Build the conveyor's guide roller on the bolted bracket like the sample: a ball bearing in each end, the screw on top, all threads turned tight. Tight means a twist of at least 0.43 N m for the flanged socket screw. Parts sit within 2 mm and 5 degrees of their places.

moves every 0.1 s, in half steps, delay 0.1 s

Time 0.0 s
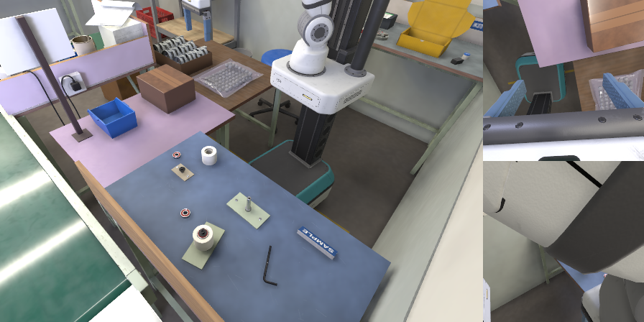C547 R459603497499600500435500576110e541498506

hold
B500500504
B500500514
B500500529
R501500497 B500500546
B500500562
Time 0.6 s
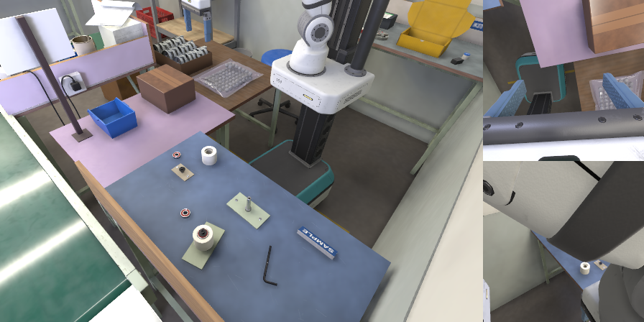C547 R460602496499600500434500575110e541498506

B500501577
B500501589
R502500499 B500502597
B501503603
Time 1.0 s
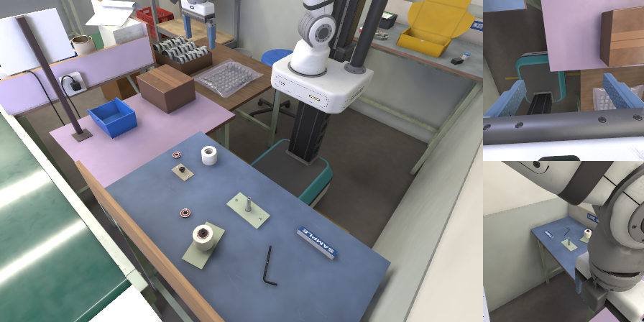C547 R463603480499600500424500565110e544498500

R501500497 B500503607
B500504605
B502507598
B501506588
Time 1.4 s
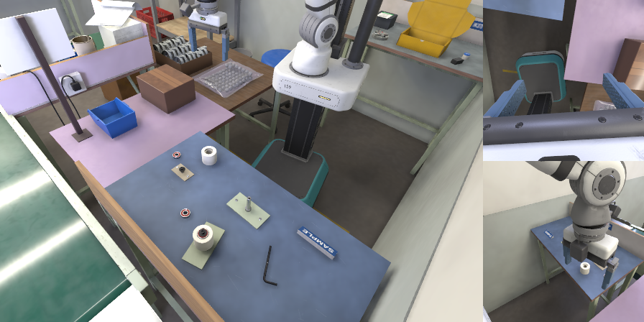C547 R476602454500600499411500545110e548498493

B499505577
B500509560
B500510543
R499500498 B500509528
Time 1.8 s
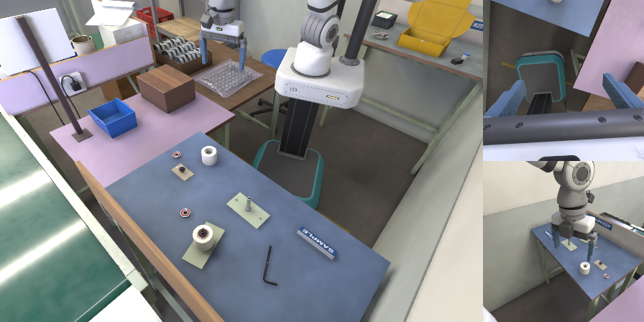C547 R488602436499600499404500530110e552498488

R495500507 B507510517
B518511510
R502502495 B530509499
B539507486
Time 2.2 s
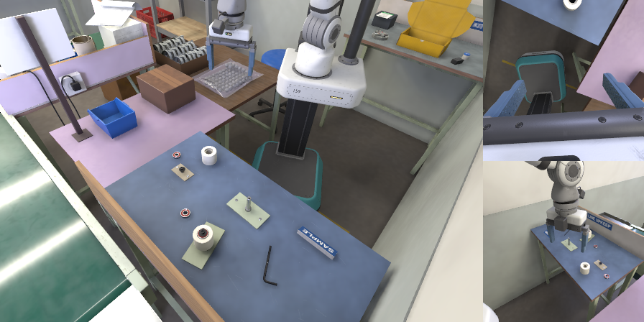C547 R494602428499600499403500522110e554498483

B543506482
B543505482
B539505482
B532505482
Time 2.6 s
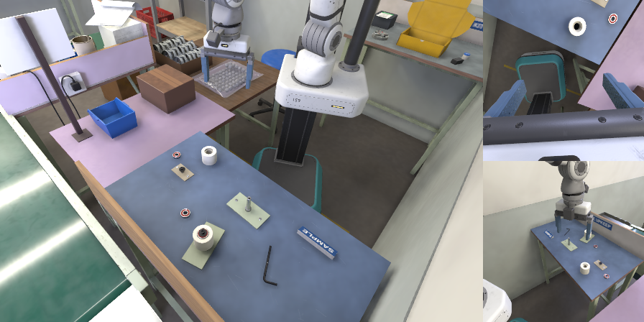C547 R491603411500600499402500522110e551498467

B522505482
hold
hold
hold
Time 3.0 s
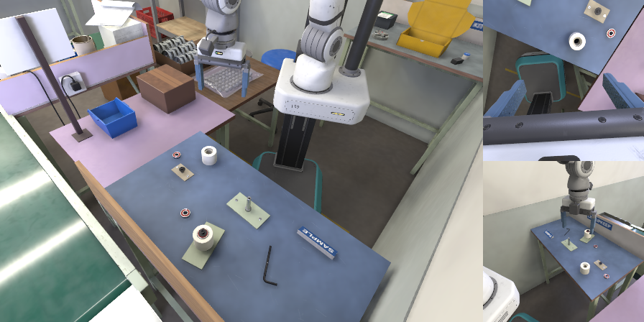C547 R488603403500600500403500523110e549498459

hold
hold
hold
hold
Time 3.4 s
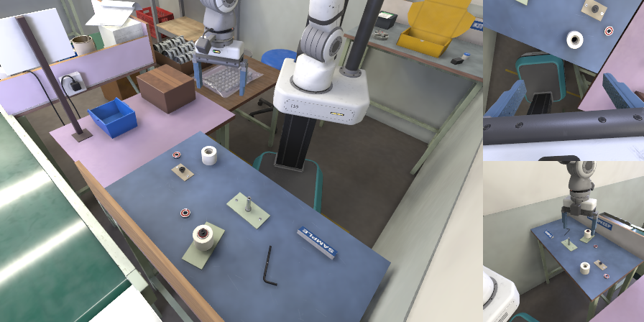C547 R487603404500600499403500524110e548498459

hold
hold
R484508500500504500460 B500500500
R466518501500510500460
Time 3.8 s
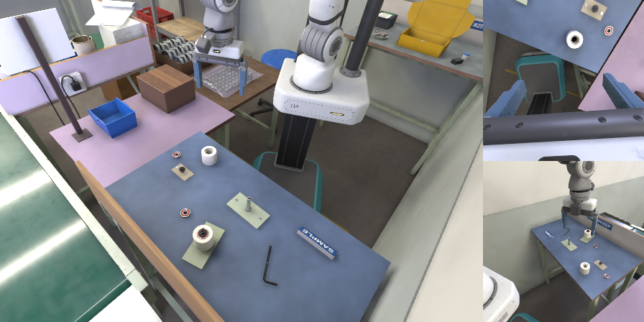C547 R487603404500600499403500524110e548498459

R440542499500518500460
R421564498500524500460
R417586498500528500460
R420598501500528500460
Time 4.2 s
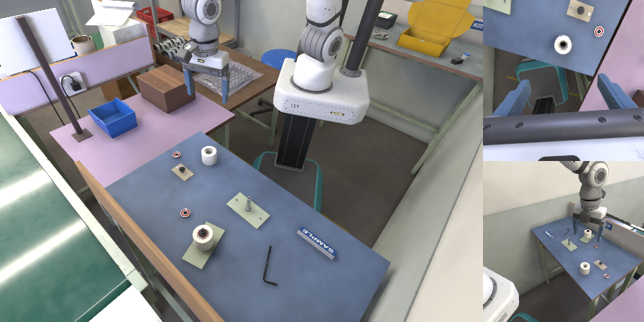C547 R478609404500600499406500533095e538503453

R428606499500526500465
R433610499501524502500
R440612499501522502500
R445612501501522502500
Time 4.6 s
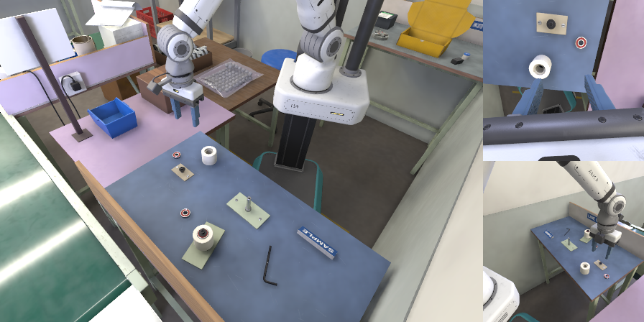C547 R459634404500600500415500553055e519515444

R454602500498518501500
R465584499498514501500
R477554499499510503500
R488528500501506502500
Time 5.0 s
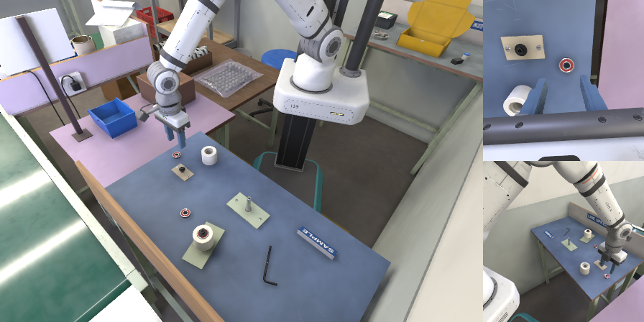C547 R449656404501600500424501564047e504529438

R496510500
hold
R500500500
hold
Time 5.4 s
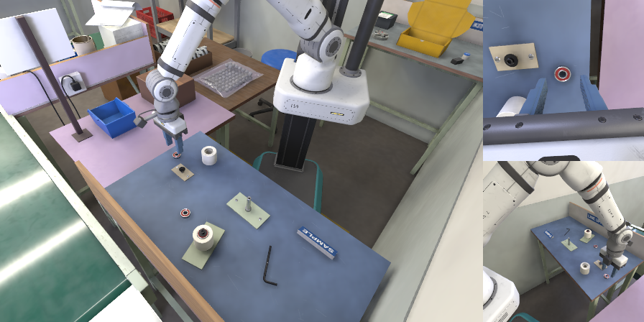C547 R447660404500600500425500567047e502532437

R500502500
R500518500
R501536497
R501542497
R502536499
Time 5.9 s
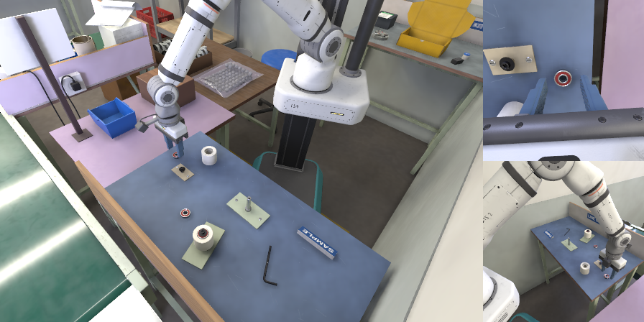C547 R448665404500600500425500566047e501535436

R501524502
R500514500
hold
R500504500
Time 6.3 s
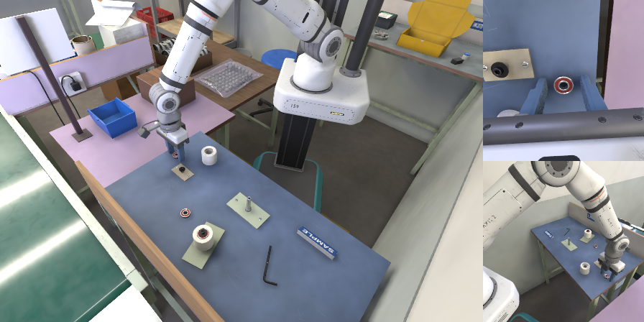C547 R448669404500600500425500566046e499538435

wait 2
R500500500
R500496500500502500460
R500496500500502500460
R500496500500500500460
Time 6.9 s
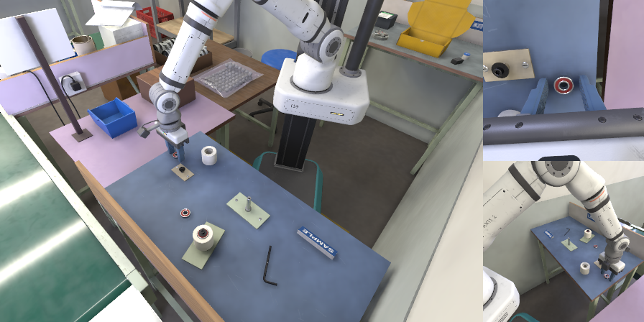C547 R448669404500600500426500567040e499538435

R500498500500500500465
hold
R500500500
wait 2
R500482500
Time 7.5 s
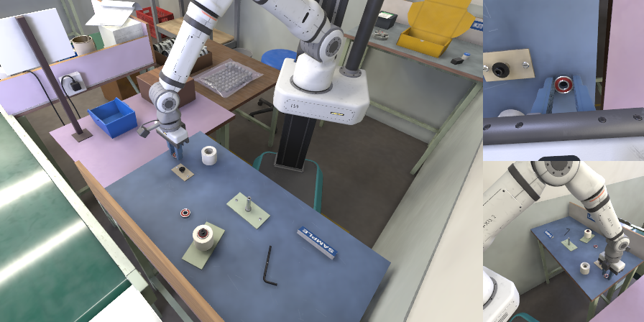C547 R448669404500600500426500567026e499538435

R504462495
R523442480
R542430460
R561436441
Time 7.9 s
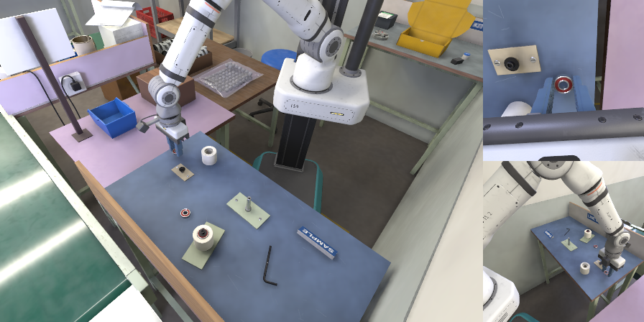C547 R449663403500600500426500567026e503533436

R575450428
R581466423
R584476421
R585482418
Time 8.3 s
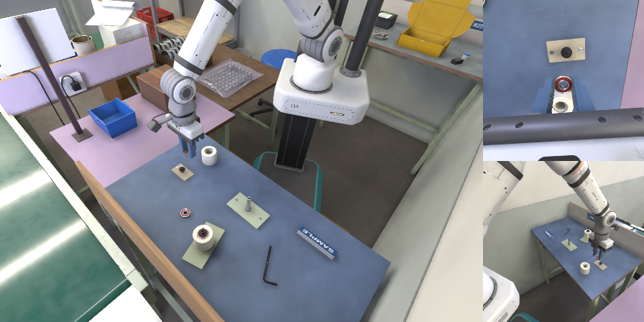C547 R465650387500600500426500567026e515525431

R586488415
R586492415
R584496416
R585502418
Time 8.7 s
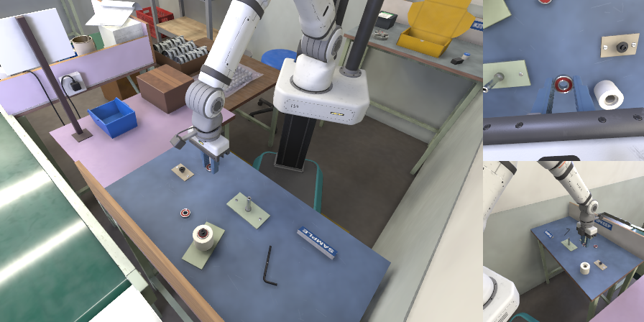C547 R481647371500600500426500567026e526524422

R583506419
R569506431
R554506449
R533506468
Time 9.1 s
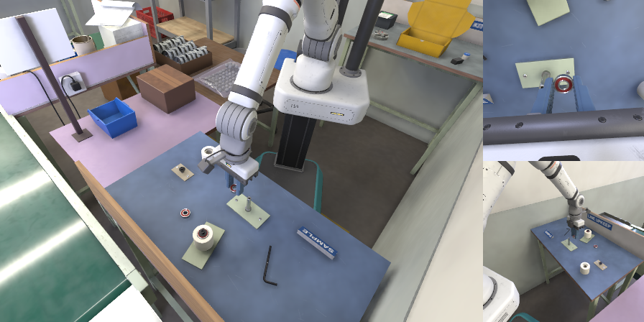C547 R499648354500600500426500567026e534526413

R518504483
hold
hold
hold
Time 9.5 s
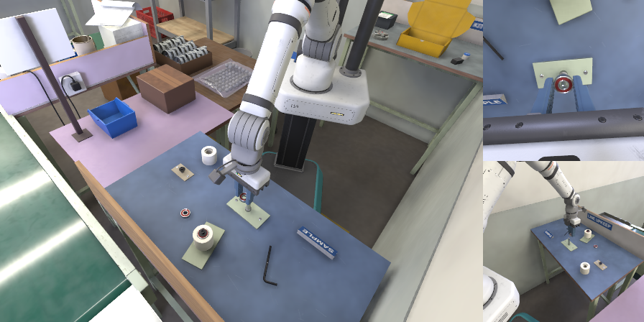C547 R506649347500600500426500567026e537528411

hold
R509504509
R519510517
R518516515
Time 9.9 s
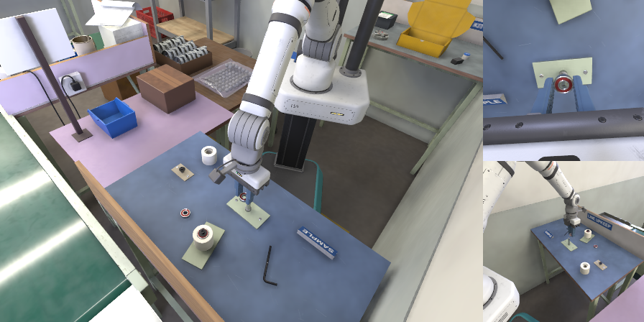C547 R506649348500600500426500567026e537528411

R512520509501498502500
R506520506
R504516503500500500500
R500512500
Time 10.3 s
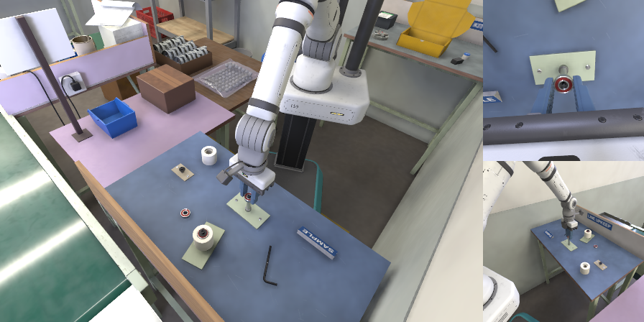C547 R509653351500600500425499566026e538528410

R500514500
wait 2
R500510500
R500506500
R500502500
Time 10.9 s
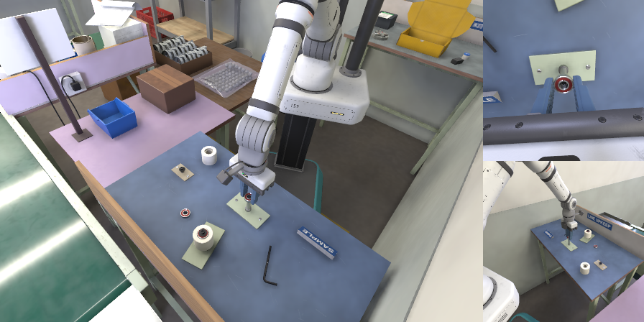C547 R509653351500600500425500567026e538528410

R500500500500500500510
R500500500500500500509
hold
hold
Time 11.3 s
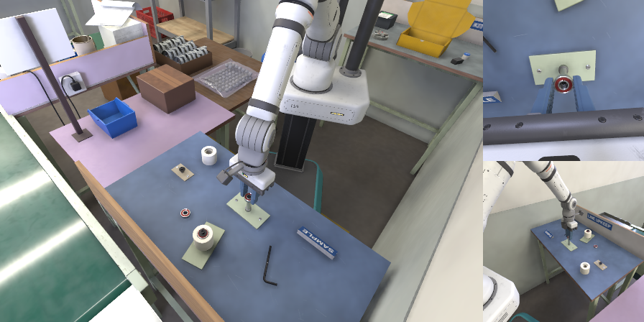C547 R509653351500600500425500567028e538528410

R500498500
R500492500
R500486500
R500486500
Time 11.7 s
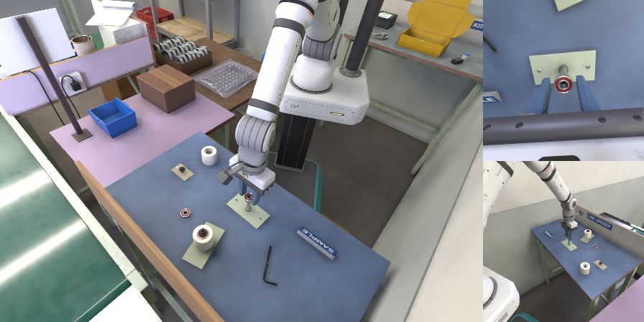C547 R509653351500600500425500567035e538528410

R500492500
R500496500
hold
R500498500500500500481
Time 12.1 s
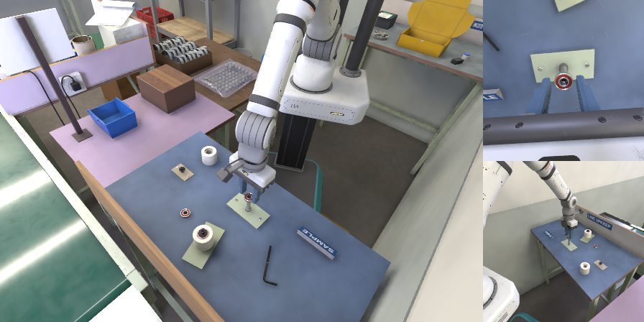C547 R509651351500600500425500567035e538527411

hold
hold
hold
hold
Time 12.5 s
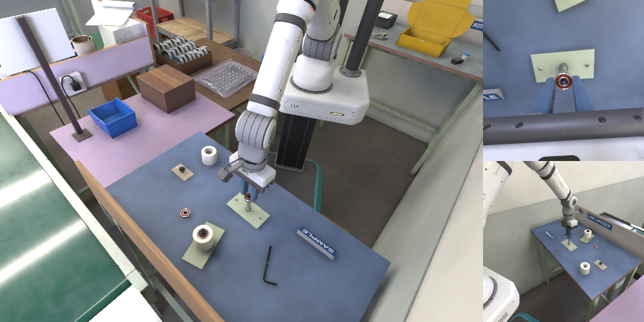C547 R509651351500600500425500567019e538526411

hold
R501502502
R501508502
R500518500
R500526500
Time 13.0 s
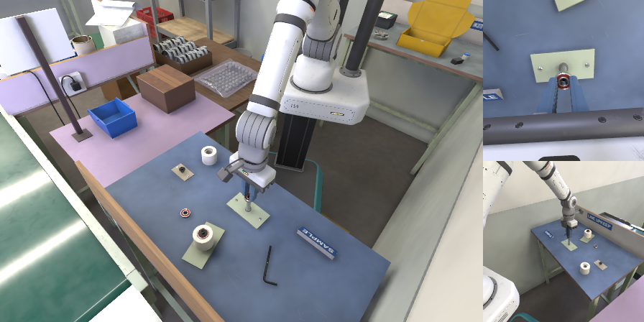C547 R509651351500600500425500567016e538527411

R500534500
R500550500
R499560498
R499556498
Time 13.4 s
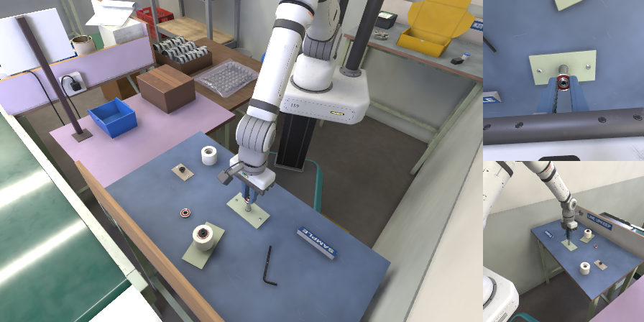C547 R509655351500600500425500567017e537529409

R499554498
R499554498
R499550498
R499542498
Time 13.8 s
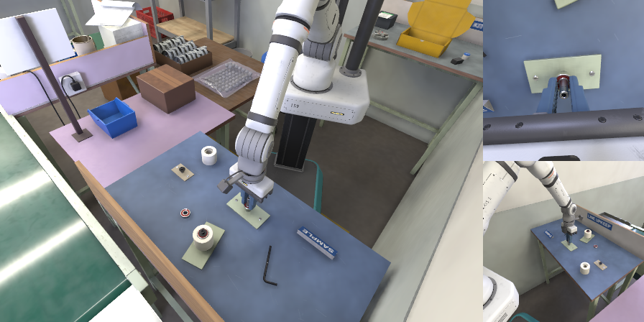C547 R509662351500600500425500567017e536533406

R499534498
hold
hold
R499518498500500500540
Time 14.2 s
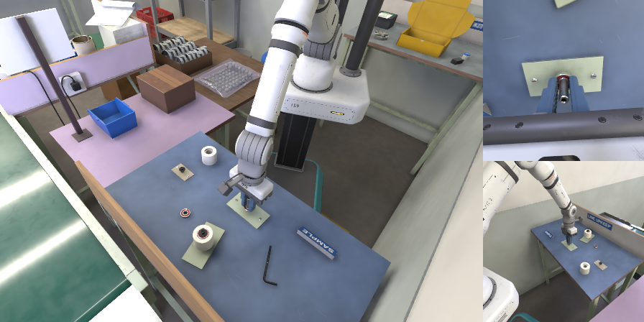C547 R509664351500600500425500567017e535534405

R499498498500500500540
R500466500500500500540
R501434502500500500540
R495430512500500500536
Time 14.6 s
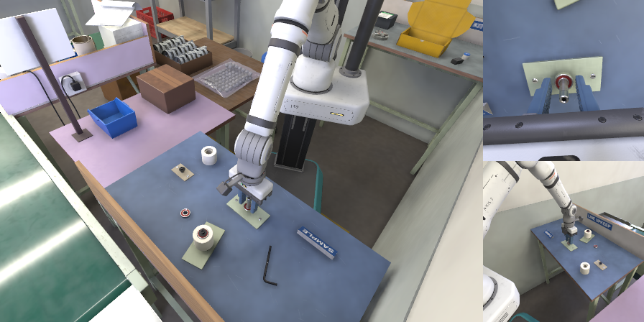C547 R509661350500600500425500567038e536532407

R485450522
R466468546
R451478576
R440486593
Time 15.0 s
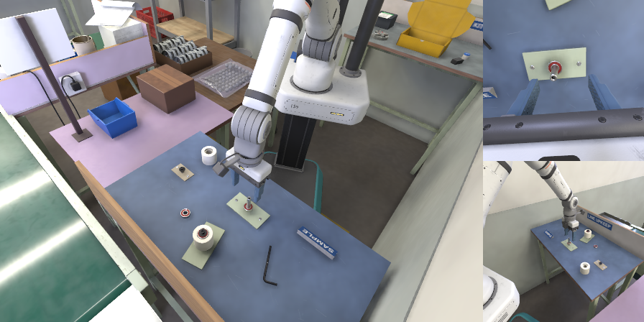C547 R506650356500600500425500567074e536524415

R437496597
R436504598
R436508598
R436514595
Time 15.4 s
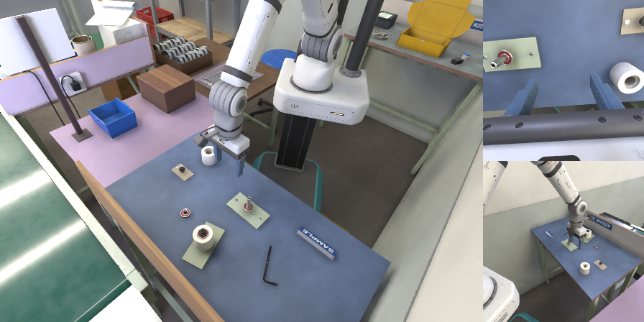C547 R492648376500600500425500567074e530519426

R441520590
R451522576
R464520554
R479514532
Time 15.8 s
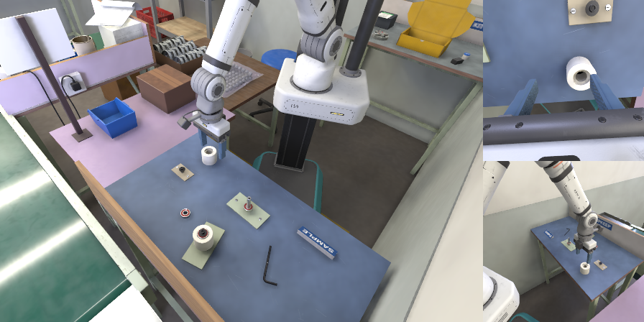C547 R479652396500600500425500567074e521518434

R488508516
R497504506
hold
hold
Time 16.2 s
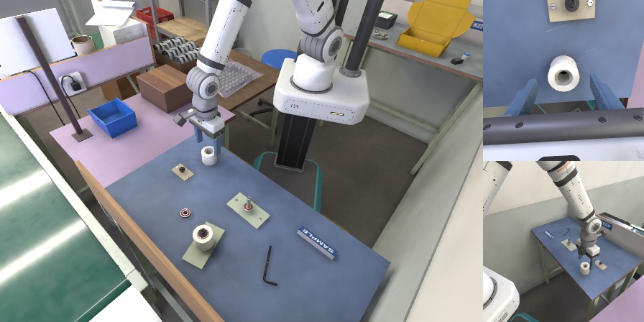C547 R476654400500600500425500567074e519519436

hold
R500516500
R497534499
R497548499
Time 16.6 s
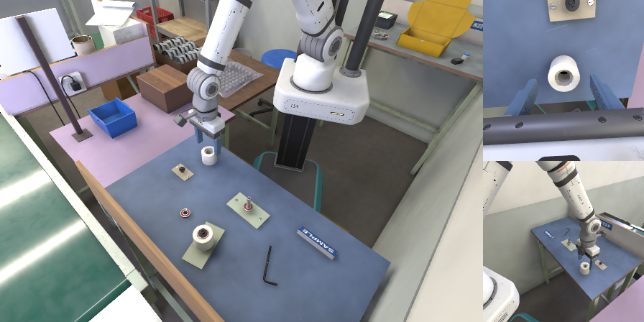C547 R476655400500600500425500567074e518520435

R500550500
R500536500
R500518500
hold
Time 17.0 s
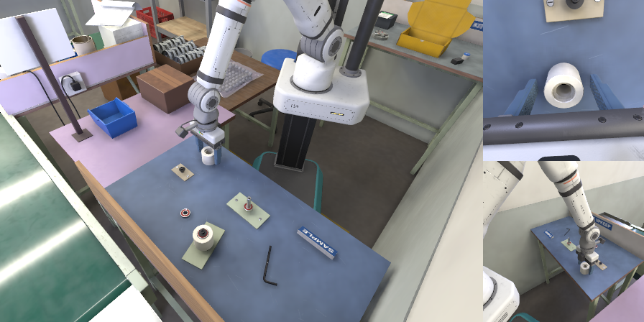C547 R476665400500600500425500567074e513526431

hold
R500500500500500500460
R500500500500500500460
R500500500500500500460
R500500500500500500460
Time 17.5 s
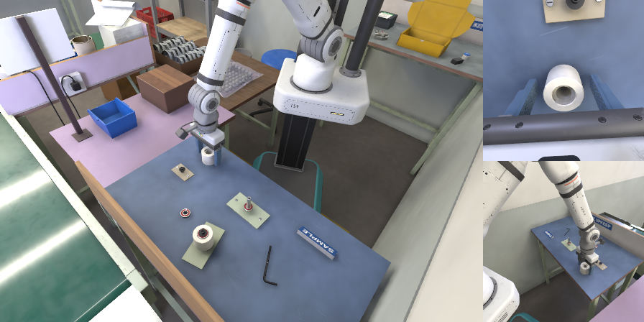C547 R476666400500600500425500567072e513526431

R500500500500500500460
R500500500500500500460
R500500500500500500490
R500500500500500500490
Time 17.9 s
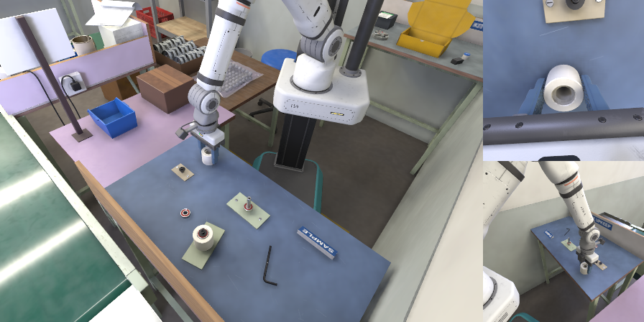C547 R476666400500600500425500567049e513526431

R500500500500500500490
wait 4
R502480499
R504458495
R518434474
R534422451
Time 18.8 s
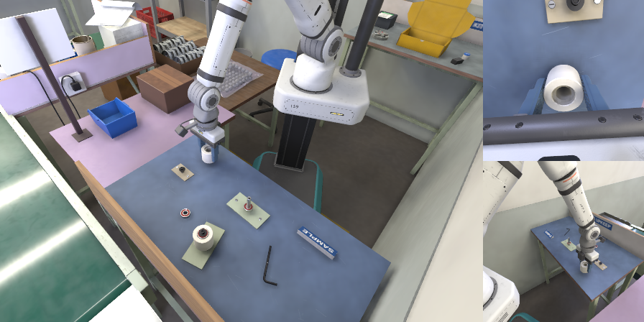C547 R476661400500600500426500567049e515524432

R551432423
R562452406
R568470396
R571482394
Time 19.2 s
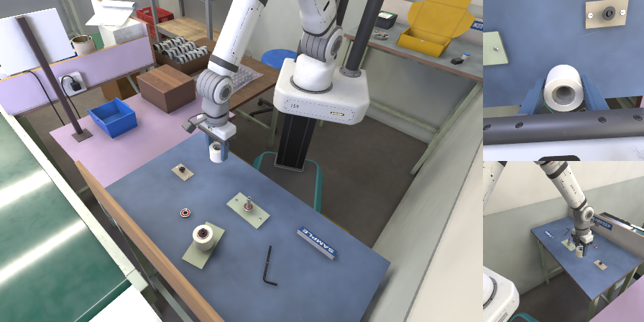C547 R485648387499600500426499567049e527517430

R573492393
R569500395
R558506410
R544510432
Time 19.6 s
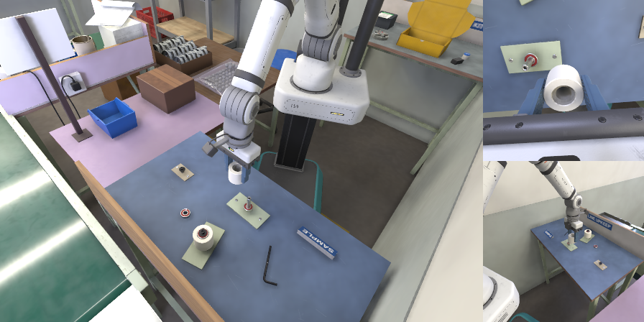C547 R502645361500600501425499567049e536521419

R528508457
R515504478
hold
R500500500
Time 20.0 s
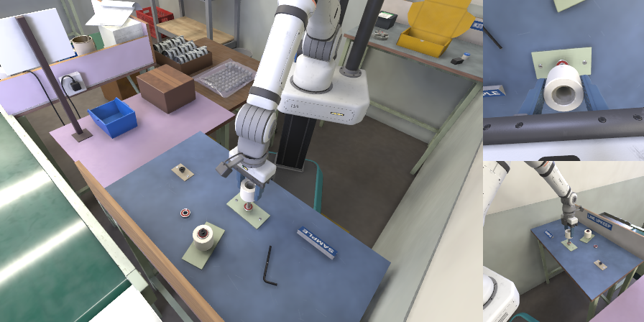C547 R509647351500600500425500567049e539525413

hold
hold
R500512500
R499526498
R499542498
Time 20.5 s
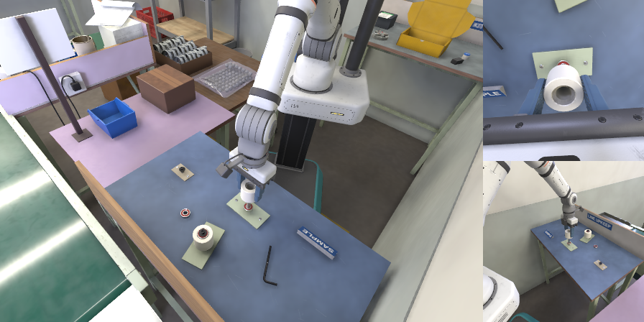C547 R509648351500600500425500567049e539525412

R500548500
R501542502
R500532500
R500522500
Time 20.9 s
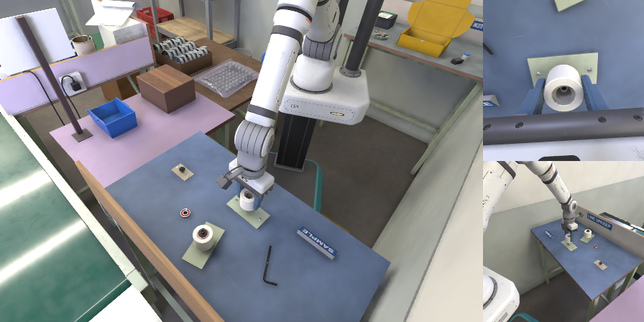C547 R509658350500600500425500567049e537530408

R500516500
R501512502
R500510500
hold
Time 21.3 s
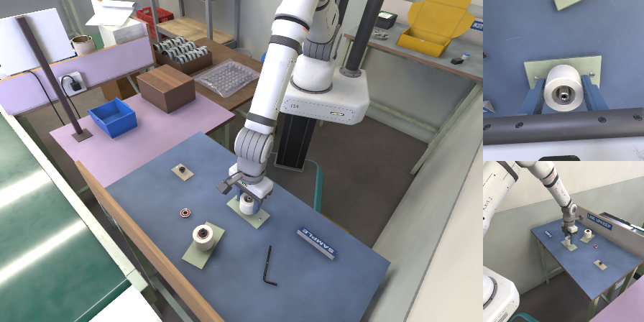C547 R509662350500600500425500567049e536533407

hold
R500504500500500500511
hold
hold
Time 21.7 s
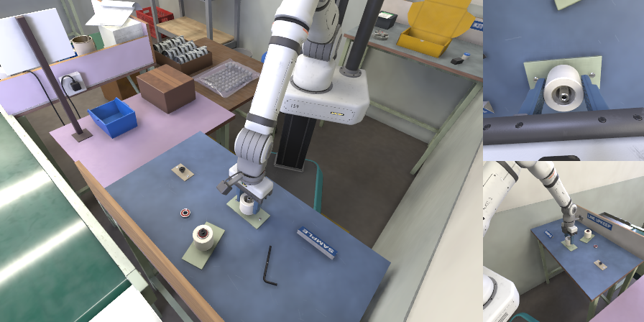C547 R509662350500600500425500567049e536533406

hold
hold
hold
hold
R500480500
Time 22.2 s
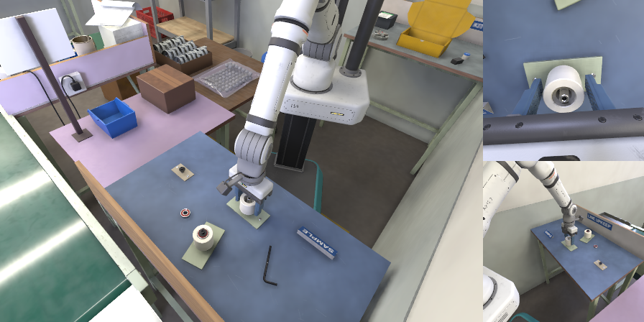C547 R509662350500600500425500567060e536533406

R498460501
R496446500
R487444501500500500486
R454454496
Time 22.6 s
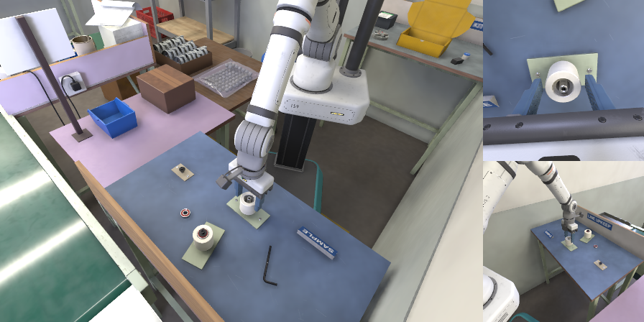C547 R509655350500600500425500567060e537529409

R418472493
R391494490
R380510487
R381528488
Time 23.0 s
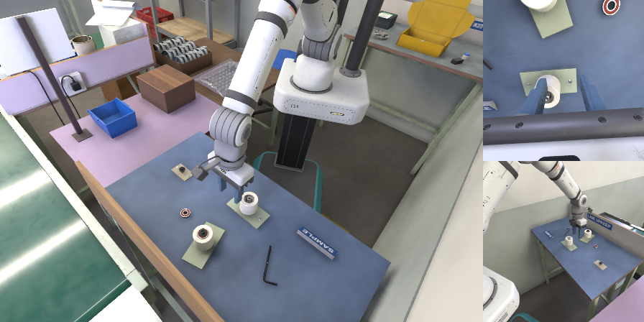C547 R496649349500600500425500567046e530531411

R387540490
R408548492
R434546493
R463534495
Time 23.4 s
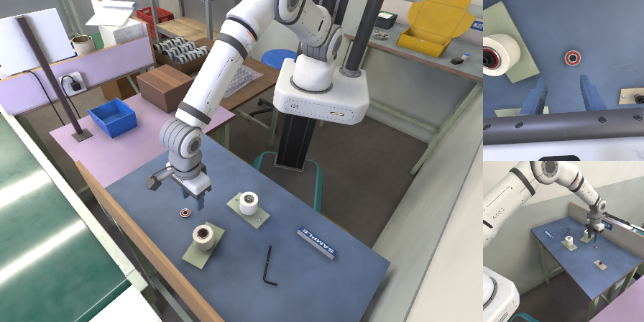C547 R469657347501600500425500567046e516545409

R483518498
R496506500
R500502500
R500500500
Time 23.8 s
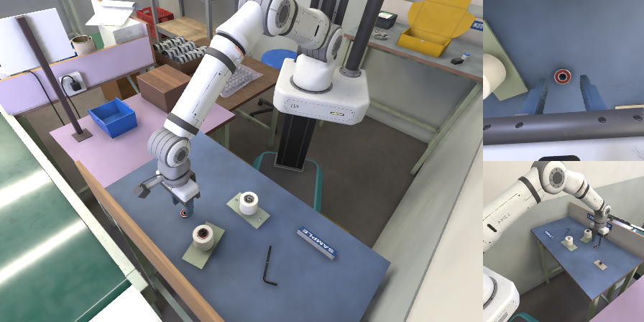C547 R464661346500600500425500567046e513551407

hold
R500502500
R502516499
R504530500
R503532501
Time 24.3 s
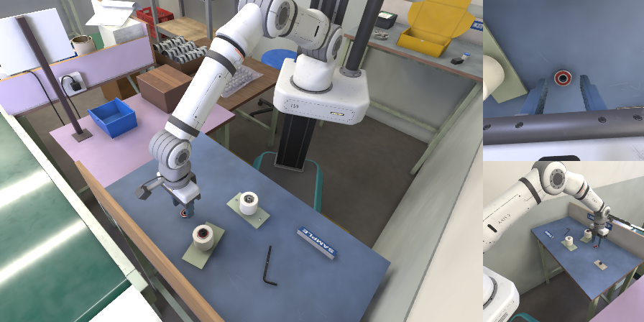C547 R464663346500600500425500567046e513552407

R501526502
R500518500
R500512500
hold
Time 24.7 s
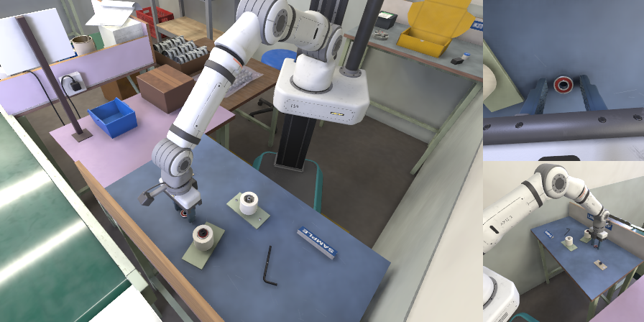C547 R465669346500600500425500567046e512555406

hold
R500500500
R500496500500500500460
R500496500500500500460
R500496500500500500460
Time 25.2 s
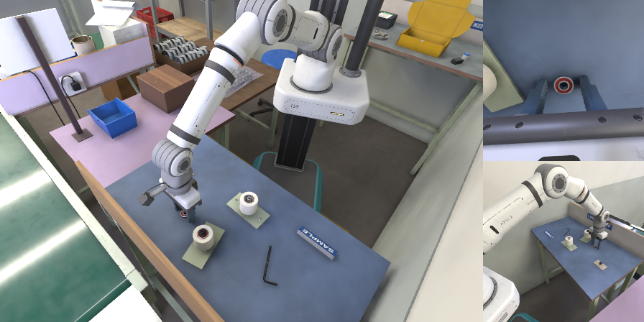C547 R465669346500600500425500567046e512555406

R500498500500500500460
R500498500500500500466
hold
hold
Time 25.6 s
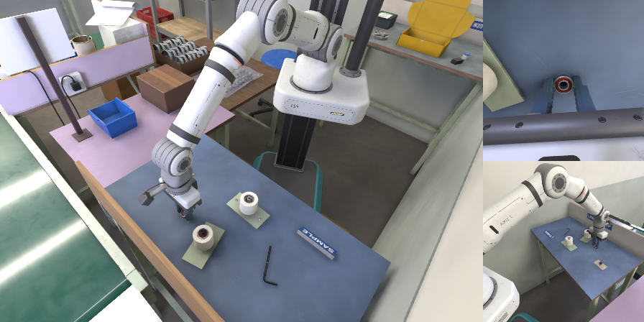C547 R465669346500600500425500567026e512555406

R500500500
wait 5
R501480502
R508456502
R531428503
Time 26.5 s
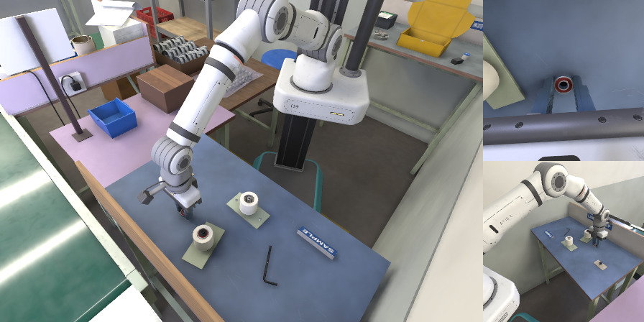C547 R465666346500600500425500567026e512554406

R561416507
R591426511
R613450513
R626476512
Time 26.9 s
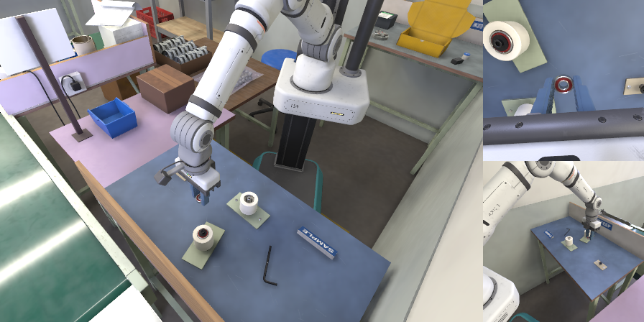C547 R477652347500600499425500567026e521539410

R626490512
R605502512
R578508509
R549508505
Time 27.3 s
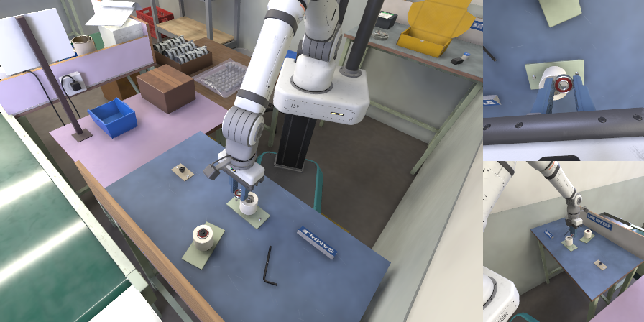C547 R504649350500600500425500567026e535527412

R524506502
R508502502
hold
hold
R499510498
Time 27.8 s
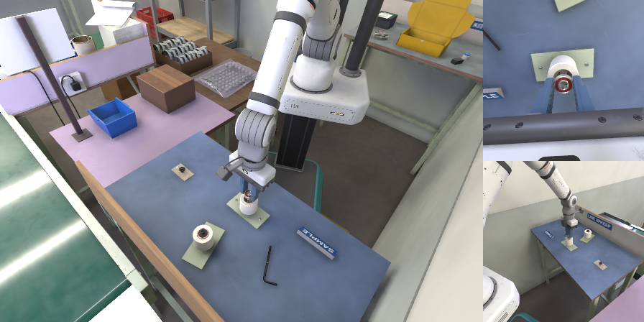C547 R509650351500600500425500567026e538526412

R499518498
R500520500
R500516500
R501512502
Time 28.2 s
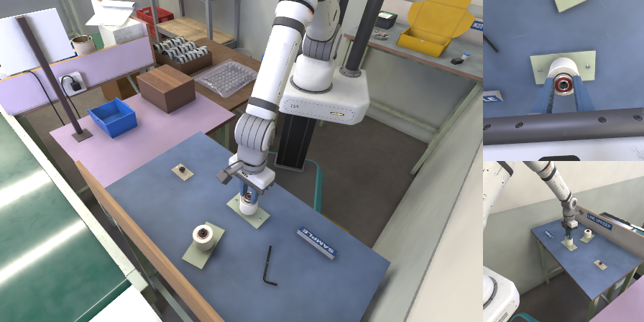C547 R509653350500600500425500567026e538528410

R500512500
R500514500
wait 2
R500508500
R500504500
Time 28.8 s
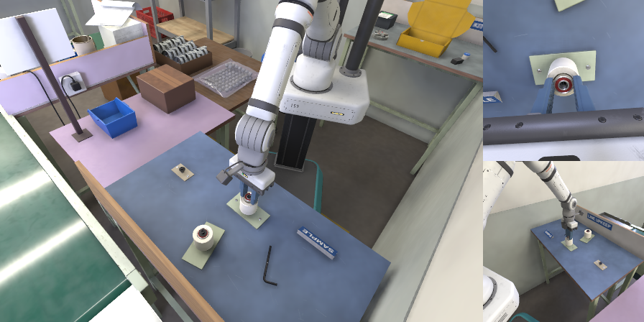C547 R509653351500600500425500567026e537528410

R500502500
R500500500500500500510
R500500500500500500509
hold
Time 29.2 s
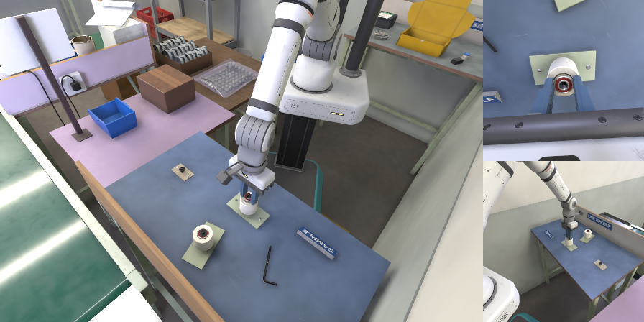C547 R509653351500600500425500567026e537528410

hold
R500498500
R500492500
R500486500
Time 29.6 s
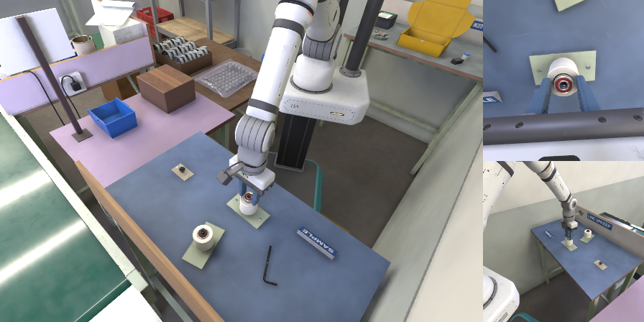C547 R509653351500600500425500567035e537528410

R501486502
R501492502
R500496500
R500498500500500500481
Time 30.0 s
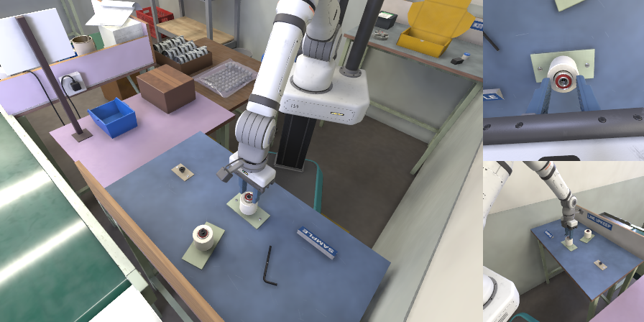C547 R509651351500600500425500567035e538527411

R500498500
hold
hold
hold
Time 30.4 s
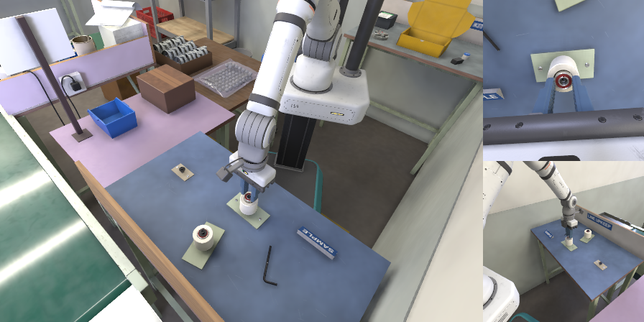C547 R509651351500600500425500567024e538526411

hold
hold
R500506500
R500516500
R500526500
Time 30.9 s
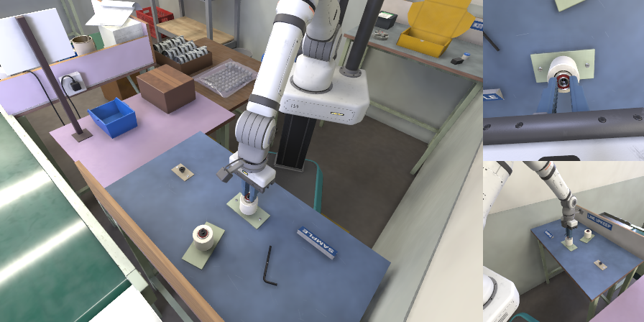C547 R509652351500600500425500567016e538527411

R500532500
R500534500
R500534500
hold
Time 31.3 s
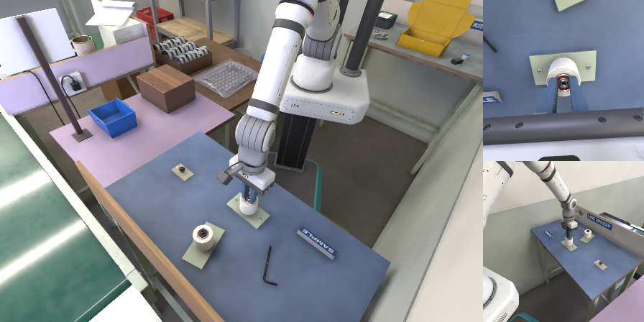C547 R509654351500600499425500567016e537528410

hold
R500516500
R497500502
R485488511
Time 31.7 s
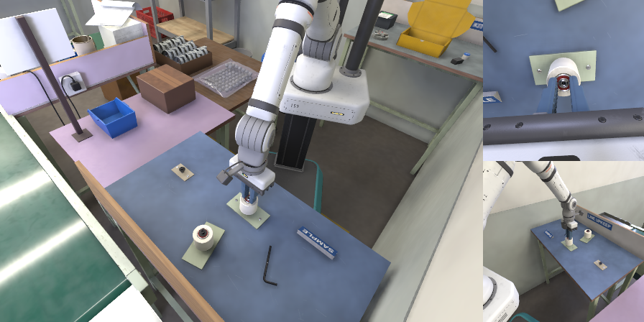C547 R509654351500600500425500567016e537528410

R468480520500500500497
R438480537
R415490552
R401498560
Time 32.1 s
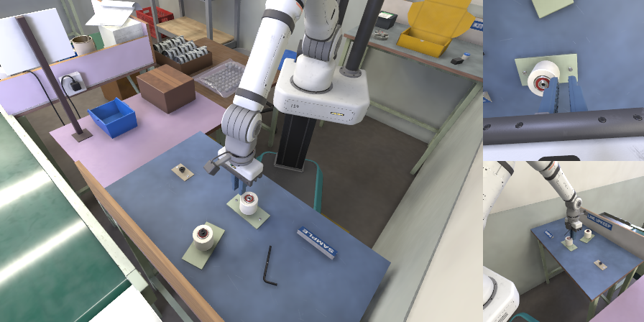C547 R500650357500600500425500567013e534526414

R397502562
R397508562
R396514560
R399520561
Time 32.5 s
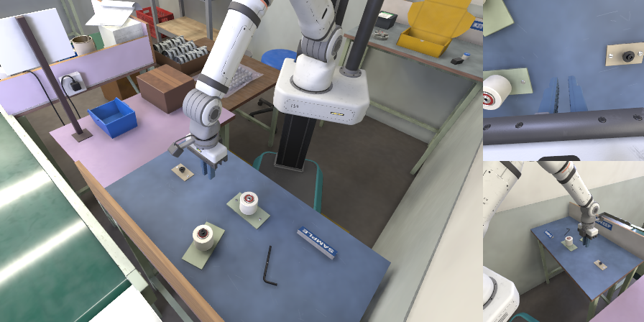C547 R477651370500600500425501567013e523527421

R404522558
R420526549
R440524536
R463518520
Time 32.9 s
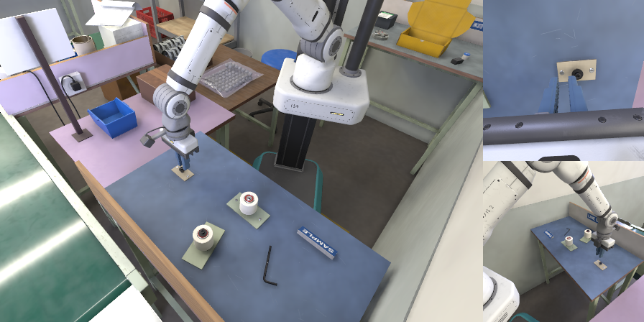C547 R458657382500600500425500567013e510533426

R481510511
hold
hold
hold
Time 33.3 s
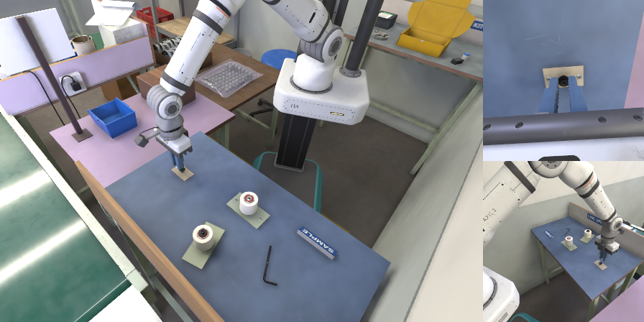C547 R454659384500600500425500567013e507535427

hold
R507512508
R511524512
R508526509
R505522504
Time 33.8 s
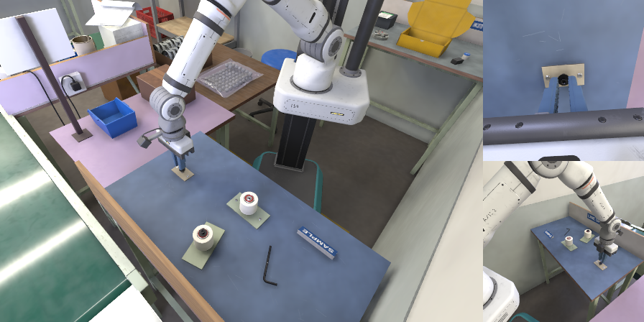C547 R455661385500600500425500567013e507536427

R501516502
R500512500
hold
hold
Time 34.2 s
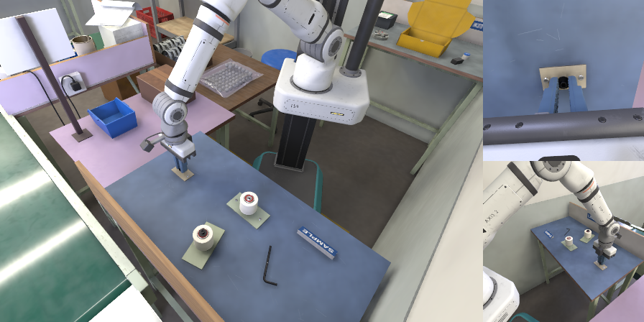C547 R456665385500600500425500567013e506537426

R500504500500500500487
hold
hold
hold
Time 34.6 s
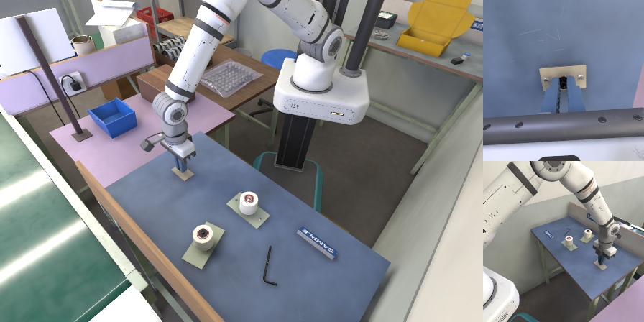C547 R456665385500600500425500567009e506537426

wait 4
R500486500
R502466499
R510444494500492500500
R524434486500482500500
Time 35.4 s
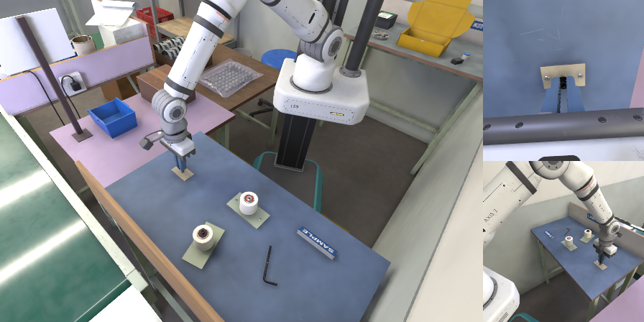C547 R456661385500600500425500567008e507535427

R552438466500476500500
R579450449500472500500
R596466437500472500500
R601478434499474498500
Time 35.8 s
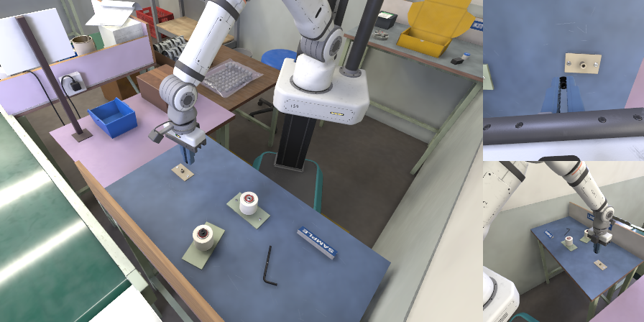C547 R467649378499600500415500553008e517527427

R603488433499476498500
R604494435500478500500
R603500433500478500500
R599506435499476498500
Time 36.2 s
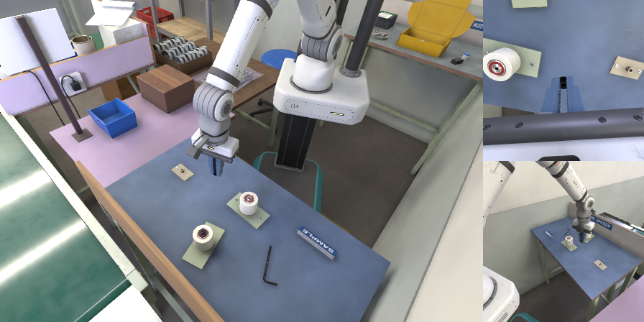C547 R489645364499600500407499537008e529523421

R583508447501478497500
R561508461500484500500
R537506477500490500500
R519504489499494498500
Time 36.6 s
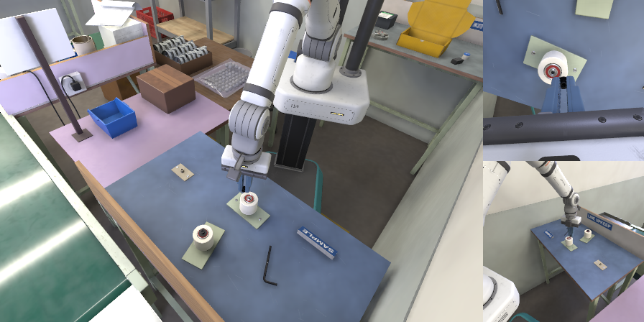C547 R507647352499600500402499522008e538524414

R505502497499496498500
hold
R500500500
hold
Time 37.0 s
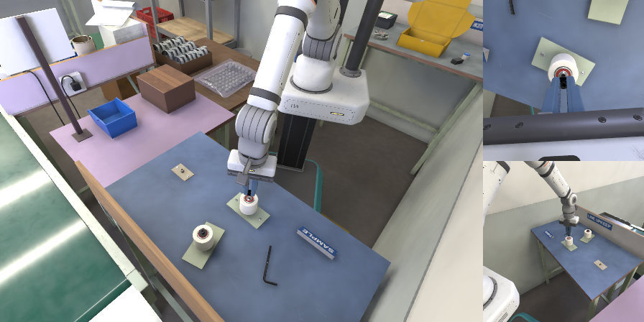C547 R509648351500600500402500519008e539525413

hold
R500508500
R500516500
R500516500
R500512500
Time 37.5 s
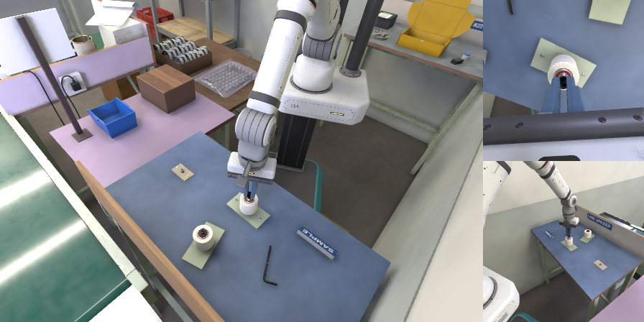C547 R509650351500600500402500519008e538526412

R500510500
R500508500
hold
hold
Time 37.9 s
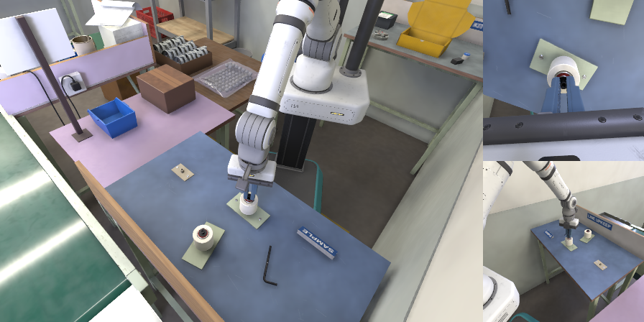C547 R510652351500600500402500519008e538527411

R498502501500544500500
R498500501501588502500
R500500500501606502500
R500500500501606502500
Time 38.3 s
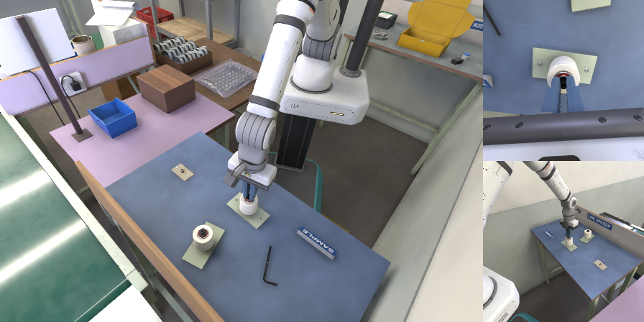C547 R509652351500600500413500548008e538527411

R500500500500606500500
R500500500500606500500
R500500500501606502500
R500500500501606502500
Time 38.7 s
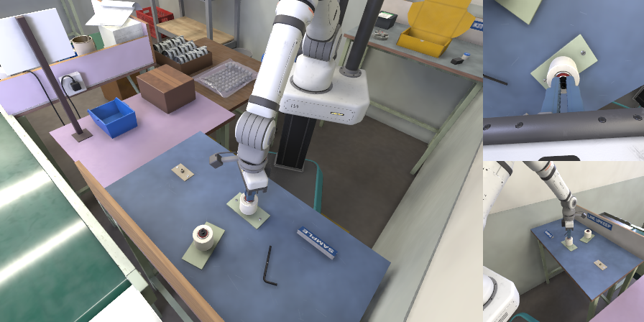C547 R509652351500600500483500599008e538527411

R501500497500606500500
R501500497498606501500
R501500497499606503500
R501500497501606502500
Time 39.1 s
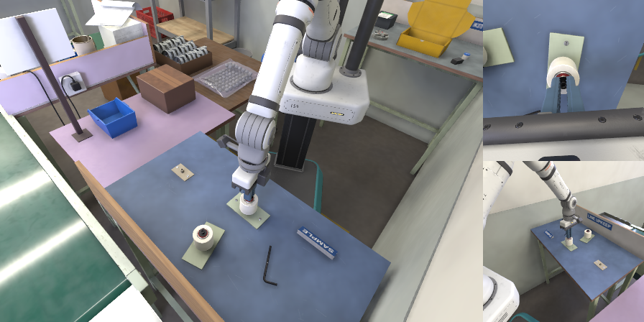C547 R509652351500600500558500581008e538527411

R501500497500606500500
R501500497498606501500
R501500497498606501500
R498500497498598501500
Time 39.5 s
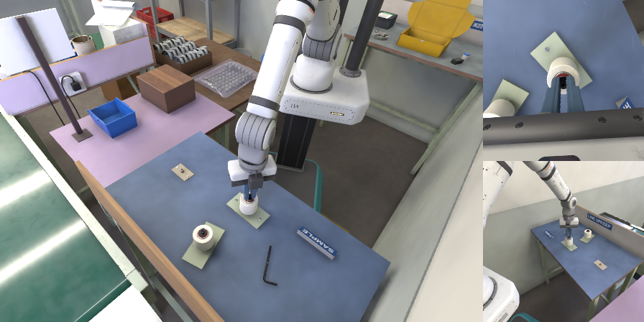C547 R510652351500600501599500516008e538527411

R498500497501562502500
hold
R498500497498502501500
hold
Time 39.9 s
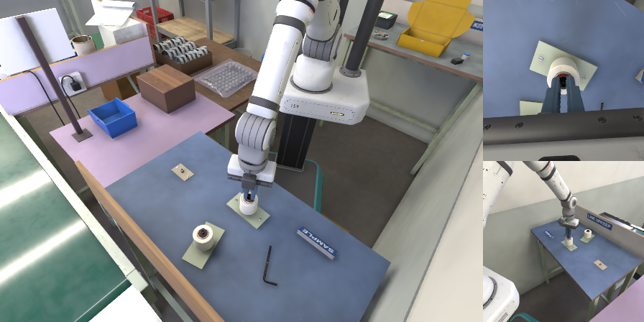C547 R510652351500600501598500478008e538527411

hold
R498500497498500501510
R498500497498500501507
hold
hold
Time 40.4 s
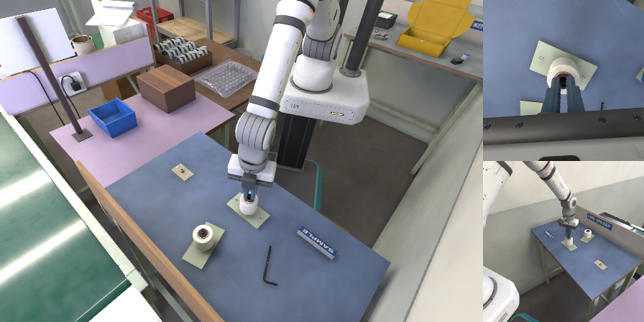C547 R510652351500600500597500478013e538527411

R500500500500490500500
R500498500500450500500
R500496500500406500500
R501496502499384498500
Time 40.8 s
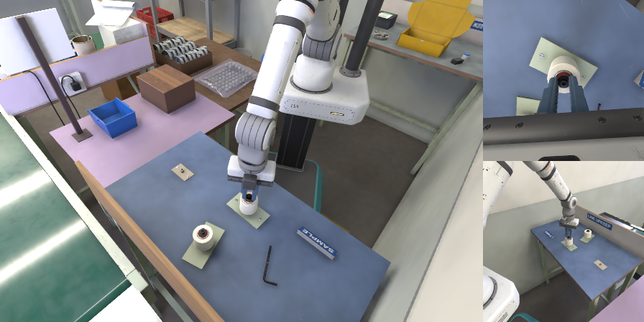C547 R509652351500600500599500485015e538527411

R501498502499380498500
R500500500500380500500
R500500500500380500500
R500498500500380500500
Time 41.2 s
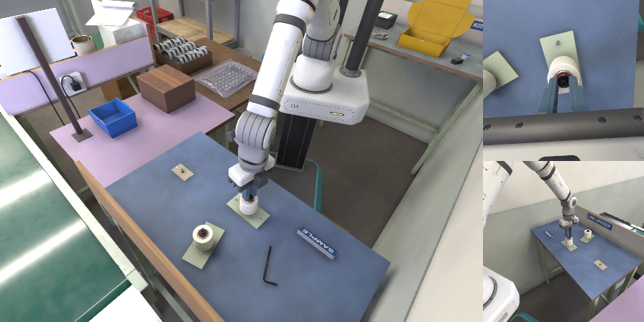C547 R509651351500600500569500573015e538527411

R498498501499380498500
R500500500501380497500
R500500500502380499500
R500500500500380500500
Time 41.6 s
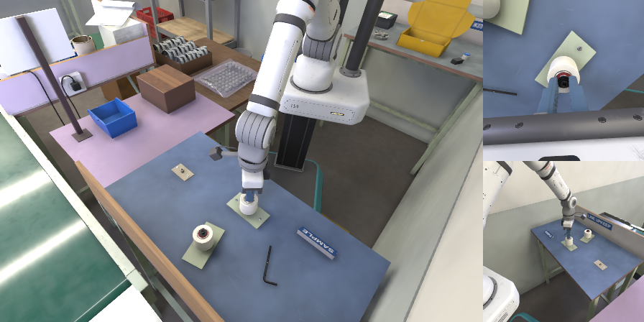C547 R509651351500600500497500600015e538527411

R500500500499380498500
R500500500499380498500
R500500500500380500500
R501498502500380500500
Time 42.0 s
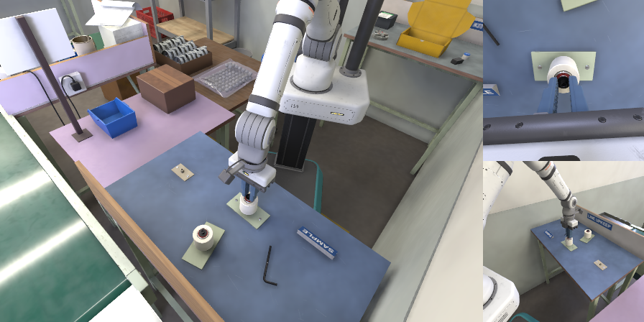C547 R509651351500600500414500551015e538527411

R501498502500380500500
R500500500499380498500
R500500500499380498500
R500500500500382500500
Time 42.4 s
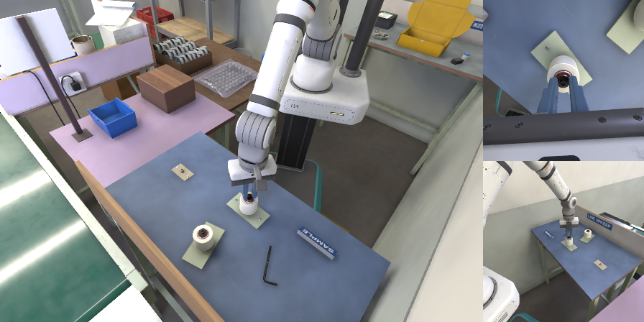C547 R510651351500600500407500464015e538527411

R500500500500382500500
R500500500500380500500
R500500500500380500500
R500498500499380498500
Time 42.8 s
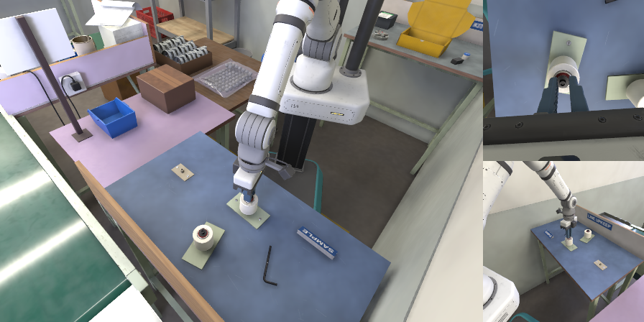C547 R509651351500600500469500405015e538527411

R500498500499380498500
R498502501500380500500
R500502500500388500500
R500502500500430500500
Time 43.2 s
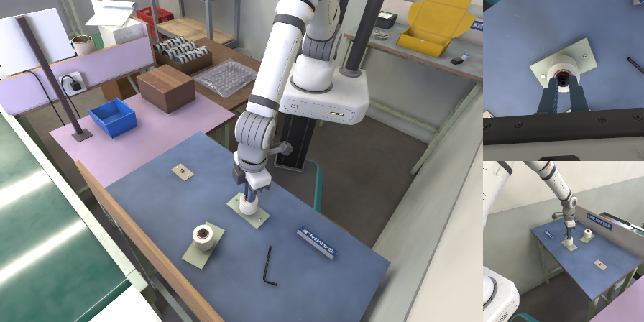C547 R509651351500600500555500416015e538527411

R500500500500474500500
R501500502
hold
R500500500500502500485
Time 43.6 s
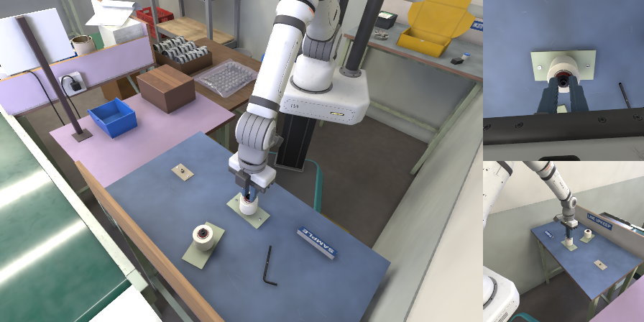C547 R509652351500600500578500438015e538527411

hold
hold
hold
R500498500500508500500
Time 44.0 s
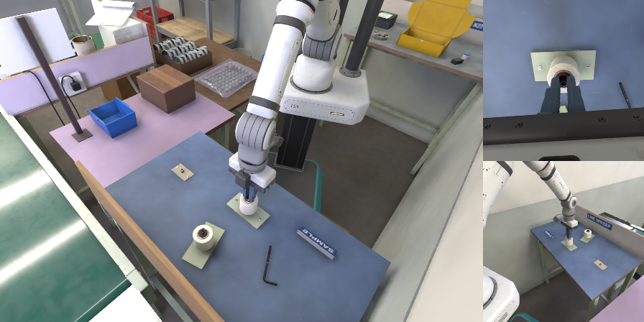C547 R509652351500600500578500437009e538527411

R500498500500550500500
R500500500500594500500
R502500499500614500500
R502498499500618500500
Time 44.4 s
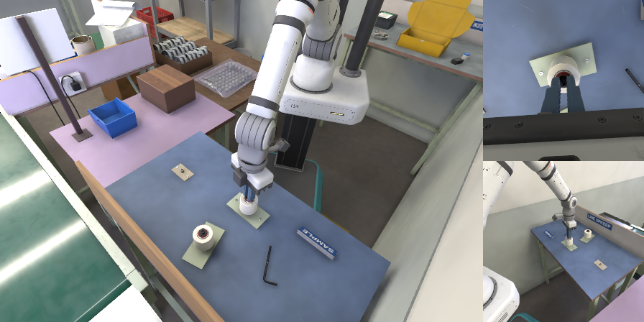C547 R509652351500600500551500414009e538527411

R502498499501620502500
R502500499501620502500
R502500499498620501500
R501500497498620501500
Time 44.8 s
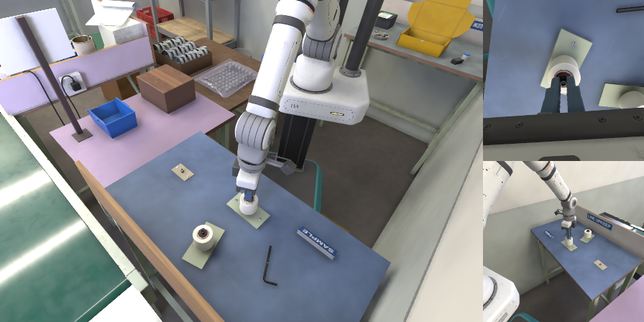C547 R509652351500600500465500406009e538527411

R501500497500620500500
R501500497500620500500
R500500496501620502500
R500500496501620502500
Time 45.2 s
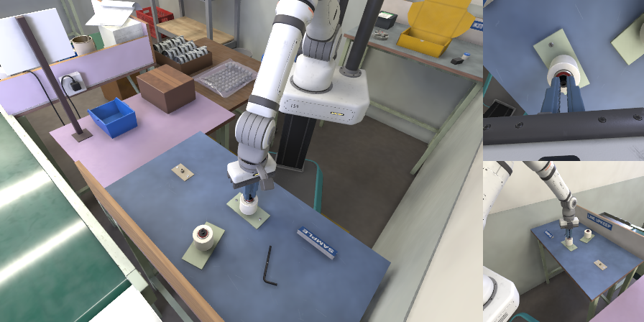C547 R509652351500600500409500458009e538527411

R500500496499620503500
R498500497499620503500
R498500497499620503500
R498500497499620503500
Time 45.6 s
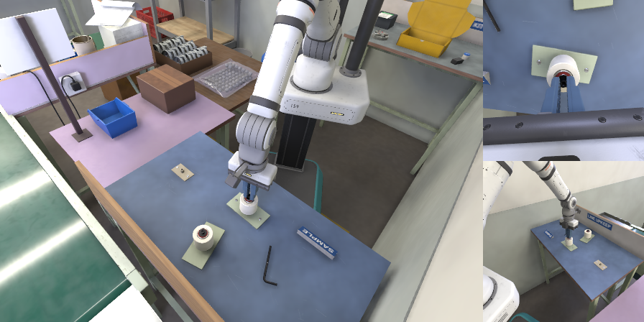C547 R510652351500600501416500555009e538527411

R498500497499620503500
R496500497499620503500
R496500497499620503500
R496500497499620503500
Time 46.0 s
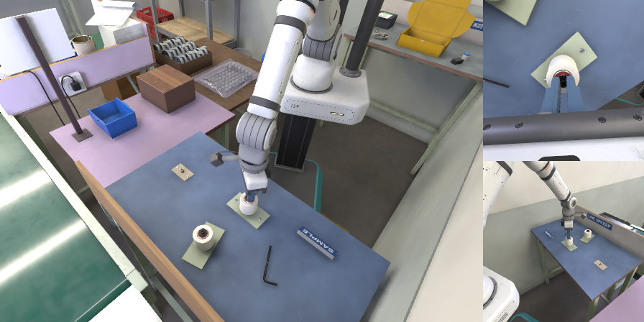C547 R510652351500600501480499598009e538527411

R497500499499620503500
R497500499499620503500
R497500499501620502500
R498500501501620502500
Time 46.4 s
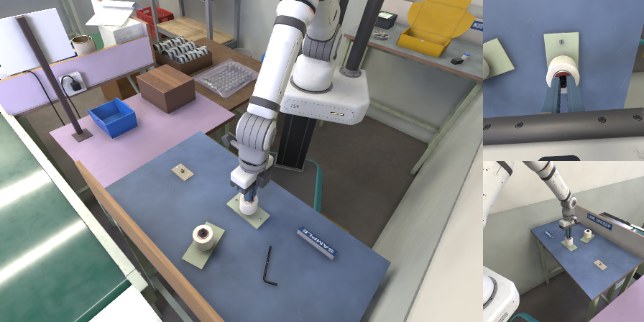C547 R510652351500600500564500577009e538527411

R498500501499620503500
R498498501499612503500
R498498501501570502500
hold
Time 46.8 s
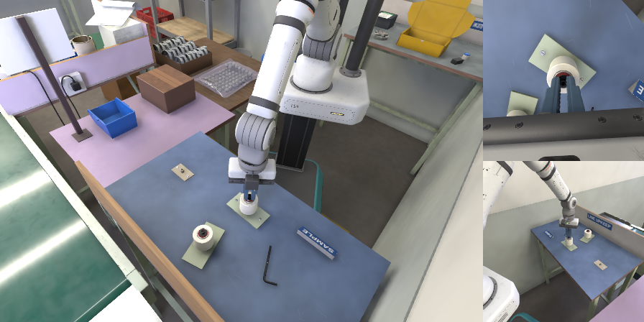C547 R510652351500600500599500489009e538527411

R500498500500504500500
hold
hold
hold
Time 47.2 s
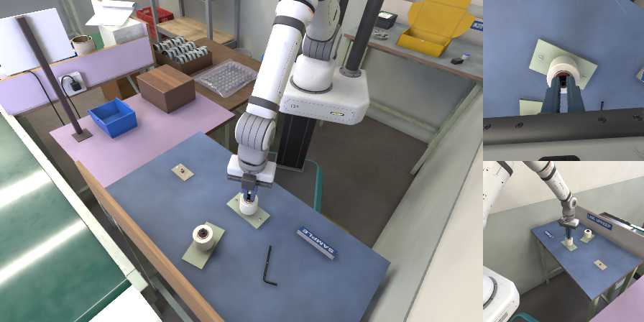C547 R510652351500600500598500478009e538527411

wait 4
R500496500500500500510
R500496500500500500507
hold
hold
R501500502500472500500
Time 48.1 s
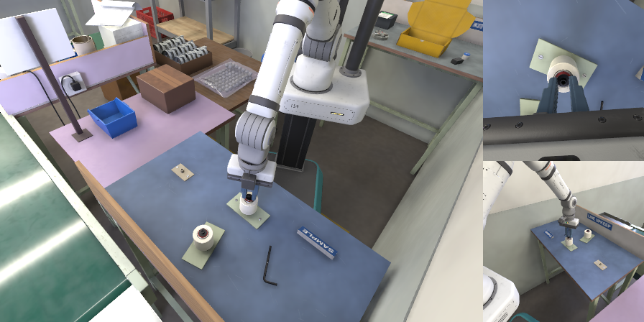C547 R509651351500600500598500478016e538527411

R501498502500424500500
R501498502500392500500
R500498500499382498500
R500500500499380498500
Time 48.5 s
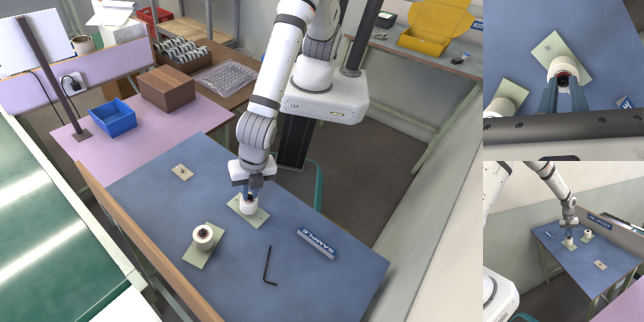C547 R510651351500600500593500536016e538527411

R498500501500380500500
R500500500500380500500
R500500500500380500500
R500500500499380498500
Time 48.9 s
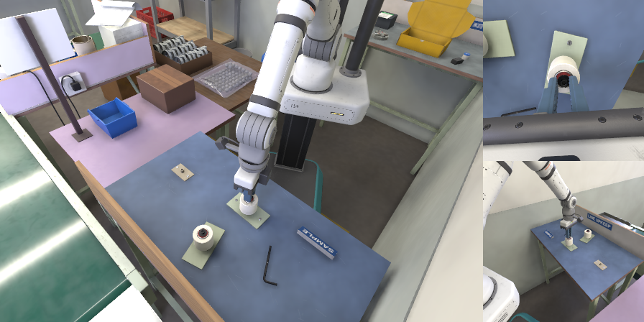C547 R510651351500600500530500595016e538527411

R500498500501380497500
R500498500502382499500
R500500500500382500500
R500500500500380500500
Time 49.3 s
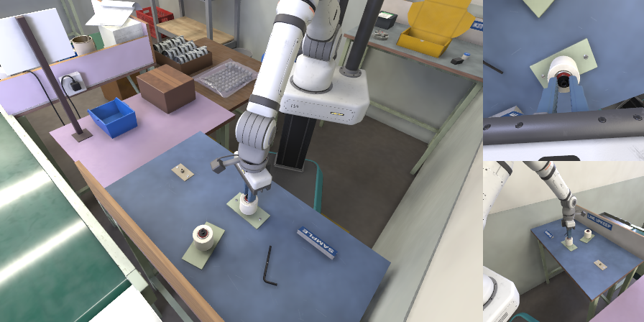C547 R509651351500600500454500589016e538527411

R500500500499380498500
R500500500499380498500
R501500502500380500500
R501498502500380500500
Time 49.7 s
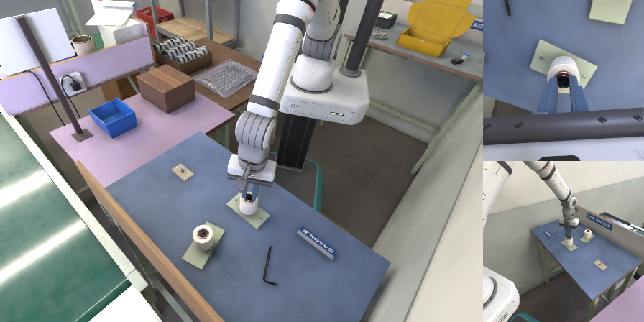C547 R509651351500600500400500509016e538527411

R500498500500380500500
R498500501499380498500
R500500500499380498500
R500500500500380500500
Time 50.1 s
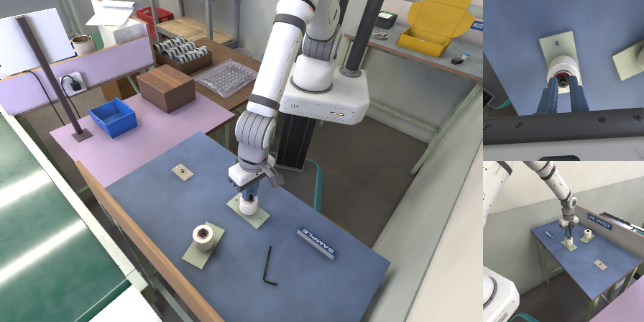C547 R509651351500600500431500428016e538527411

R500500500500380500500
R500500500500380500500
R500498500500380500500
R500500500499380498500
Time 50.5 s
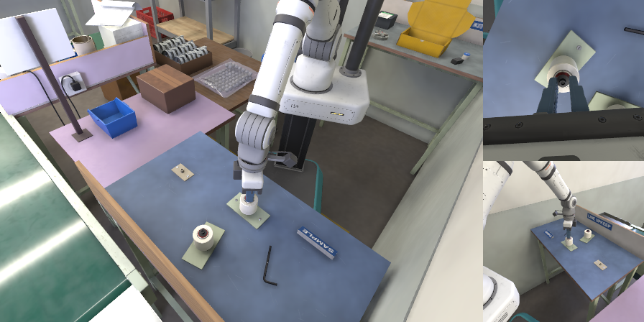C547 R509651351500600500513500401016e538527411

R500502500499380498500
R500502500500408500500
R501500502500454500500
hold
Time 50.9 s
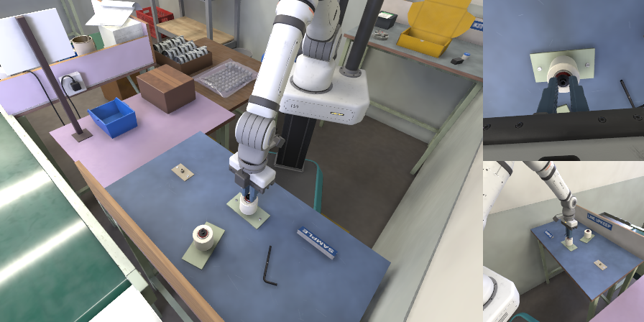C547 R510652351500600500577500436016e538527411

hold
hold
R500500500500502500484
hold
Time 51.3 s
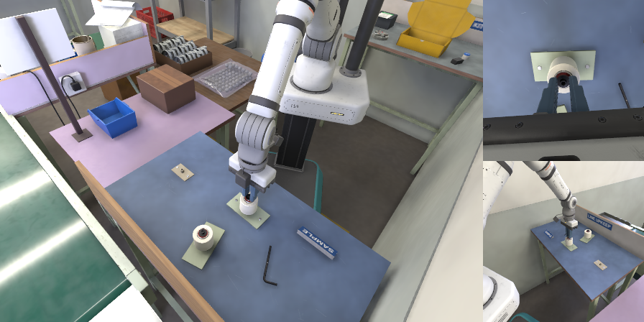C547 R510652351500600500578500437016e538527411

R500500500500500500500
hold
hold
hold
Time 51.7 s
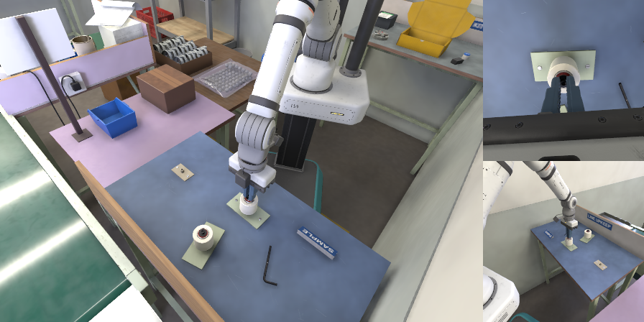C547 R509652351500600500578500437008e538527411

R500500500500526500500
R500500500500574500500
R500502500501608502500
R500502500501618502500
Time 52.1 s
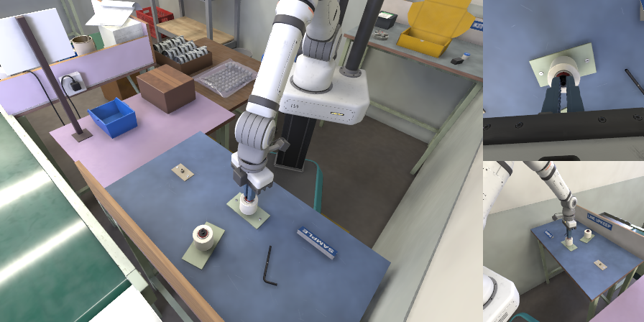C547 R509652351500600500551500414008e538527411

R502502499501620502500
R501502497500620500500
R501502497500620500500
R501502497501620502500
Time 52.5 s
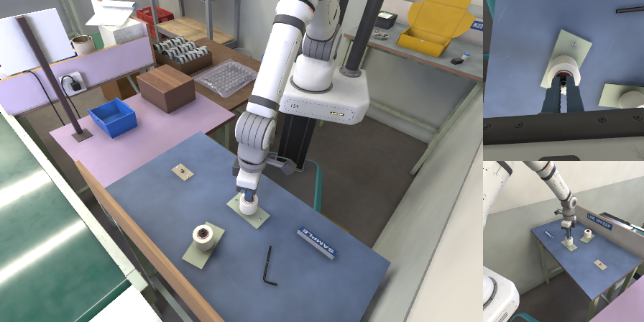C547 R509652351500600500465500406008e538527411

R501502497499620503500
R501502497498620501500
R501502497498620501500
R501502497500620500500
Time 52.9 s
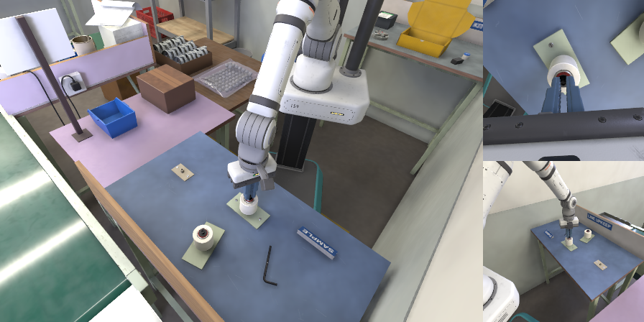C547 R510652351500600500405500469008e538527411

R499502498500620500500
R498502497500620500500
R498502497501620502500
R498502497499620503500
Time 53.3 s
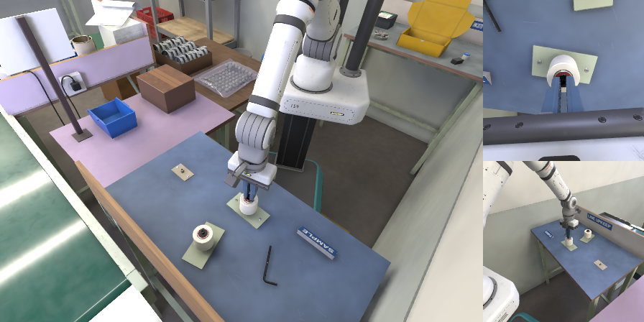C547 R510652351500600500417500555008e538527411

R498502497499620503500
R498502497499620503500
R499502498499620503500
R499502498499618503500
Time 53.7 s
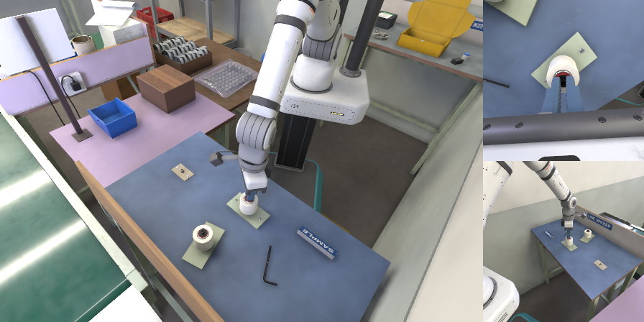C547 R510652351500600500491500600008e538527411

R497502499500618500500
R497502499500620500500
R497502499501620502500
R497502499501620502500
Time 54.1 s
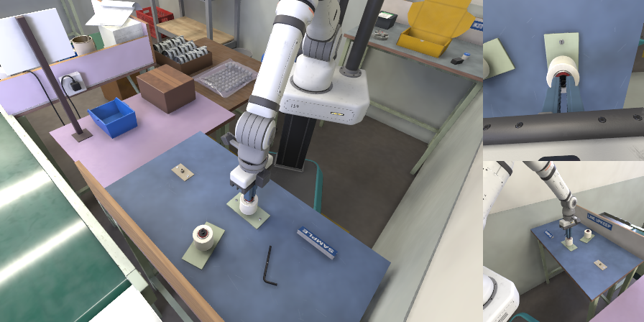C547 R510652351501600500564499577008e538527411

R497502499501620502500
R499502498501620502500
R500502500501594502500
R500502500499546503500
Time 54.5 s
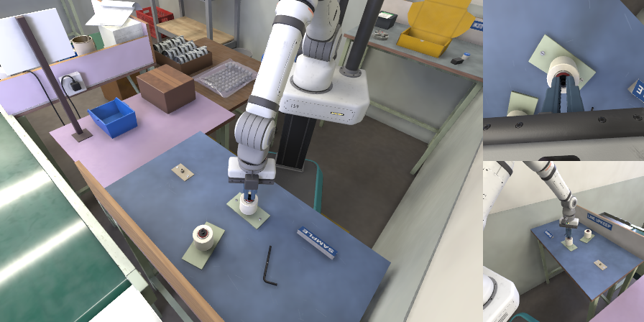C547 R510652351501600500599499490008e538527411

hold
hold
R500502500500500500510
R500502500500500500508
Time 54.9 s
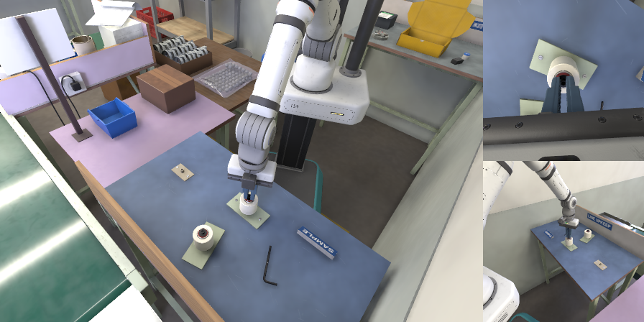C547 R510652351500600500598500478008e538527411

hold
hold
R500498500500490500500
R500496500500450500500
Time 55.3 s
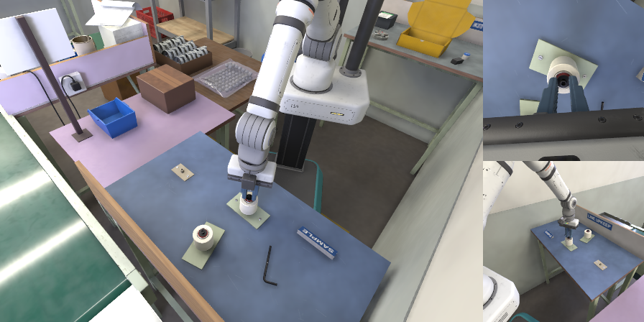C547 R510652351500600500598500479016e538527411

R500496500500406500500
R500498500500384500500
R500500500502380499500
R500500500501380497500
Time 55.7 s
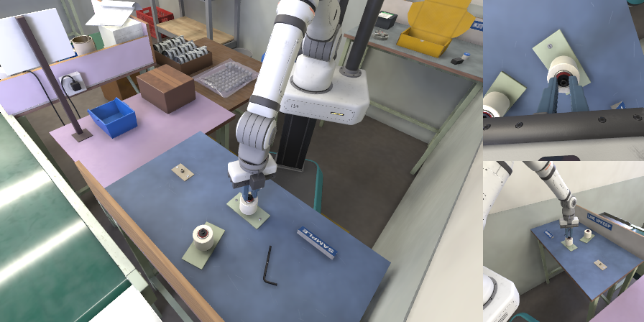C547 R510652351500600500589500546016e538527411

R500500500499380498500
R498498501499380498500
R500498500500380500500
R500500500500380500500
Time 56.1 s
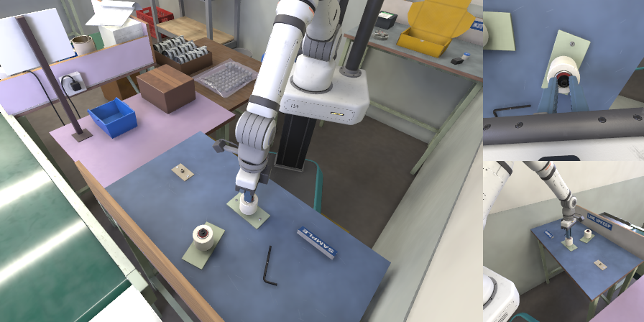C547 R509651351500600500520500598016e538527411

R501500502499380498500
R500500500499380498500
R500500500500380500500
R500500500500380500500
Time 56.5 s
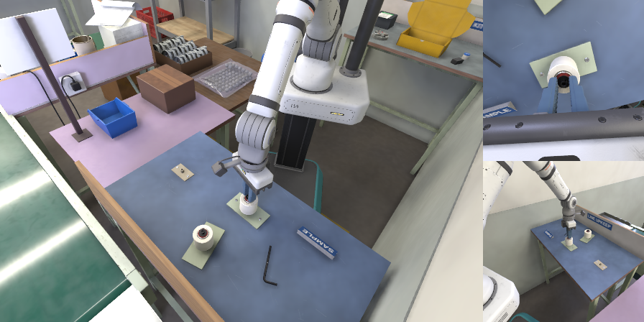C547 R509652351500600500436500576016e538527411

R500500500500380500500
R500498500500382500500
R501500502502382499500
R501500502502380499500
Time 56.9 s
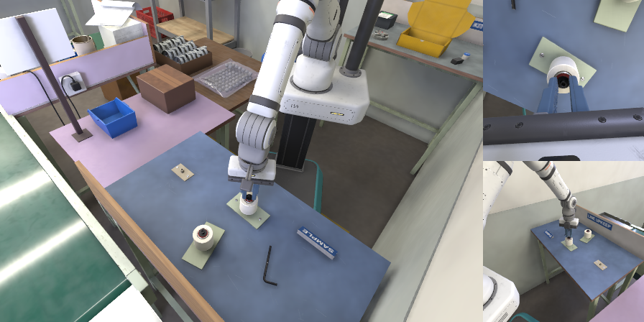C547 R509652351500600500400500498016e538527411

R500500500499380498500
R500498500499380498500
R500498500500380500500
R500500500500380500500
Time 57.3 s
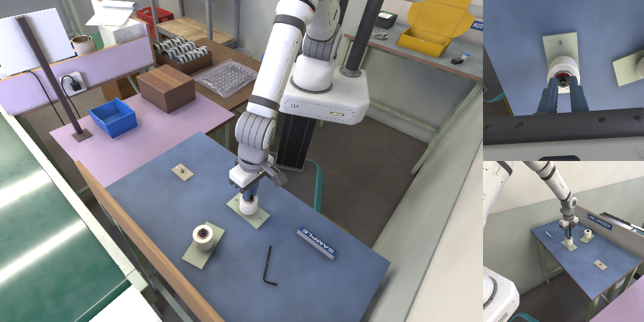C547 R510652351500600500431500428016e538527411

R500500500499380498500
R500500500499380498500
R500500500500380500500
R500502500500380500500
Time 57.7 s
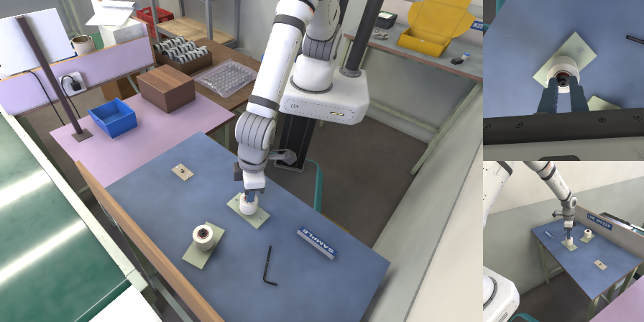C547 R510652351500600500524500403016e538527411

R500502500499388498500
R498502501499430498500
R500500500500474500500
hold
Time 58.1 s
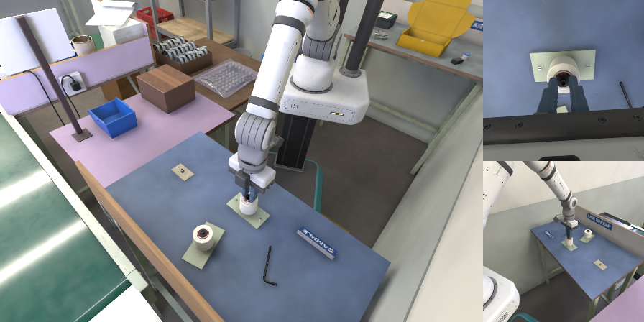C547 R509652351500600500578500437016e538527411

hold
R499500503500502500484
hold
R500498500
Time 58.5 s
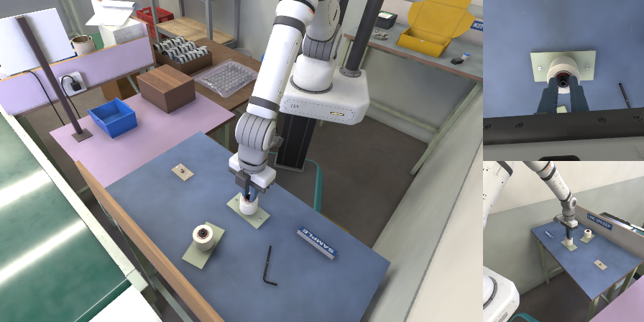C547 R509652351500600500578500437016e538527411

hold
hold
hold
R500500500500508500500
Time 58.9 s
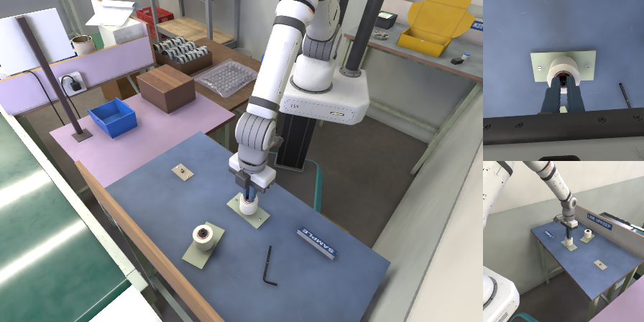C547 R509652351500600500578500437009e538527411

R500500500500550500500
R500500500500594500500
R500500500501614502500
R500500500501618502500
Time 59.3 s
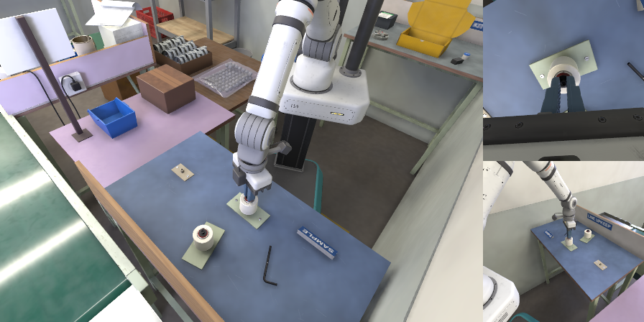C547 R509652351501600500541500409009e538527411

R500500500501620502500
R502500499499620503500
R502500499499620503500
R501500497500620500500
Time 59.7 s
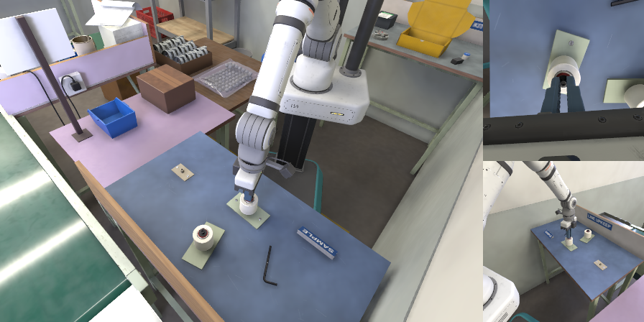C547 R509652351500600500465500406009e538527411

R501500497500620500500
R501500497498620501500
R501500497498620501500
R499500498500620500500
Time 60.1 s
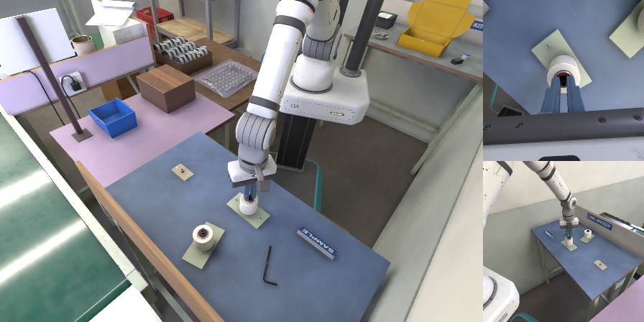C547 R510652351500600500402500480009e538527411

R499500498500620500500
R499500498501620502500
R499500498501620502500
R499500498499620503500
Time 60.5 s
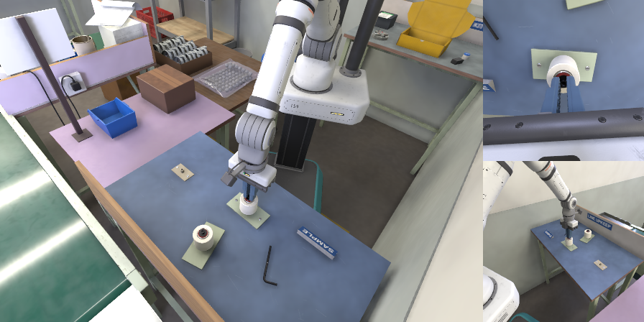C547 R510652351500600500423500564009e538527411

R499500498499620503500
R499500498501620502500
R497500499501620502500
R497500499499620503500
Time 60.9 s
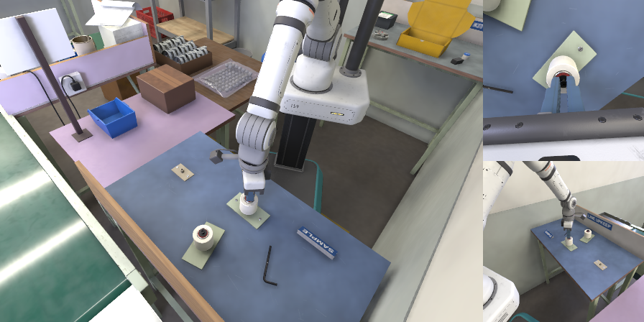C547 R510652351500600501502499600009e538527411

R497500499499620503500
R497500499501620502500
R497500499500620500500
R498500501499620503500
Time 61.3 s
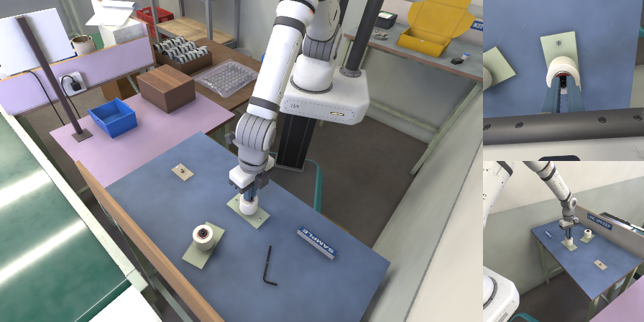C547 R510652351500600501579499561009e538527411

R498500501499620503500
R498500501501612502500
R500500500501570502500
hold
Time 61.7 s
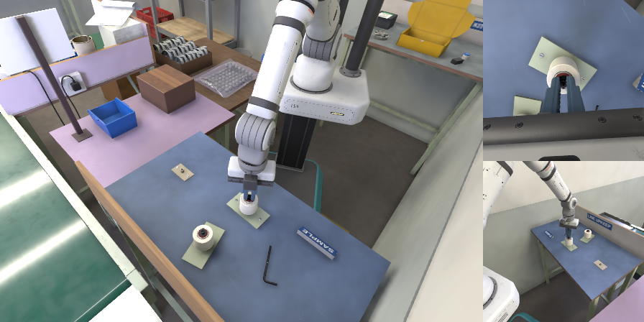C547 R510652351500600500598500483009e538527411

R500500500500504500500
hold
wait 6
R500502500500500500510
R500502500500500500507
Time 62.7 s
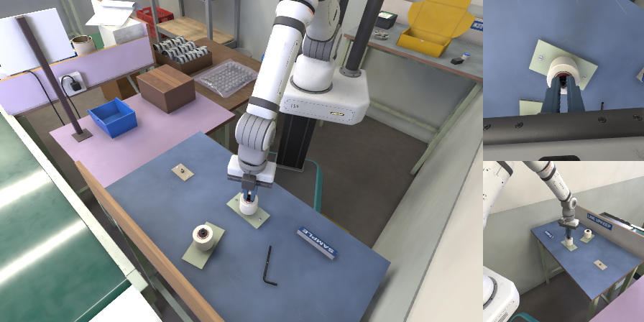C547 R510652351500600500598500478009e538527411

hold
hold
R500498500500472500500
R500496500500426500500
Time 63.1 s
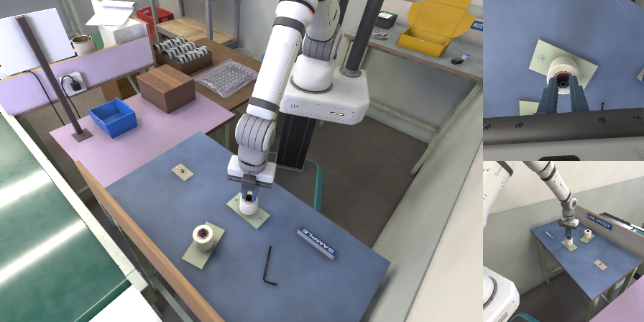C547 R510653351500600500598500478016e538527411

R500496500499392498500
R501498502499382498500
R498500501500380500500
R500500500500380500500
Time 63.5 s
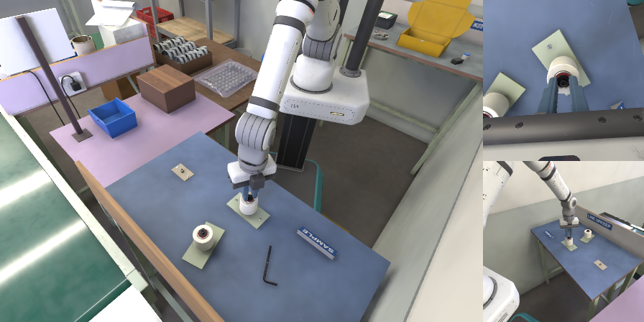C547 R510652351500600500589500546016e538527411

R500500500499380498500
R500500500499380498500
R500500500500380500500
R500500500500380500500
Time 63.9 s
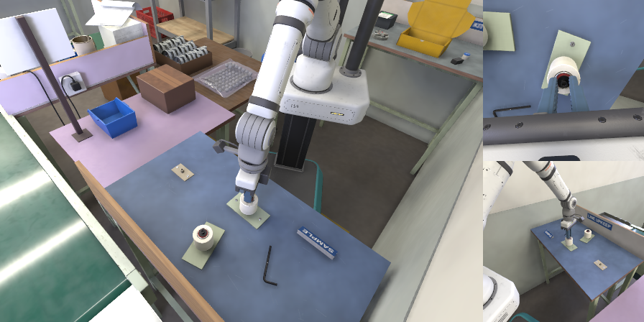C547 R509652351500600500520500598016e538527411

R501500502502380499500
R501498502502380499500
R500498500499380498500
R500500500499380498500
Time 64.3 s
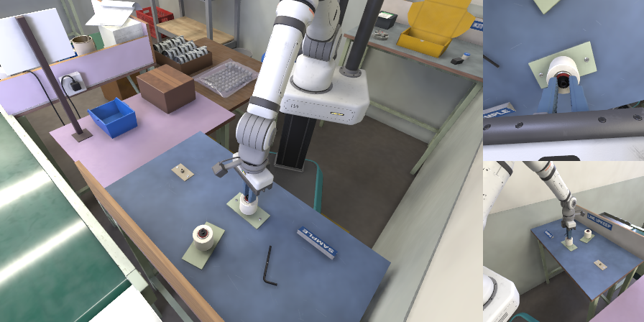C547 R510652351500600500436500577016e538527411

R498500501500380500500
R500500500500380500500
R500500500500382500500
R500500500500382500500
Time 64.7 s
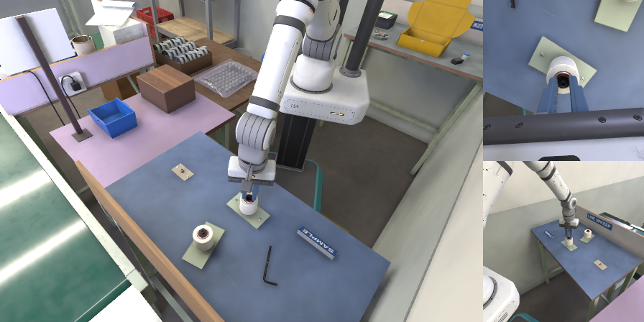C547 R509652351500600500400500497016e538527411

R500500500501380497500
R500498500501380497500
R500498500500380500500
R500500500498380501500
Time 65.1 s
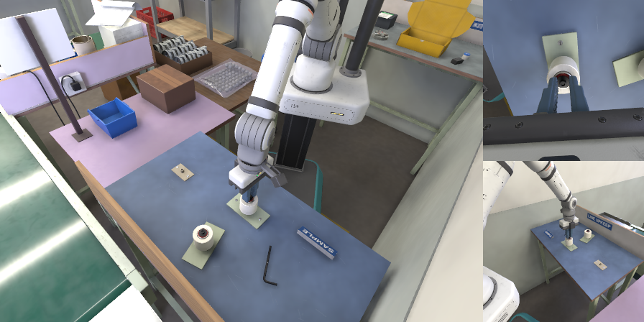C547 R509652351501600500439501421016e538527411

R501500502499380498500
R500500500499380498500
R500500500500380500500
R500502500500380500500
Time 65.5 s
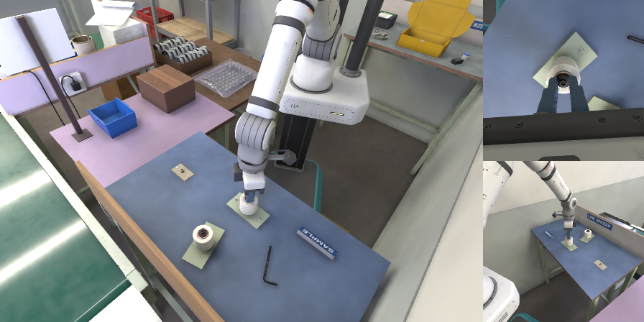C547 R509652351500600500524500403016e538527411

R500502500499408498500
R500500500499454498500
R501500502500488500500
hold
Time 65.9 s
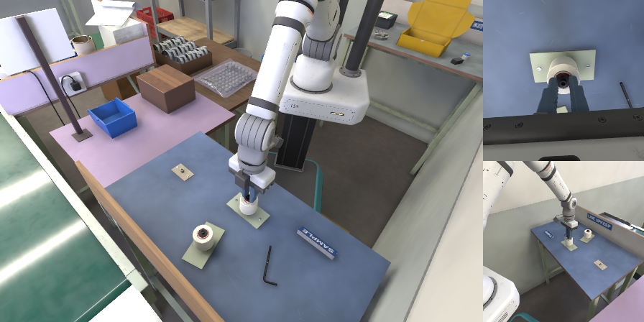C547 R509653351500600500578500437016e538527411

hold
R500500500500500500484
hold
hold
hold
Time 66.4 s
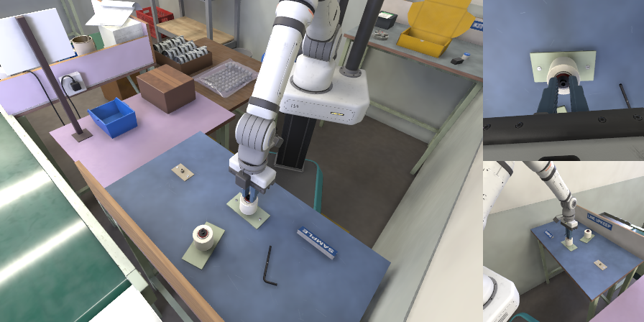C547 R510653351500600500578500437015e538527411

hold
hold
R500500500500528500500
R500500500500574500500
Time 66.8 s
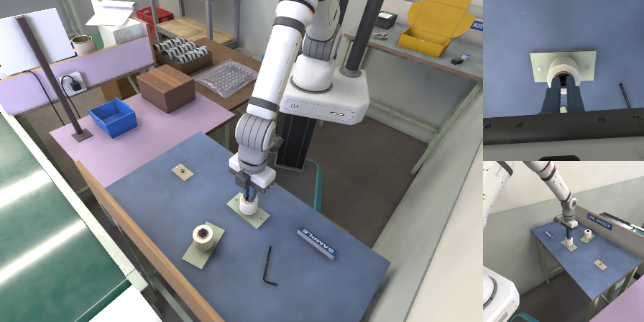C547 R509653351500600500576500436008e538527411

R500500500501608502500
R500500500501618502500
R500500500501620502500
R500500500500620500500
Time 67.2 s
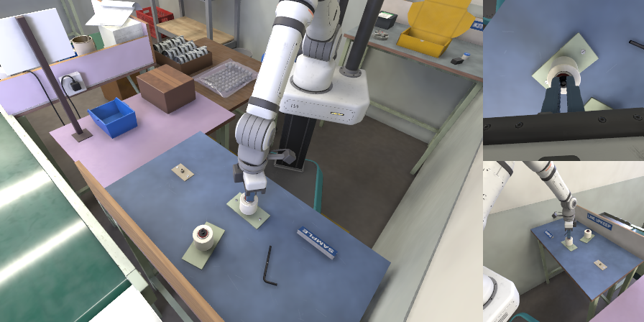C547 R509653351500600500509500400008e538527411

R501500497500620500500
R501500497501620502500
R501500497501620502500
R501500497498620501500
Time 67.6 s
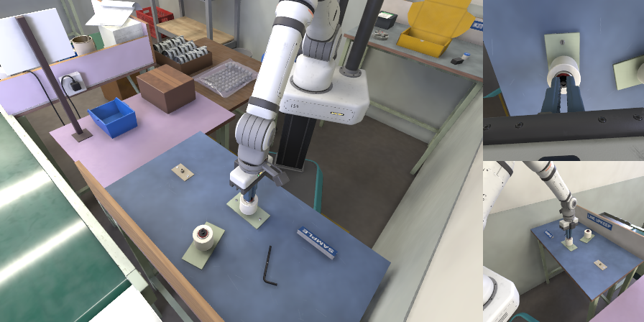C547 R510653351500600500427500431008e538527411

R499500498498620501500
R499500498500620500500
R499500498501620502500
R499500498501620502500
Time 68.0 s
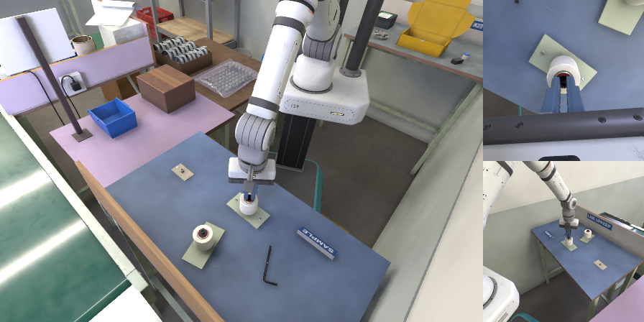C547 R510653351500600500401500514008e538527411

R499500498499620503500
R499500498499620503500
R499500498498620501500
R499500498500620500500
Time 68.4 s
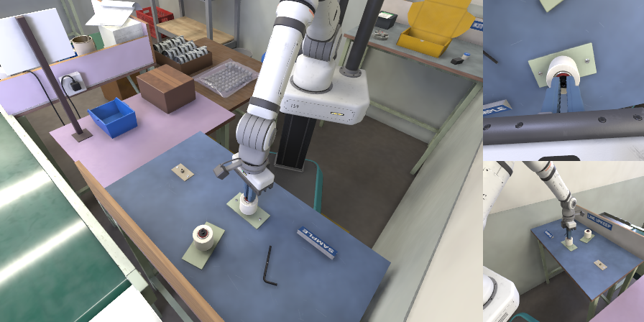C547 R510653351500600500449500586008e538527411

R499500498501620502500
R499500498501620502500
R499500498499620503500
R497500499499620503500
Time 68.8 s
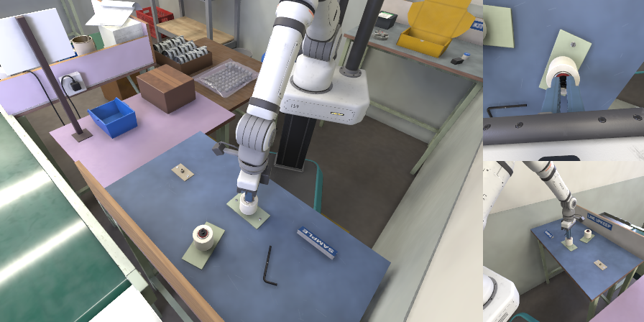C547 R510653351500600501535499594008e538527410

R497500499498618501500
R497500499500620500500
R497500499501620502500
R499500498501620502500
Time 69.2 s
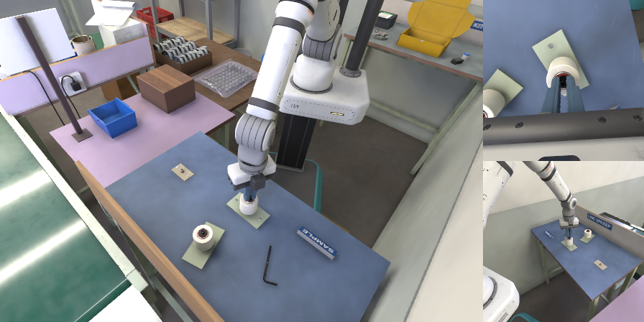C547 R510653351501600500591499542008e538527411

R500500500499594503500
R500500500499546503500
R500500500500512500500
hold
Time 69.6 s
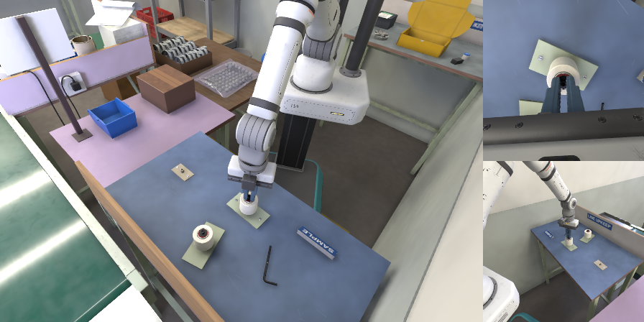C547 R510653351500600500598500478008e538527411

hold
R500500500500500500510
R500500500500500500507
hold
hold
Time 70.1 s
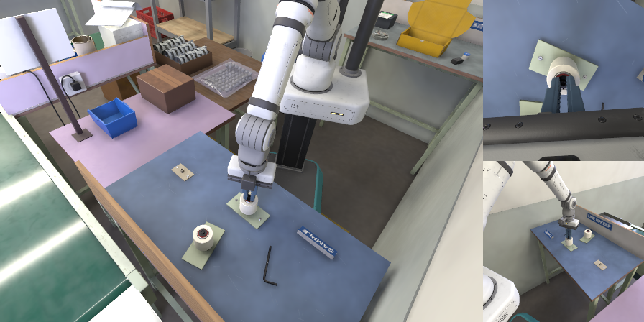C547 R510653351500600500598500478013e538527411

hold
hold
R500498500500472500500
R500496500500424500500
R500496500500392500500
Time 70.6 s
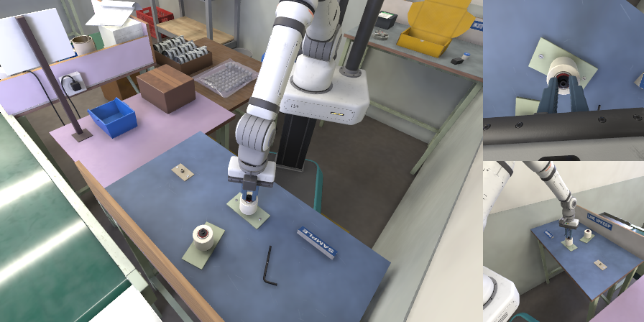C547 R510653351500600500600500494015e538527411

R500498500499382498500
R500500500499380498500
R498500501500380500500
R500500500500380500500
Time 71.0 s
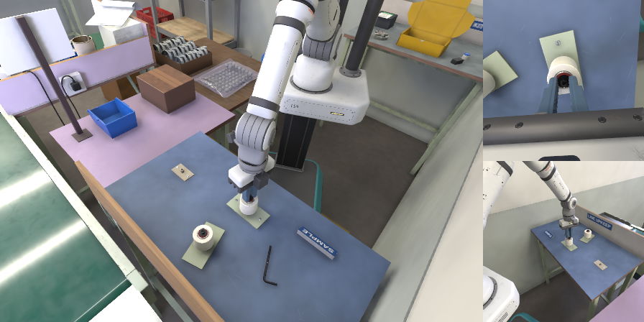C547 R509652351500600500569500573015e538527411

R500500500501380497500
R500500500501380497500
R500500500500382500500
R501498502500380500500
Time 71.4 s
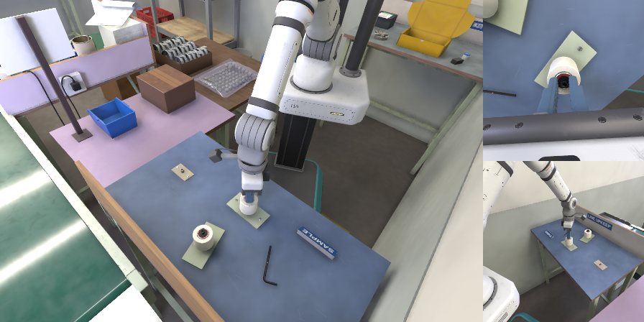C547 R509652351500600500486500599015e538527411

R501498502499380498500
R500500500499380498500
R500500500500380500500
R500500500500380500500
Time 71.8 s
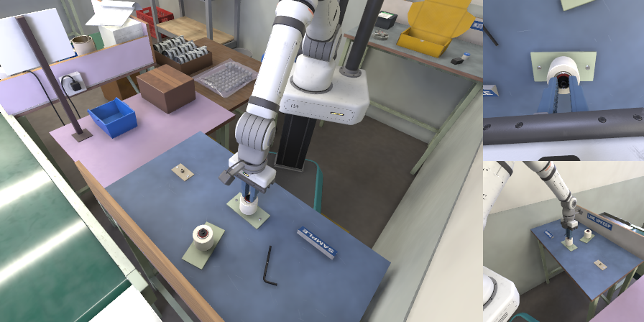C547 R509652351500600500414500551015e538527411

R500500500500380500500
R500500500499380498500
R500500500499380498500
R500500500500380500500
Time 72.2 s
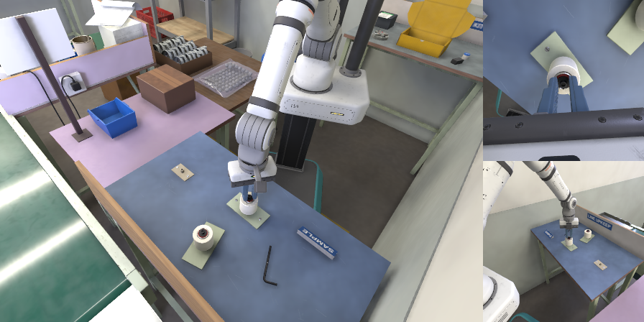C547 R510652351500600500406500465015e538527411

R500498500500380500500
R501498502500380500500
R498500501500382500500
R500500500500382500500
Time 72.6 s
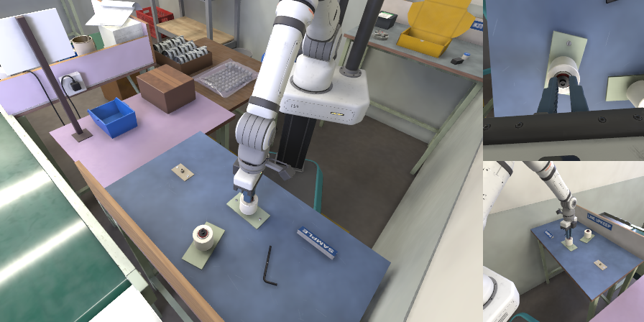C547 R509652351500600500469500405015e538527411

R500500500499380498500
R501500502499380498500
R500502500500380500500
R500502500500406500500
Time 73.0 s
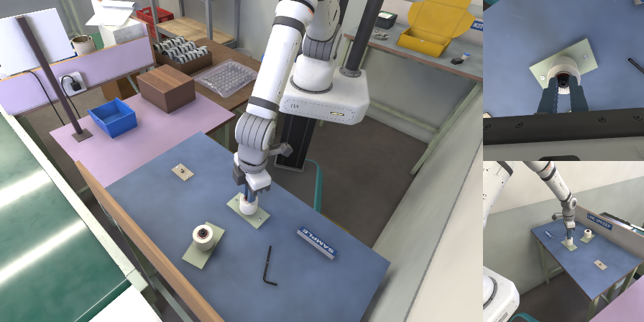C547 R509652351500600500554500416015e538527411

R500500500500454500500
hold
hold
hold
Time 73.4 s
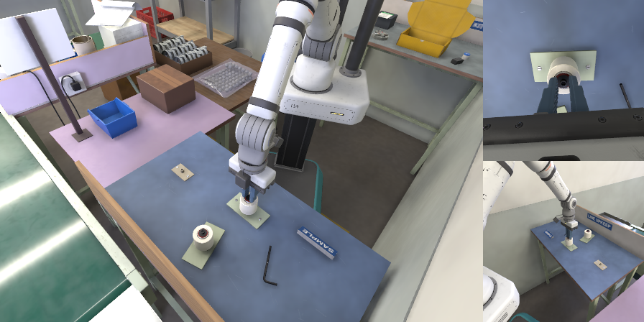C547 R509653351500600500578500437015e538527411

R500500500500500500485
hold
hold
hold
hold
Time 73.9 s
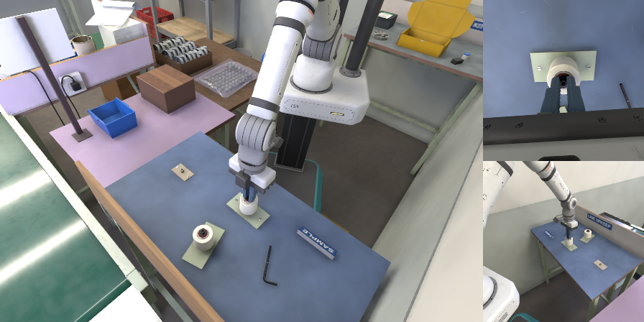C547 R509653351500600500578500437009e538527411

hold
R500500500500528500500
R500500500500574500500
R500500500500608500500
R502500499500618500500
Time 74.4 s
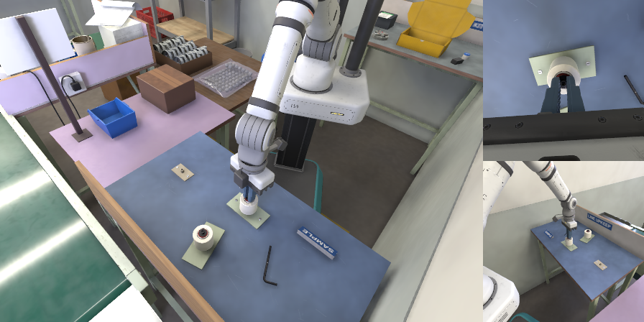C547 R509653351500600500560500420009e538527411

R502500499501620502500
R502500499501620502500
R502500499500620500500
R501500497500620500500
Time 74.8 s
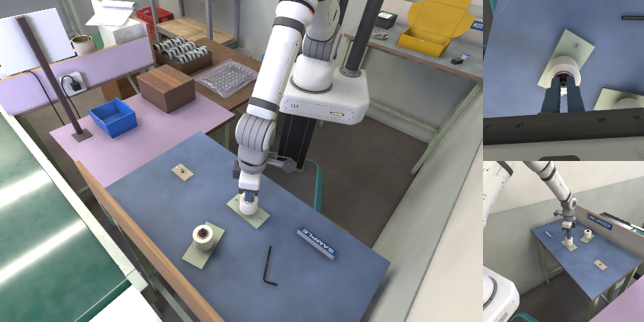C547 R509653351500600500486500401009e538527411

R501500497500620500500
R501500497498620501500
R501500497499620503500
R501500497501620502500
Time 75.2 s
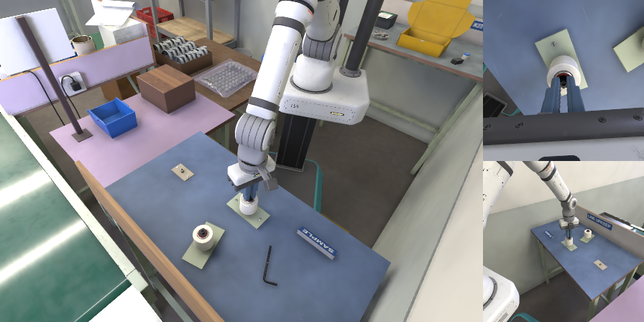C547 R509653351500600500409500459009e538527411

R500500496500620500500
R500500496498620501500
R498500497499620503500
R498500497499618503500
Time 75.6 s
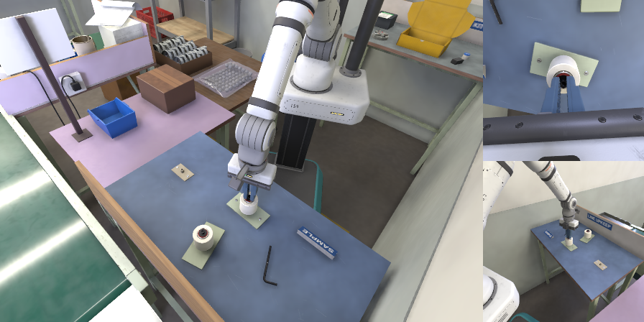C547 R510653351500600500411500546009e538527411

R498500497499618503500
R498500497499620503500
R496500497498620501500
R497500499498620501500
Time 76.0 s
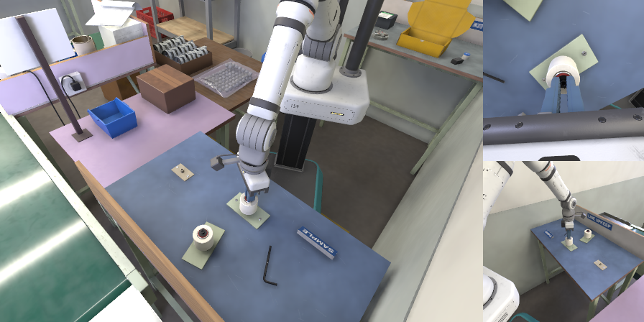C547 R510653351500600500480499598009e538527410

R497500499501620502500
R497500499501620502500
R497500499499620503500
R497500499499620503500
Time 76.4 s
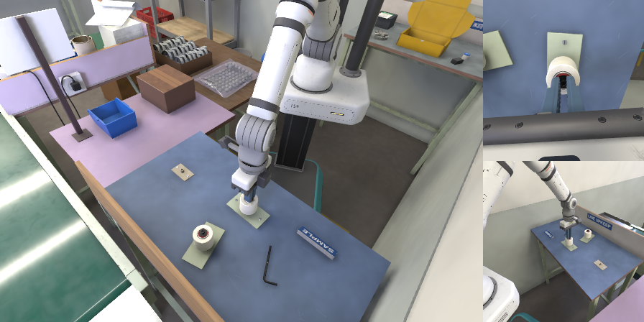C547 R510653351500600500555499584009e538528410

R499500498501620502500
R499500498500620500500
R499500498498594501500
R498500501498548501500
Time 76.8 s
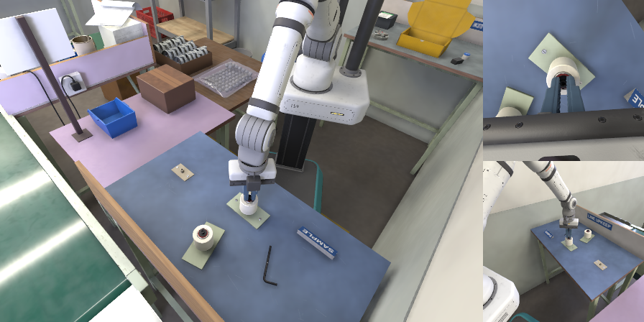C547 R510653351500600500600500499009e538528410

R500500500501514502500
hold
hold
hold
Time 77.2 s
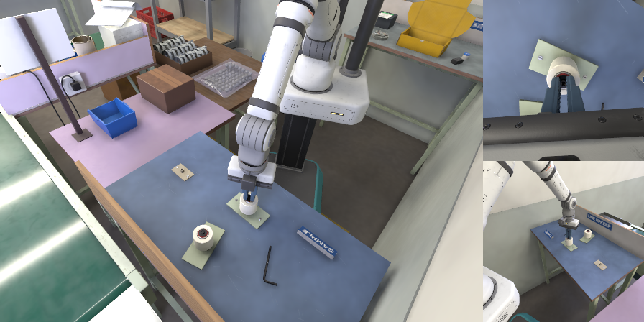C547 R510653351500600500598500478009e538528410

R500500500500500500517
hold
hold
hold
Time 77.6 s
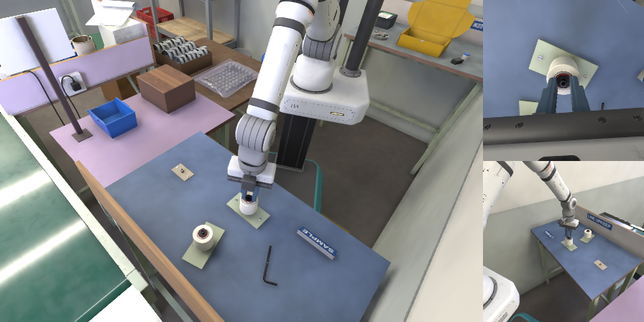C547 R510653351500600500598500478022e538528410

hold
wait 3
R502488499
R504478491500498500500
R512478464500496500500
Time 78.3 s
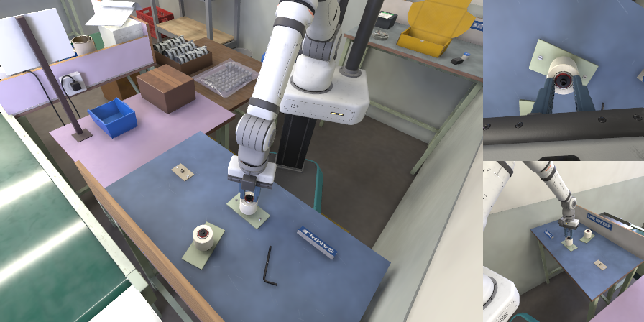C547 R510653351500600500598500478026e538527411

R522488433500494500500
R529504408500494500500
R534518396500494500500
R532534397500494500500
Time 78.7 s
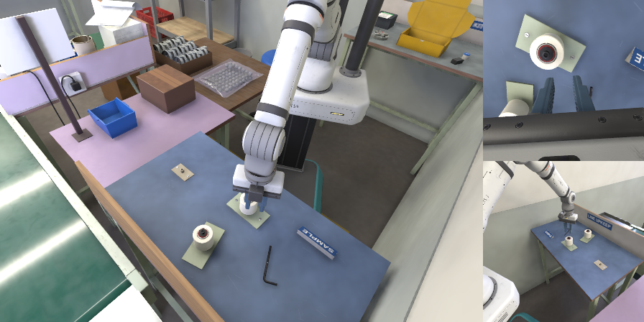C547 R514650338500600500598500482026e541532405

R531546407500494500500
R524548429
R515542453497496499500
R507528476
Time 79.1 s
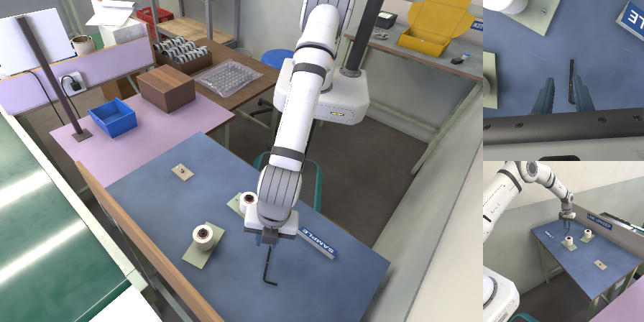C547 R521658318500600501599500486026e544548393

R503516489
R502506495
hold
hold
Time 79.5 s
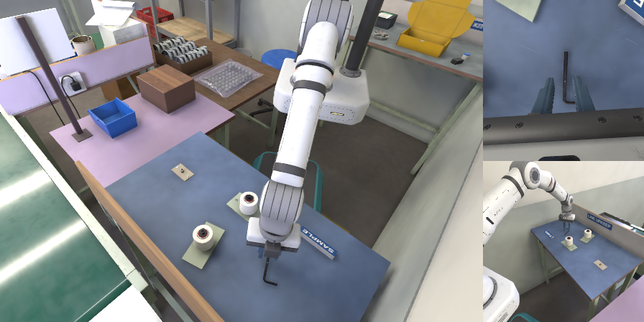C547 R522663315500600500599500487026e544554390

hold
R502512503
R505526504
R505530504
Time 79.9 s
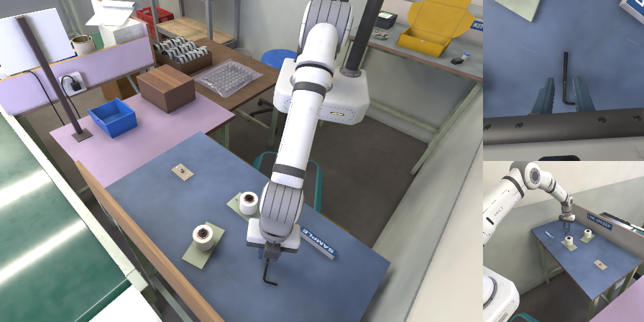C547 R522665315500600500599500487026e544554390

R503524501
R501516502
R500510500
R500504500
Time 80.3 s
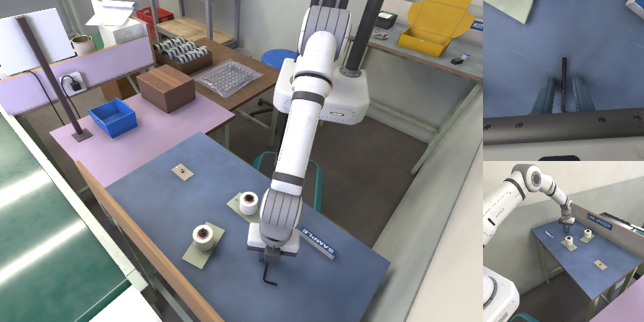C547 R522669315500600500599500487026e544557389

hold
hold
R500504500500498500474
hold
hold
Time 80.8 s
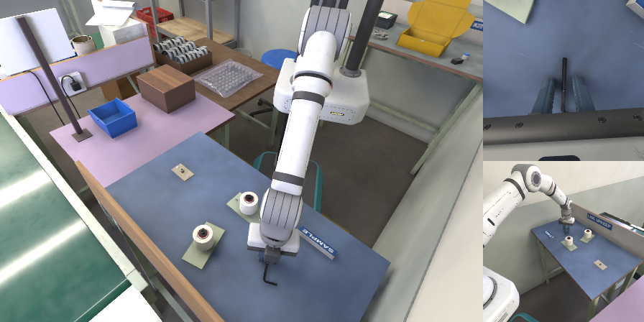C547 R522669315500600500599500488026e544557389

hold
hold
hold
hold
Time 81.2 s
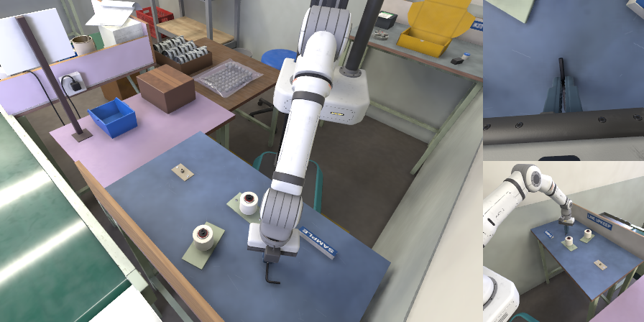C547 R522669315500600500599500488004e544557389

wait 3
R501490502503496498500
R501474502503490494500
R502458503505470481500
R503450510505450468500
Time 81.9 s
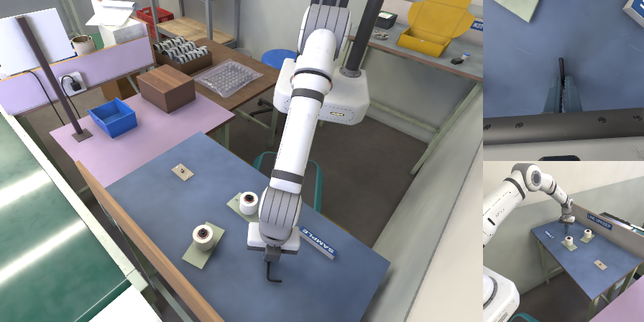C547 R523666315504600502600497494004e543556389

R500448516501436456500
R498446522491430448500
R492450527478428444500
R489454529466432443500
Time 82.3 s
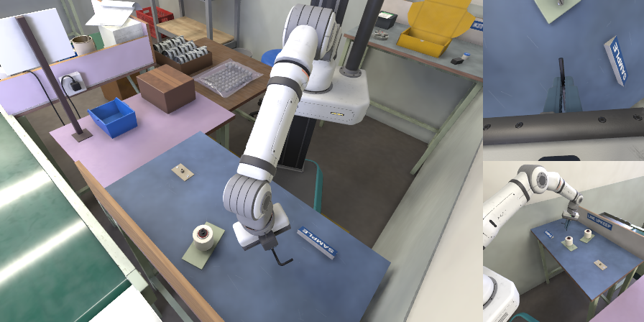C547 R522655319534594508585466541004e536557391

R485460531454438446500
R482466533444442449500
R477472533433450455500
R477476533426458459500
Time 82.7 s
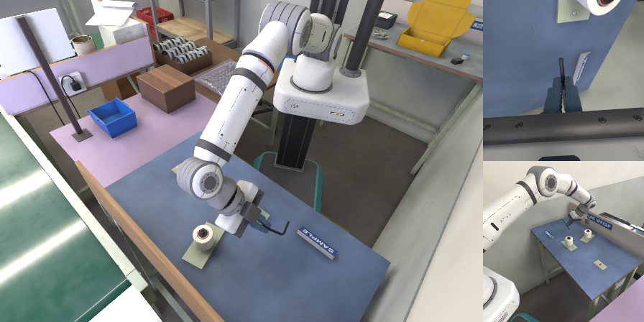C547 R519647326565576499541466585004e524558397

R477478533419466465500
R475482533414472473500
R474484531410480482500
R473488529406486488500
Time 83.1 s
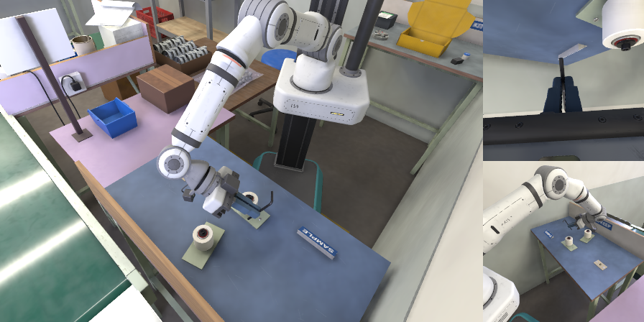C547 R514643332582554480517510598004e513557404

R473490529404494496500
R473494526405502503500
R474494524407508511500
R475496521409514517500
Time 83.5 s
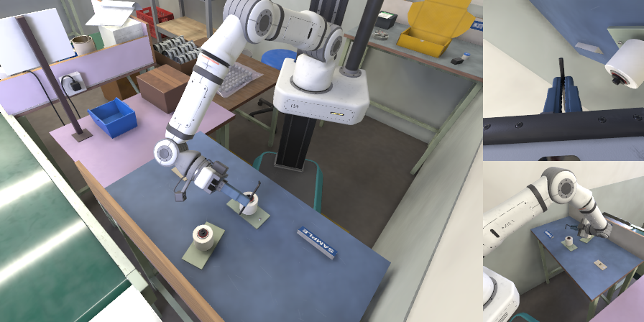C547 R507640339584525452513576563004e504557412

R478498517418518521500
R482500512429520521500
R487500510451516518500
R491500505470512512500
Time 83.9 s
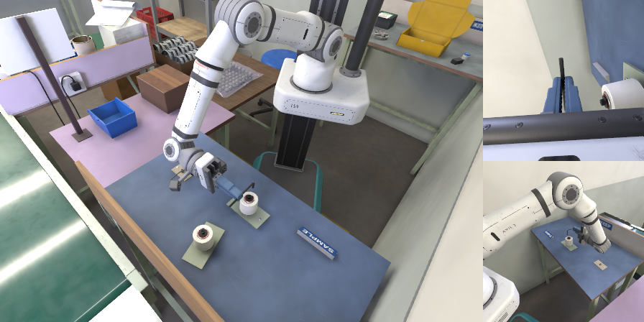C547 R503640342575505434506599515004e499560416

R497498502485506506500
R500500500495502503500
hold
hold
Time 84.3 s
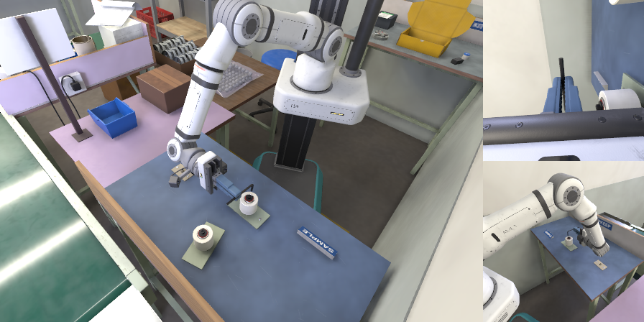C547 R502640342571500430500600500004e498561416

R495508496
R488516491
R491518491
R496514497
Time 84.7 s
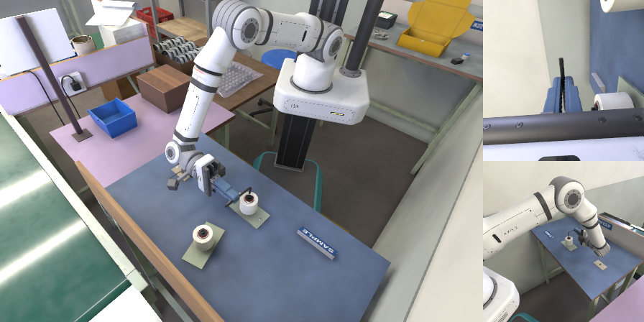C547 R501643341572500430500600500004e497563416

R500508500
R501508502
hold
hold
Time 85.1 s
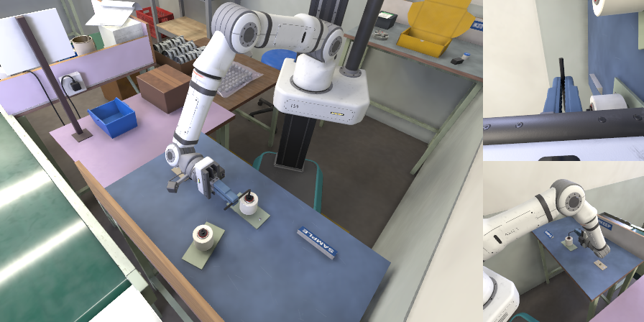C547 R500644341571500430501600500004e497565415

hold
R501496502
R503488501
R505482504
R509482509
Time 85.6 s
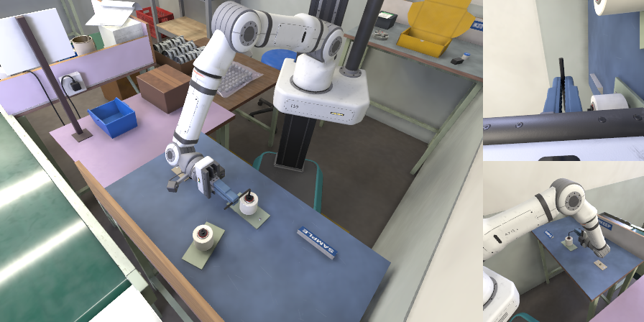C547 R501644341571500430500600501004e497564416

R508486507
R506492503
hold
hold
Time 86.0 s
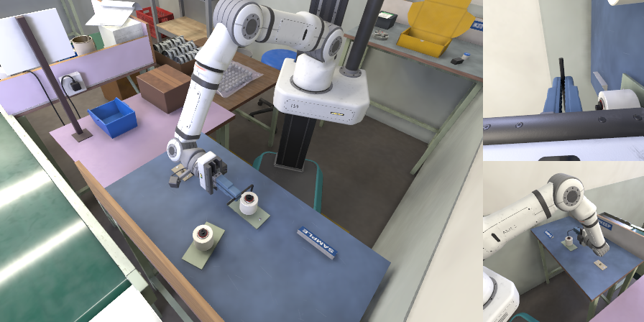C547 R502640342571500430500600501004e498561416

hold
R493508495
R488516491
R492518493
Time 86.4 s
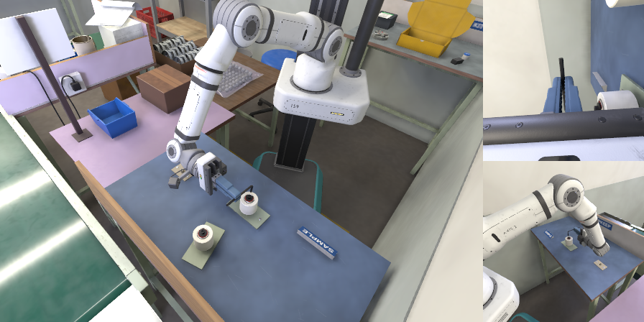C547 R501641342572500430500600501004e498562416

R498514497
R500508500498500501500
R500508500
hold
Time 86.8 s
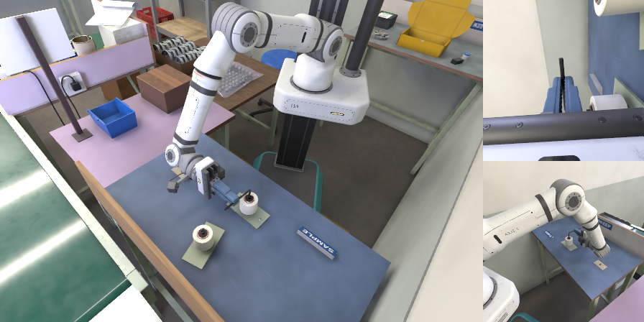C547 R501644341572500430500600500004e497565415

hold
hold
R501496502
R501488502
R505482504
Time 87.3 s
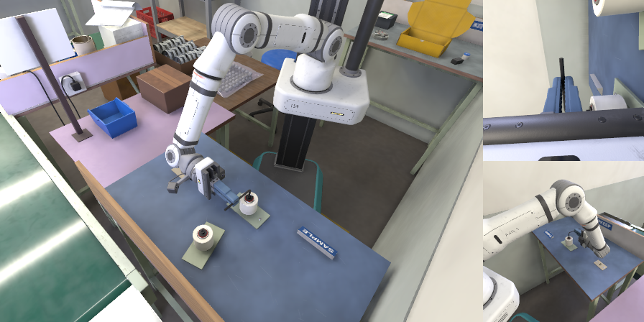C547 R501644341571500430501600500004e497565415

R508482509
R507486508
R505492504
hold
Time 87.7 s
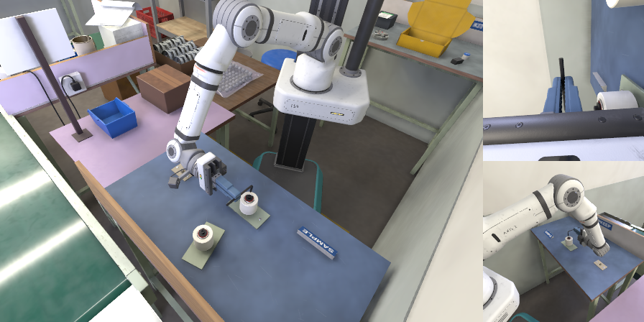C547 R502641342571500430500600500004e498561416

hold
hold
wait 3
R494508497
R487516493
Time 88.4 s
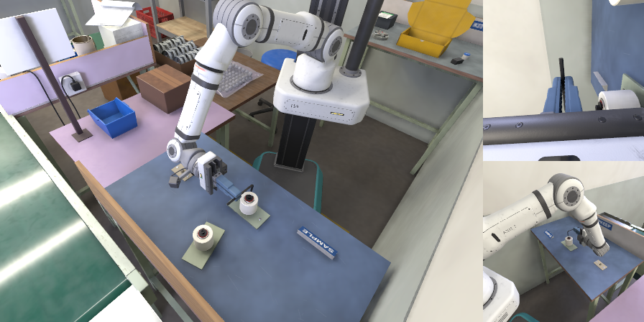C547 R502640342572500430500600500004e498561416

R490518494
R497514499
R500508500
R500506500
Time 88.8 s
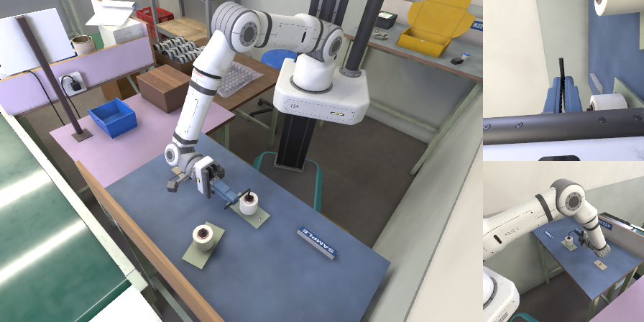C547 R501644341572500430500600500004e497565415

R500506500
hold
hold
R501496502
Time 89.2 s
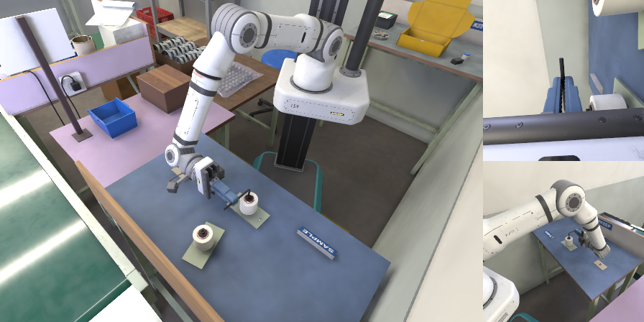C547 R500644341571499430501600500004e497566415

R501490502
R506482503
R510482506
R510486506
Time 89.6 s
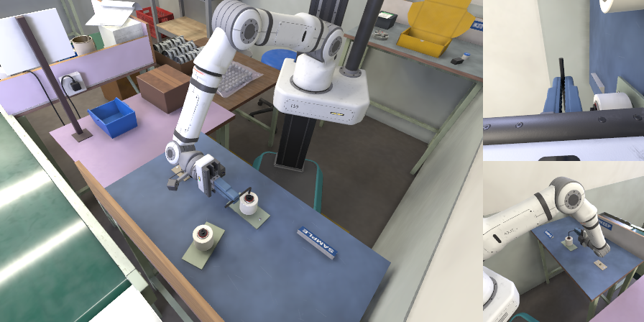C547 R501642341572500430500600500004e497563416

R506492503
hold
hold
hold
R495508496
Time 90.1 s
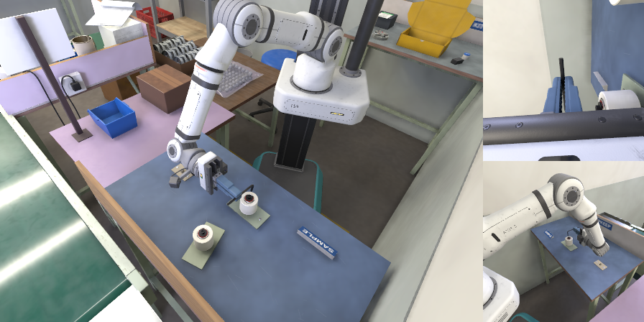C547 R502640342572500430500600500004e498561416

R491516491502500499500
R493518492
R498512497
R500508500
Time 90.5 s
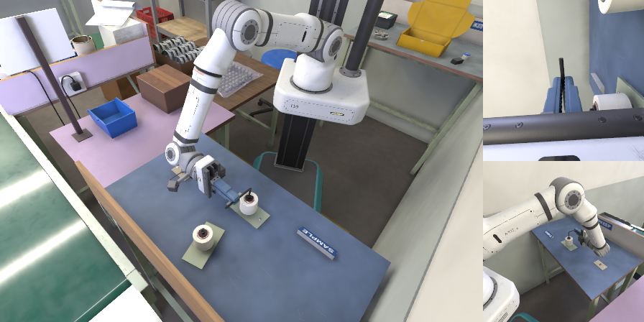C547 R501643341572500430500600501004e497564415

R498508501
hold
hold
hold
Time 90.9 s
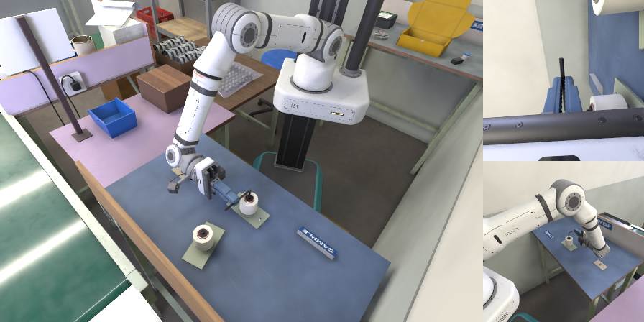C547 R501644341571500430501600501004e497565415

R500496500
R501488502
R505482504
R508482509
R507486508
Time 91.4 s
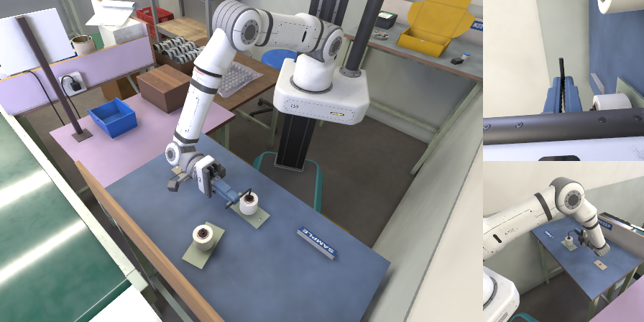C547 R501642341572500430500600501004e498563416

R503492505
hold
R501498502
hold
hold
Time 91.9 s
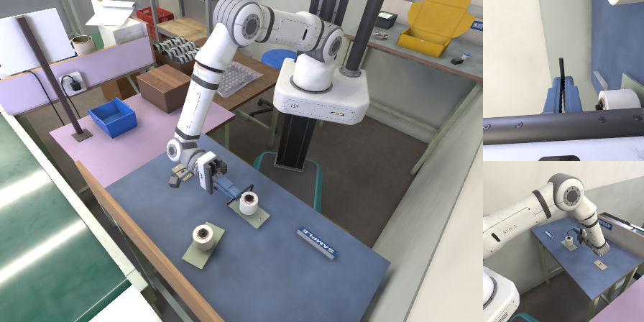C547 R502640342572500430500600501004e498561416

R500500500
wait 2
R494508497
R487516493498500501500
R487518493
R495514498
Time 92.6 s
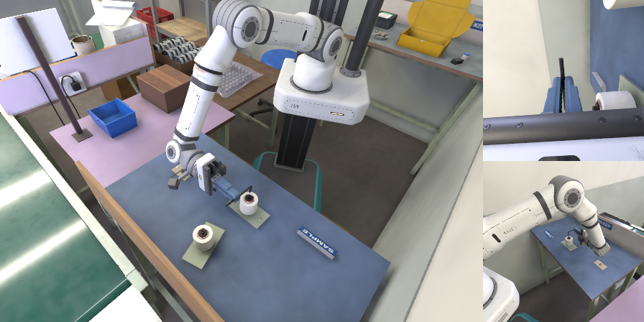C547 R501642342572500430500600500004e497563416

R500510500
R500508500
R500506500500500500500
hold
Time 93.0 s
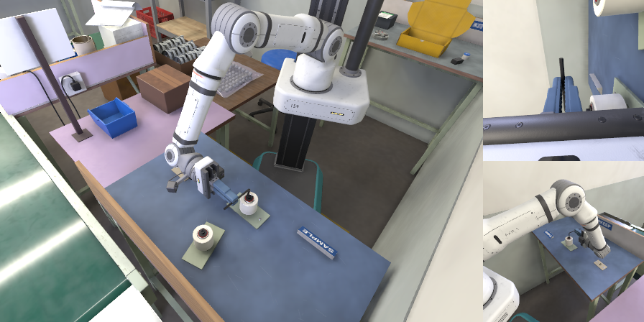C547 R500644341572499430501600500004e497566415

hold
R501500502
R501494502498500501500
R502492499496500497500
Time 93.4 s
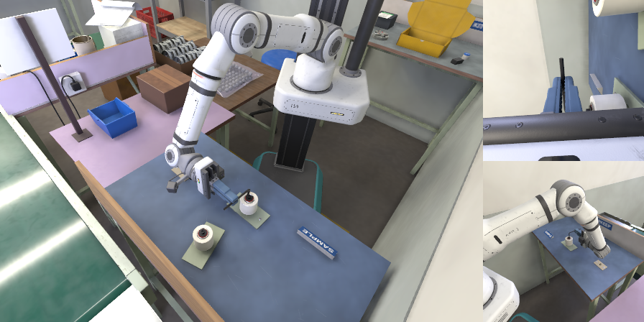C547 R500644341571499430501600500004e497566415

R502492499493500492500
R502496499494500494500
R500498500495500496500
R500498500
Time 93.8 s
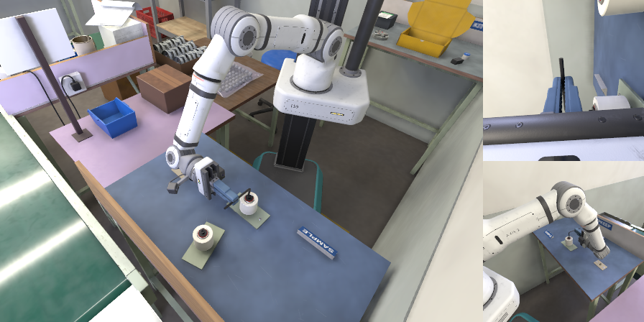C547 R501643341571494430504600496004e497567415

hold
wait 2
R502502499
R505506497
R503506498
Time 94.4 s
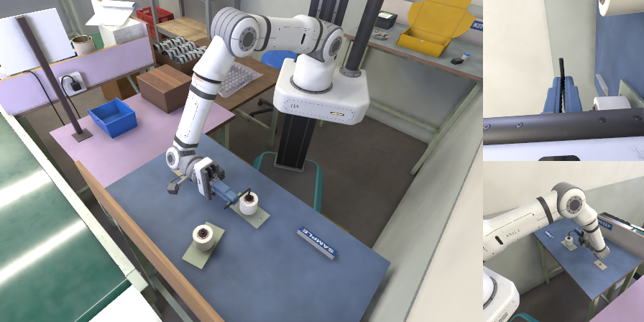C547 R501643341571493430505600495004e497568415

R502504499
R500502500
R500502500
hold
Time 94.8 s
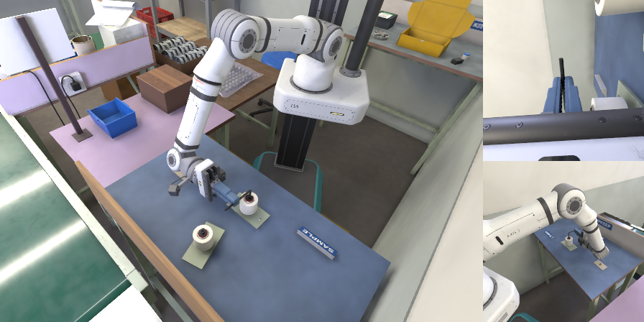C547 R501644340571493430505600495004e497569414

hold
R499504503
R497504504
hold
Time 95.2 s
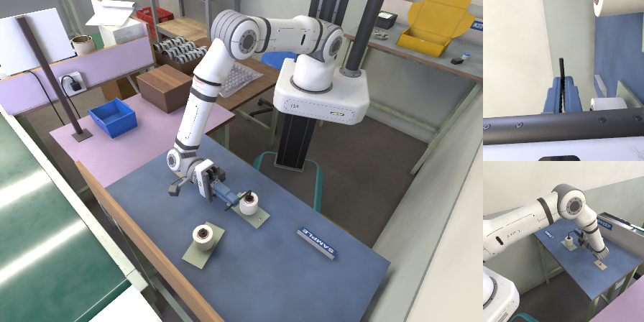C547 R501644340571492430506600495004e497569414

R498504505
hold
hold
R498504505499504503500
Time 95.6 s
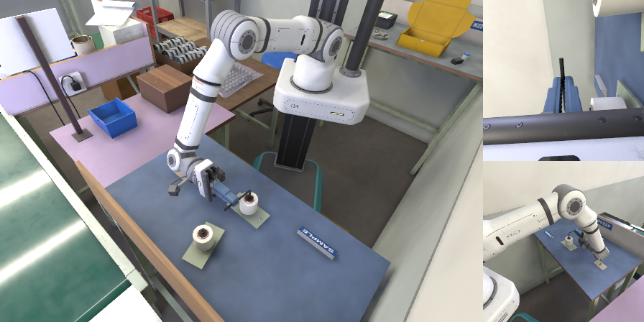C547 R501644341571492430506600495004e496569414

R495504507499512503500
R494502510501516502500
R494500510501518502500
R494500510501518502500
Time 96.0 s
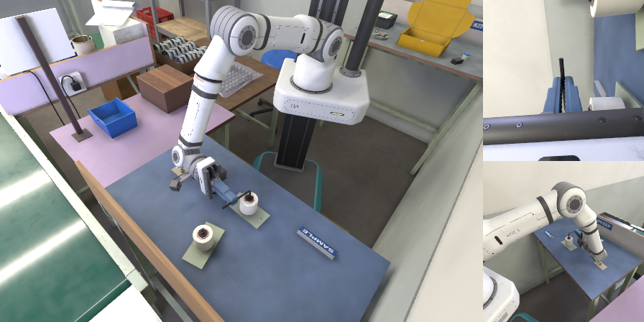C547 R500645342564493423505600494004e496567416

R496500509501518502500
R497500506500514500500
R498502505500510500500
hold
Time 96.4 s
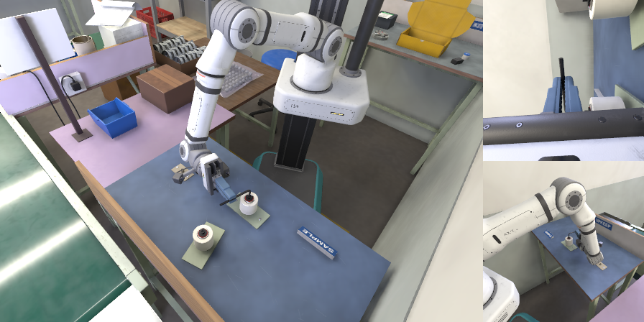C547 R498645343554493416504600494005e496564417

hold
hold
R498500505501508502500
R496500509503514501500
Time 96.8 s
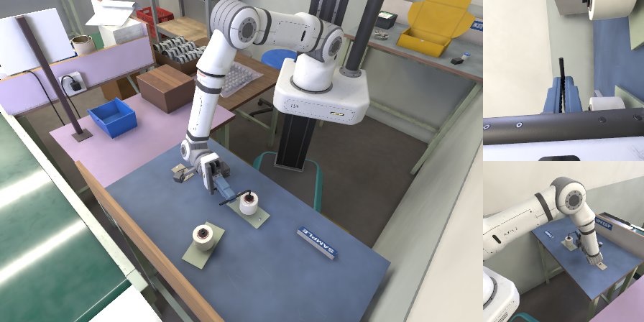C547 R498645343553493416504600494004e496563417

R495500512502518499500
R495502512500520500500
R495502512500516500500
R497500511500510500500
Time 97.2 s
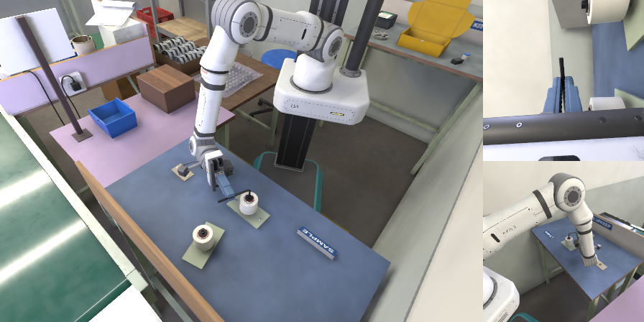C547 R497645345541493409503600494005e497560418

hold
hold
hold
R498502508
R497502511500502500500
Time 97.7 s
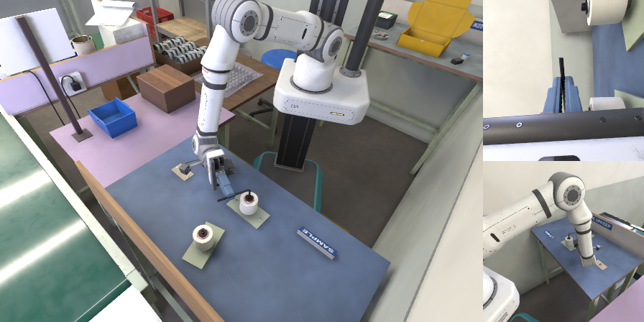C547 R497645345539493408503600493005e497560418

hold
hold
hold
R500500504503496501500
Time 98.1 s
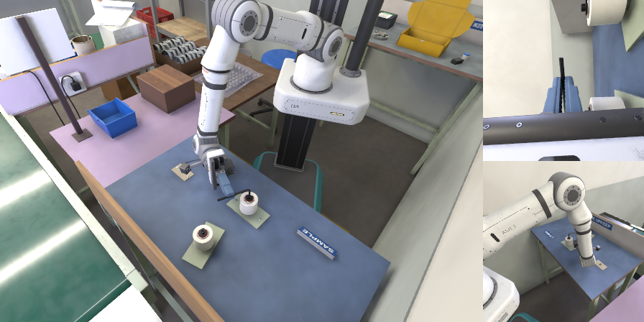C547 R497645345538492408503600493005e497560418

R501500502503494501500
R502500499500494500500
R502500499500496500500
hold
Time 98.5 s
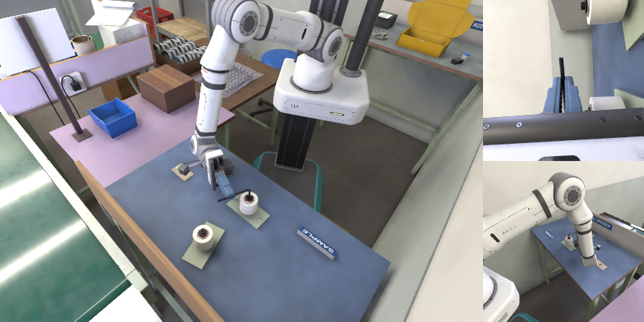C547 R497645345541493409503600494005e497560418

hold
R502492499500498500500
R502486499503496496500
R503488501512488489500
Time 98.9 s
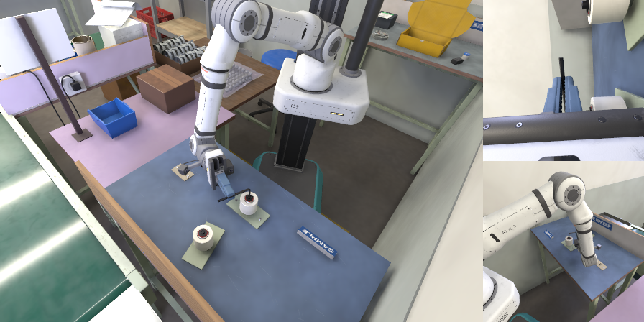C547 R497644345542494410503600494005e497560418

R505496502524480477500
R510498501540468464500
R515498498553462456500
R518500495567460456500
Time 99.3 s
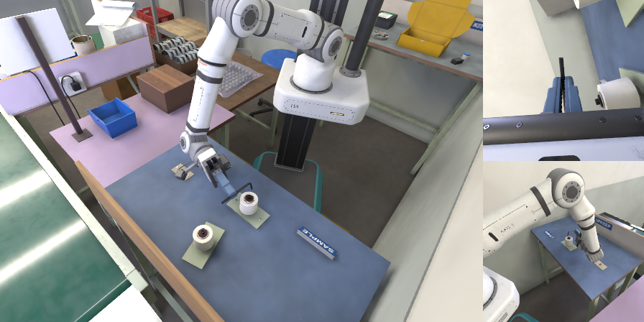C547 R499643345558503418523596519005e497557419

R521502493576464460500
R524504489584470467500
R526506485589474475500
R526510481594482484500
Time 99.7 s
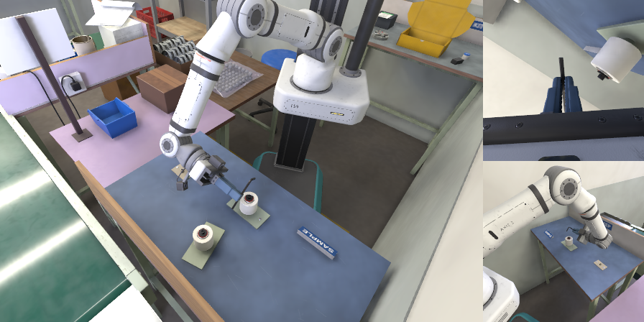C547 R504643343579524444534559573005e500556416

R527512478595490493500
R529512474594500505500
R529516470595508514500
R530520467592518524500
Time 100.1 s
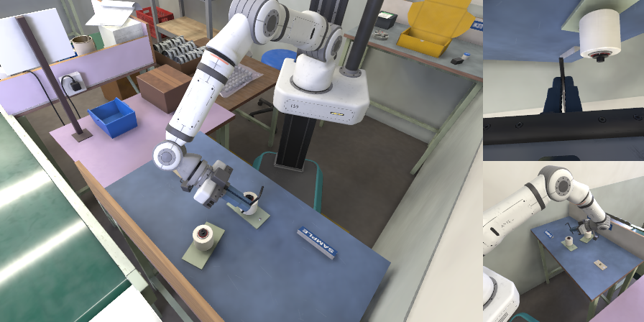C547 R510646338582552475531497595005e508556409

R529524466587526532500
R527524462578534541500
R526530460569542551500
R524534457556552556500
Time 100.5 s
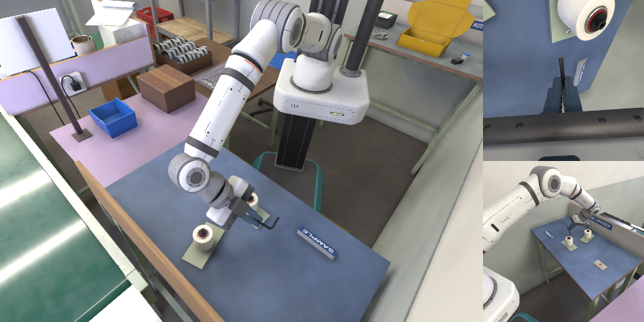C547 R515650331566575498552457574005e519558399

R522538458545560560500
R520542457531566560500
R518546458517568559500
R514542467503562551500
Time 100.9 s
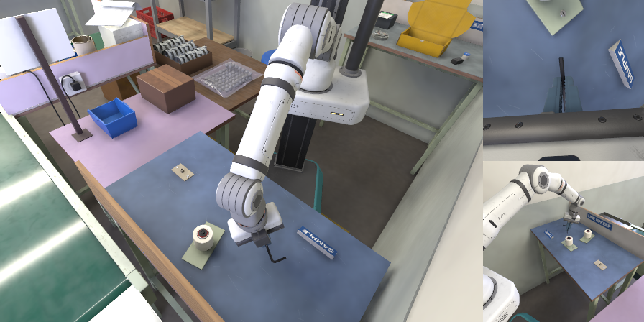C547 R521660320525596507594474522005e534557392

R510536476495550540500
R504528486494534526500
R502520492496520514500
R501514497
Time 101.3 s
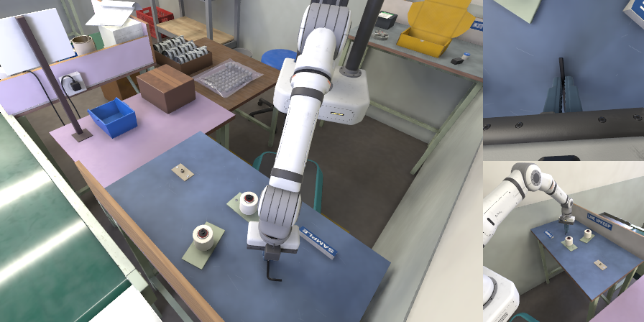C547 R522667315501600501600499490005e543556389

R500510500498502501500
hold
hold
R501502502500500500514
hold
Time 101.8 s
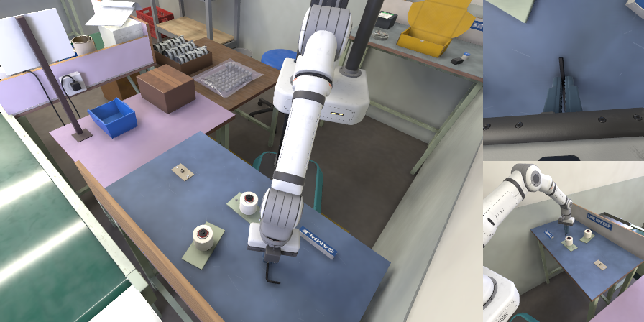C547 R522669315500600500599500488005e544556389

hold
hold
hold
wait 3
R500482500500500500540
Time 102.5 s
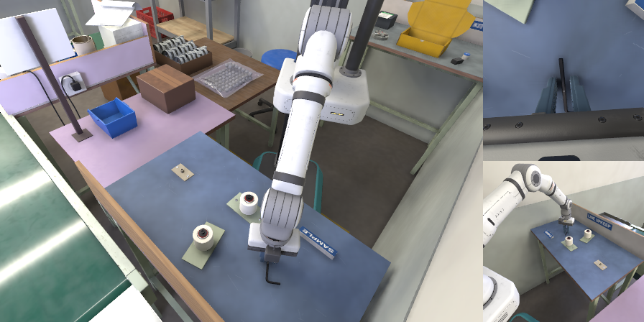C547 R523669315500600500599500488019e544556389

R500462500500500500540
R500430504500500500540
R502404508
R504388516
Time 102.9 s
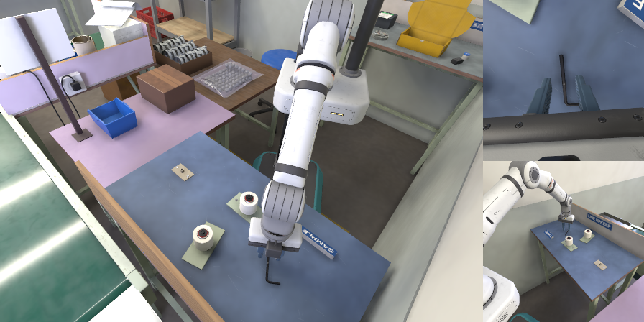C547 R523664315500600500599500488034e544551391

R508388530
R514406549
R517428564
R518462561
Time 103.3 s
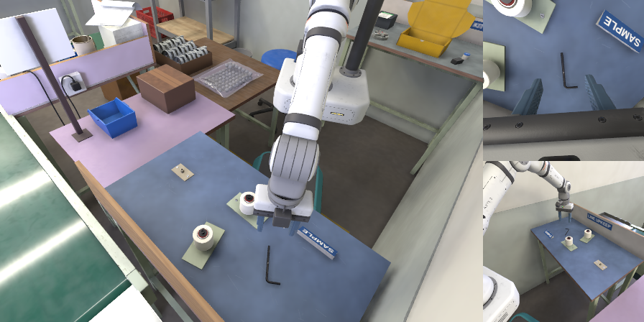C547 R524638322500600499599500488060e547534401

R514490549
R510504531
R504504516
hold
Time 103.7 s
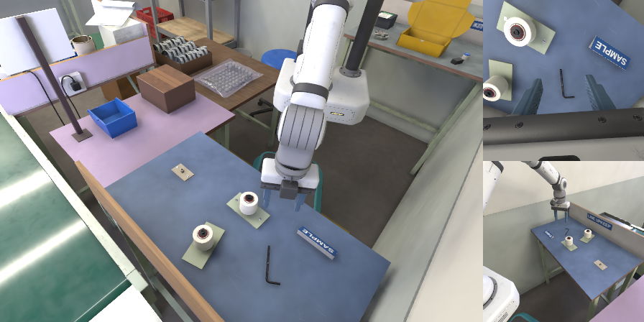C547 R527634332500600499599500488060e549525409

hold
hold
hold
hold
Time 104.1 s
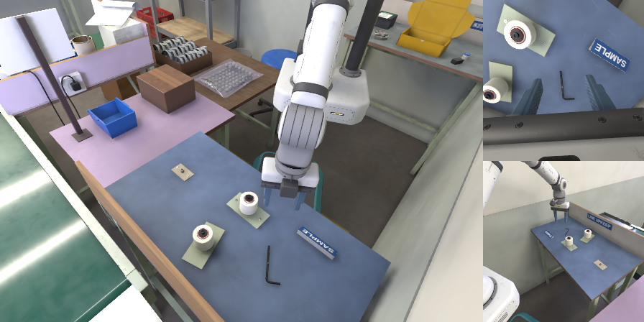C547 R527634333500600500599500488060e550525409

hold
hold
hold
hold
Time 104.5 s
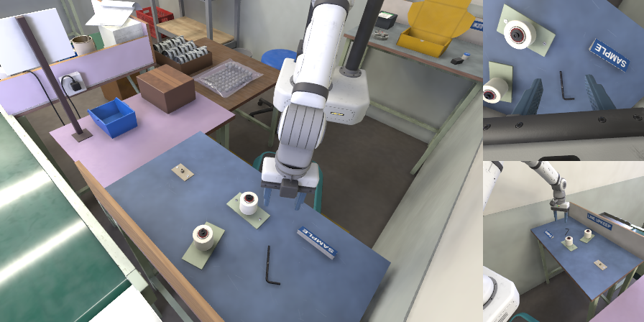C547 R527634333500600500599500488060e550525409

done
